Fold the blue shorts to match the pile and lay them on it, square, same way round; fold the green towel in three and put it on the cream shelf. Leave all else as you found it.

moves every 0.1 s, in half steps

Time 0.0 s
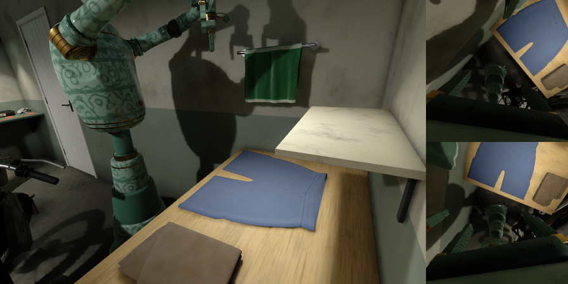C521 R494467485500600500502500400110e442434440 L501481536500600500503500400110e449445583

hold
R497502501 L498502499
R497508501e498506499 L500508500e500506500
R500518500e499516502 L499518502e499514502
R500528500e500526500 L499528502e499522502
R500536500e501536498 L500536500e499530502
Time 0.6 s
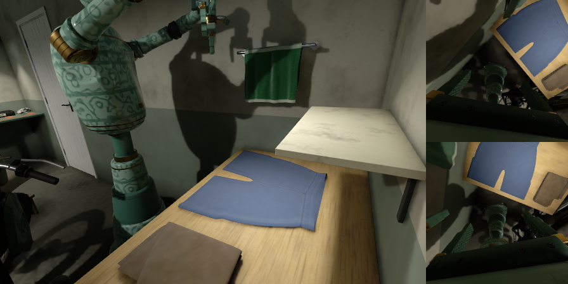C521 R494471485499600500502500400110e442437440 L501485536500600500503500400110e449448584

R500542500e502544497 L500544500e501538503
R498552499e504550493 L498550499e502544504
R498556499e505552492 L498554499e503546507
R500552500e506550494 L498552499e504546505
R500544500e505546496 L499546502e504542505
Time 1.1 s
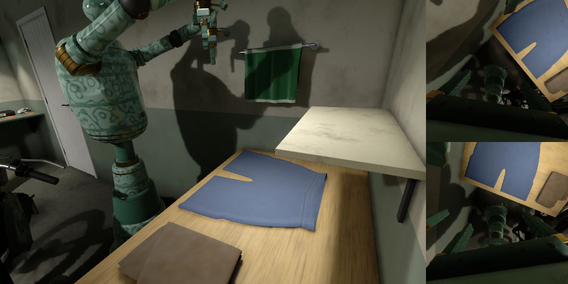C521 R495484485499600500502500400110e443450439 L501499536500600500503500400110e449460585

R500540500e505542496 L499542502e502540504
R497540501e504542498 L498540499e503538502
R497544501e505546496 L498542499e503540502
R498548499e508550495 L498546499e505544503
R500546500e508550495 L500548500e507544504
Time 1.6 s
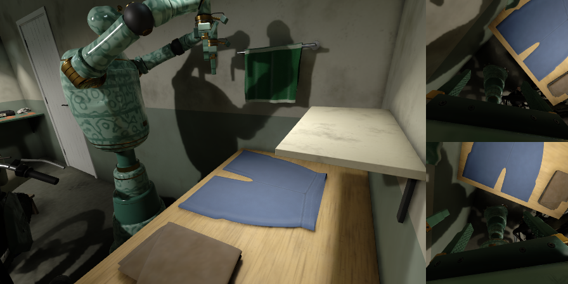C521 R495496485500600500502500400110e444462437 L501511536500600500503500400110e450471586

R500540500e507544497 L500542500e505540503
R500542500e508546495 L499542502e504542505
R498544499e510550495 L499542502e506542506
R498548499e511554493 L500548500e506544506
R500548500e511554493 L500546500e507542504
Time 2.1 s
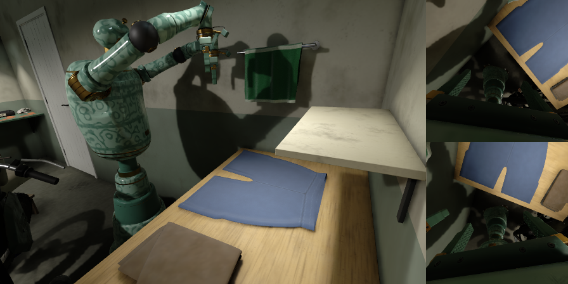C521 R495508485500600500502500400110e446475436 L501523536500600500503500400110e452482588

R500548500e510550495 L498546499e506542506
R500546500e509546496 L497542501e506540506
R504552500501500503500e511550498 L497544501e507542507
R509556501e514552500 L499544502e507542507
R512562500500500504500e516556501 L500546500e507542507
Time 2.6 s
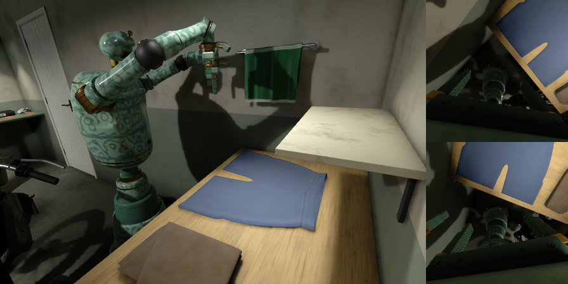C521 R496522485498600500502500400110e449489434 L501535536500600500503500400110e453493590

R512560500500500504500e516554501 L498544499e507538507
R510558499500500504500e516554501 L498540499e506536506
R508548498501500503500e514550500 L497534501e506532506
R507538500501500503500e512540500 L497526501e504528505
R504526500e508526503 L497516501e502516504
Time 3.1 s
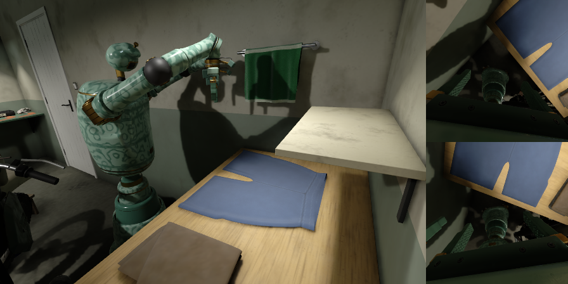C521 R499536485495600500502500400110e453502435 L501545536500600500503500400110e455502591

R502512501
R497502501 L496500500
hold
hold
hold
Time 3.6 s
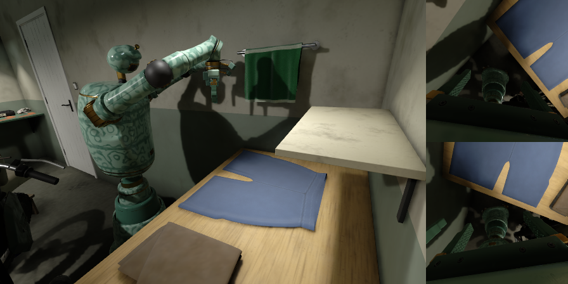C521 R499538485495600500502500400110e454503435 L501546536500600500503500400110e455503591

R504514486499504497497 L499512494499502497497
R508526472497508493493 L498522489499502497493
R510536461496510491500 L498532485500504496500
R512540458495512490495 L497536482499504494495
R516546453496512488500 L497540479499504494500
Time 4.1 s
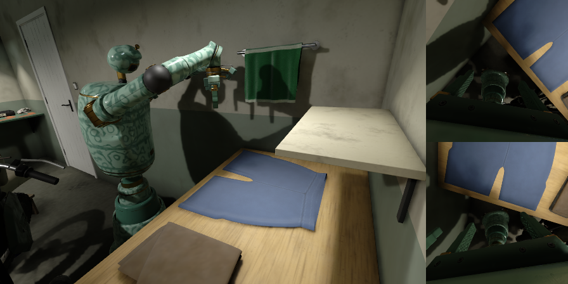C521 R501544479500600499496499400098e454508427 L501551534503600500501500400098e456506592

R516548449494514487495 L497542479500504493495
R518552442495516485500 L496546476500506493500
R518556438494516484494e492546450 L497550475498506492494e506514499
R519560436494518484500 L496552473498506492500e512530496
R517556440494516484500 L496548476498506492500
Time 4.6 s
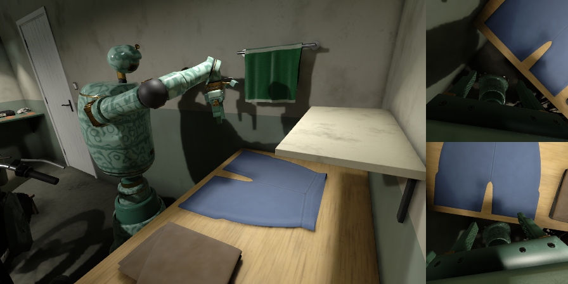C521 R507559463513599492480495402087e451519414 L500565527510599498496499400087e459512591

R511536460496510491500 L498532485499504494500
R504510486498504496500 L499510494
L497500501
hold
hold
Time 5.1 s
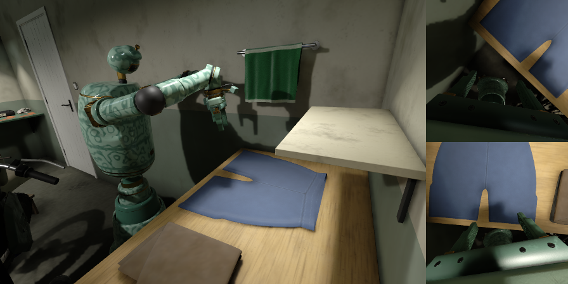C521 R508564458518598489475494403087e450522411 L500569525512599498494498400087e460515591

hold
R508526472497508493494 L498524489500502496494
R518554442495516485487 L496548476500506493487
R520566427495518482500 L497558467498506492500
R521566426493520481494 L497558467499506490494
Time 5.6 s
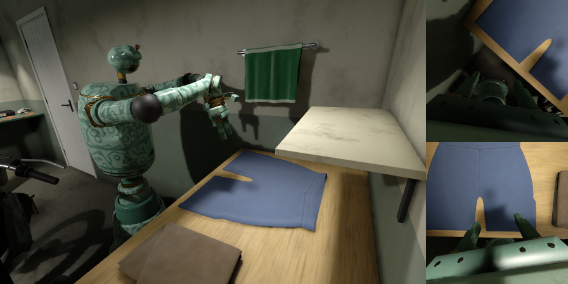C521 R511573448524596484466493406074e447529405 L500577521516599497491499400074e461520589

R522564428493520481500 L495558471499506490500
R521562430493518481494 L494558472499508490494
R520560432493518481500 L497554472498508492500
R518562431493518481495 L497554472498506492495
R518558434492518483500 L496552473498506492500
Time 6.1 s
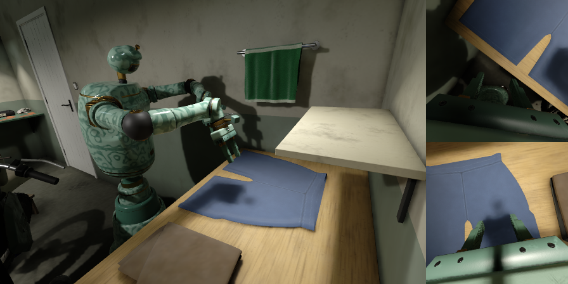C521 R517590429536589473449495414057e441539398 L499592513524597495485499401057e464529584

R516554437494516484495 L494550475498506492495
R516552441494516484500 L496546476498506492500
R514550445495516485496 L496544476500504493496
R513544449494514487500 L497540479500504493500
R513538454496512488497 L497536482500504493497
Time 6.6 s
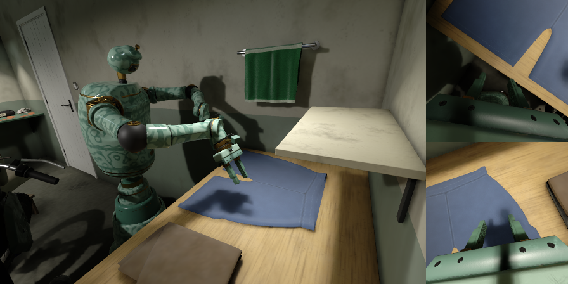C521 R521604414543583463437498422048e438547395 L499605507530595494480500402048e465537579

R510532461496510488500 L497532486499504494500
R506528468496508491500 L499526487
R504516483 L498514492499502497500
hold
hold
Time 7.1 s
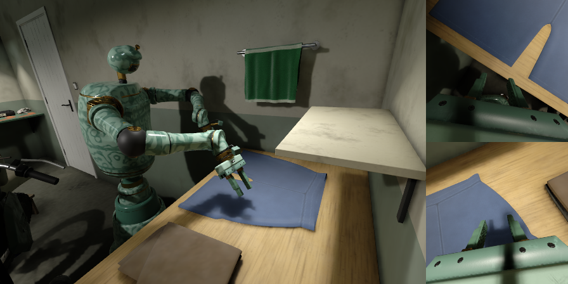C521 R523610407545579459433500426045e437550395 L498610504533594493478500402045e465541577

R499498502
R498498499500502500500
hold
R499498502 B501499501
B503497505
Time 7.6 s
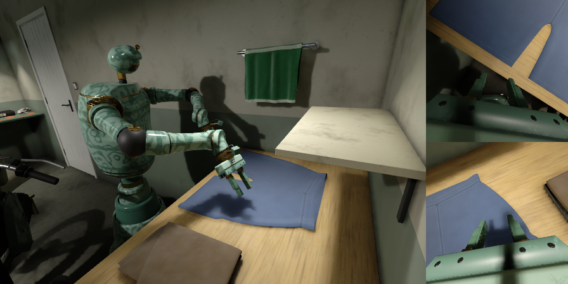C521 R523610407545579458432500427045e437550395 L498610504533594493478500402045e465541577

B506494510
B509490516
B513486521
B516484526
B519482530
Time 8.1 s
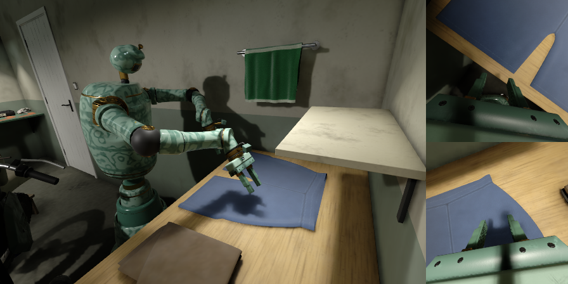C521 R535610411548579461437500422045e450550394 L504610507534594495484500401045e466541577

B521479534
B523477537
B524476540
B525475541
B525475541
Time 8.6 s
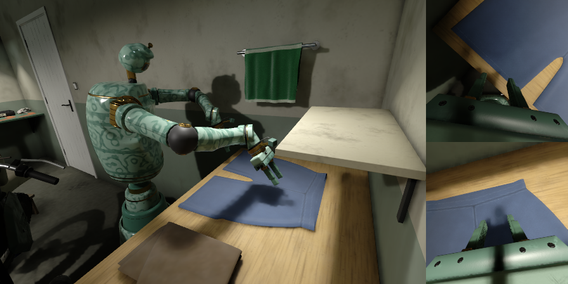C521 R560610424552579468448500414045e478550394 L516610514534594499498500400045e469541578

B525475541
B524476539
B523477538
B522478537
B521480533
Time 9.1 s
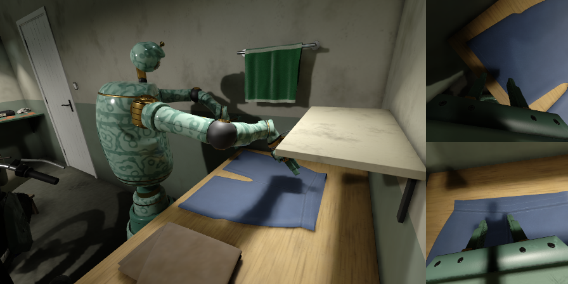C521 R584610440556579476461500408045e507550399 L528610523534594504513500401045e471541580

B518482529
B515484525
B512487520
B509491515
B506495509
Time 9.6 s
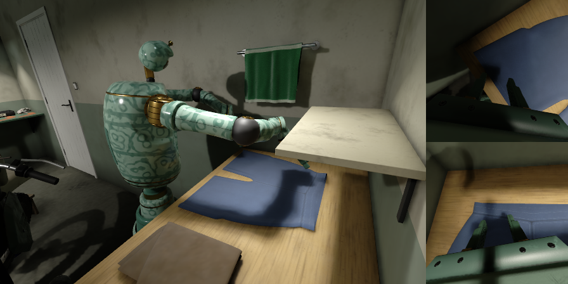C521 R597610451558579481469500405045e524550404 L534610529533594507521500402045e473541580

hold
hold
hold
hold
hold
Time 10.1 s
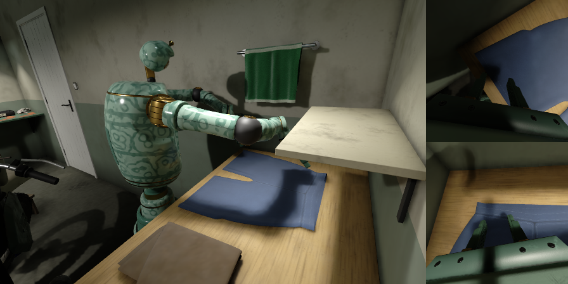C521 R598610452558579481470500405045e525550404 L534610529533594508522500402045e473541581

R513504506 L508506510501500498500
R529510511 L516512520500500496500
R540516516 L522518528500500496500
R543518518 L525520532502500494500
R545518519 L526520533502500494500
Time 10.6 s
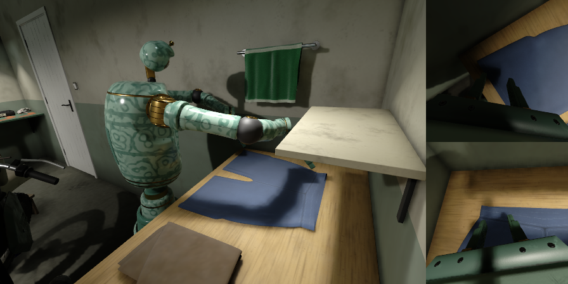C521 R606613455558579481470500405045e527552412 L539614535536593508522500402045e472544582

R548520518 L526524533503500492500
R545522519 L525524532501500491500
R541524517 L521526530501500491500
R532524513 L518524523501500491500
R521524508 L514522516503500492500
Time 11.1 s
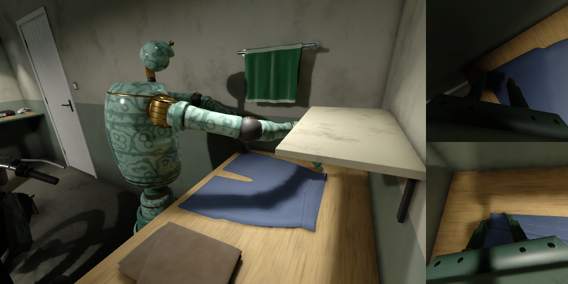C521 R617619460558579481470500405045e529556427 L545621543543590509522500402045e470550584

R510524504 L510522511503500492500
R503522502 L504520505
R500520500 L500520504
R498520499 L499516502
R498520499 L497516501
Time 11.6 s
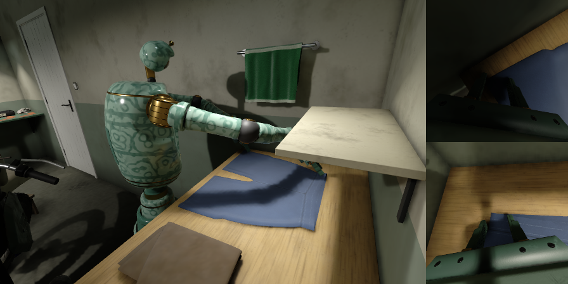C521 R618626460558579481470500405045e529560432 L547626545546588510522500402045e470554583

R500516500 L497514501
R500512500 L497510501
R500510500 L497508501
hold
R497502501
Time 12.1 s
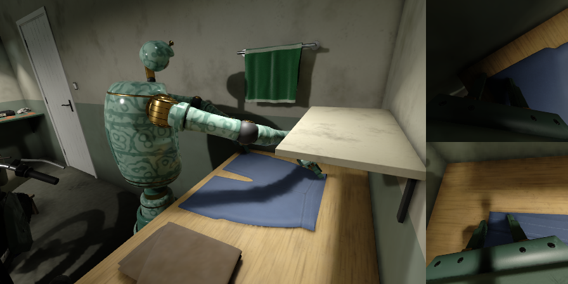C521 R619629460558579481470500405045e528561434 L547628545546588510522500402045e469555583

hold
R500500500
hold
hold
R500502500
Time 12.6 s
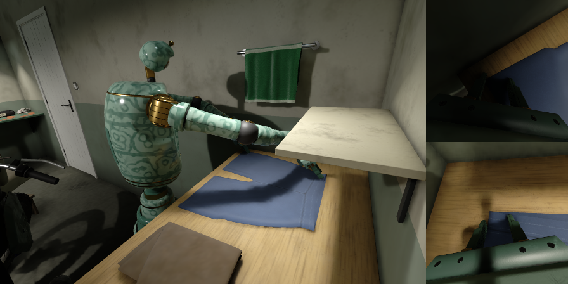C521 R618629460558579481470500405045e528562434 L547628545546588510522500402045e469555583

R500504500500500500495 L497504501500500500495
R499502497 L498504499
R499502494500500500493 L499504497502500501494
R497502493 L500504496
R497502493500500500494 L500504493499500502494
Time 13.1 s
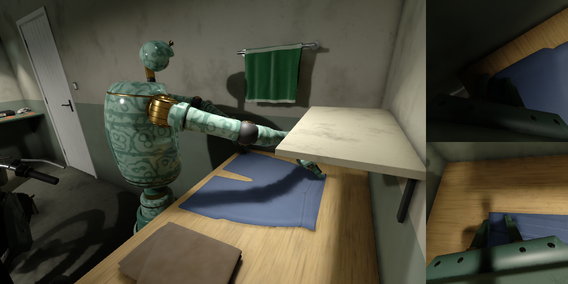C521 R618630459559579481470500405029e528562433 L547628544546588510522500402029e469555583

R498502492 L500504493
R498502492500500500494 L500504493500500500494
R498502492 L500504493
R498502492500500500494 L502504494502500501494
R498502492 L502504494
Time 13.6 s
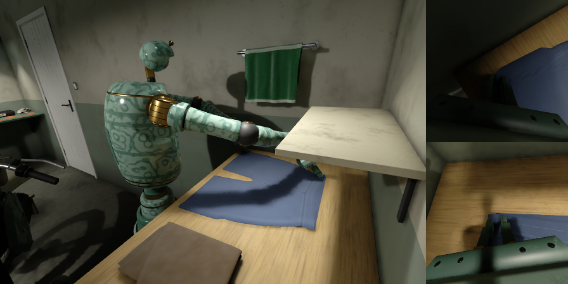C521 R618630458559579482470500405017e528562431 L547628542546588510522500402017e470556582

R499502490500500500494 L500504496499500502495
R499502490 L500504493
R499502490500502500496 L500504493500500500496
R499502490 L500504493
R498502492 L499504494501500503495
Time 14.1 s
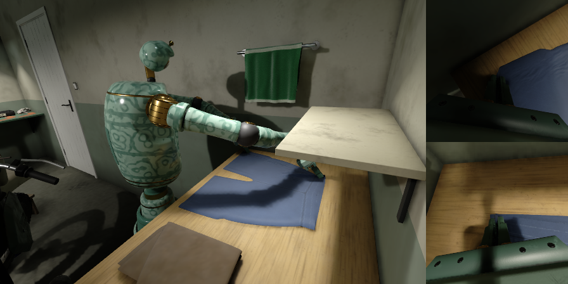C521 R617630457559579482470501405007e528562429 L547628541547588510522500402003e471556581

R498502492 L500504493
R499502490 L502504494
L500504496500500500500
hold
hold
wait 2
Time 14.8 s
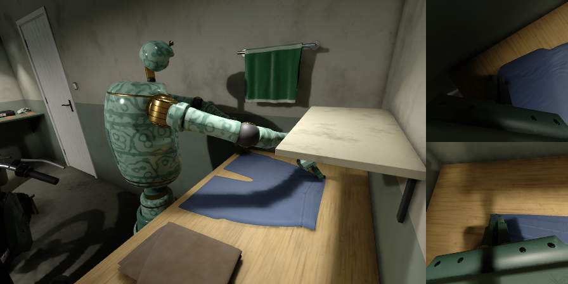C521 R617630456559579482470501405007e528562427 L548628540546588510521500402003e471556580

R497494493498500499500e502490489 L494490491499502502500
R492486490498500496500e503484476 L488478481499506502500
R490480486499502494500 L484468476500508500500
R489480484499502494495 L482466472500510500500e504474505
R489480484499502494500 L480466468501512503500
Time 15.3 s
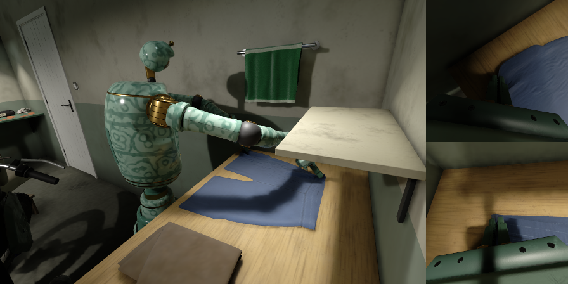C521 R615627454561577481469500405006e528559421 L545624536546588508517500401003e471552581

R487482483497500493500 L479466466501512503500
R487480480497502493500 L476464463500512500500
R486478477497502493500 L474462462500514500500
R485478479499502494500 L474462460499516502500
R486480477499502494500 L474460455499516502500
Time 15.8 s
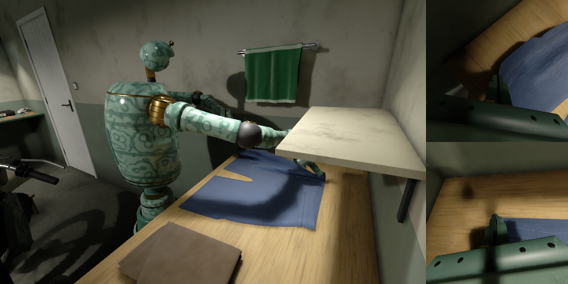C521 R612621448565573478468500405004e527557412 L539613525546589502504500400003e472546581

R484480476497502493500 L472462454501516503500
R483480475497502493500 L471462453501516503500
R483480475497502493500 L471464453499516502500
R483480475497502493500 L469464452500518500500
R482480472 L467466451501518503500
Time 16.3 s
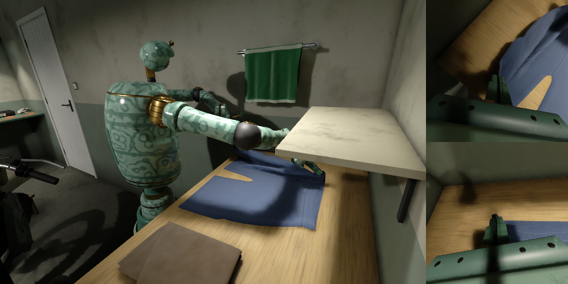C521 R607616442569568476466500406004e524555404 L531604513545589495489500401003e474540579

R482482472498502496500 L469466452501518503500
R484482473499502494500 L468468449499518502500
R483484475497502493500 L467472451500518500500
R483486475498502496500 L469474452500518500500
R481488474498504496500 L469476452501518503500
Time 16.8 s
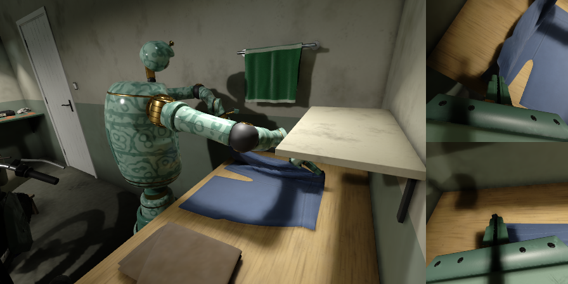C521 R603612435572565473465500406004e520553396 L523596500542590488473500404003e476535574

R483488475 L469480452501518503500
R483490475499502497500 L469484452501516503500
R486492474499502497500 L470486455499516502500
R484492476499502497500 L471486456499516502500
R485494479 L474490460500516500500
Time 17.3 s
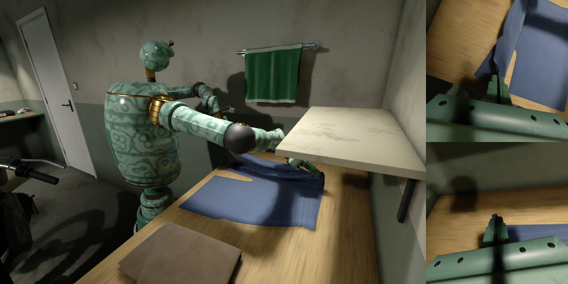C521 R599609428573563471463500407004e517551390 L515592487538591482458500409003e479532567

R485496479498502499500 L475492461500514500500
R487496480498502499500 L476494463500514500500
R488496481 L476496463502512501500
R489498484 L478498467501512503500
R489498484500502500500 L480498471499510502500
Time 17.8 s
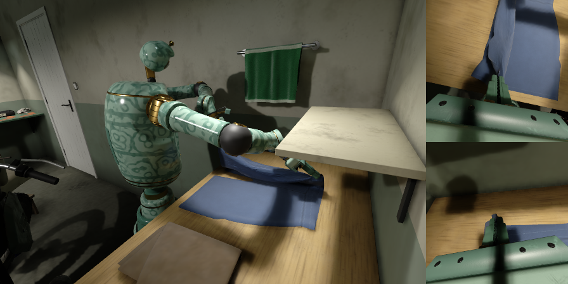C521 R595609423573562470462500407004e514550385 L509591478535591479448500415003e480532561

R491498485 L483498475500510500500
R493498489 L485500479500508500500
L491500487
L496500495500502500500
hold
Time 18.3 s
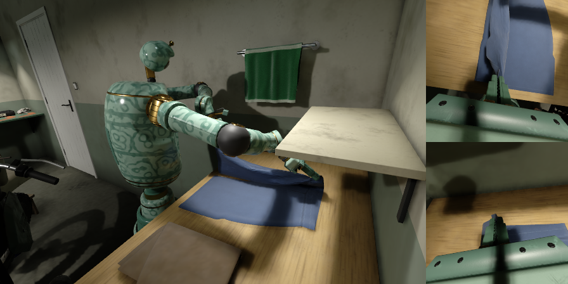C521 R594608421572562470462500408004e512550383 L506591473534591477443500418003e481532558

hold
R498500499
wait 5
R501498503e506496506 L499498502 B500500499
R502498508e507494507 L500498504 B500500498
R504498512 L500500507500498500500 B499500496
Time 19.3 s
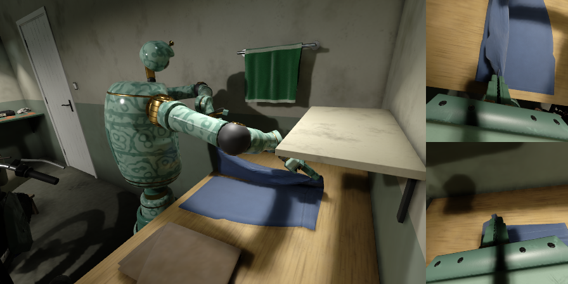C521 R594609421572562469461500408004e513549384 L506591473534591477443500418003e481532558

R506498516500498500500 L501500510 B499500494
R508496521501496498500 L500498512500498500500 B499499492
R509498527500496500500 L500498514500496500500 B499499491
R511500531498496499500 L504500517500496500500 B498499489
R512498536498494499500 L504500519500494500500 B498499488
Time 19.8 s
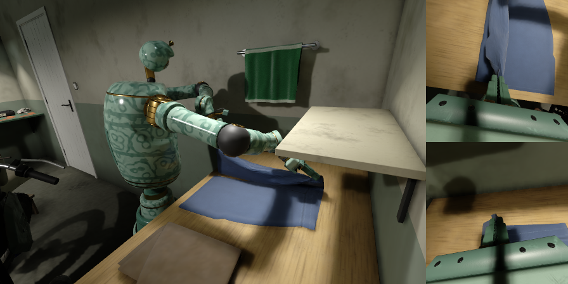C521 R594609421573562469461500408004e512550384 L506591473534591476443500418003e482532558

R513498539500494500500 L502498523500494500500 B498499486
R515498543500494500500 L504498524500494500500 B498499485
R516498546500494500500 L504500527502494501500 B497499483
R517498551501492498500 L503500528502494501500 B497499482
R518498554501492498500 L502498530500492500500 B497499481
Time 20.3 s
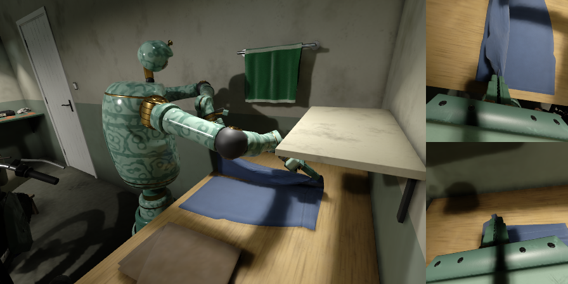C521 R594608421573562470461500408004e510552384 L506591474534591477443500418003e485531558

R520498558500492500500 L504498531500492500500 B497499479
R522498559500492500500 L506500535500492500500 B497499478
R522498562500490500500e525500542 L506500535500492500500 B497499478
R522498566500490500500 L505500536500490500500 B496499477
R524498567500490500500 L505498536502490501500 B496499476
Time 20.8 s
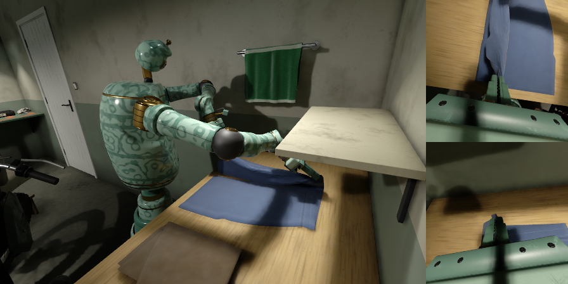C521 R594609421572562469461500408004e508553386 L506591474534591477444500417003e488530558

R522500566500490500500 L505498536502490501500 B496498476
R524498570501490498500 L507498538500490500500 B496498476
R524498570501490498500 L507500538500490500500 B496498475
R524498570498490499500 L506500539500490500500 B497499475
R524498570498490499500e523498553 L506500539500490500500 B497499475
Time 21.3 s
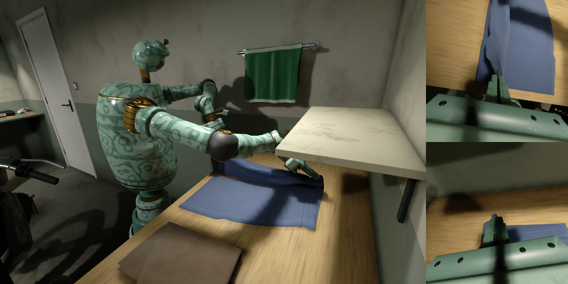C521 R594609421573562469461500408004e504556389 L506591474534591477444500417003e492528558

R524498570500490500500 L506500539500490500500 B496499475
R524496570500490500500 L506498539500492500500 B496498475
R523496569500490500500 L505498536501492498500 B496498476
R524498567501490498500 L507498538502490501500 B496499476
R523500564501490498500 L505500536502490501500 B496499477
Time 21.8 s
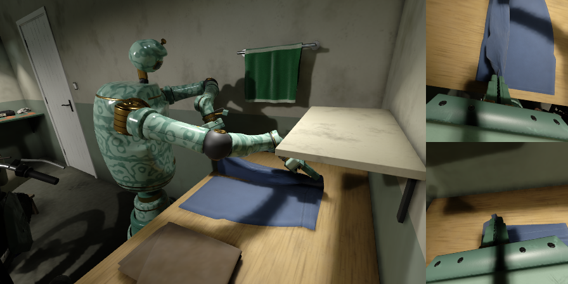C521 R594609422573562470461500408004e500556394 L506591474533591477444500417003e495527557

R521498563500490500500 L505500536500492500500 B497499477
R519498559500492500500e514496552 L506500532500492500500 B497499478
R520498558500492500500e513494551 L506500532500492500500 B497499479
R520498555500492500500 L504498531500492500500 B497498480
R517498551500492500500 L503498528500492500500 B497498482
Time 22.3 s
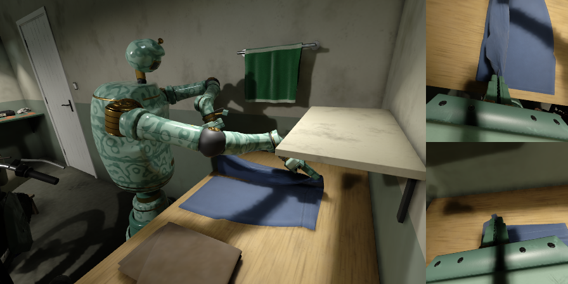C521 R594609421572562470461500408004e496556399 L506591474534591476444500417003e497527557

R516498546501492498500 L503498525502494501500 B497499483
R515498543499494497500 L504498524500494500500 B498499484
R514498542498494499500 L504500524500494500500 B498499486
R512498536 L503500521 B498499487
R511498531500496500500 L501498517501496498500 B498500488
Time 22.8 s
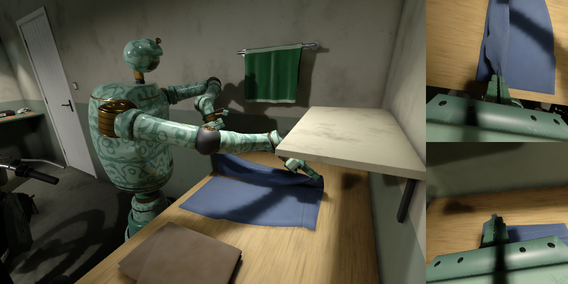C521 R594609421572562469461500408004e492557405 L506591474533591476443500418003e499526557

R509498527501496498500 L500498514501496498500 B499500490
R507498523500496500500 L501500513500496500500 B499500492
R505498518500498500500 L502500508 B499499494
R504498512500498500500 L500498507 B499499495
R501498506
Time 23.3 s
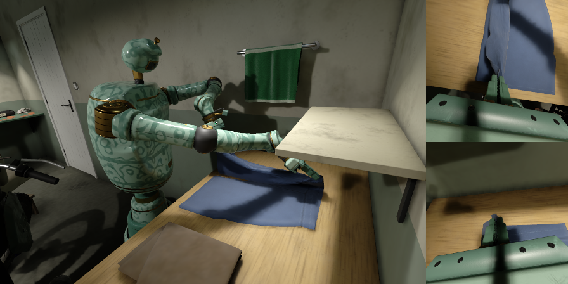C521 R594608421573562470461500408004e490557409 L506591474534591477443500418003e500526556

R501498503
hold
hold
hold
hold
R495500492501502498500 L494500491500504500500
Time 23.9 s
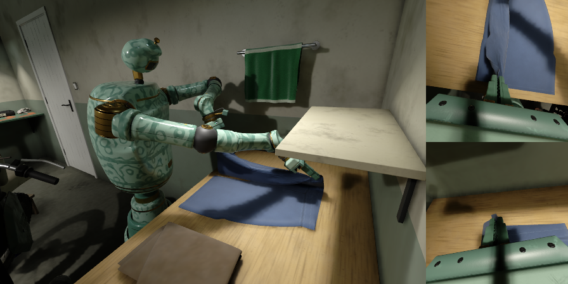C521 R594608421573562470461500408004e490557409 L506591474534591477443500418003e500526556

R491500485504502498500 L488500481503506499500
R488500481507502497500 L483502475503508499500
R488500481507502497500 L480502471503510499500
R489500484507500497500 L479504473502510501500
R489500484508500495500 L479506470502510501500
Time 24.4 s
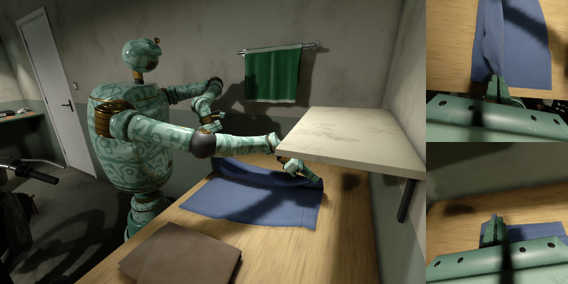C521 R592609417574561472460506408004e489557400 L502592467532592476437502423003e502526549

R488502481508502495500 L476508466503512499500
R488504478508502495500 L476508463503514499500
R488504478509502496500 L474510462503514499500
R485504479511502498500 L472514461503514499500
R485506479511502498500 L471516460503516499500
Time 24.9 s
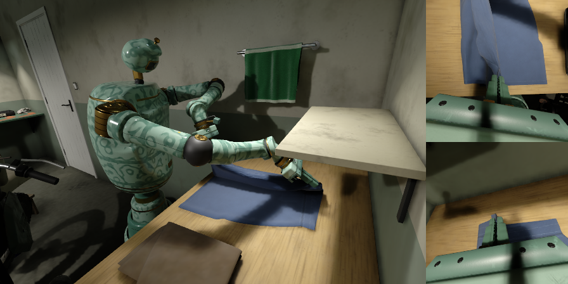C521 R588610411575561476459515410004e486559390 L495595457530592475428505431003e503527537

R484508476511500498500 L472518458503516499500
R484510476512500496500 L472520458503516499500
R484510476512500496500 L470522457504516500500
R484512476511502498500 L470524455504516500500
R484512476513502499500e484500469 L470526455503516499500
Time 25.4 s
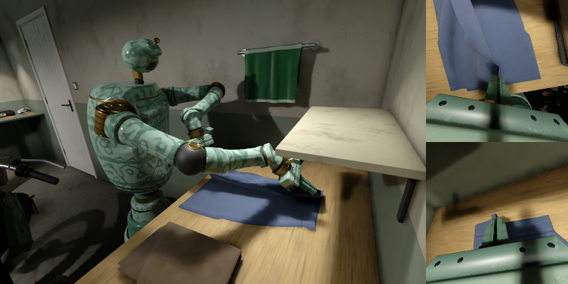C521 R584613405577562482459526413004e481561381 L488601445526593475419507442003e503531524

R484512476513500499500 L470528457502516501500
R484512476513500499500 L469530459504516500500
R484516476513500499500 L470530457504516500500
R484516476513500499500 L470530457503516499500
R484516476513498499500 L472532458503516499500
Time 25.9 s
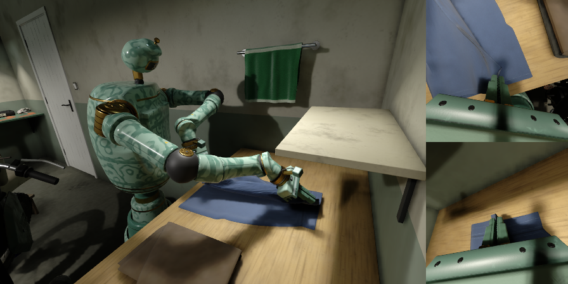C521 R580617399577563489459536416004e476562373 L480610434522594474411509455003e501538511

R486514477513498499500 L472532461504514500500
R488516478510500499500 L473532464504514500500
R487516480510500499500 L475530465503514499500
R488514481510500499500 L475530468502512501500
R489512484510498499500 L477530469503512502500
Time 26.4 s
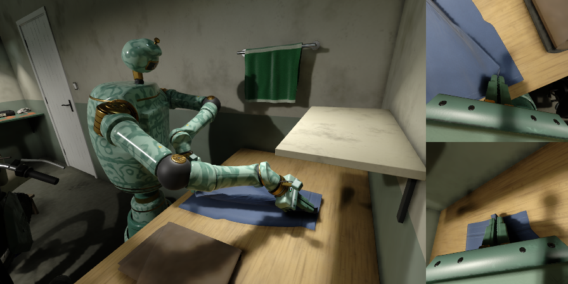C521 R577622393578563496460545420004e472564367 L474619424519595476406510466003e496545500

R489512484509498501500 L479528473504510500500e481532474
R491512485509498501500 L481526474503510499500e481542478
R493512489507500500500 L482524477502508501500e482548487
R493512489507500500500 L485522483502506501500e483538489
L489512491500504500500
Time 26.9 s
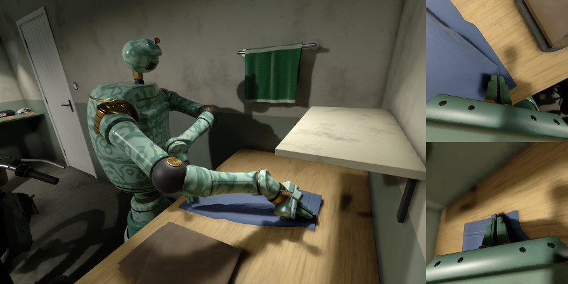C521 R575625390577563501461549422004e469564365 L470625418517596477404511473003e491555494

hold
L497500501
hold
hold
hold
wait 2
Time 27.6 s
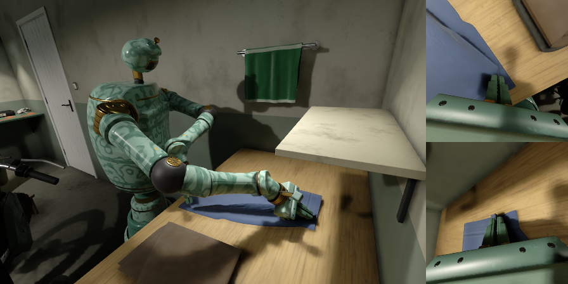C521 R575625390577564502461550423004e469564364 L470626417517596476404511474003e490556494

R500500500500500500510 L499498502500500500510
R498500499500500500503 L497498501499500502504
R499498497500500500506 L496500500
R498498496 L496500500498500503506
R494498494500500500509 L493498500496500502512
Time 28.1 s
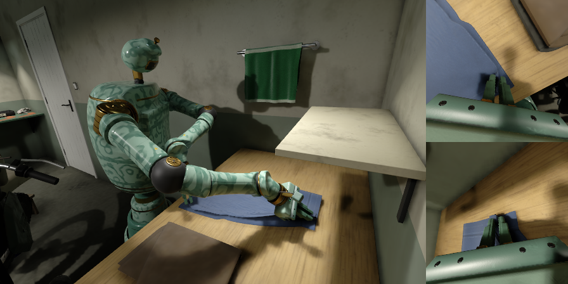C521 R574625389577564502461550423016e469564364 L469626417515596475404509474017e490556495

R493498493 L491498499494500501500
R492496490500500500507 L489498498495500504506
R491496487 L488498497495500504500
R490496486 L486496496495500504500
R487494483 L483496496493500503500
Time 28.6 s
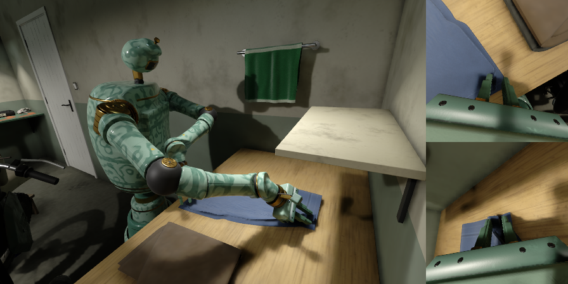C521 R572624386577564502461550423023e466563362 L466625417513595471404505473022e491558496

R485494479500500500503 L482494495493500503503
R484494476 L482492495493500503500
R483492475 L480490494495500504500
R483490475497500501500e487484480 L483488496495500504500
R482486479496500502500 L485484498492500505503
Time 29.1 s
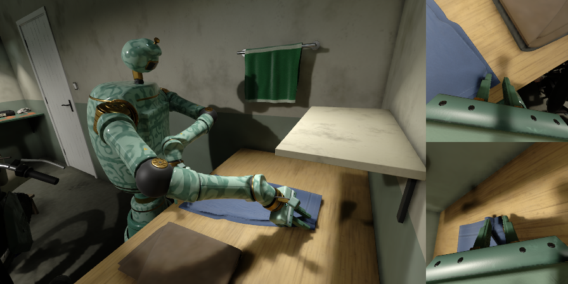C521 R568622379577564501461549422026e462561357 L461623415510593466404500473029e491559496

R482480484492500505500 L489478498492500505500
R479474489491500506504 L491472499492500505500
R477468492489500507500 L491468499495500504500
R474468496489500507500 L494468498495500504500
R478470498492500505500 L496470500495500504500
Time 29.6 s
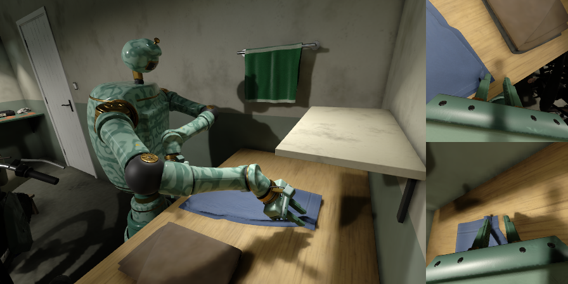C521 R562615377573568496458540418030e459555352 L459616415506592460404495473028e492557498

R483474501495500504500 L497474501496500502503
R490484501 L497484501497500501500
R497492501499500502500
hold
R500500500 L500500500
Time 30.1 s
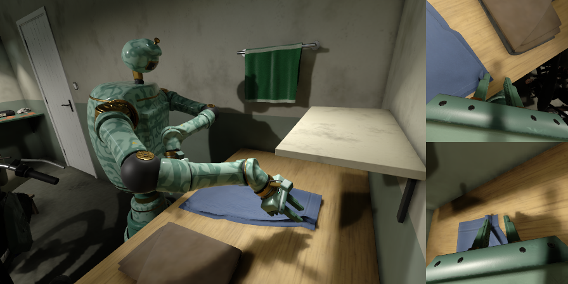C521 R561612377572569494458538418030e458553351 L459613415505591459404493473031e493555499

hold
hold
hold
R487498501496494502503 L511498509503504499500
R476496504495486504504 L522498518504508498503
R469494504496482507500 L527498524506510499500
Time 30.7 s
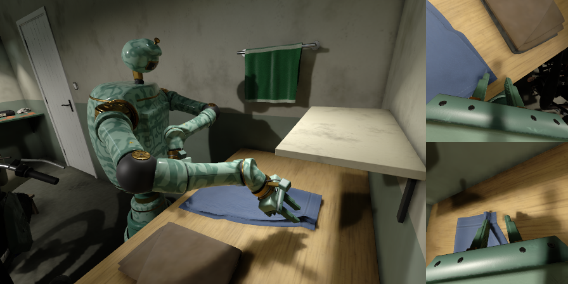C521 R558612377571570496461535415034e456552349 L461613417505591460403495476034e495555501

R467494503495480508500 L531498526506510499500
R465494504492478509500 L536498530507512500500
R461496509491474511505 L539498532508512498504
R459496509491472514500 L544498535508514498500
R457496508491472514500e482474487 L547498534508514498500
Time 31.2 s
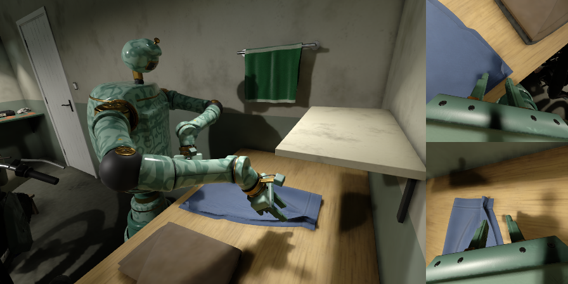C521 R547611379563577507480525405039e450548345 L472612425501594466401497488038e499552510

R453498511490470512500 L551498535511516498500
R454498513490468512505 L551498535511516498505
R454500513490466515500 L554500534511516498500
R454500516490466515504 L556500535511518498503
R453500518489464514500 L558500535511518498500
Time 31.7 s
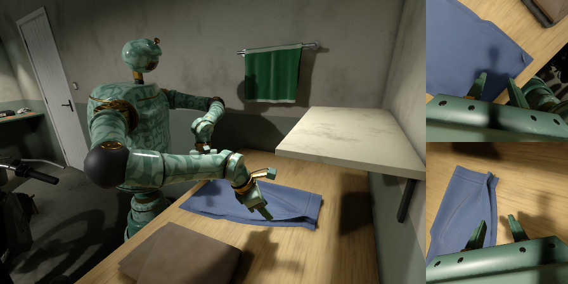C521 R535611382550585516507515401048e446544342 L487612435498597475400499504046e501549518

R453500518489464514503 L560500533511518498503
R456502522488464516500 L562500532511518498500
R457502523488464516500 L562500530511518498500
R459504524486464515500 L563502528509518496500
R459506524486466515503 L561504527509520496504
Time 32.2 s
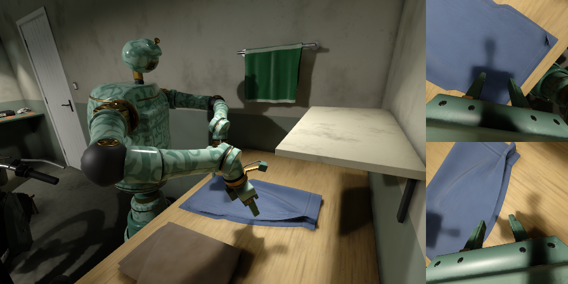C521 R524612387532593519538506408054e445542342 L504612442497599485402500520054e502548522

R462508526486466515500 L560506524509520496500
R467510526484466514500 L560508521508518495500
R470512526484468514500 L559512519508518495500
R470514526484470514503 L560514517508518495503
R472514525485472512500e531496518 L557516515507516497500
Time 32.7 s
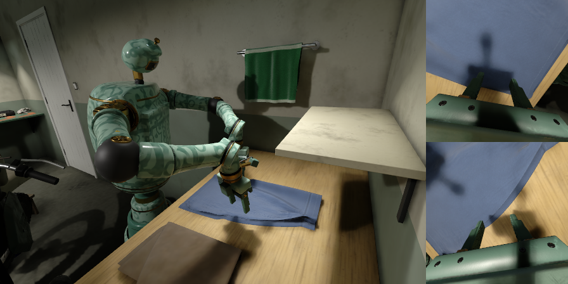C521 R515615394516598513563500422057e450542344 L520615448497600493407500537056e502550521

R474516526485472512500e531494518 L555518514507516497500
R477516525488474511500 L552516512505516496500
R481516523488476511503 L550516508505514496503
R483514523489478510500 L546514506505512496500
R486514522490478508500 L542514505505512496500
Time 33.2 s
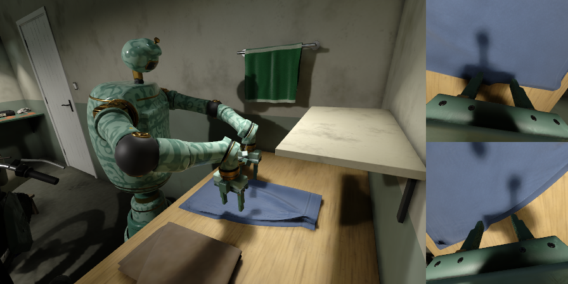C521 R510619401504600504579499439060e458541349 L533619450499600498413500549059e500553515

R487512520490482508500 L535512505505512496500
R488510516493486507500 L528510504504508498500
R494504510495490504500 L518506502501504498500
hold
R500498500500500500500
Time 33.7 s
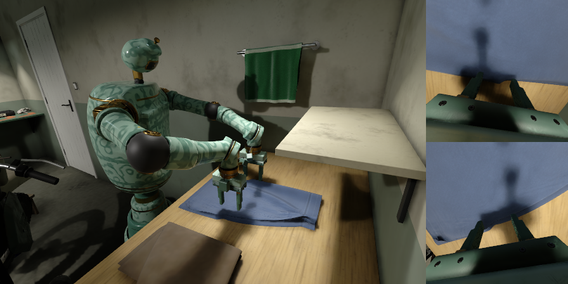C521 R508621403500600500585500447060e463542352 L538621451500600500416500554059e498554510

hold
hold
hold
R497504498504500498500 L499502497
R493510493505500496500 L500506493
R492516490506500494500 L500510488
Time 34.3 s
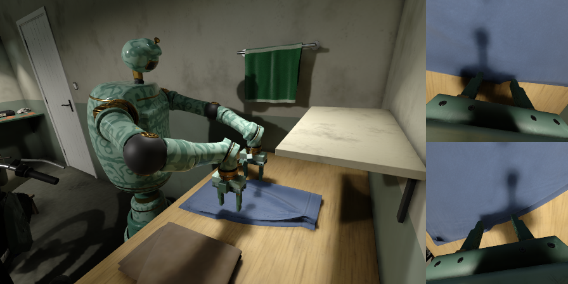C521 R508622403501600502584500446060e461543351 L538622450500600500416500554059e497555509

R493518489508500495500 L500512488
R494518491510500495500 L499514490
R494518494511500493500 L500516493
R497516498 L500516496
R498516499504500498500 L500514500
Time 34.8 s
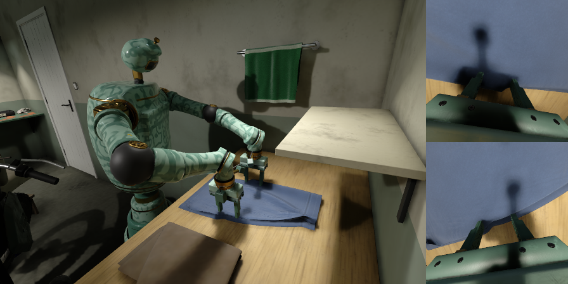C521 R506627400506599510584500446060e455546348 L539626448500600500416500554059e495557504

R499514502 L500512500
R500512500 L500512500
R500510500 L498510499
R499508502 L497508501
hold
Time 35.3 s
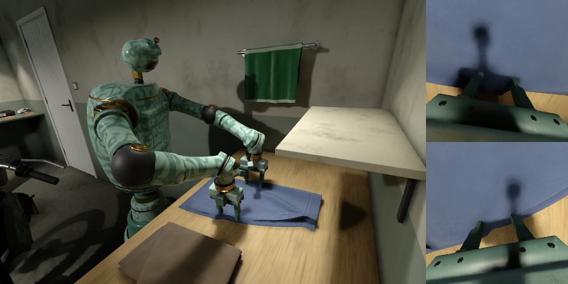C521 R506630401506599510584500446060e455548348 L539629448500600500416500554059e494558503

hold
hold
R498504499502500501500 L500506500
R500506500504500505495 L500506500500500500495
hold
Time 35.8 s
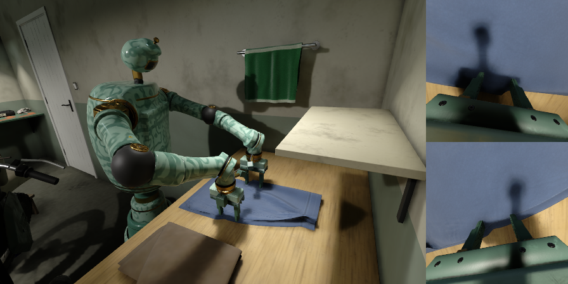C521 R507630401504599512584503446055e455548348 L539629448501600500416501554055e494558502

hold
R498506499500500500497
hold
hold
R498504499499500502496 L499506502502500501494
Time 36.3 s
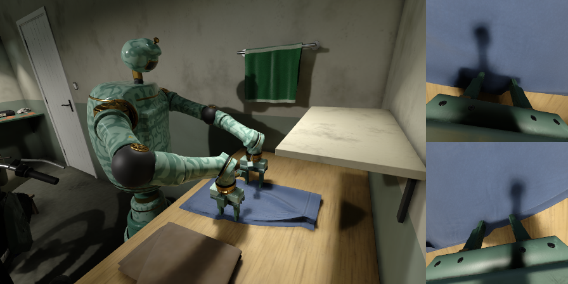C521 R506630401504599513584504446048e455548348 L539629448501600500416501554053e494558502

hold
L499506502500500500497
hold
hold
R501506498500500500494 L499506502502500501496
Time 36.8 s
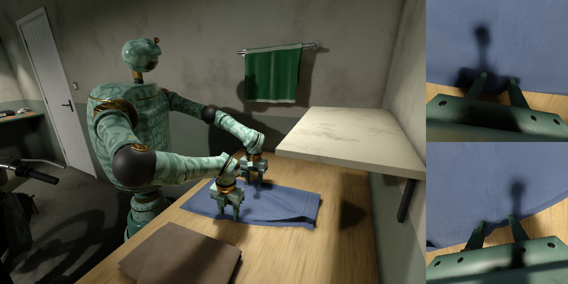C521 R506630401503599512584504446043e456548348 L539629448501600500416501554043e494558503

hold
R498504499500500500497 L499506502499500502497
hold
R501506498500500500496 L499506502500500500496
hold
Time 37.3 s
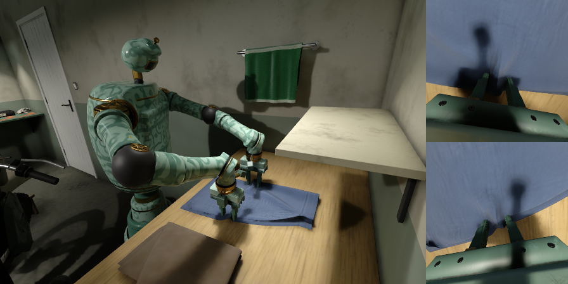C521 R507630401503599513584504446036e455548348 L539629448500600500416501554037e494558503

L499506502502500501497
hold
R498504499498500499494 L500506500500500500496
hold
L499506502500500500497
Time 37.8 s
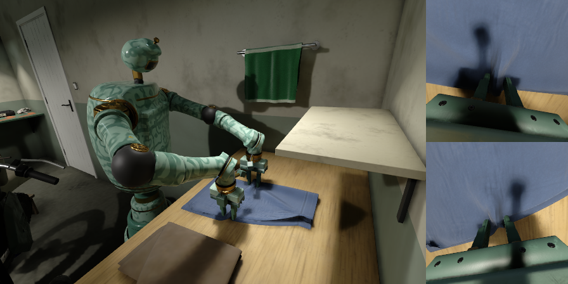C521 R507630401504599513584503446031e455548348 L539629448500600500416500554029e494558502

hold
R499506497499500502494 L499506502500500500495
hold
R499506497500500500497
hold
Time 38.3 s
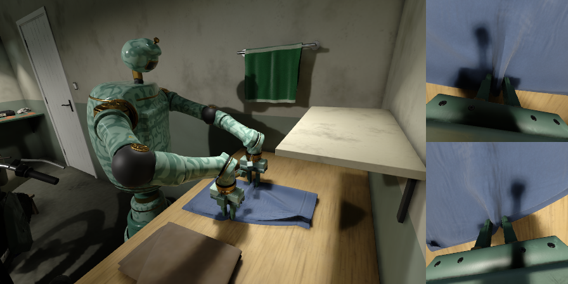C521 R506630401504599513584504446023e455548348 L539629448500600499416501554025e494558503

R499506497500500500496 L502506501502500501494
hold
R499506497497500501497
hold
R498506499500500500495 L499506502500500500493
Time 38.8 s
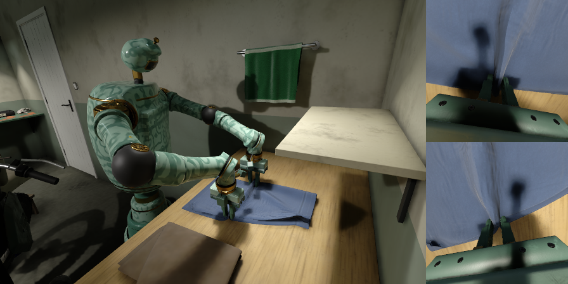C521 R507630401503599513584504446015e455548348 L539629448500600500416500554014e494558502

R498506499500500500500
hold
hold
R498506499500500500494 L500506500500500500494
hold
hold
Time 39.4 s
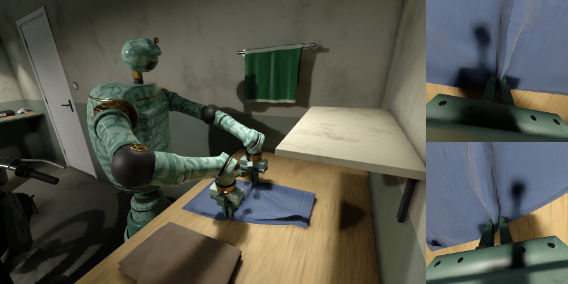C521 R506630401504599513584504446012e455548348 L539629448500600500416500554009e494558502

R501506498497500501494
R501506498497500501494
hold
R499506497500500500500
hold
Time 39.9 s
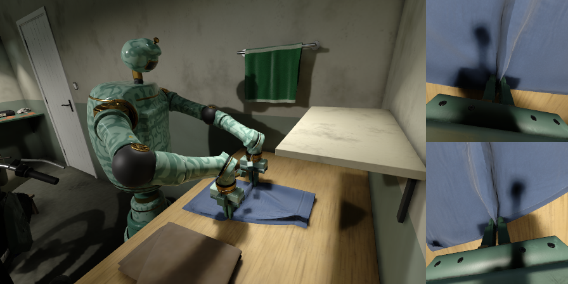C521 R506630401504599513584504446006e455548348 L539629448500600500416500554009e494558502

hold
hold
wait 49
R499496497 L499496502
R499484497497500501500 L499486502
R498474499497502501500 L500478500
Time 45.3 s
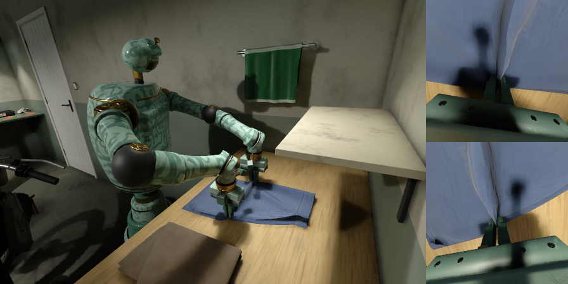C521 R507628400503599512584504446006e455547348 L539627447500600500416500554008e495558503

R497466501498502499500 L499470502
R498462499497502498500 L499464502500502500500
R500460500 L500462500
R500456500497502501500 L499460502
R500452500496502500500 L499458502500502500500
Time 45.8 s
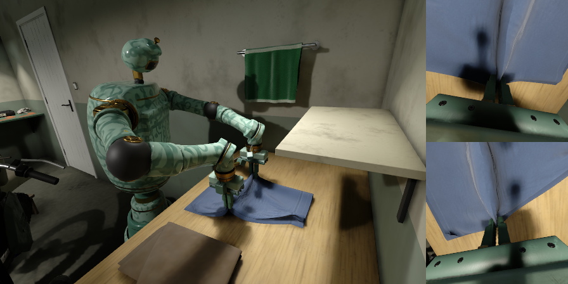C521 R507619400504599510583502445006e454543347 L539619448500600500416500555008e497553506

R499450502 L497454501
R500450500496500500500e501470498 L499452502499502497500
R500448500495500497500 L502450501496500495500e514468523
R503446502493500496500 L503448502495500492500
R503444502492498495500 L503446502494498491500
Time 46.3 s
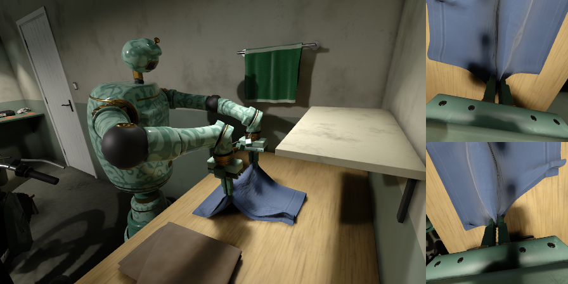C521 R507604400507600504583496444006e454535346 L539604448504600497417505556008e500546511

R506446502492498495500 L503446502493498489500
R507446504493500493500 L506444506493498489500
R507444504493500493500 L506444506492498490500
R508444503493498493500 L506442506492500490500
R510444504492498495500 L506442506493500489500
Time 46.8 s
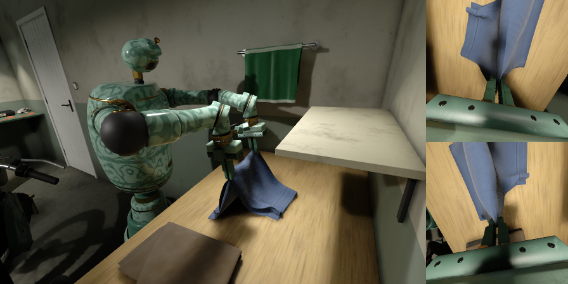C521 R510590401514599498583487446006e455529347 L541590449515598490418518554008e503539520

R510444504493500496500 L506444506495498490500
R508444505494500494500 L507444507493498489500
R508444503493498493500 L506444506493498489500
R507444504493498493500 L506446506493498489500
R508446503493498493500 L507446504493498489500
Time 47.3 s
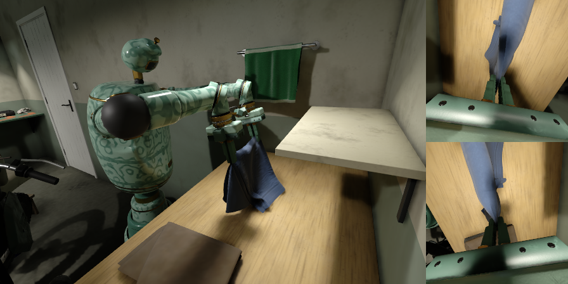C521 R512575402519598492583479448006e456521350 L542575450525596485419529551008e503531526

R508448503493498493500 L506448506493498489500
R508452503493500493500 L506450506493498489500
R508452505493500493500 L506452506493498489500
R507454504493498493500 L506456506495498490500
R508456503494498494500 L504458505494500491500
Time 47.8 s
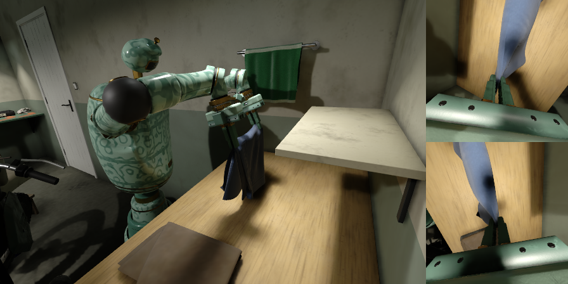C521 R515563403525596486582471451006e457514352 L544563452534592480422540547008e503526531

R506462502496500495500 L504460505494500491500
R505464503496500495500 L504464505495498492500
R505468503496498495500 L504468505495498492500
R503474502496498495500 L502472504497500493500
R502484501 L501482503498500496500
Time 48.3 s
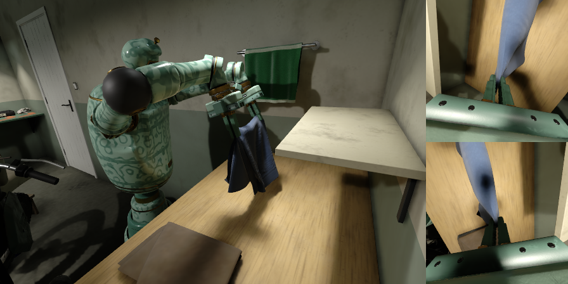C521 R516555404529594483581466452006e457509354 L545555452540588476424547545008e503522534

hold
hold
hold
hold
hold
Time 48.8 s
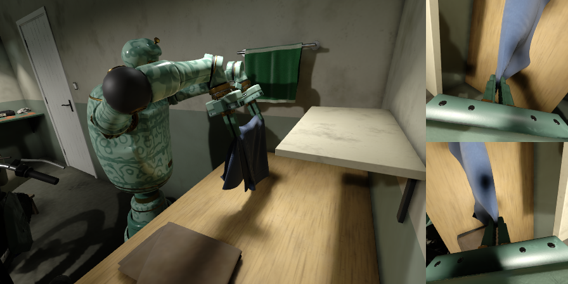C521 R516555404529594483581466452006e457509355 L545555453540588476424547545008e503522534

hold
hold
hold
hold
hold
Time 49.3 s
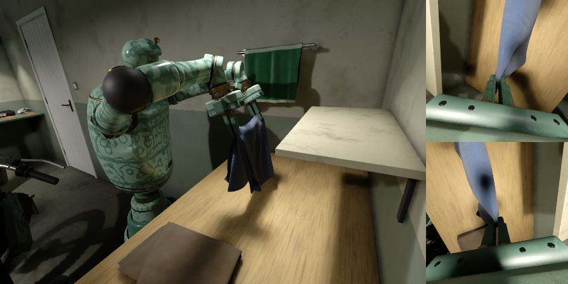C521 R516555404529594483581466452006e457509355 L545555453540588476424547545008e503522534

hold
hold
hold
hold
B500500497
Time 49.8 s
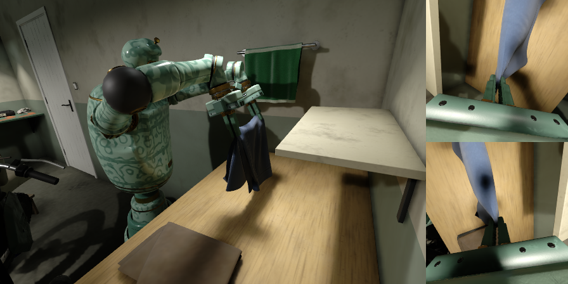C521 R516555404529594483581466452006e457509355 L545555452540588476424547545008e503522534

B501500490
B501500480
B502500470
B503500461
L498498499 B503500452
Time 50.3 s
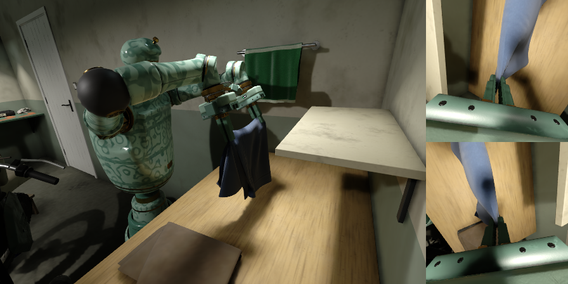C521 R509555392527594480576466444006e448509350 L543555438537588472429547553008e508522525

B504500443
B504500437
B505500431
B505500425
B505500421
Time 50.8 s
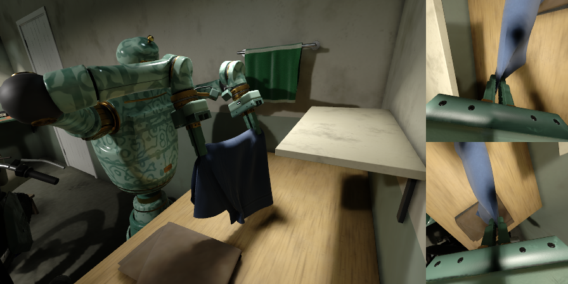C521 R488555368522594474560466427006e419509343 L532555404529588463444547569008e519522498

B505500419
B505500417
B505500417
B505500420
B506500421
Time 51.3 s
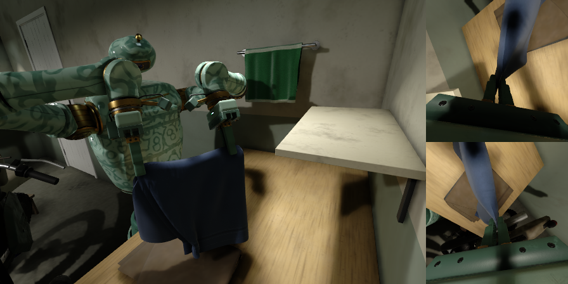C521 R454555347513594469535466413006e381509344 L507555368517588456467547582008e523522462

B505501424
B505500430
B504500436
B504500444
B503500451
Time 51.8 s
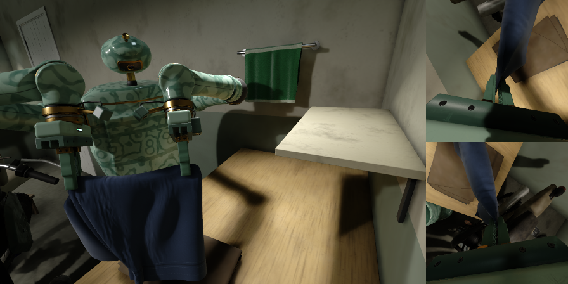C521 R424555338505594466513466407006e351509353 L481555346506588454488547587008e518522432

B503500460
B502500469
B501500479
B501500489
hold
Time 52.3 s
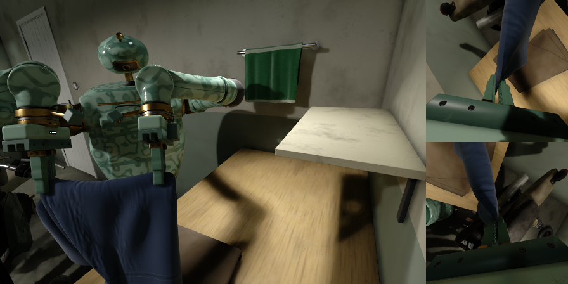C521 R413555337502594466505466406006e340509359 L470555340502588453495547588008e514522420

hold
hold
hold
hold
hold
hold
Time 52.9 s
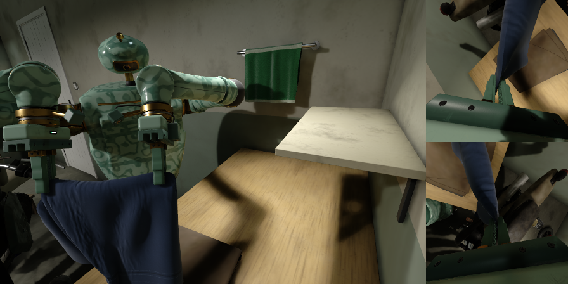C521 R414555337502594466506466406006e340509359 L470555340502588453495547588008e514522420

hold
hold
hold
hold
R501498498499504497500 L501498491499502497500
R503498495499506497500 L504498479499504494500
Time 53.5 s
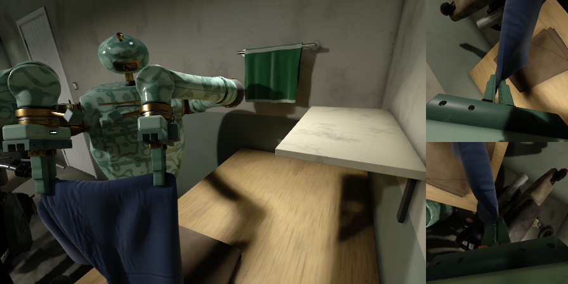C521 R414555336502594466504466406006e340509359 L471555338503588453497547588008e514522420

R504498493498508496500 L504498472497506493500
R504498493499510494500 L504498467495508492500
R504498493499512494500 L507498467496508491500
R507500493499512494500 L506498464496508491500
R507500493497512493500 L505500463496508491500
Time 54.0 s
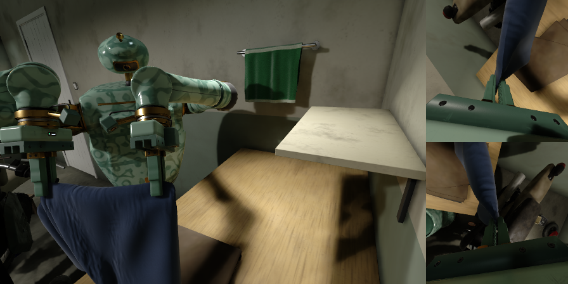C521 R416555334503593465493465407006e341509358 L472555329506587451506549587008e508524416

R507498493498512492500 L506500461495510490500
R509498494498514492500 L506498461493510489500
R509500494498514492500 L506498461494510487500
R509500494498516492500 L505500463496512488500
R508500495498516492500 L502500463494512487500
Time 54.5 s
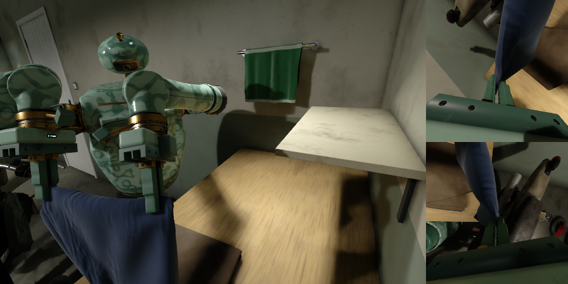C521 R418555332505593463478465409006e342509358 L473555318509584447520551584008e499525412

R509502496495516492500 L502500463492510490500
R511506498495514492500 L500504462491510492500
R512510500497514493500 L500508462491512492500
R512512500496514495500 L499512464491512492500
R512514503496516495500 L497514467490512494500
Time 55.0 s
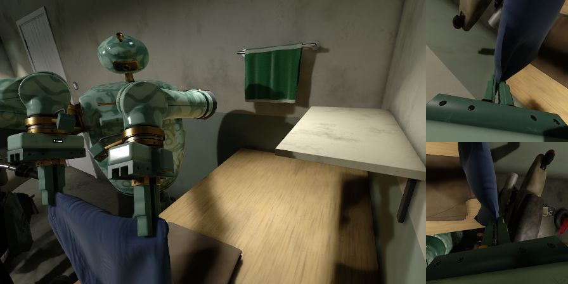C521 R421558331505591459466463414006e345509357 L473557309509580441531554578008e491528409

R513518506495516492500 L497516472490510494500
R511520509495514492500 L500518478490510494500
R508520510496512495500 L499518487490510494500
R508520510 L500520496
R508522510497502501500 L502522501496502500500
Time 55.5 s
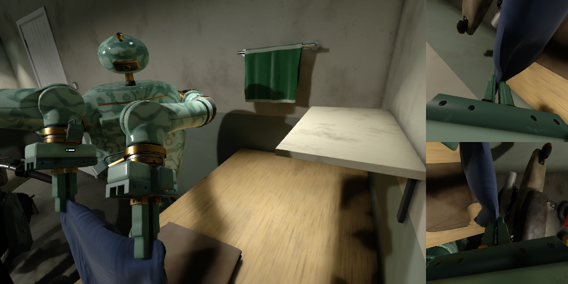C521 R424564333504589455454462419006e349509356 L473563304507575435540558571008e490532409

R505524510 L503522502496502502500
R504524509498500503500 L502524504
R505524510 L504526505498500503500
R507526511499502502500 L505526508
R505528510497502501500 L505526510498500503500
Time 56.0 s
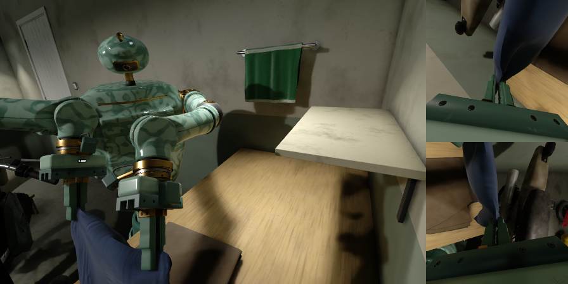C521 R426571335502589454455460420006e352511355 L474570305505574433539560570008e495537410

R505526510497500501500 L507524511
R505524510 L507524511497502501500
R504524509499500502500 L508524514497502501500e527510510
R504524509 L508524514
R504522509 L508520514498500503500
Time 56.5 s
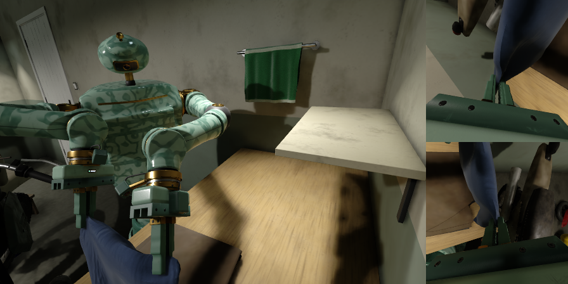C521 R427578337501588453455459421006e355514353 L476577308503573432539562568008e502540412

R504520509499500502500 L508520514
R503516507 L507516511
R502508504 L505508508
hold
hold
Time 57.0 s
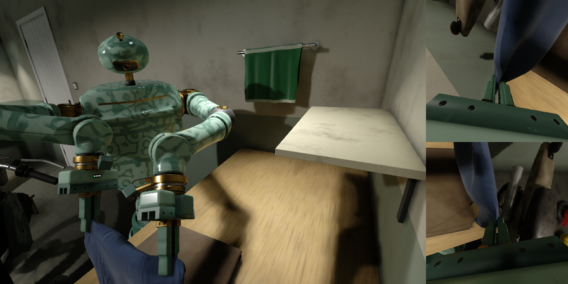C521 R427581338501588453456458421006e357515352 L477580310503573431538563568008e505543414

hold
hold
hold
hold
R498496503
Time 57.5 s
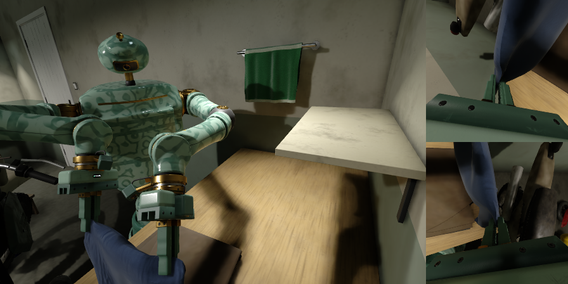C521 R427581338501588453456458421006e357515352 L477580310503573432538563568008e505543414

hold
hold
hold
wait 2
R504498509 L506498509499502502500
R510500518499502502500 L510498518
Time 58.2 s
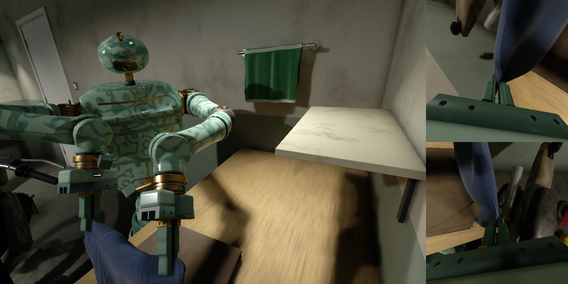C521 R428581339501588453456458421006e358515353 L477580311502573431538563568008e506543415

R514500523498502503500 L514498523499502502500
R514500526 L514500526500502504500
R516500527499502502500 L516502527500504504500
R517502530500502504500 L517502530500504504500
R520504532500502504500 L520502532500504504500
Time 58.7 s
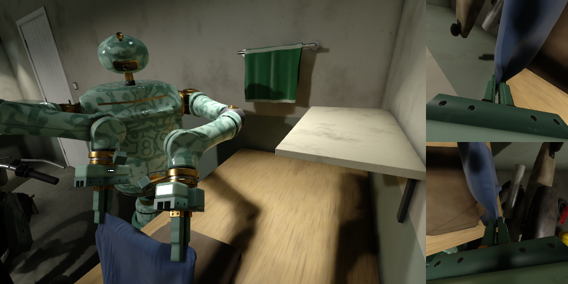C521 R432582345498588452456456422006e366512353 L481581317498572431538564566008e515544420

R521504534500502504500 L521504534501504506500
R521506534500502504500 L521506534501504506500
R518508535500502504500 L521508534500504504500
R520510536500502504500 L520512536498504506500
R521514537500502504500 L521514537498504506500
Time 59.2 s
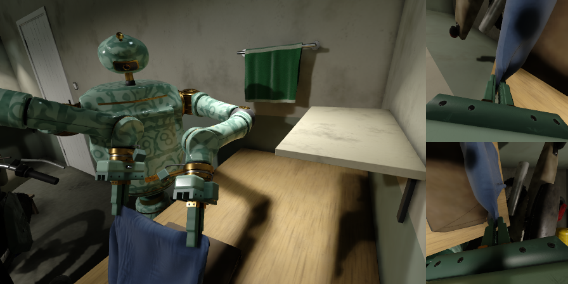C521 R437584354493587452456454423006e378509355 L487583326491572431537566565008e525547428

R521520537500502504500 L521518537500506507500
R521524537500502504500 L521522537500506507500
R521526537500502504500 L520526536498504506500
R520528536498502506500 L520528536498504506500
R518530535498502506500 L521528534501506506500
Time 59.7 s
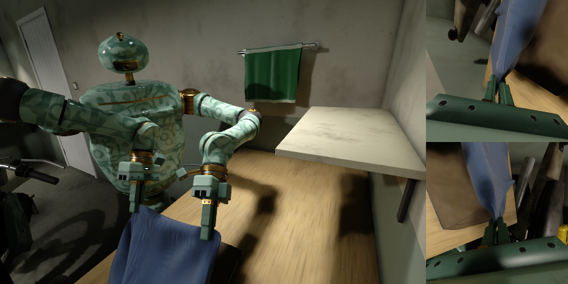C521 R443591364488586451457451424006e393510359 L492589336484571431536569563008e533552439

R519530533500502504500 L519530533501506506500
R519530533500502504500 L517532532500506507500
R517534532500502504500e547524516 L517534532500506507500
R517534530500504504500e543530515 L517534532501506506500e517512532
R515536529500504504500 L515534529501506506500e514510530
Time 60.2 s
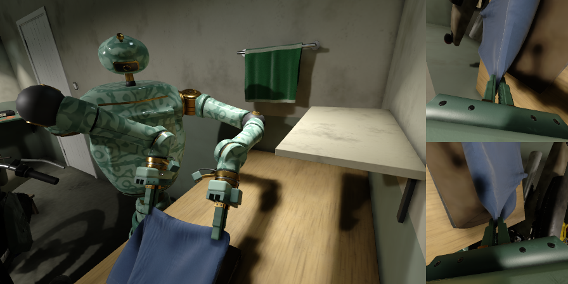C521 R447599371483585451458449425006e406516364 L497598343477570433535570562008e538557448

R514534526500502504500 L512534526498506506500e509512527
R513536525500502504500 L513536527498504506500e508518529
R512534522500502504500 L513534525501504506500
R510532521500502504500 L510532521501506506500
R509530520500502504500 L510530518500506504500
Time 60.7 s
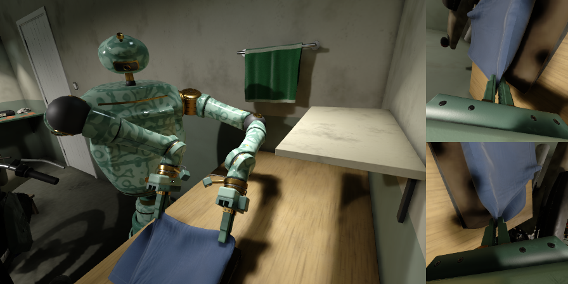C521 R451609378477584451459446427006e415522368 L501608350469569434534572560008e540561455

R507528519500502504500 L510528518500504504500
R508526517501502503500 L508526517500504504500
R508524514501502503500 L505524515500504504500
R504522512499502502500e514526509 L504522512
R502518511499502502500e510526506 L505518510501502503500
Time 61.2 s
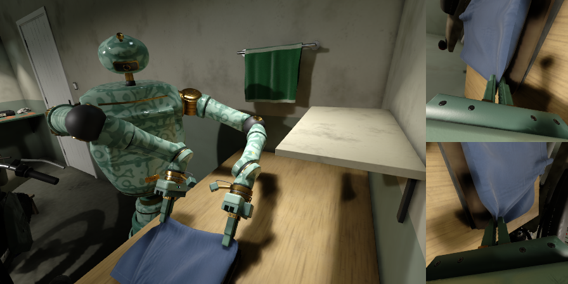C521 R453617382473583451459445428006e421529372 L503615354465567435533574558008e541564458

R503510507e503518502
L501502503
hold
hold
R501500503 L500498504
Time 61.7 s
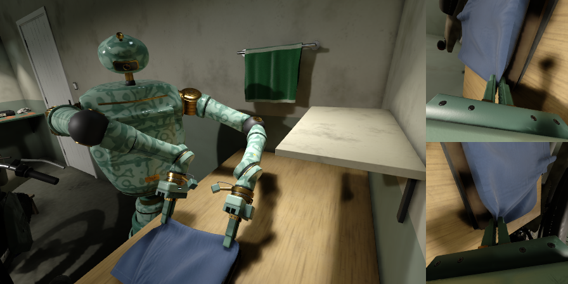C521 R454618383473583451459444428006e421531372 L503617354464567435533574559008e540565459

R502500504e499514497 L501500506
R503500507e499518497 L503502507
R503502507e499520497 L505502508
R505502508500500500500 L504500509
R504502509 L504500509
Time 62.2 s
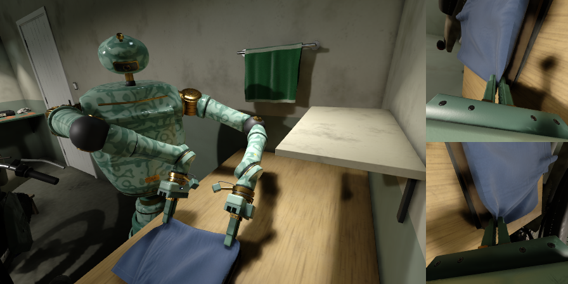C521 R455619384473583451459444428006e421535372 L504617356464567435533574559008e541565460

R504500509 L505500508
R503500507 L503500507
L501500506
R499500502
R499500502
hold
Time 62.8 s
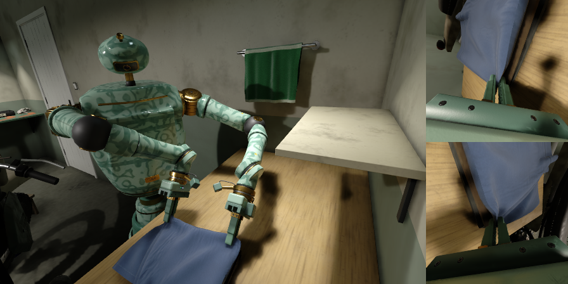C521 R455619385473583451459444428006e422535373 L505618357464567435533574559008e542565462

R500500500500500500505 L500500500500500500505
R500498500 L498498499
R498496499500500500505 L498496499499500502504
R497494498 L498494499
R498496496500500500506 L498494499500500500505
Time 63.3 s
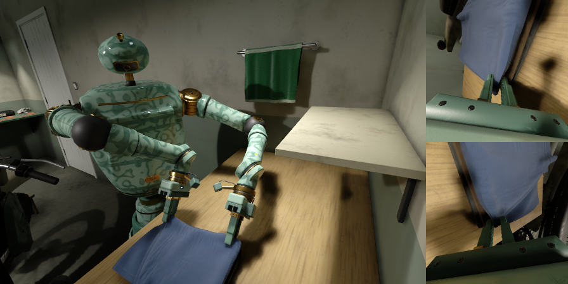C521 R455619385473583451459444428016e422535373 L505617357463567435532575558017e541565462

R498496496 L498494499
R498496499 L498494499
R501496506 L501496506
R507498511 L506498513
R511498516e511506512 L510498518
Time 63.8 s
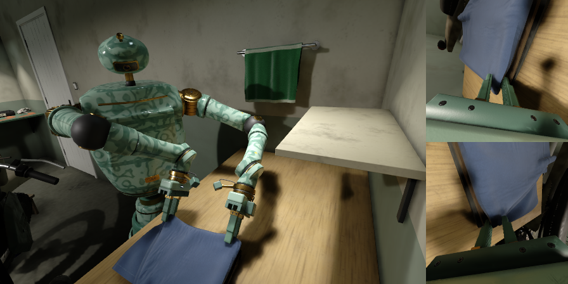C521 R455618385473583451459444428022e422534373 L505616358463567435533574558022e542564462

R510500521e510512511 L512498519
R510498521e507516507 L512498519
R512498519e507516507 L512498519
R511498516 L513498517
R509496515500500500503 L509494515501502498503
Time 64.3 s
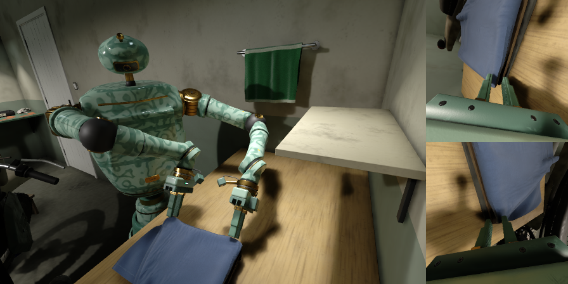C521 R459618390473583452459444428022e425537376 L509616362463567435533574558022e544563467

R509492515508500495500 L506492516505502496500
R509488515516500489500 L508488514511500493500
R506482513519500488500 L507482511515500491500
R506476513517500487503 L505474510514500490504
R507472511516500489500 L505472510513500491500
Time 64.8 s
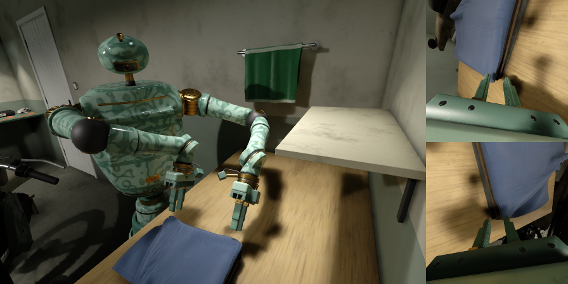C521 R461614394479590462455457422028e421536372 L510612366468575442537567565029e545559467

R505470510516500489500 L505470508511500493500
R503472507513500491500 L502472504511500493500
R501476503511500493500 L501478503509500494500
R499486502 L501486503
hold
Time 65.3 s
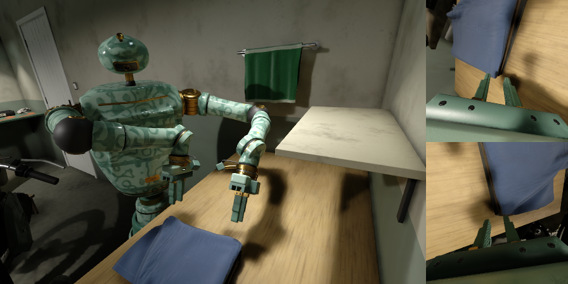C521 R462608395486595473452469418028e415534367 L511606367472581448541559570029e546554465

hold
hold
hold
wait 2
L498500499
hold
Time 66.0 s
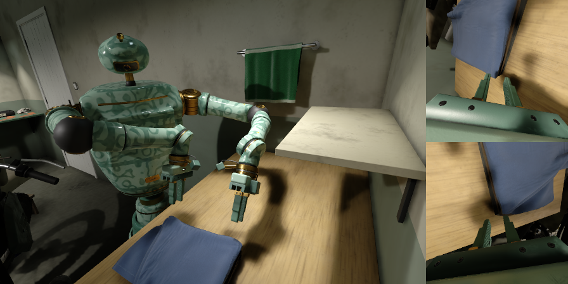C521 R462608395486595472453469418028e415534367 L511606367472581448541559570029e546554465

hold
L499498502
hold
R500492496498498499503 L497494501500498500503
R499480487496492500500e492492495 L492484497497496501500
R495470478493488500503e488484493 L489476495494492501500
R493466474491486499500e485480490 L487472494493490500500
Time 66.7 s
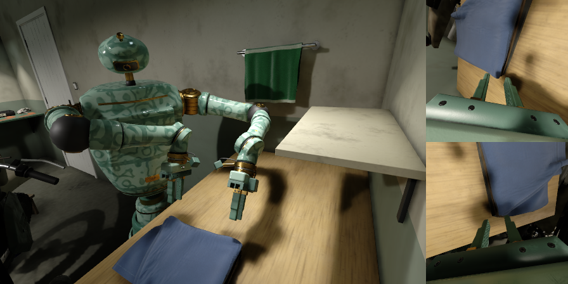C521 R461604393487594469457467416033e414532366 L510603366473580446538561570032e546553465

R495466471489486498500 L485472493494488501500
R495466466488484500500 L485472490493488500500
R492466464488482500503 L484472492493488500504
R491466461487480499500 L482472491492486502500
R492466460487480499500 L480472490490484501505
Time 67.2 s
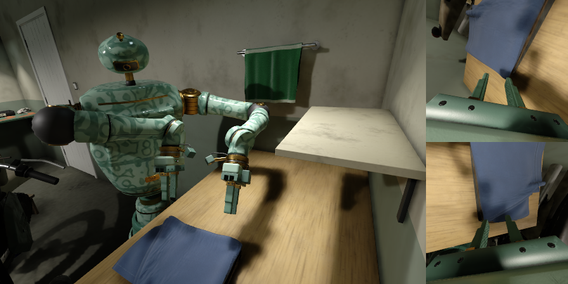C521 R460595384495591458469459414036e408526363 L506596364479576438529565570036e546551465

R493468458486480500500 L480474490490484501500
R493468455484478499505 L480476490490484501500
R494468454484476499500 L479476492490484501500
R492470452484476499500e462502481 L479476492490482501504
R491472451482476498500e457510478 L479478489490482501500
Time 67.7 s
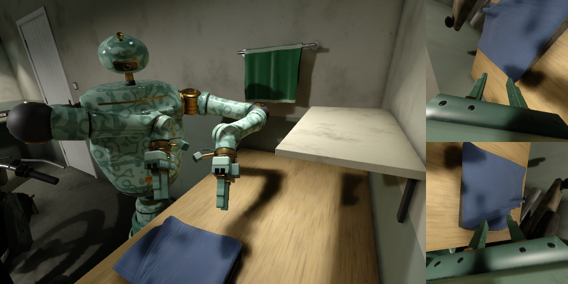C521 R458587371505584446487447416041e399523358 L501590362489570429518572567043e545552462

R491474451482476498504 L477480488488482500500e494506480
R493476451482476498500 L479482489487482501500
R496482462487480499500 L484484492490486501500
R496492483493490500500 L491492499
L497498501500498500503
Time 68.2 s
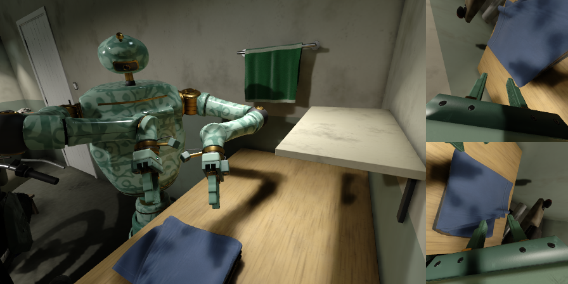C521 R457582361517577438501437422045e389526353 L496586359498563423510577563043e544554458

hold
R500498500
hold
hold
R499500502
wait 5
L501500503
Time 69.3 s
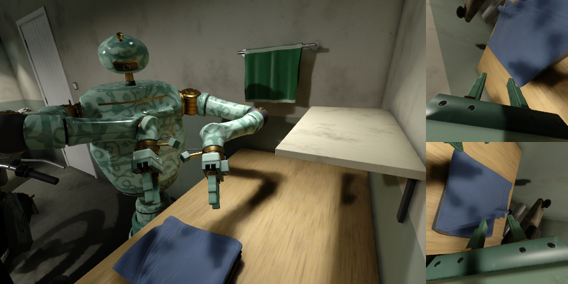C521 R457582361517576438501437422045e390526353 L497586359498564423509577563046e544554458

hold
hold
hold
R497492479494490498503 L489494495494492501503
R494484461487480499505 L482488491490484501504
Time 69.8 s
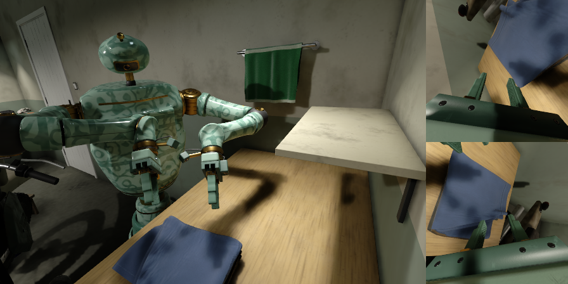C521 R457581358520575436504435424050e388527353 L496586359501562421507578562050e543555457

R491484451484474499500 L476486489490482501500
R492486452482474498500 L478486491490482501500
R494488454482476498500 L479490492489482502500
R495490456484476499504 L479494492490482501505
R493492455484476499500 L479496492490482501500
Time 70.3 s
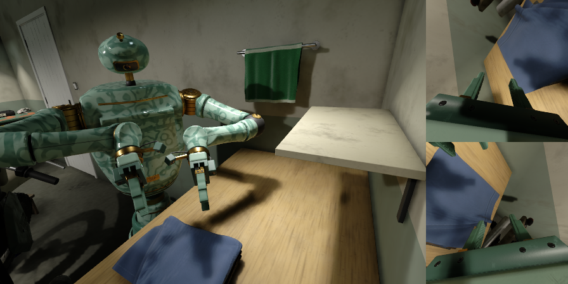C521 R455578346536564432519424438054e373534349 L490583356514555417496584555055e538560449

R491494459485476498500 L481496493490482501500
R494498461485478498500 L483498494490484501500
R495500464487480499504 L483500494491486499503
R495502466487480499500 L484504495491486499500
R494504468487482499500 L485506493493486500500
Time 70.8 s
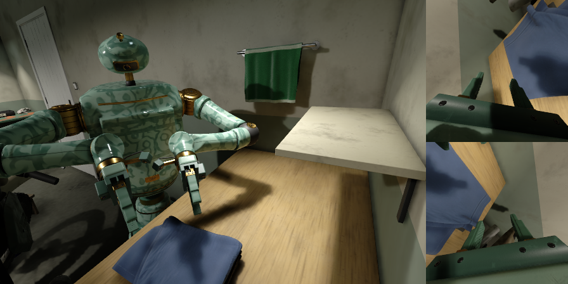C521 R454578336550555433529417453058e359539349 L486584354526548416489588546058e531566443

R495508471489484498500 L486508496493488500500
R496510473491486499500 L486506496493490500500
R497512479491486499500 L488508497494490501500
R497510482494488498503 L492508497494492501503
R498506489 L496506500e492504495
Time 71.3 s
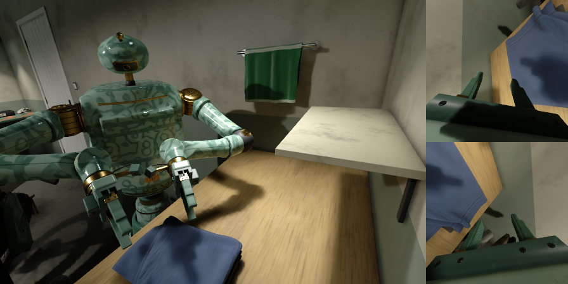C521 R453581329558550436533413463061e351541351 L483586353532543416485590540061e525572439

R499502497498498499500 L497502501e498498496
Le499498497
R499500502
hold
R499498502 L499498502500498500500
hold
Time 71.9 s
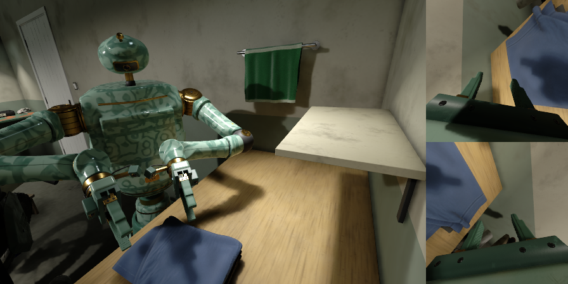C521 R453581329559549436533413464061e350542351 L482586353533543416484590540061e525572439

L500500500500500500500
hold
hold
hold
B500500504
B500500511
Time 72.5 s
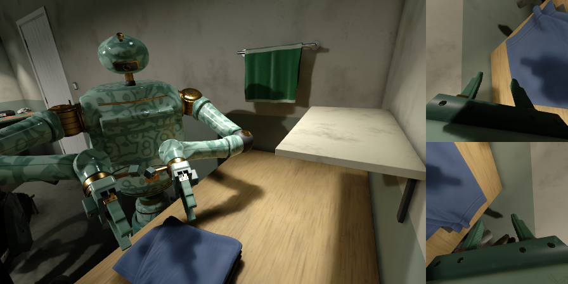C521 R453581329559549436533413464061e350542351 L483586353533543416484590540061e525572439

B500501519
B500501528
B501502535
B501502543
B501502549
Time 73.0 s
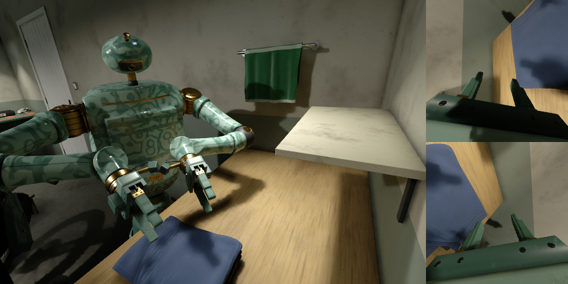C521 R469581335566549443537413467061e365542345 L496586362542543420480590538061e528572452

B500502556
B500502562
B500502567
B501503572
B501503576
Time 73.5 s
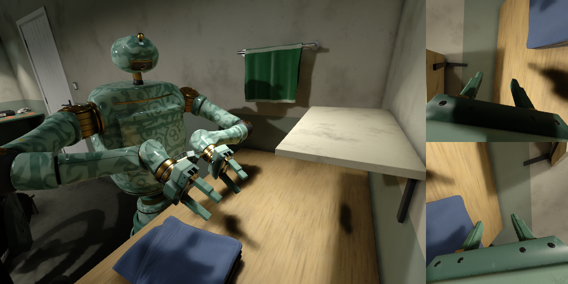C521 R500581353577549460543413477061e396542338 L520586385560543432472590533061e531572480

B501503579
B501503583
B501503584
B501503585
B501504585
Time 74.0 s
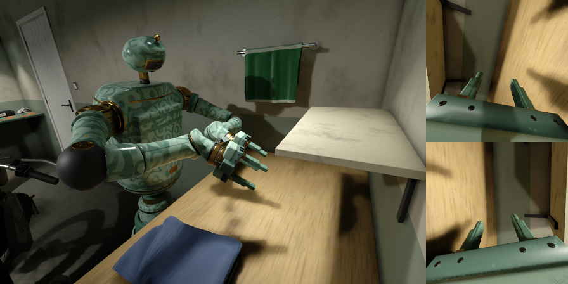C521 R534581386586549485548413491061e439542340 L543586423577543453463590522061e524572517

B501504583
B500503583
B500503581
B501503579
B501503574
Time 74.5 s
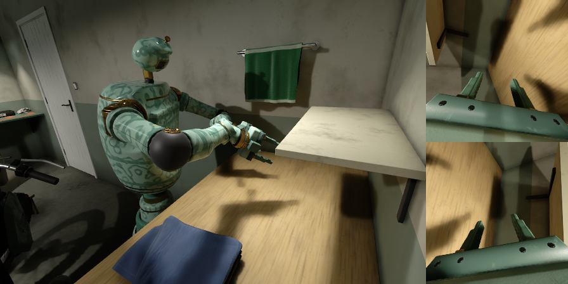C521 R555581427586549511549413506061e478542355 L553586465588543478458590510061e507572549

B501503570
B501503565
L497498501 B501502560
B500502553
B500502545
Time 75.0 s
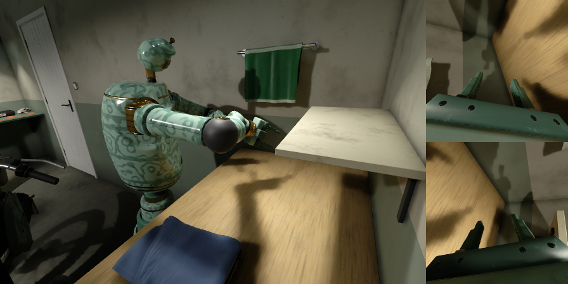C521 R563581462581549531546413517061e505542375 L552586499590543499457590500061e488572570

B500501538
B501501531
B501501524
B500501515
hold
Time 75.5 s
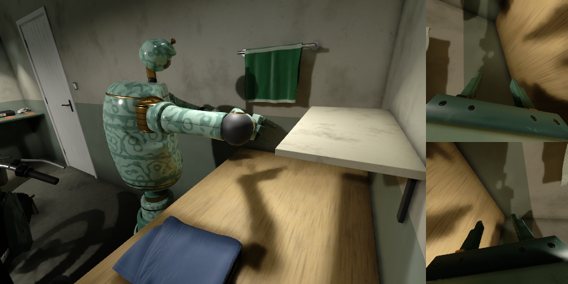C521 R564581479578549539544413522061e515542385 L549586514590543509457590496061e477572577

hold
hold
hold
hold
hold
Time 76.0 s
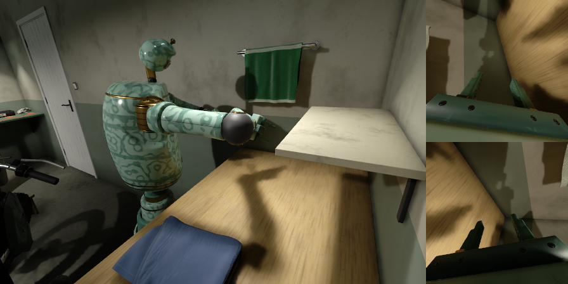C521 R564581479578549540544413522061e515542385 L548586514590543509457590496061e477572577

hold
R503498502502498497500 L496496502500496496500
R508496505505496492500 L493492507504494490500
R514494509507496488500 L492490509506492487500
R515494510509496486500 L493488512504490486500
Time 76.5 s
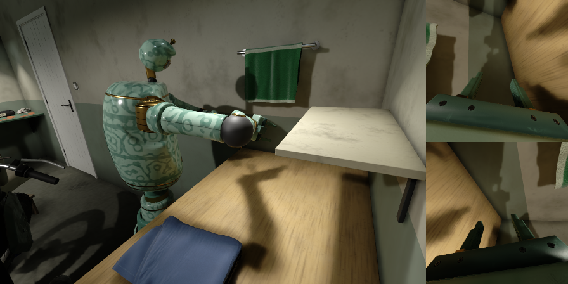C521 R566580480580543543538410519061e515544385 L547585515592536514464593496061e477574577

R517494511510494485500 L493488512505488484500
R517492511511494483500 L491486514506486483500
R519490512511494483500 L490484515507484481500
R520488513512494481500 L490482515507484481500
R521486516513494480500 L492482516507484478500
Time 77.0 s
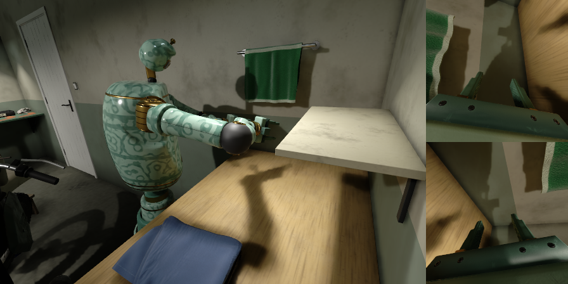C521 R571578483582525551523403512061e514549385 L545581519594520528480598498061e475579574

R523486517514492478500 L494482517508484477500
R523484517514492478500 L494480517508484477500
R523484517514492478500 L494478517509482478500e502508485
R523484519514492478500 L496478517508482477500
R523482519515492476500 L498476518509482475500
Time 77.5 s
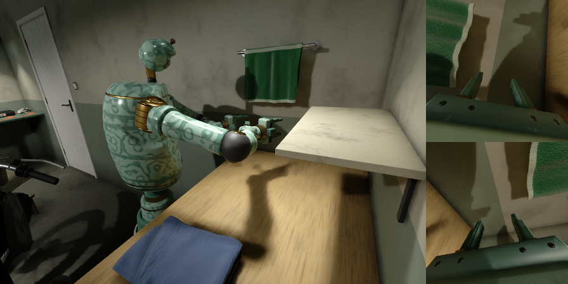C521 R578574488581502558503400500061e513556387 L544576524590497543501600504061e475582570

R522480521515490476500 L498478518509482475500
R522480521515490476500e502526523 L498476515509480475500
R522480521517492477500e503526528 L500476514511482476500
R523480519517494477500 L503476514514486478500
R522478521518494476500 L503476514516488479500
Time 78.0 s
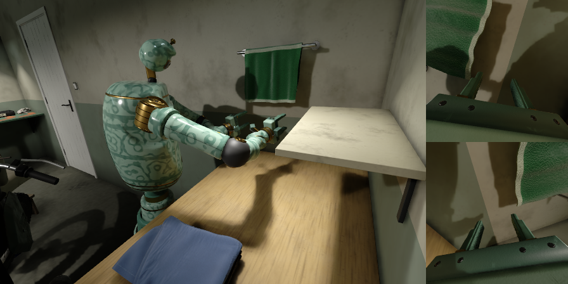C521 R584570493575479562485402486061e514564394 L545570528580476554520597514061e476584566

R519478522519494477500 L506476513516488479500
R519476522518494478500 L507476511516488479500
R520474520517496480500 L509476513516488482500
R519474519517496480500 L509476513516490482500
R516476520516496482500 L509478513515490484500
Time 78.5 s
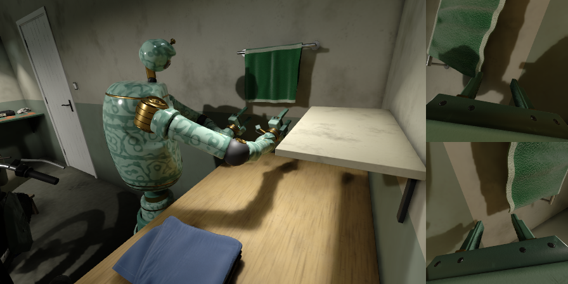C521 R590564499565453560466412468061e515569407 L547563531567452557535588533061e478582565

R516478520515496484500 L510480511512492484500
R515476517515496484500 L511480509512492484500
R514478516514496485500 L509480508511492486500
R512480515513496487500 L509482508510492488500
R510482514510498488500 L507484507509494489500
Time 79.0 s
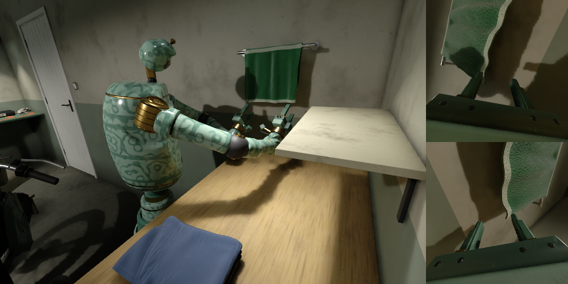C521 R594559504555438555456422456061e517570421 L550558534555438556543578544061e480579563

R509486513508498491500 L507488504508496491500
R505492508 L503492502506498494500
R502496501501500498500 Le506492499
hold
hold
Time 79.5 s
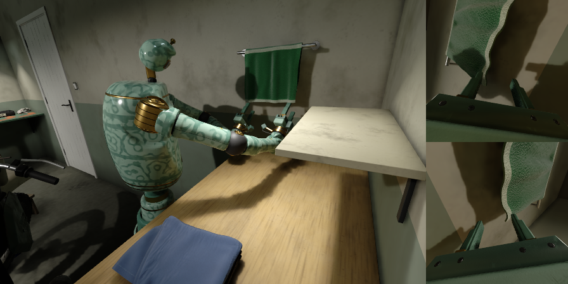C521 R595557505553434554454425453061e516569428 L551557534552434554546575548061e482577563

R497492501 L499492502
R499484502500500500497 L499484502500500500497
R499476502 L498478503
R498472503 L498474503
R500468504 L498470503
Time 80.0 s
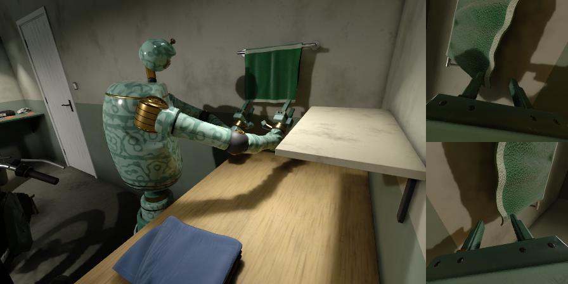C521 R595552506553434554454424453058e517568426 L551552535552434554545575548058e482575564

R500468504 L498470503
R498470503 L498472503
R498470503500500500497 L498472503500500500497
R498474503 L498474503
R498480503 L498480503
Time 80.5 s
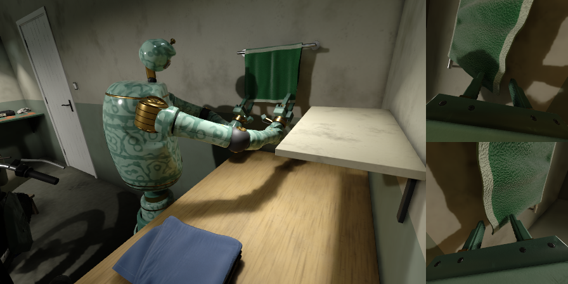C521 R595545507553435554454424453055e519565425 L550545536552434554545575548055e483572567

R499488502 L499488502
hold
hold
R498498499500500500487 L498498499500500500487
hold
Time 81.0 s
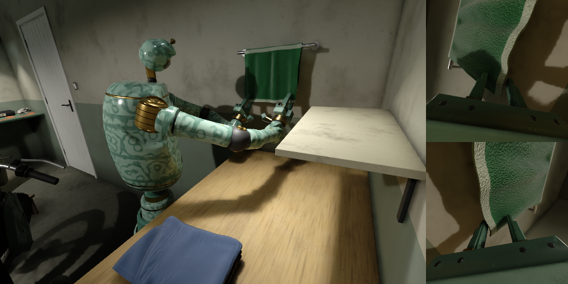C521 R595544507553435554454424453042e519564424 L550544536552434554545575548042e484571567

hold
hold
R499498502500500500486 L497498501500500500486
hold
R498496499 L500496500
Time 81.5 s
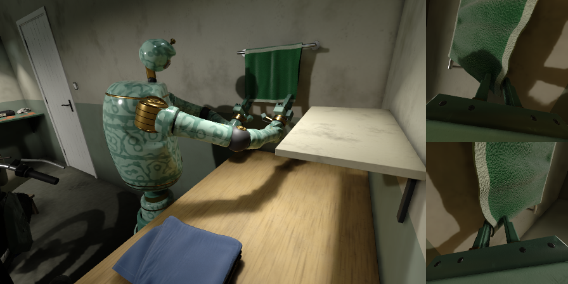C521 R595544507553435554454424453028e519564424 L550544536552434554545576547028e484571567

R498496499
L498498499
hold
R498498499500500500486 L497498501500500500490
L500498500500500500490
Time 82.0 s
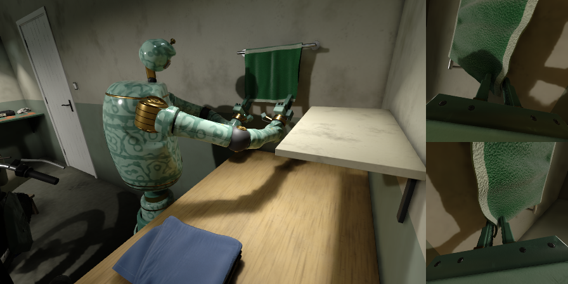C521 R595543507553435554454424454014e519564424 L550544536552435554545576547017e484571567

R500498500 L500498500500500500490
L498498499500500500497
R497498501
L497498501500500500497
hold
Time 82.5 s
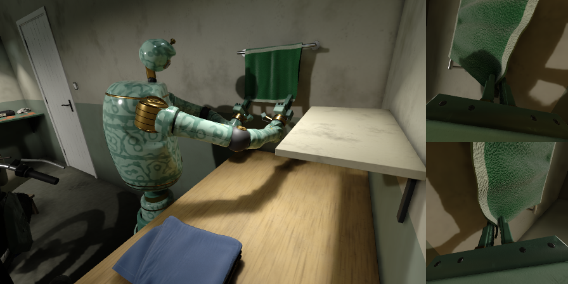C521 R595543507553435554454424453014e519564424 L550544536553435554545576547012e484570567

hold
R500498500501500498493 L500500500500498500494
R500498500501500498493 L500498500500498500494
R498498499500500500500
hold
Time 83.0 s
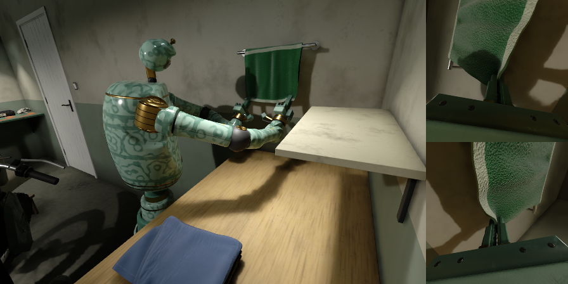C521 R595543507553434554454425453005e519564424 L550544536552435555545576548004e484571567

R498498499
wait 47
L498498499
hold
hold
hold
R492490490 L494490494498502499500
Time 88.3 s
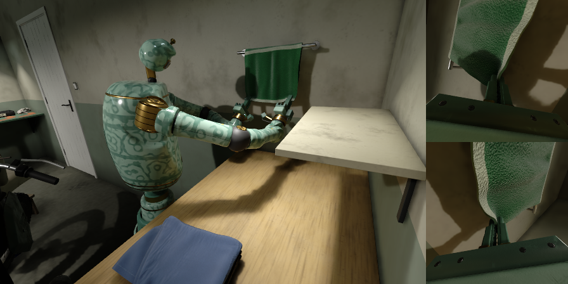C521 R595543507553434554454424453005e519564424 L550544536552435555545576548004e484571567

R485482479499500502500 L490480489497502501500e506488502
R480478468498502503500 L486472484498502503500
R478476464498502503500 L486470481498502503500
R475472465496502502500e498484440 L483466482496502502500
R474468462496500502500 L481462481496502502500
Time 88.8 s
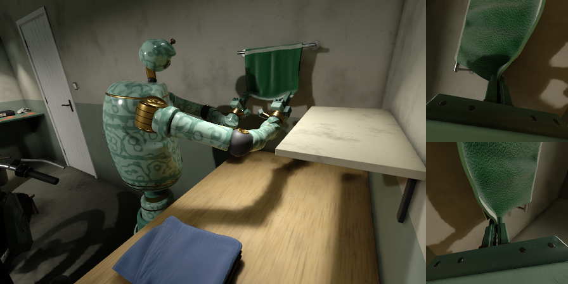C521 R590537498556437555455422456005e519562410 L547536532555438556544578545004e485568567

R471464460496500502500 L482458479495504504500
R470460457495502504500 L481456478495504504500
R470456457495502504500 L481454478495504504500
R468454456497502505500 L480450480495504504500
R468452456497504505500 L480448480495504504500
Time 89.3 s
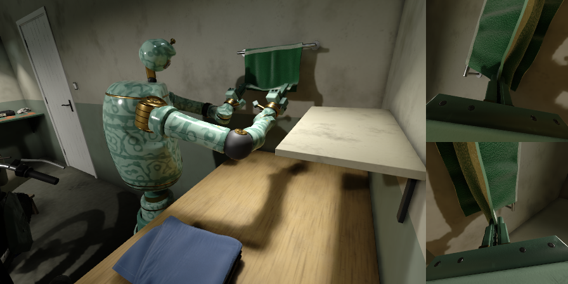C521 R582526487559442556458419460005e516557394 L542524526560443556542582539004e488564565

R470450457496504502500 L481446478498506503500e514470492
R471446460496506502500 L482444479498508503500e514466492
R470446462497510505500 L481446481496510502500e513470491
R466444464497510505500e485462460 L481446481496510502500
R467444467498510503500e486460465 L481444481498508503500
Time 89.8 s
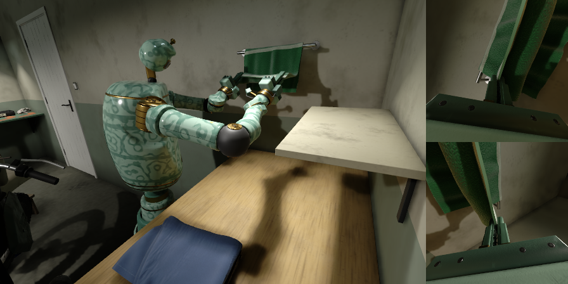C521 R574512477565446553459416466005e512549381 L537510521566446553542584534004e491556562

R468442468498510503500e488456471 L482444484498508503500
R469444471497510505500 L482446484497508505500
R467444474497508505500 L484448485498508503500
R467444477498508503500 L485450486498508503500
R469446478498508503500 L486450489496508502500
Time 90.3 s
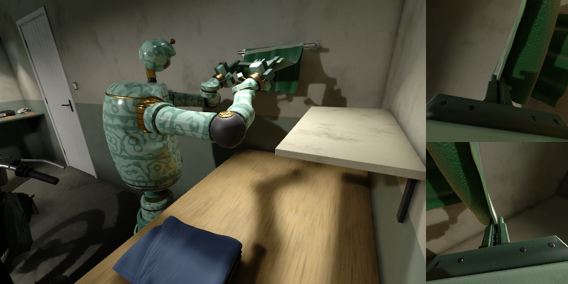C521 R566497470571450549459413471005e508539374 L533496516572450549541587529004e494549558

R472450480498508503500 L488454490496508502500
R475454484498506503500 L488460490499508502500
R477456488499506502500 L489462491499506502500
R480460490499506502500 L492466495499504502500
R484468492499504502500 L492474495499504502500e503478495
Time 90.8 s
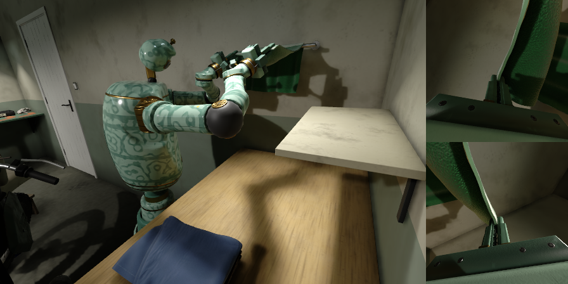C521 R560486466575453546460412475005e506532372 L531486514575453546540588525004e495544555

R490482496 L495484497
R496492500
hold
hold
L497500501
B500500496
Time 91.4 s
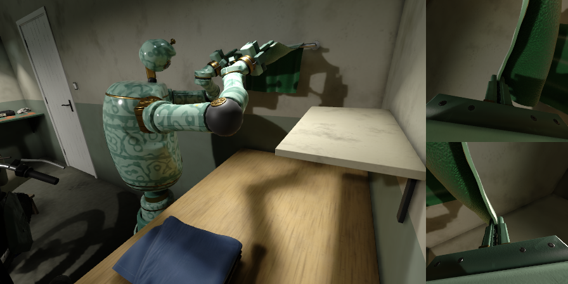C521 R559485466576453545460412475005e506530372 L530485514576453545540588524004e496541555

B499500486
B498499473
B498498460
B498498449
B497498439
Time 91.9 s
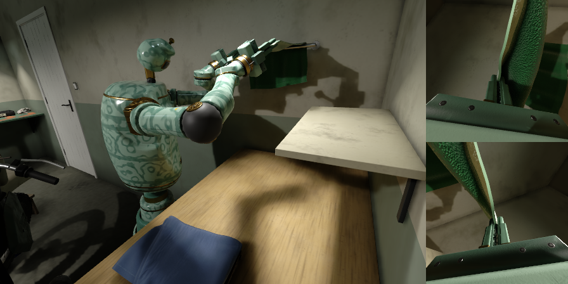C521 R556485445581453535457412481005e493530361 L534485497581453535543588519004e503541544

B496498432
R496498500 B496498426
B496497423
B496497422
B496497423
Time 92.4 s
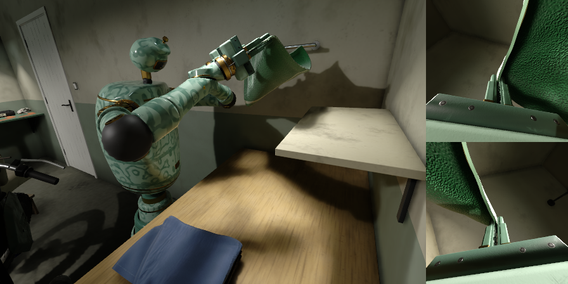C521 R540485406588453511453412493005e457530343 L533485462587453511547588506004e516542517

B496498428
B496498434
B497498442
B498498452
B498499463
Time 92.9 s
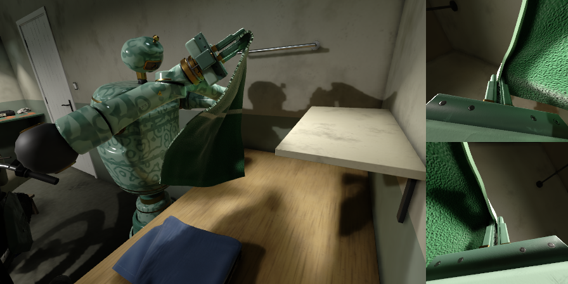C521 R520485380588453492453412504005e424530336 L525485436588453492547588496004e521542491

B498499477
B499500490
hold
R502500501500502500500
Re499490502
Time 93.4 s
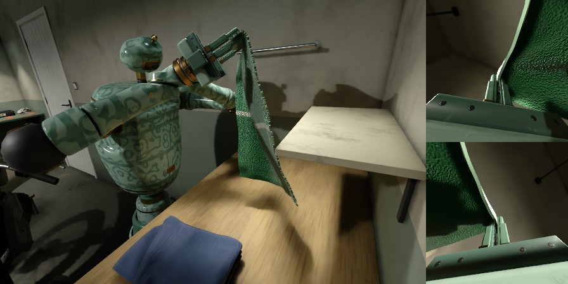C521 R518485377588453489453412505005e418530335 L524485433588453489547588495004e522542486

R497498501
hold
hold
hold
hold
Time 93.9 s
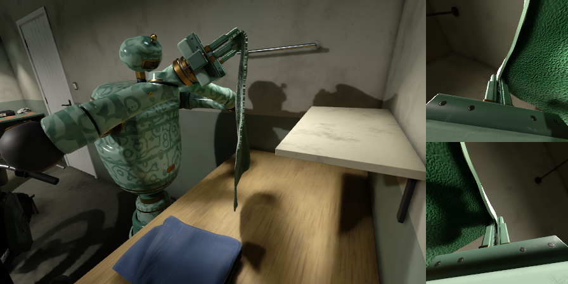C521 R518485377588453489453412505005e418529336 L524485433588453489547588495004e521541487

hold
hold
hold
hold
hold
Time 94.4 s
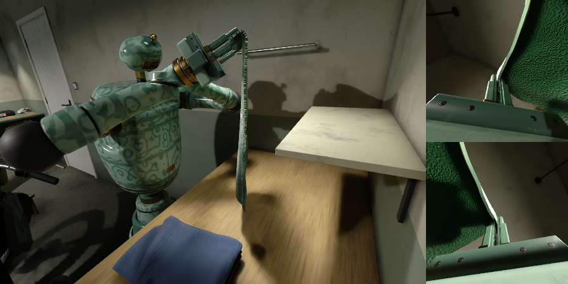C521 R517485377588453489453412505005e418529336 L524485433588453489547588495004e521541487

hold
hold
hold
hold
hold
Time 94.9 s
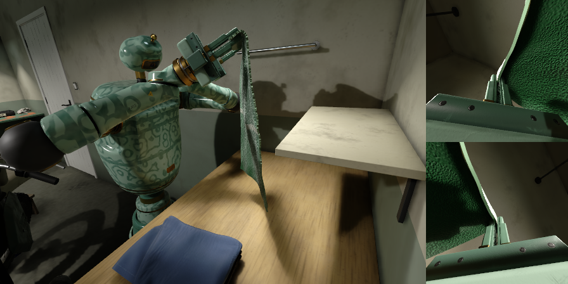C521 R517485377588453489453412505005e418529336 L524485433588453489547588495004e521541487

hold
hold
hold
hold
hold
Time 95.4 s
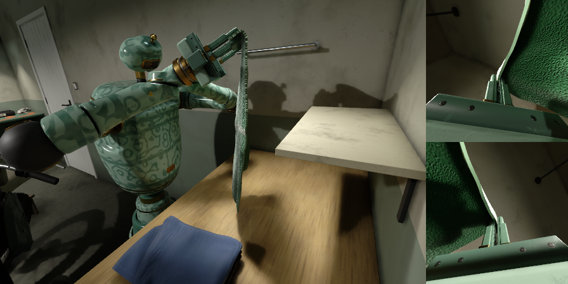C521 R517485377588453489453412505005e418529336 L524485433588453489547588495004e521541487

hold
hold
hold
hold
hold
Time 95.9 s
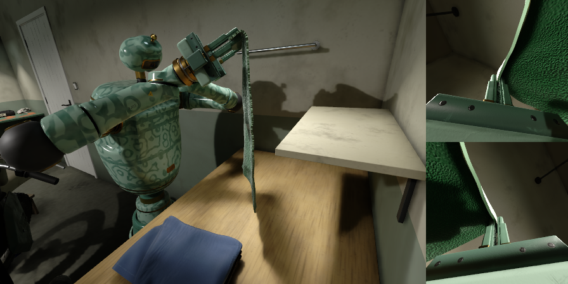C521 R517485377588453489453412505005e418529336 L524485433588453489547588495004e521541487

hold
hold
hold
hold
hold
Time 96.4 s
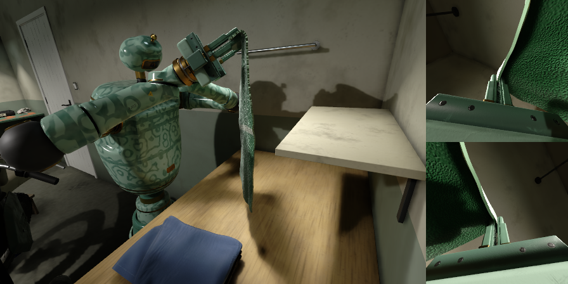C521 R517485377588453489453412505005e418529336 L524485433588453489547588495004e521541487

hold
hold
hold
hold
hold
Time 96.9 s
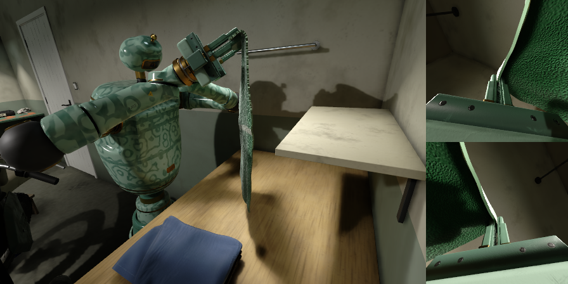C521 R517485377588453489453412505005e418529336 L524485433588453489547588495004e521541487

hold
hold
hold
hold
hold
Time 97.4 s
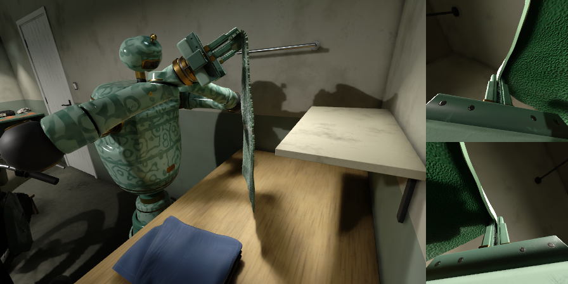C521 R517485377588453489453412505005e418529336 L524485433588453489547588495004e521541487

hold
hold
hold
hold
hold
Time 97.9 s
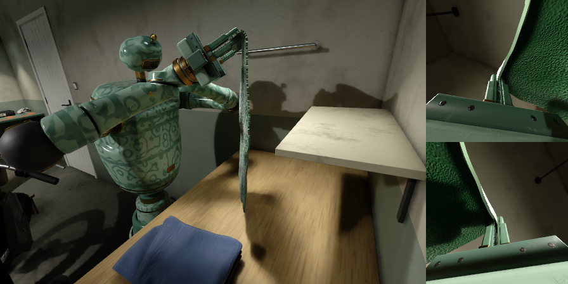C521 R517485377588453489453412505005e418529336 L524485433588453489547588495004e521541487

hold
hold
hold
hold
hold
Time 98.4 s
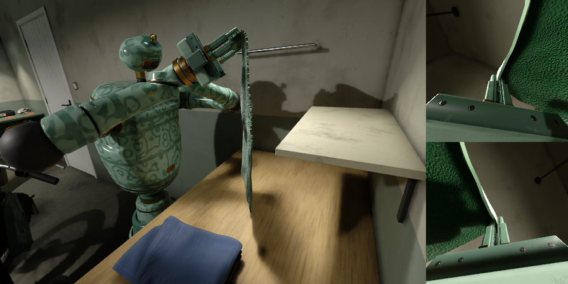C521 R517485377588453489453412505005e418529336 L524485433588453489547588495004e521541487

hold
hold
hold
hold
hold
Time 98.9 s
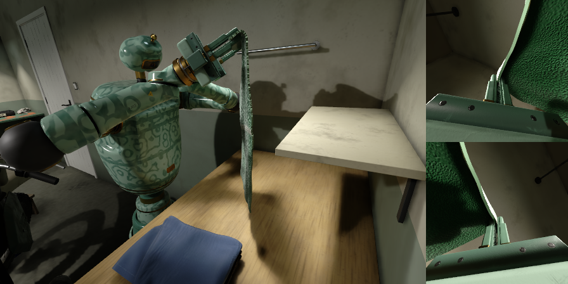C521 R517485377588453489453412505005e418529336 L524485433588453489547588495004e521541487

R502500504501504503500 L511500502501504503500
R507502507502506508500 L525502502502506508500
R512502510502508511500 L536504504502508511500
R514504509504510512500 L538504503504510512500
R515506510505512515500 L541504502505512515500
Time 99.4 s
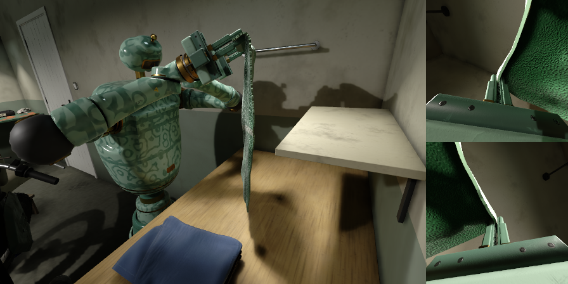C521 R520486379590461482461408506005e422526337 L532486433590461482539592494004e524541492

R517508511505512515500 L544506502505514515500
R517508511504514517500 L547510501504514517500e515490543
R517510511505516518500 L548510502505514518500
R517512511507516519500 L547512501507516519500
R517512511506516520500 L547514501506516520500
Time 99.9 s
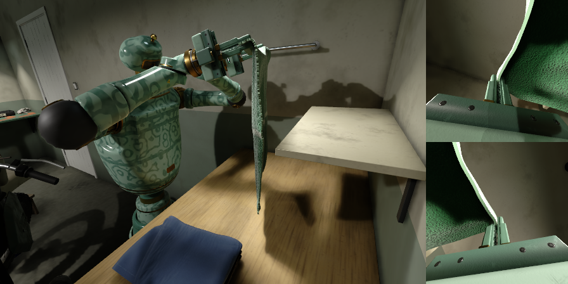C521 R525488381592475470475403506005e432522342 L544488433592475470525597495004e527539502

R518514509506516520500 L545516500506516520500
R517516506506516520500 L543516499506516520500
R517516506506516520500e538476529 L542516498506518520500
R516516508506516520500e536476530 L536516499506518520500e502492527
R516518508507512519500e531484526 L532520501507512519500e503496528
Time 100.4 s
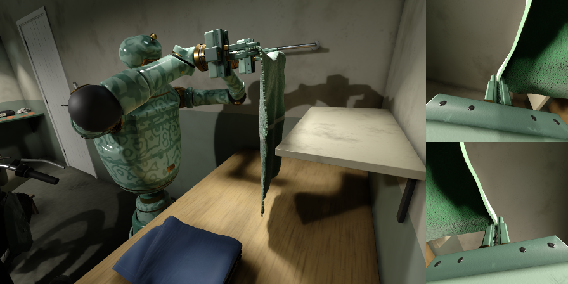C521 R530493383589496455497400502005e442516349 L556493433589496454503600498004e529538512

R516522508509508515500e527494522 L533524500509508515500
R516522505509506513500e522496518 L532522499509506513500
R514526504508506514500 L526524500508506514500
R514526504508504514500 L523528501506504513500
R514528504509504513500 L522528500507504511500
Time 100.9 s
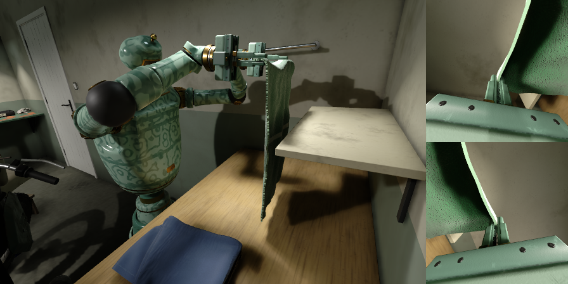C521 R535500384586511450510401495005e448515353 L564500433586511450491599505004e529538517

R512528503507504511500 L519528500507504511500
R512528503505504510500 L517528499507504511500
R511526502506504509500 L514526500505504510500
R509524501506504509500 L510524499506504509500
R506522502505502508500 L507520500505502508500
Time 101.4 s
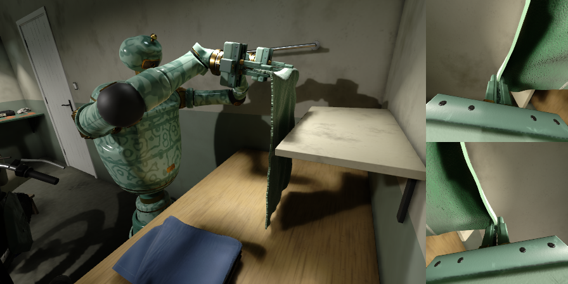C521 R538508385583522448518402488005e452516356 L568508432583521448482598512004e529539519

R506518502503502507500 L504518500503502507500
L502510501502502504500
R500502500
hold
hold
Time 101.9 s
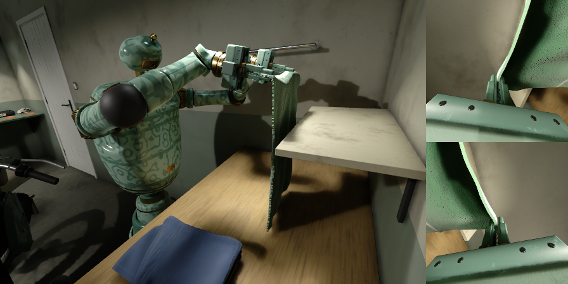C521 R539510385582524448520403487005e453517357 L569510432582524448480597513004e529540519

hold
hold
hold
hold
hold
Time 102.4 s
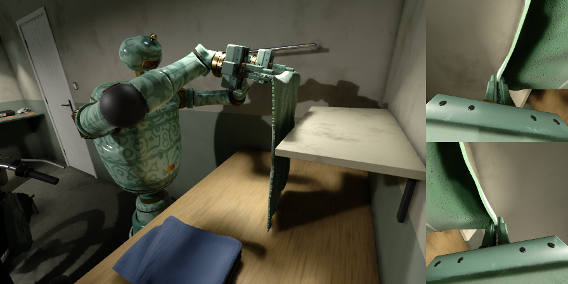C521 R539510385582524448520403487005e453517357 L569510432582524448480597513004e529540519

hold
hold
hold
hold
hold
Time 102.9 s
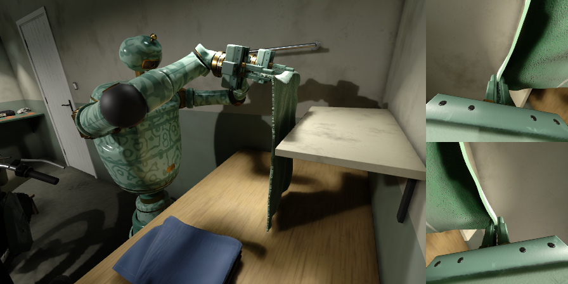C521 R539510385582524448520403487005e453517357 L569510432582524448480597513004e529540519

hold
hold
hold
hold
hold
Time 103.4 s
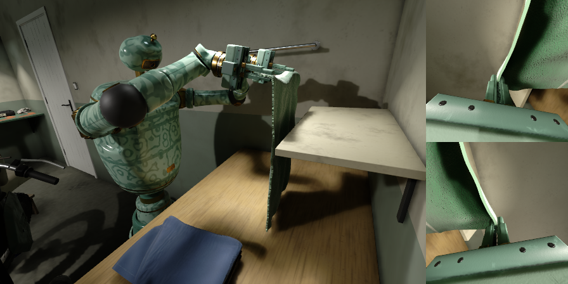C521 R539510385582524448520403487005e453517357 L569510432582524448480597513004e529540519

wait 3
R499500502 L500500500
R499506502501500503500 L498506499501500503500
R496514502504500505500 L497514501504500505500
R496520502506500506500 L496520502504500505500
R493520503505500508500 L495520504503498507500
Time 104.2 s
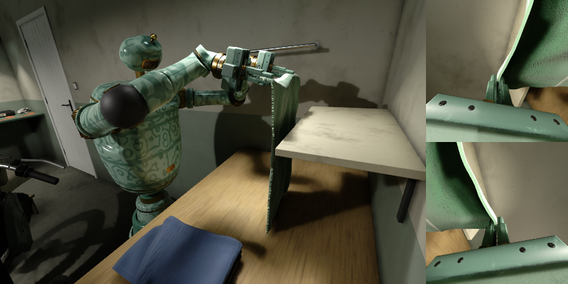C521 R538512385581527448523404485005e453518357 L569512432581527448477596515004e529540519

R492522505505500508500 L491522506505500508500
R490524505505500508500 L489524507506500509500
R489524507506500509500 L489524507506500509500
R487526509507500511500 L487524509507500511500
R481524512507500511500 L481524512509500513500
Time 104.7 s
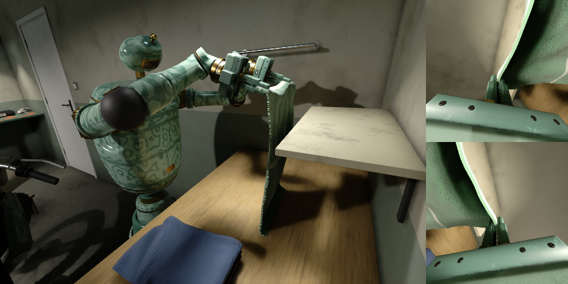C521 R536519386579536450531407481005e453518356 L566519434579536450470593520004e529541520

R475526517509500513500 L473524516508500514500
R467524519509500515500 L467524519509500515500
R462524523509500515500 L463524524509500515500
R461524525511500516500 L461526525511500516500
R460528526511500516500 L460528526511500516500
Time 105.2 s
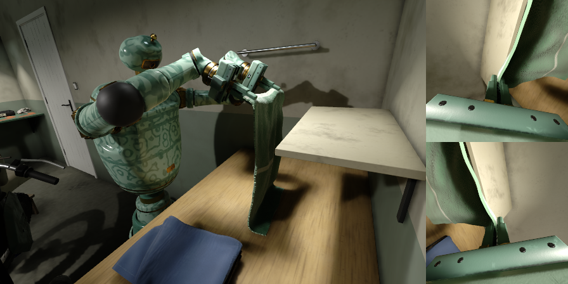C521 R527526392573550454543414473005e452515356 L558526439573550453458586527004e529540524

R461530525512502519500 L461530525512500519500
R463534524513502520500 L463534524513500520500
R463536524513500520500 L462536523513500520500
R463538524513500520500 L462538523513500520500
R461538525515500521500 L461538525515500521500
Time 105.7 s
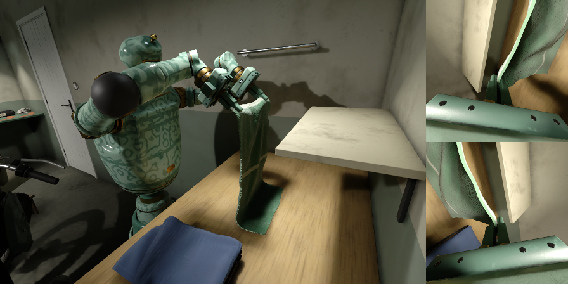C521 R518535398563567460556426464005e450511357 L548535446563567460444575536004e529535528

R461540528514500523500 L461540525514500523500
R462542526512500522500 L463542524514500523500
R463542524513500520500 L462542523514500523500
R462542523515500521500 L461542525515500521500
R462542523515500521500 L461542525515500521500
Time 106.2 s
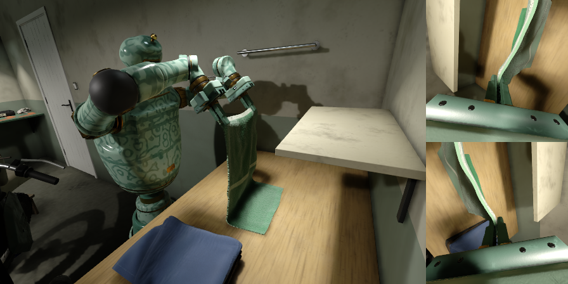C521 R507547404548582469569443456004e449510357 L538547452548582470431557544004e529531533

R461544525515500521500 L461542525514500523500
R463544524512500522500e507518497 L462542523512500522500
R463542524512500522500 L462542523513500520500
R463542524513500520500 L462542523515500521500
R463540524513500520500 L463540524513500520500e500510504
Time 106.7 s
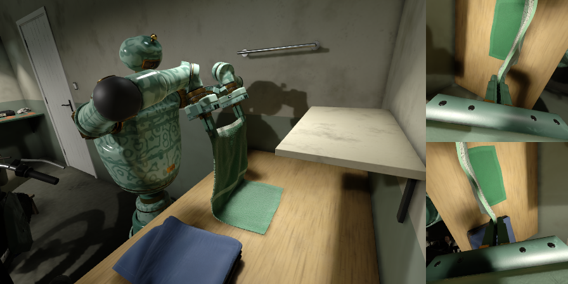C521 R498558411531593480578463450004e451514356 L528558458531593481422537550004e528531535

R462542523513500520500 L463540524513500520500
R464540522513500520500 L464540522513500520500
R466540521513500520500 L466540521512500519500
R468538520513500517500 L466538521512500519500
R468538520513500517500 L467536522512500519500
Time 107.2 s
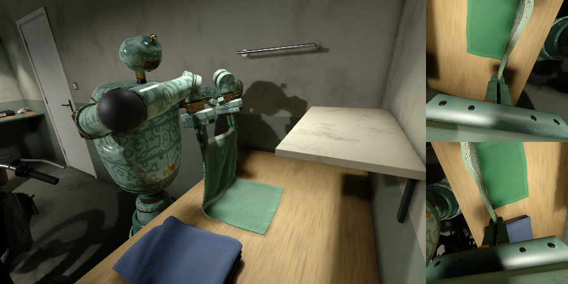C521 R488569417514599491583484447004e452520355 L519569464514599491417517553004e528534537

R468536520513500517500 L468536520512500519500
R469536518511500516500e506534499 L469536518511500516500
R472534518509500515500e506534499 L472534518509500515500
R473532516509500515500e504534498 L473532516509500515500
R476530516509500515500 L473530516509500515500
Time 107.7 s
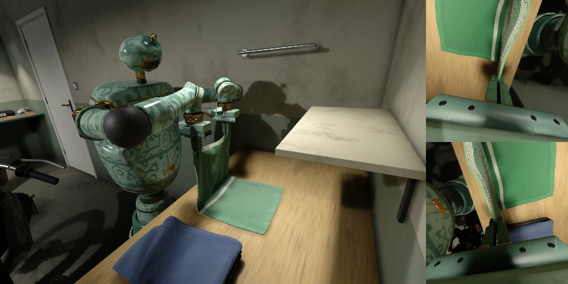C521 R481579422499600501584501446004e453528354 L511579469499600501416499554004e528538538

R477528514509500513500 L477526514509500513500
R479526515509498513500 L477526514509500513500
R480524513507498511500 L480524513507500511500
R482522510505500510500 L483520513505500510500
R485518509506500509500 L485516509506500509500
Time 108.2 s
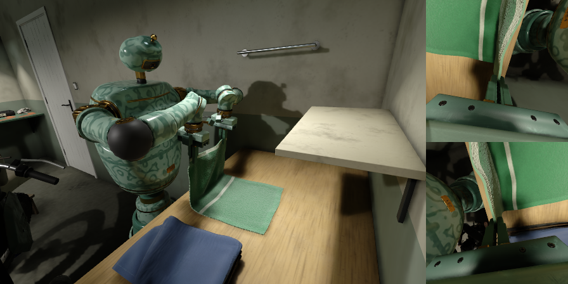C521 R476585425488599507584514447004e454535354 L506585472489599507416487553004e527542539

R491510506 L490510505
R496502502
hold
hold
hold
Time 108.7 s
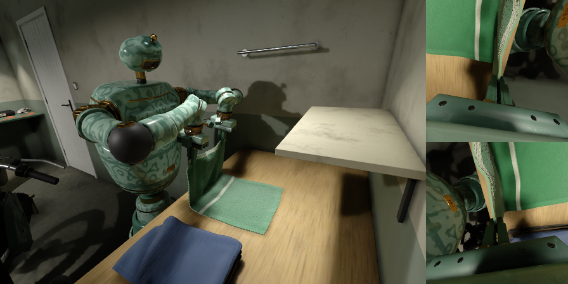C521 R474587426486599509583517447004e453537354 L505587473486599509417483553004e527542538

hold
hold
hold
hold
hold
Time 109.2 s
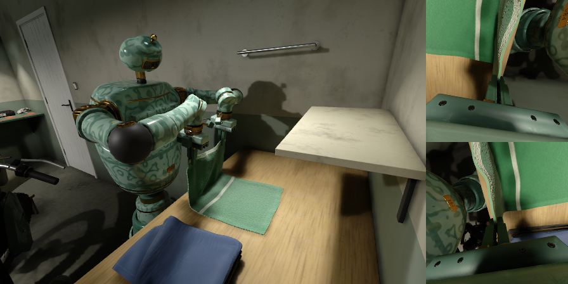C521 R474587426486599509583517448004e453537354 L505587473486599509417483553004e527542538

hold
hold
hold
hold
hold
hold
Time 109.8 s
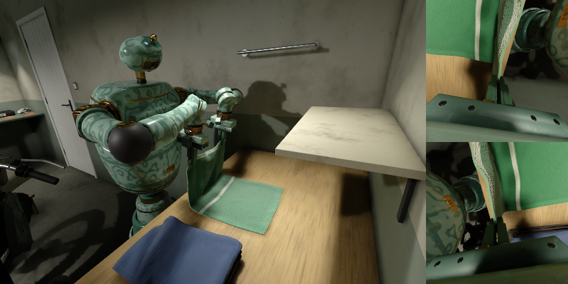C521 R474587426486599509583517447004e453537354 L505587473486599509417483553004e527542538

hold
hold
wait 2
R498510499501500503500 L498508499501500503500
R498518496 L499518497502500504500
R499524494502502504500 L500524496502500504500e498526492
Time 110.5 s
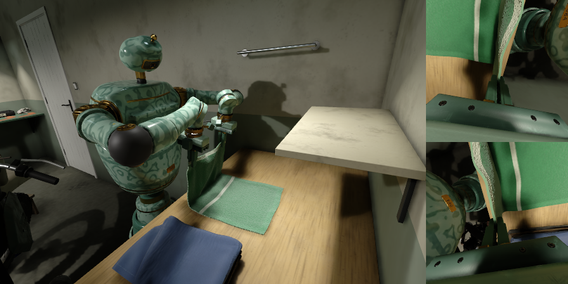C521 R474589425484598510583519448004e453538354 L505590473484598510417481553004e527544538

R500528493504502505500 L500526496502500504500
R503530492504500505500 L502528494503500507500
R503530492504500505500 L504530493504500505500
R506530490504500505500 L508530491504500505500
R509530486505500508500 L510530488505500508500
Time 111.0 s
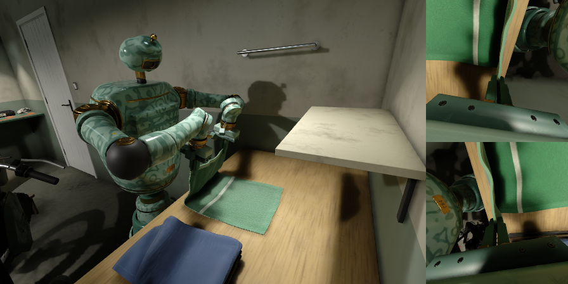C521 R475598423479597514582525448004e451545352 L506597471479597514418475552004e527550535

R513530482505500508500 L514528485506500509500
R518528478505500508500 L521528482506500509500
R524526477506500509500e493530500 L526526481505500508500
R527526477506500509500 L526526481505500508500
R524530477506500509500 L526528481506500509500
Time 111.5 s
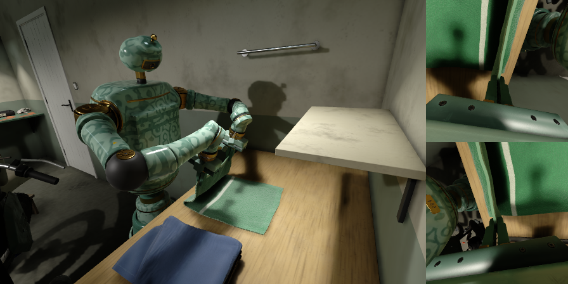C521 R481605417471594519579535450004e449553352 L512605466471594519421465550004e527555529

R523530479505500508500 L525528480506500509500
R525530480505500508500 L523530482505500508500
R523530482505500508500 L524530484505500508500
R522530483505500508500 L523530486505500508500
R521532482505500508500 L521530485503500507500
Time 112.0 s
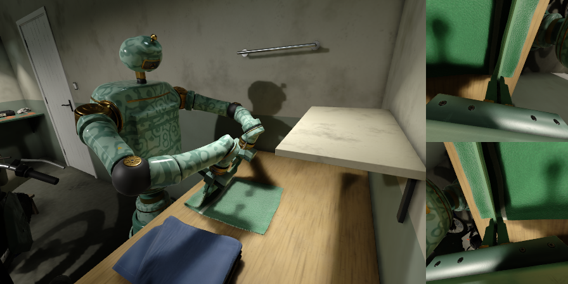C521 R488614412464590523576543452004e450558355 L519613461463590524424456548004e526559520

R520530484505500508500 L519530486503500507500
R517530487504500505500 L517530487506500506500
R515528488504500505500 L515528488506500506500
R512528489504500505500 L514526490504500505500
R511526490504500505500 L511526493502500504500
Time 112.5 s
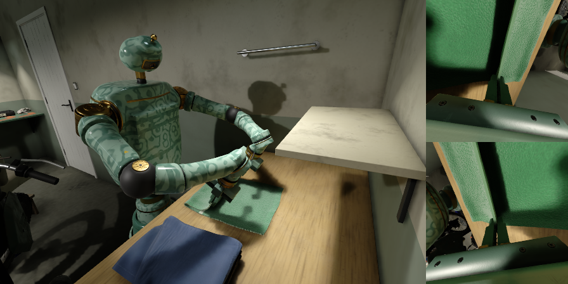C521 R492622409458587527573550454004e452562359 L523621458458587527427450546004e524563512

R511524493502500504500 L510524495502500504500
R508522495502500504500 L508520495502500504500
R505518496502500504500 L505516496
R502510497 L502510497502500501500
hold
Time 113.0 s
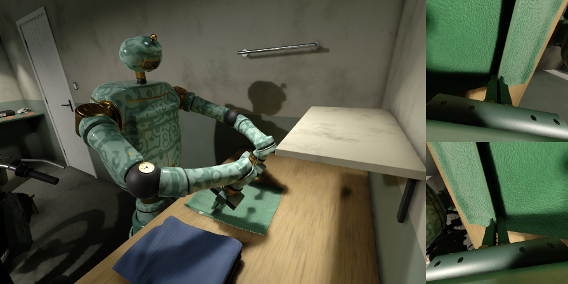C521 R494627407455585529572553455004e453565362 L525625457455585529428447545004e523565507

hold
hold
hold
R496500500 L496500500
R492500497 L493500500
R490500496 L491500499
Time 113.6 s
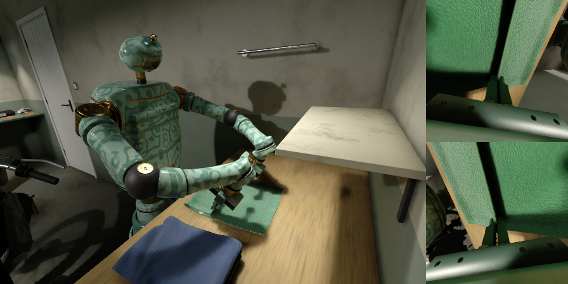C521 R493627407456585529572553455004e453565361 L524625456455585529428447545004e523565507

R489500498500500500507 L491500499500500500507e496508502
R489498502498500499500 L489498502498502499500
R489494507498500499506 L487494506498500499509
R490492505498500499500 L490492505498500499500
R492494505498500499507 L494492506499500497507
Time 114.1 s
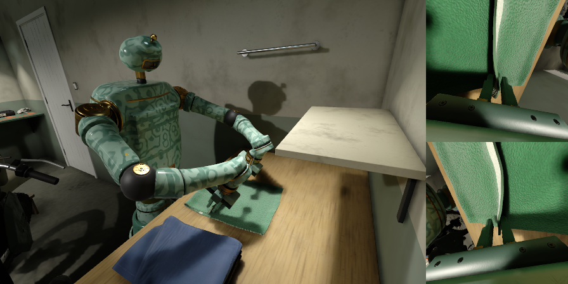C521 R490626408456586528572552454025e451565359 L522625457456586528428448546025e523566510

R496494502499500497500 L496494502498500496500
R499496502498500496500 L497496501498500496500
R503498499495500492500 L503500499495500492500
R507500497491500487504 L508500495491500487504
R513500491489500484500 L513500491490500486500
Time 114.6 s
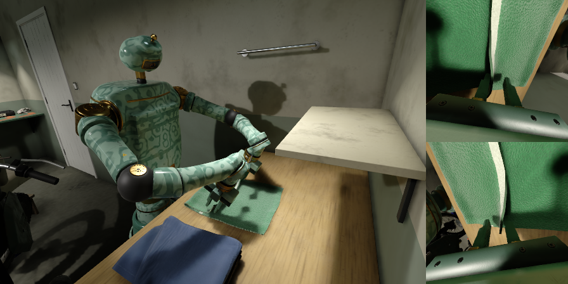C521 R491626407463590524576544452029e450564358 L523624457463590524424456548029e523567513

R517500487487500483500 L519500488489500484500
R524502484488500481500 L523502486488500481500
R527502484490500482500 L526502486488500481500
R526500486489500484500 L527500484487500483500
R526500486489500484504 L527500484489500484504
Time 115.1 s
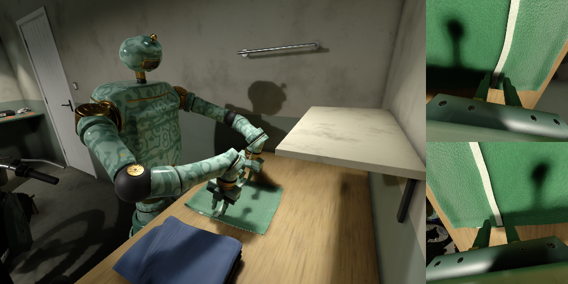C521 R498626403478596514581526448029e449564357 L529625453478597514419474552029e522568515

R526500486491500485500 L526500486491500485500
R526500486492500486506 L526500486492500486500
R527498484491500487500 L527500484491500487500
R529498485491500487500 L529500485491500487504
R531498484491500487500 L531498484491500487500
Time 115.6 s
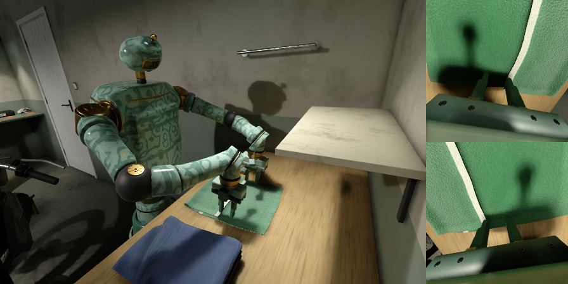C521 R505626399490599507584512447035e449564357 L537625449490599506416488553037e522570515

R531498484493500489503 L531496484493500489500
R533496481494500491500 L532496483495500492500
R536494480495500492500 L535494482495500492500
R539492480497500493500 L537492479495500492500
R539492480497500493503 L538492481495500492504
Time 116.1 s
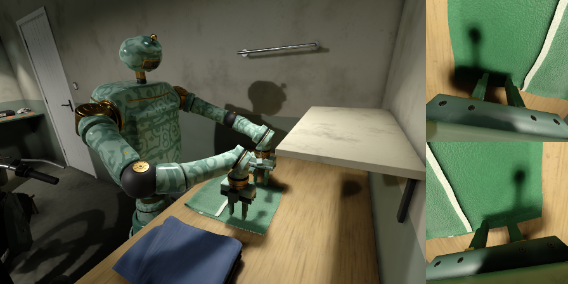C521 R515625394497600502584504446041e452563359 L546624444497600502416496554040e522569511

R539494480496500495500 L536494480496500495500
R538496481496500495500 L535496482496500495500
R535498482496500495500 L532498483
R530498483498500496500 L529500485498500496500
R528500482 L529502485
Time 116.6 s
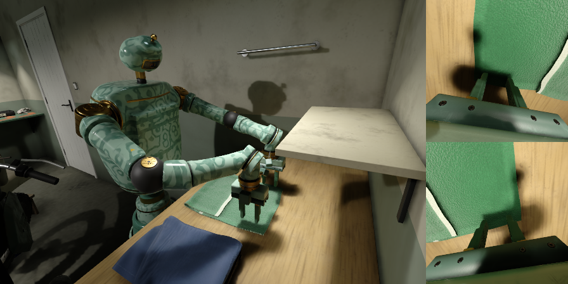C521 R525625389500600500584500446041e456562364 L555623439500600500416500554041e521567504

R529502485499500497500 L529504485499500497500
R527504487 L526504486499500497500
R523506486 L522504488
R513502491 L513502494
R504500498
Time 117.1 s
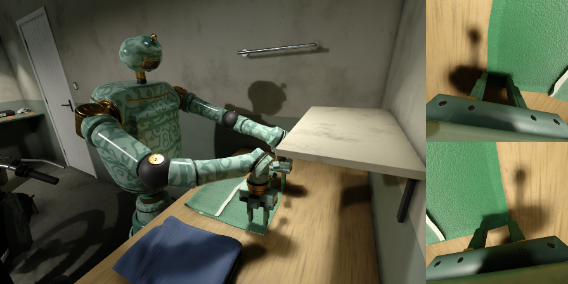C521 R530626386501600499584499446041e460562368 L561625436501600499416501554041e520565497

hold
hold
R500504500 L500504500
R500508500 L501508498
R500510500 L501510498
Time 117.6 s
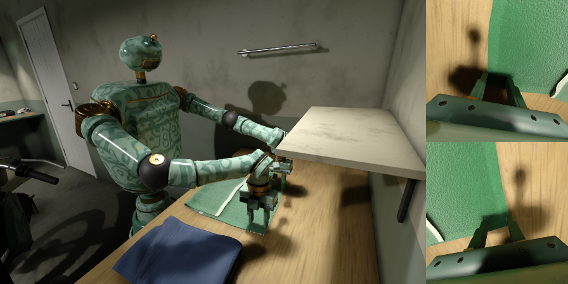C521 R530627386501600499584499446041e460563368 L561626436501600499416502554041e519566496

R500512500 L500512500502500501500
R501514498 L500514500
R501514498501500503500 L501512498
R500512500 L500510500
R499510502 L500510500
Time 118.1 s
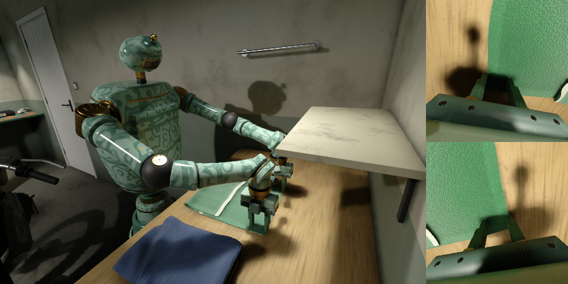C521 R531631385500600500584500446041e461564370 L561629436501600500416501554041e518566494

hold
hold
R500504500
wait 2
R500504500
R500504500500500500494 L500504500500500500494
R499504502 L499504502
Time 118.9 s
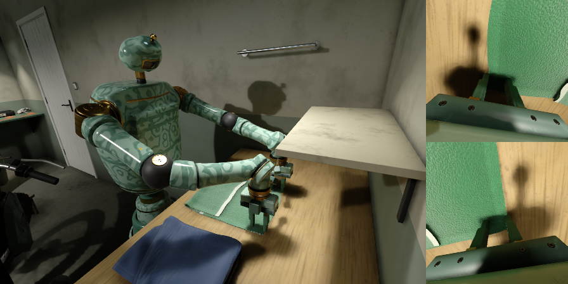C521 R531631385500600500585500447035e461564371 L561629435501600500416501554035e518566493

R496504502500500500494 L496504502500500500494
R495504504 L495506504
R493506503500500500495 L492506505500500500494
R492504505 L492504505
R492506505500500500494 L494506506501500503494
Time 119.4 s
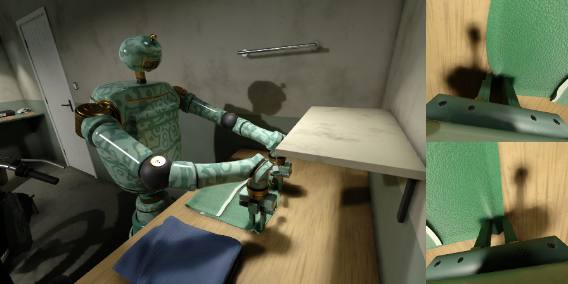C521 R530631386500600500585499447024e460565370 L560629436501600500416501554023e519567495

R493506503 L494506506
R493504503502500501494 L494506506500500500494
R492504505 L492506505
R493506503500500500497 L494506506500500500497
R492506502 L493504507
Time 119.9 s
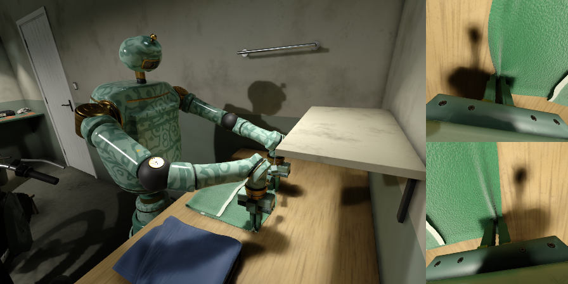C521 R529631387501600500585499447008e459565369 L559629437501600499416501554008e519568497

R492506502499500502495 L494506506502500501495
R493504503 L494506506
R493506503 L494504506
hold
hold
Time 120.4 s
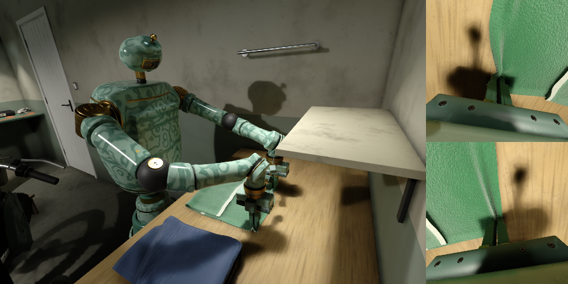C521 R528631388500600500585499447004e458565368 L558629437501600500416501554004e519568499

hold
R492496502500500500500 L494496506
R487486506 L490488508500500500500
R486478508 L487478509498500499500
R486472508498500499500 L485472509
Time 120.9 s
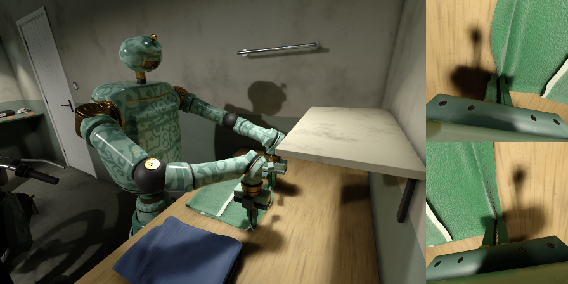C521 R526628389501600500585499447004e457564366 L556626439501600499416501554004e520569502

R483470508 L484472511499500497500
R480470509499500497500 L481470512
R478472512499500497500 L479472515499498497500
R475470513497500498500 L476470516
R473470516497500498500 L472472518498500496500
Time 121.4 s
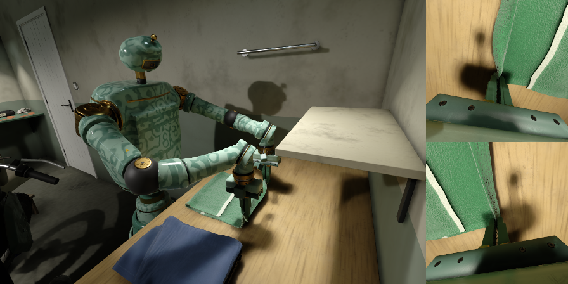C521 R520620392504600498584495447004e454561360 L551618442504600498416504553004e522567510

R469472518496500495500 L471472520496500495500
R466474521496500495500 L468472520496500495500
R463472521496500495500 L464470522496500495500
R462474523496500495500 L461472525497500493500
R459476524496500495500 L458476525497500493500
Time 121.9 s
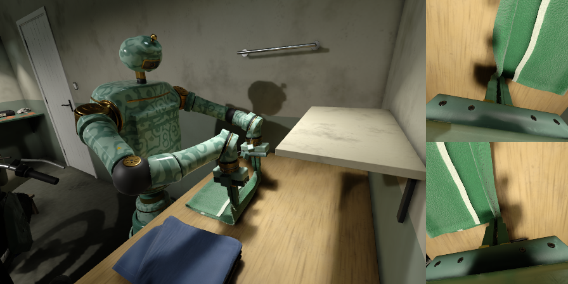C521 R511613398509599494584489447004e450557355 L541611448510599494416511553004e524566521

R456482524495500492500 L458480525496500495500
R458486525495500492500 L458486525494500494500e495504537
R458494525495500492500e490502494 L460494526495500492500e494510536
R459502524494500494500e492508495 L460500526495500492500
R458510525494500491500 L460506526495500490500
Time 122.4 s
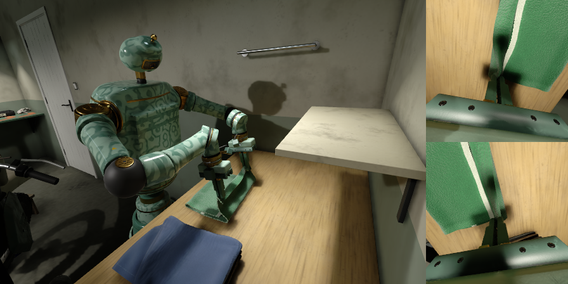C521 R500611404516598490583481447004e447557352 L530609454516598489417519553004e523567531

R459512524494500491500 L458510525495500490500
R459514524492500490500 L458514525494500491500
R460518522494500491500 L461518525494500491500
R462520523494500491500 L464518522494500491500
R466520521494500491500 L466518521495500490500
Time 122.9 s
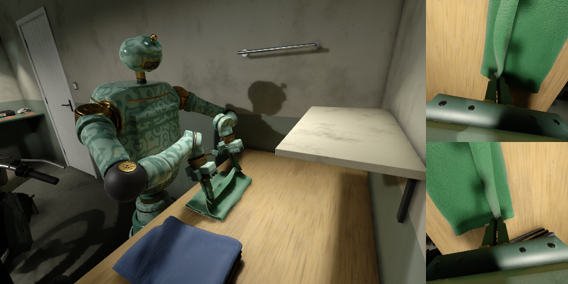C521 R489615410525596485581471449004e446560352 L520614461524596484419529551004e519571540

R469518518494500491500 L468518520496500491500
R470520517494500491500 L472520518495500492500
R473520516494500491500 L476520516494500491500
R474522514494500491500 L476522516494500491500
R478522512495500492500 L477520514495500492500
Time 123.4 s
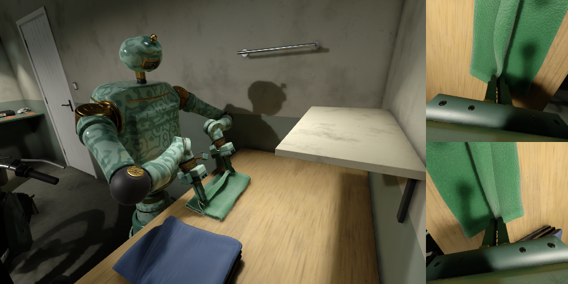C521 R482621415532592480578462450004e447564355 L513620465532593479422538550004e514576546

R481520512494500494500 L481520512497500493500
R485518509496500495500 L485518509497500493500
R486516508496500495500 L487516509496500495500
R491508504 L491508506498500496500
L496502502
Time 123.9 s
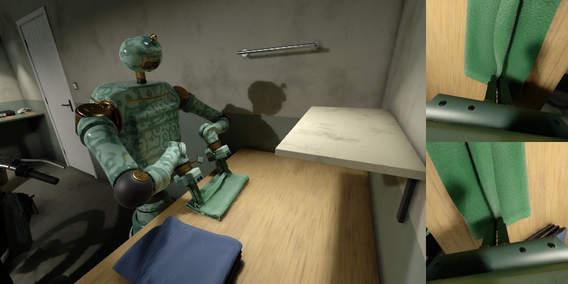C521 R479625417536591477576458451004e447568358 L510623467536591477424542549004e511579549

hold
hold
R497498501502500501510 L499498502502500501510
R496498502501500503512 L496496502502500504512
R493498503502500504500 L493496503502500504500
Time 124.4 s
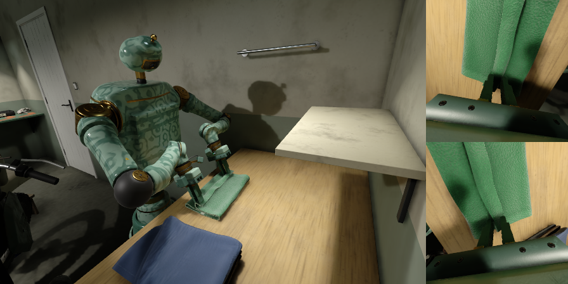C521 R479625417534591478577459451016e447568358 L510623467534592478423540549016e511579549

R492498505502500504506 L492498505502500504506
R491498506502500504500 L490498505502500504500
R490498508502500504500 L489498507502500504500
R487500509506500509500 L487500509506500509500
R485502509508500514500 L484502511509500513500
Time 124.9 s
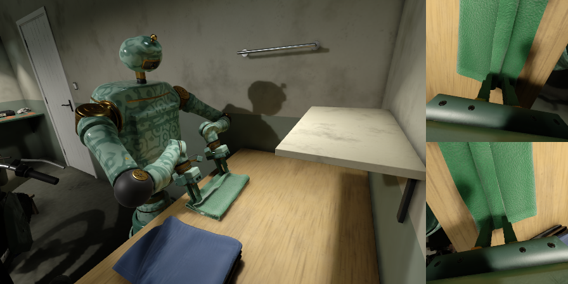C521 R476624419529594482579466450022e447568358 L507623469529594482421534551022e512578549

R482502510509500515500 L481502512509500515500
R480502513511500516500 L480502513511500516503
R476502516511500516500 L480502513511500516500
R477502514511500516503 L477502514511500516500
R476500516509500515500 L476502516509500515500
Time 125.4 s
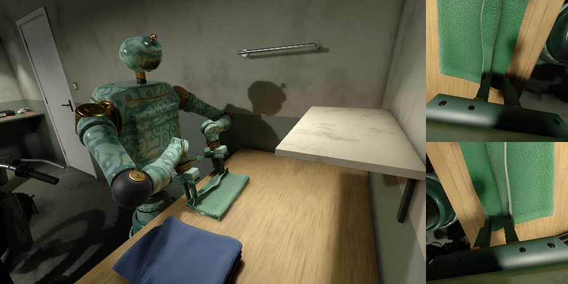C521 R470625422515598491583483447025e446568357 L501624473515598491417517553025e514576547

R476500516509500513500 L476500516509500513500
R475500517509500513500e493508500 L473498516509500513500
R474500514510500514500e492508502 L473498516509500515500
R478500512509500513500e494506498 L478500512509500515500
R484498511509500513507 L485500509509500513507
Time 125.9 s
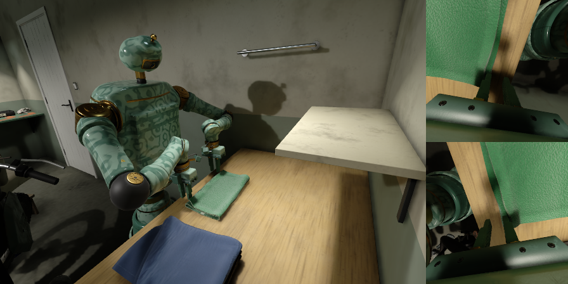C521 R464625426503600499585497447026e445569356 L495624476502600499416503554029e515574547

R491494506505500510500 L492494505506500509500
R496490502503500507506 L496490502504500505507
R500484500 L500484500
R504478498502500501506 L504478498501500503506
R507472497502500504500 L506472494
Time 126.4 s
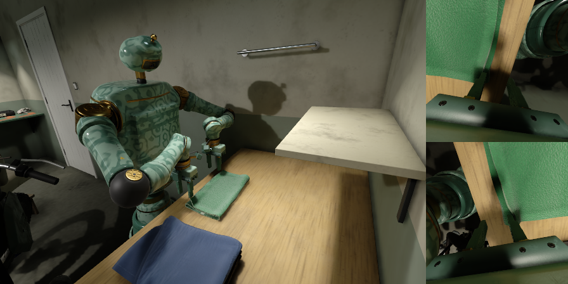C521 R464621426498600501585502447045e446567356 L495620476498600501416498554045e517571545

R509470496 L509470494502500504500
R507480497 L505480496
hold
hold
hold
R504504498499500497503 L506504499498500496500
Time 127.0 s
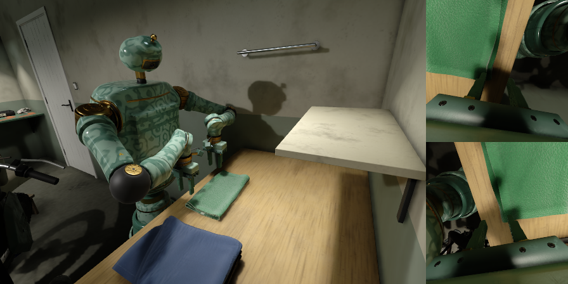C521 R465618426497600502585503447045e447563355 L496617476497600502416496554045e519568544

R509510494498500496505 L512510496496500495504e490516505
R514516490496500495500 L519516493495500492500
R516520489494500491503 L521518492495500492503
R516520489495500490500 L520518494495500490500
R515520491495500490500 L518520495495500490500
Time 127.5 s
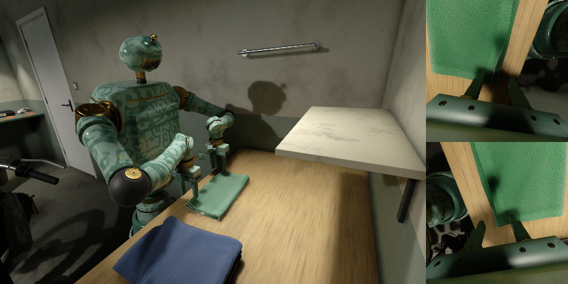C521 R469622423503600498585496447053e446566355 L501621474503600498416504554053e517572545

R509520494494500491500 L513520494494500491503
R505520496494500491500 L508520495494500491500
R504520498 L503518499
R500520500499500497503 L500518500
R500516500e489518502 L500516500
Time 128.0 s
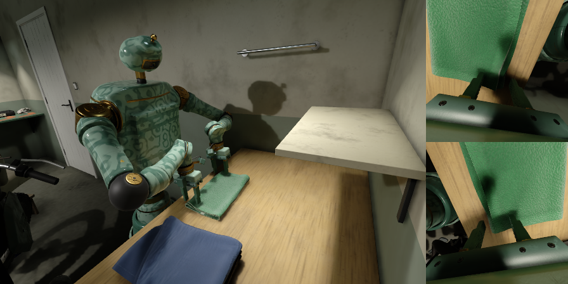C521 R471628422509599494584489447056e444569356 L503626473509599495416510554056e514576547

R500514500 L498514499
R500512500 L500512500
R498510499 L500508500
L500504500
hold
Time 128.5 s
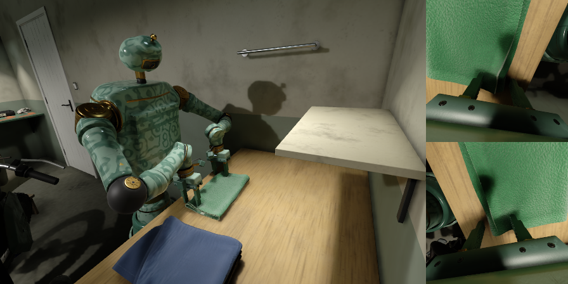C521 R471630422510599494584489447056e443572356 L503629473509599494416511554056e512578547

hold
hold
R501506498499502502493 L503502499500500500493
R504506498500502500487 L505504496498500499487
R504506498500500500500 L505504496
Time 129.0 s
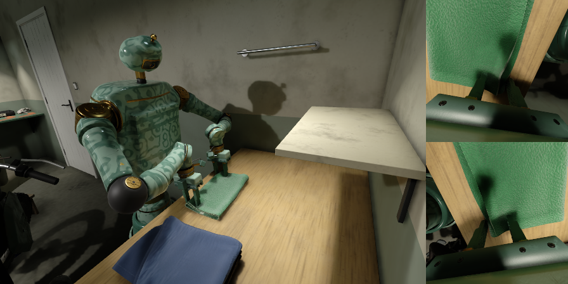C521 R471630422511599493584487446043e443572357 L503629473510599494416511554043e512578547

R504506498500500500494 L505502496499500497494
R506506494 L508502495499500497500
R505506496500500500494 L508502495498500499494
R506506494 L508502495498498499500
R505506496498500499494 L507502497499500497494
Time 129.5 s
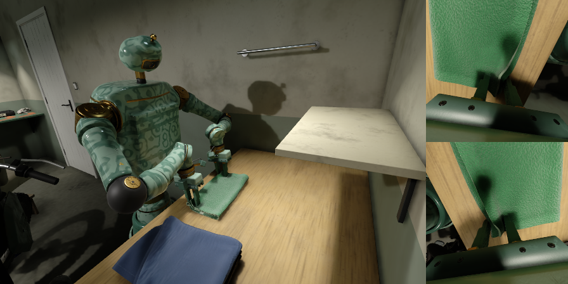C521 R473630421513599492583485447025e443571356 L505629472512599492416514553025e512578547

R508506495 L507502497499500497500
R506506494498500499494 L507502497499500497494
R509506494 L508502495
R506506494500500500493 L508502495498500499493
R507506493498500499500 L508502495498500499500
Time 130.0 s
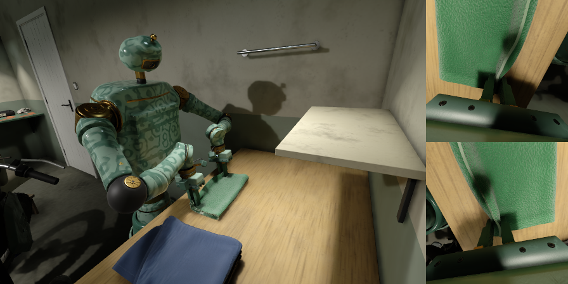C521 R474630420514599491583483447016e443571356 L506629471514599491417516553013e512578547

R506506494498500499492 L507502497499500497495
R505506496498500499500 L507502497499500497500
R502506497498500499493 L504502498499500497495
R502506497498500499493 L503504499499500497495
R502506497498502499494
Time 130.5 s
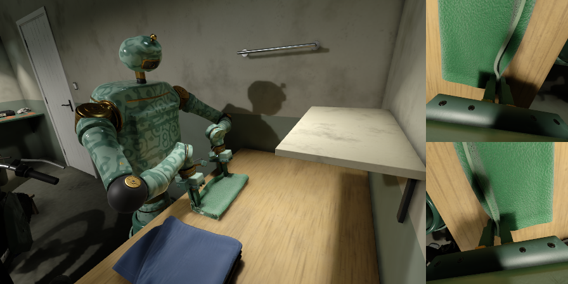C521 R475630420516598490583481448013e443571356 L507629470516598490417519553008e512578547

L500502500498498499500
R501506498500500500500
hold
hold
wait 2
R507490493498500499500 L510488495499500497500
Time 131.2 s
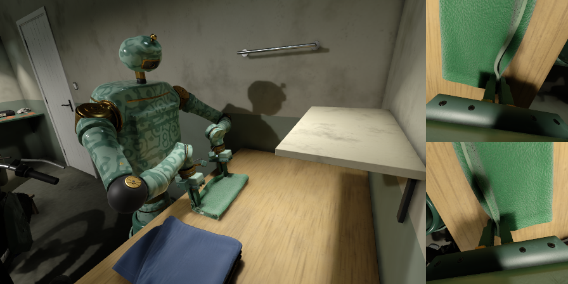C521 R475630420516598490583481447013e443571356 L507629470516598490417519552008e512578547

R517472487498500496500 L518472490498500496500
R524460484496500495500 L524460484497500493500
R524452484494500494500 L527452484495500492500
R526444486494500491500 L529444485495500492500
R529438485494500491500 L530440483495500492500
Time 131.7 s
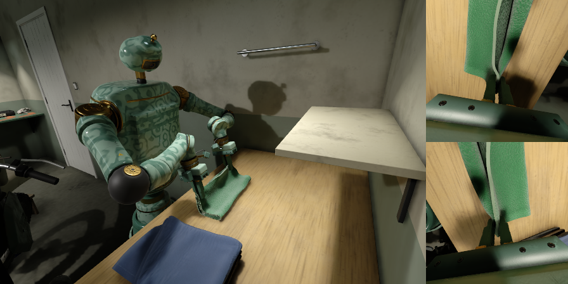C521 R482617416522597486582474448012e447563354 L514616466521597487418525552008e516573545

R532434483495500492500 L531436482494500491500e519474486
R533430481495500490500 L532432483495500490500e517472487
R535424482492500486500 L534426484492498486500
R538418481489498484500e514446497 L535422482490498482500
R539416480487498480500e513446499 L537418483487498480500
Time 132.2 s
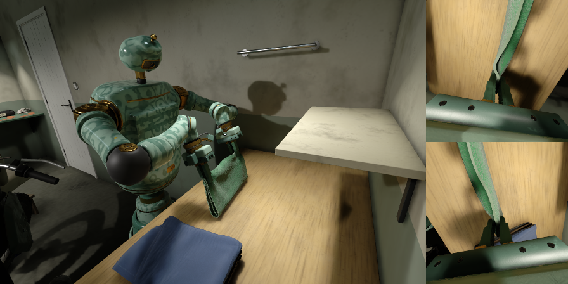C521 R491598411533592480578462451012e450549353 L523597462533592480422538549008e521564541

R541414481487498480500e510444499 L537412483487496480500
R542410482487496480500 L537408486488496478500
R541408484488496478500 L535408486488496478500
R540408485486496477500 L535408489486496477500
R540404485486498477500 L535404489486496477500
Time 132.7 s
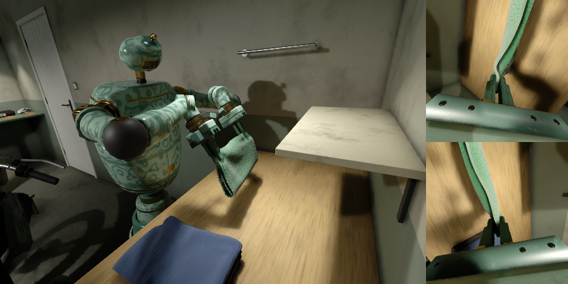C521 R502574406551581471570442459012e452534353 L533573458550581471430558541008e526552540

R538402489486498477500e503450507 L533402493488496478500
R536404492488496478500e502458508 L532402494488498478500
R536404492488496478500e500460507 L531404496489498476500
R536404495488498478500e502462508 L532406499489496476500
R535404496488498478500 L531404500488496478500
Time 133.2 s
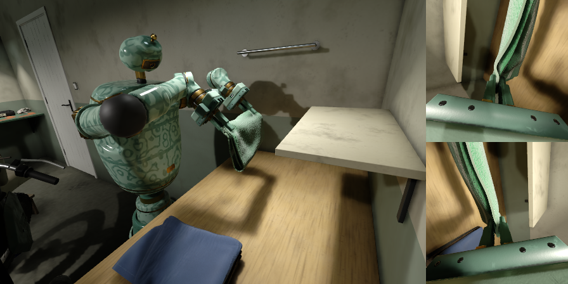C521 R513549404565567465559426468012e452521355 L541547457566567465442575532008e527541539

R533406500490496479500 L529406502488496478500e502474497
R532408501490496479500 L527410505490496479500e500476496
R529414502490498479500 L527414505491496480500e502480494
R528416504491498480500 L526414507491496480500
R527418505490496482500 L523418508490498482500
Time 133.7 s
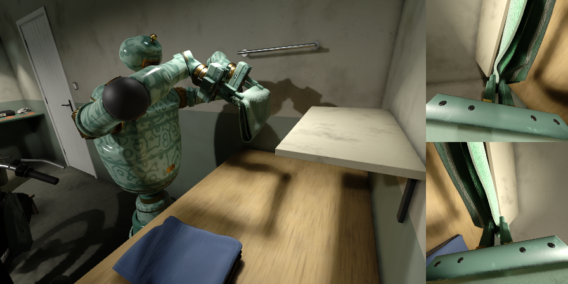C521 R521525404577551462546414477012e454514359 L548524458577551462454586524008e528534537

R526424504490496482500 L521424508490498482500
R522428507492498483500 L518428509492498483500
R520434506494498484500e511492516 L517434511494498484500
R519442507494498487500e513494517 L515440510492496486500
R516448508494498487500e511494516 L514446509491496487500
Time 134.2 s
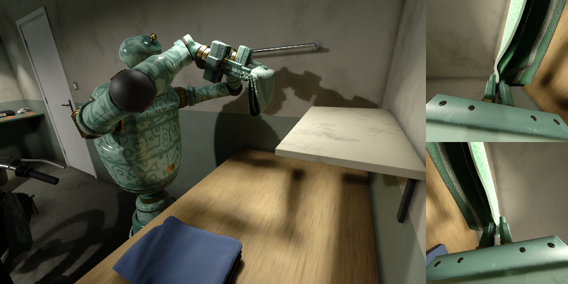C521 R527508406583538460535408483012e456510363 L553506460584538460466592516008e528529537

R511454505495498490500e508492514 L510456506495498490500
R505474503495500492500e505498508 L504476505497500493500
R502488501498500496500 L501488503
hold
hold
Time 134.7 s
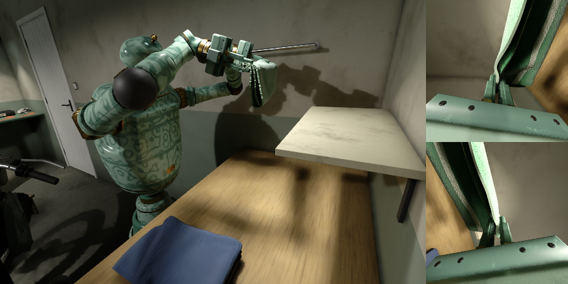C521 R529503407585534460531406486012e457509365 L554502461585535460469594515008e528528536

hold
hold
hold
hold
hold
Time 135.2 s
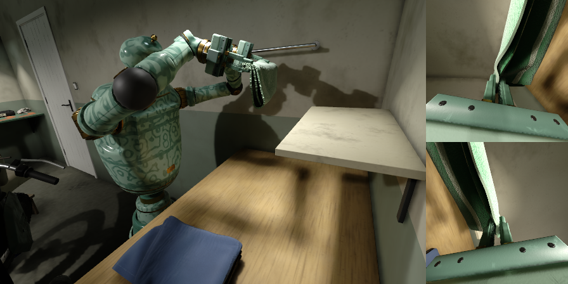C521 R529503407585534460531406486012e457509365 L554502461585535460469594515008e528528536

hold
hold
hold
hold
hold
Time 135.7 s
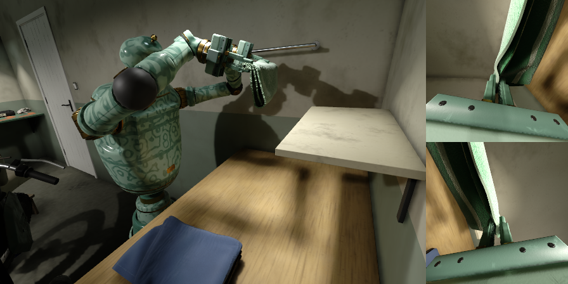C521 R529503407585534460531406486012e457509365 L554502461585535460469594515008e528528536

B502501497
B507502492
B513504486
B517505480
B520506476
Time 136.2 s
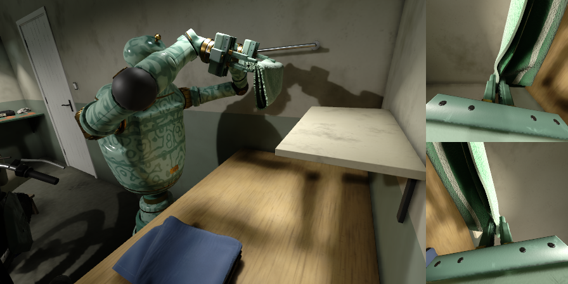C521 R532503400583534456531406484012e458509363 L560502453583535456469594516008e535528531

B522507475
B521507476
B518505479
B514504484
B509503490
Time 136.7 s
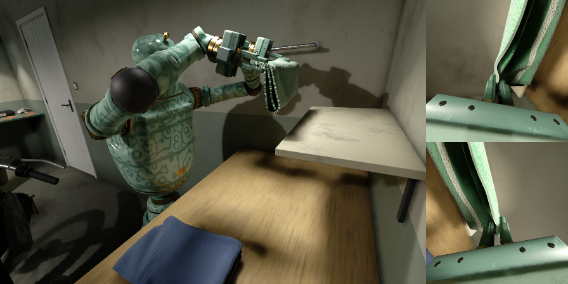C521 R536504390580534450529406482012e459509358 L568502440579535450471594518008e550528519

hold
hold
hold
hold
hold
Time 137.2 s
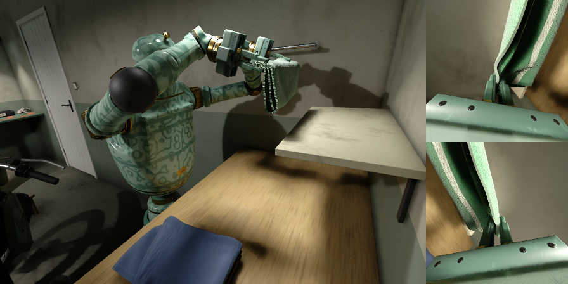C521 R535503389579534450529406482012e459509357 L567502440579534449471594518008e551528518

hold
hold
hold
hold
hold
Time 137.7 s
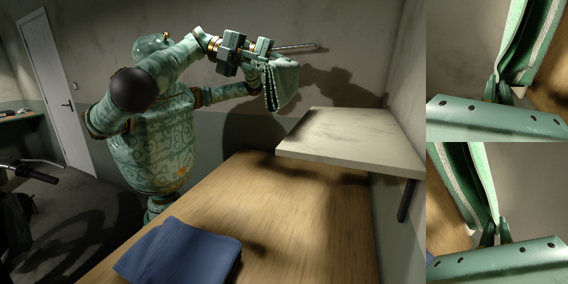C521 R536503389579534450529406482012e459509357 L568502440579535450471594518008e551528518

hold
hold
hold
hold
hold
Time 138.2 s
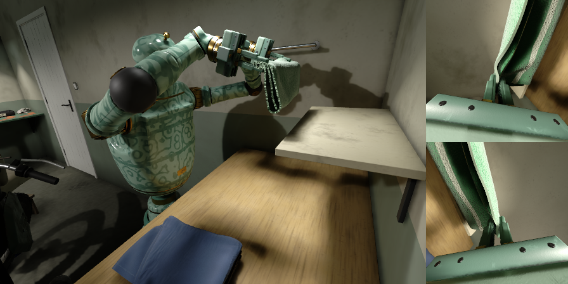C521 R536503389579534450529406482012e459509357 L568502440579535450471594518008e551528518

hold
hold
hold
hold
hold
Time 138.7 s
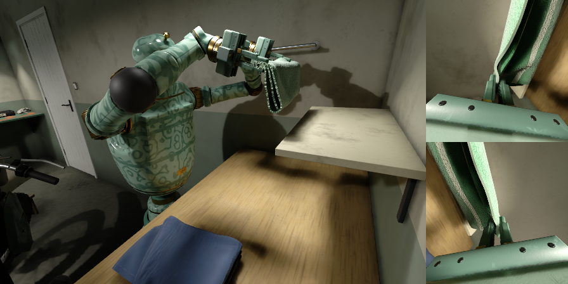C521 R536503389579534450529406482012e459509357 L568502440579535450471594518008e551528518

hold
hold
hold
R525498483 L527498484
R553498465 L555498466499500497500
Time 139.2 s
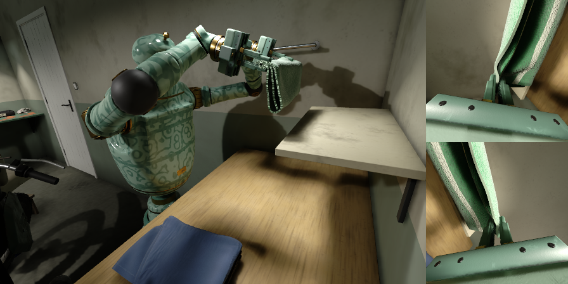C521 R537503388579534450529406482012e460511357 L569502439579534449471594518008e551529517

R568502456499500497500 L568502456
R566502456498500496500 L566502459498500496500
R558498461498500496500 L560498465
R554498463498500496500 L556498467
R553500465 L555500466499500494500
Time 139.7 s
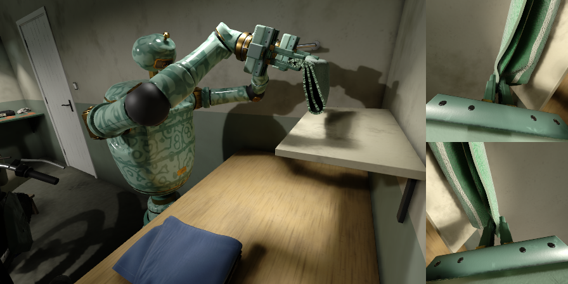C521 R556504377580533449528406483012e465517359 L588502427579533449472594518008e551534508

R550502466498500496500 L552502467
R545500470 L546502472
R542500472 L542500475498500496500
R540502474499500497500 L541500476
R540504474 L541502476
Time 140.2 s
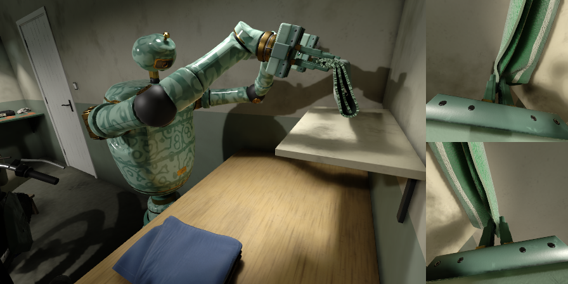C521 R568505369580531449527405483012e468519362 L600503420580532449473595517008e551535502

R540504471 L542504475
R539504472 L541506476
R538506474 L538506477
R537508476 L537508479
R534510476 L534510479
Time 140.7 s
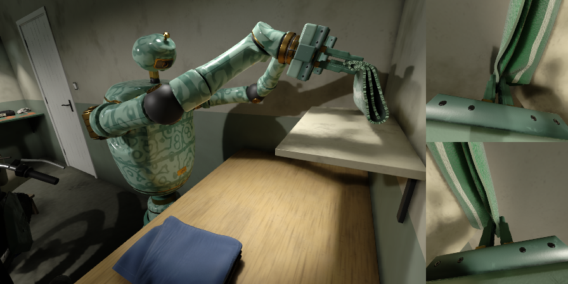C521 R579507362580531449527405483012e472519367 L611506413580531449473595517008e550534496

R530510479 L532510480
R526510481 L528510482
R522512483 L525510487
R519514486 L518512490
R514514490 L514512492
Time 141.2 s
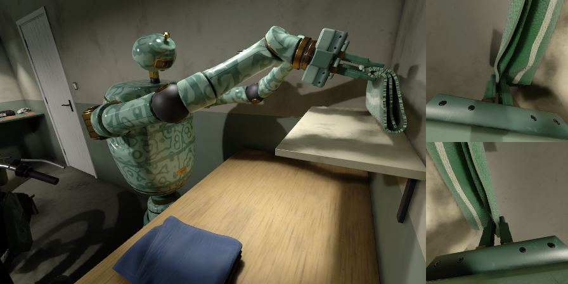C521 R585511358580531449526405484012e475520372 L617510408580531449474595517008e549533492

R506516494502500501500 L508516498502498501500
R499518497502502504500 L500516500502500504500
R493522503505502508500 L495522504506500506500
R490526505508500510500 L490526508506500509500
R487530506508500510500 L487532509507500511500
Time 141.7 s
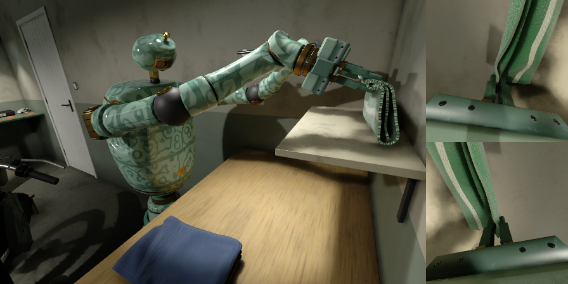C521 R585517358578538451532408479012e475522372 L617516409578538450468593520008e548535491

R486532508507500511500e494504491 L486532510507500511500
R485534509507500511500 L486532510508498510500
R482532510509500513500 L485530512510498511500
R481532512509500515500 L483532513510500514500
R481530512511502516500 L480530513510500518500
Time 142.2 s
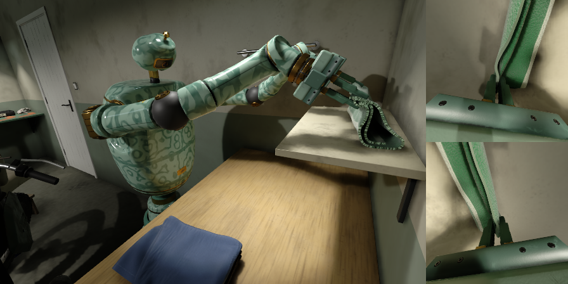C521 R581526361573550454543414473012e474524370 L613525411573550453458587527008e549537493

R479530515512502519500 L479532515512500519500
R476530516512500519500 L476530516512500519500
R474530514512500519500 L475528517513500520500
R474528514513500517500 L476526516514500519500
R477524514513500517500 L477526514513500517500
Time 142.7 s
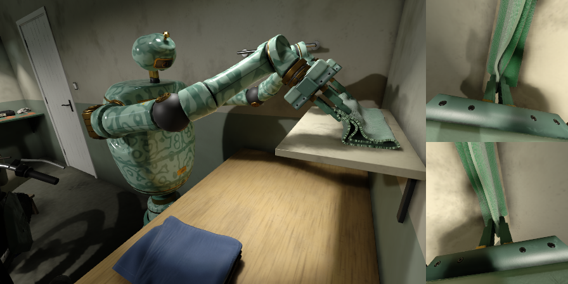C521 R575534364563566460556425464011e475525370 L607533415563566459445575536008e549537493

R478522512511500516500 L478524512511498516500
R481522512509500515500 L480522513511498516500
R481520512509500515500 L483520513511500516500
R482518510509500515500 L483518513509500515500
R484518511509500515500 L483518513509500515500
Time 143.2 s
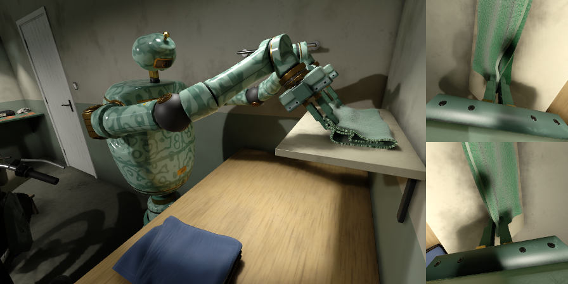C521 R570539367554577466565436459011e475525371 L603538418554577465436564541008e549537492

R484518511508502514500 L484518511509500515500
R484516511508502514500 L484516511509500515500
R483514508509500515500 L485514509510500514500
R486512508510500514500 L487514509510500514500
R492508505 L492510505508498510500
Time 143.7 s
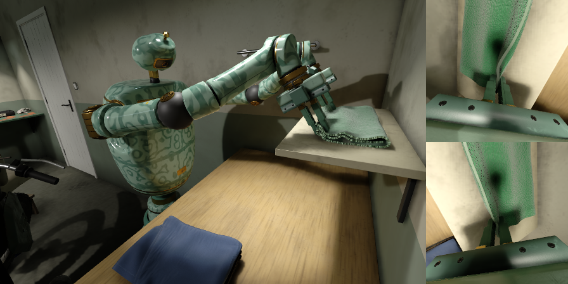C521 R566544370543586473573449454011e477525374 L599542420544586472428552546008e548535491

hold
R498500499 L499506502
hold
R498500499501500503510 L499506502501500503511
R497498501501500503509 L498504503502500504500
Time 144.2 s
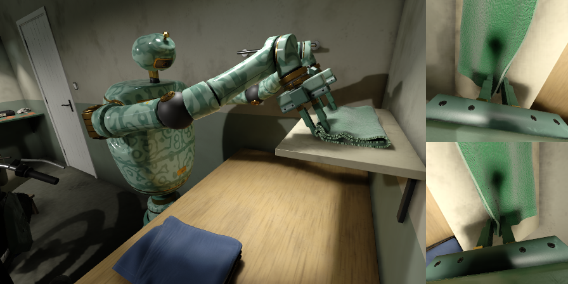C521 R566544370542587473573450453020e477525374 L599543421543586473427551546019e548535490

R496498502502500504504 L498498503504500505503
R495498504502500504500 L496494502504500505500
R495498504502500504504 L493494503504500505500
R494498506502500504500 L492494505502500504500
R491498506504500505500 L492496505502500504504
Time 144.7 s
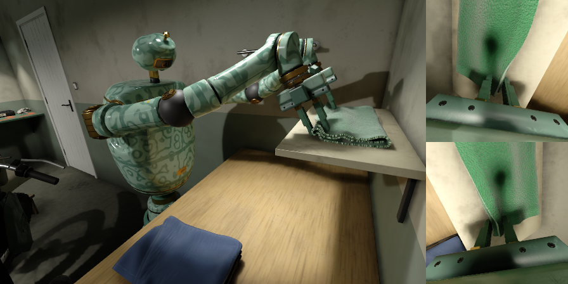C521 R565544370539589475575454452024e477523375 L597542421539589475425546548027e548533489

R489498507504500505500 L489496507503500507500
R489496507503500507504 L489496507503500507500
R486498508503500507500 L487496509504500505500
R486498510504500505500 L485498509504500505503
R485498509 L485498509502500504500
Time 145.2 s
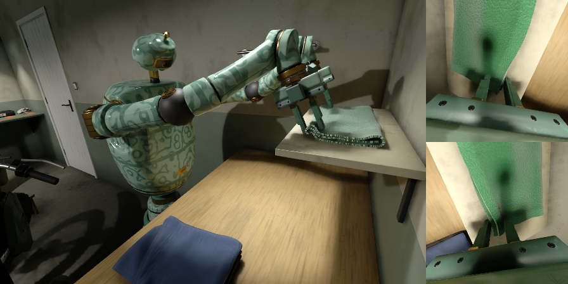C521 R562544372534591478577459451028e477523376 L594541423535591478423541549030e548531489

R483498508501500503500 L485498509
R482500510501500503500 L484500511501500503500
R481500514501500503503 L480500513502500504500
R480498513501500503500 L478498512
R477498514503500502503 L477496514502500501503
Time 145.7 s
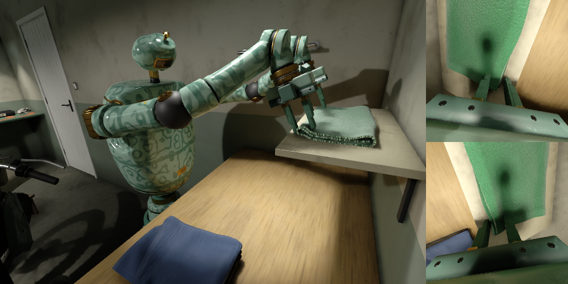C521 R557544375533592479578461451032e476524372 L590541426533592479422539549032e549531493

R476498516 L476498516501500503500
R477498514501500503500 L476498516
R485498509 L485498509
L495498504502500501500
hold
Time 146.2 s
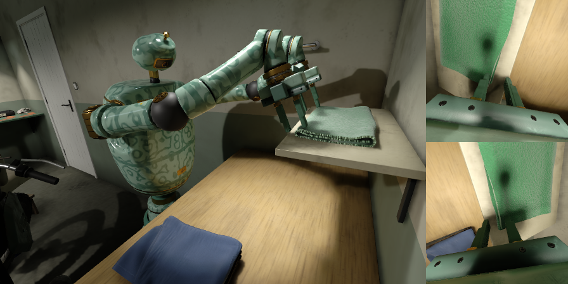C521 R554543378532593479578462450032e474524369 L586541429532593480422538550033e550531497

hold
R489492510499500497503 L487492509498500496503
R478484517497500493509 L476484516496500495509
R468476520494500491500 L468478520495500492500
R467474519494500491508 L466474521494500491508
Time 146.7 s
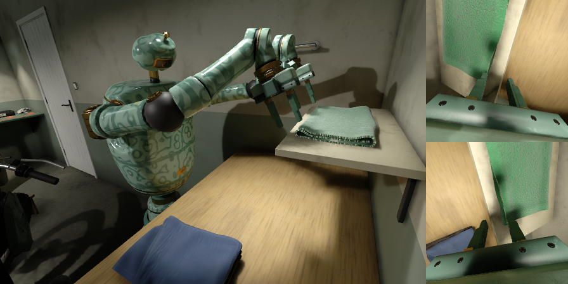C521 R549540381536590477576457452050e472523366 L581538432536590477424543549050e550530502

R466470521493500489500 L466472521493500489500
R466466524491500487512 L466468521491500487512
R464462522491500485500 L464464522489500484500
R466458521489500484512 L464460522487500483512
R466458521487500483500 L466458521487500483500e500490531
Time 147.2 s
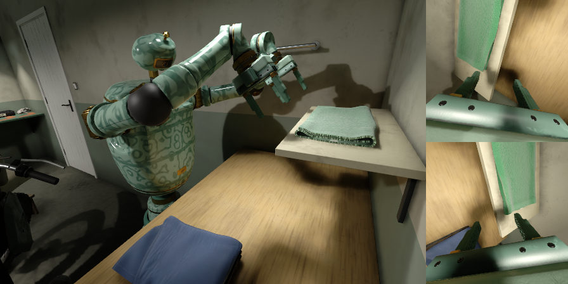C521 R540530386548582469569443456073e466518360 L572529437549582469431558544074e551527512

R468456520488500481512 L468456520488500481511e499490528
R471456520490500482500 L472456518490500482500e498488525
R473454516489500484509 L476456516489500484510e497486519
R477458514489500484500 L478460512491500485500
R481462512491500485506 L481464512491500485506
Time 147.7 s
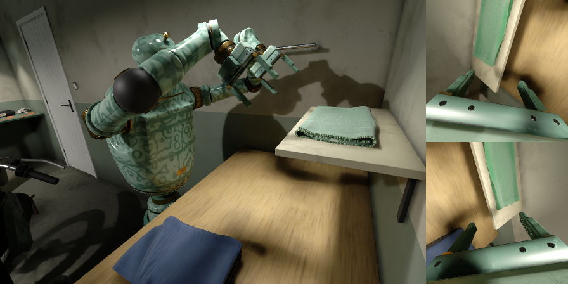C521 R533519391561569461558428463101e461510358 L566518442561569462441572537101e550524518

R485468509493500489500 L485468509493502489500
R489472507494500491500 L489474507494500491500
R494484506496500495500 L495484504496500495500
L499494502
hold
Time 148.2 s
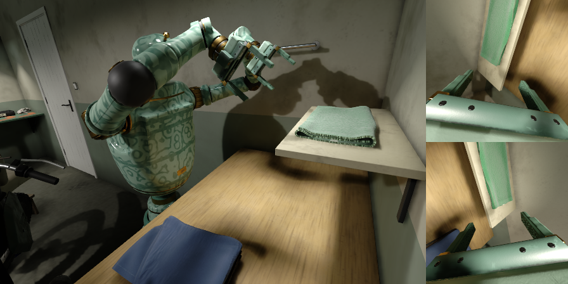C521 R531515392565564459554423465100e459506358 L564513443564564459446577534101e550522519

hold
hold
hold
hold
hold
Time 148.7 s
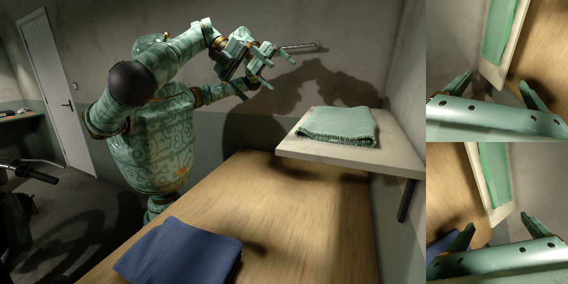C521 R532515392565564459554424465100e459506358 L564514443564564459446576534101e550522520

hold
hold
hold
hold
hold
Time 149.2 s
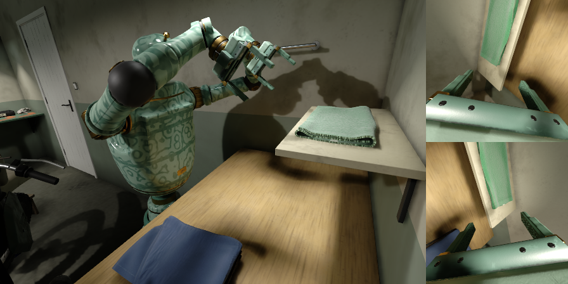C521 R532515392565564459554424465100e459506358 L564514443564564459446576534101e550522519

done
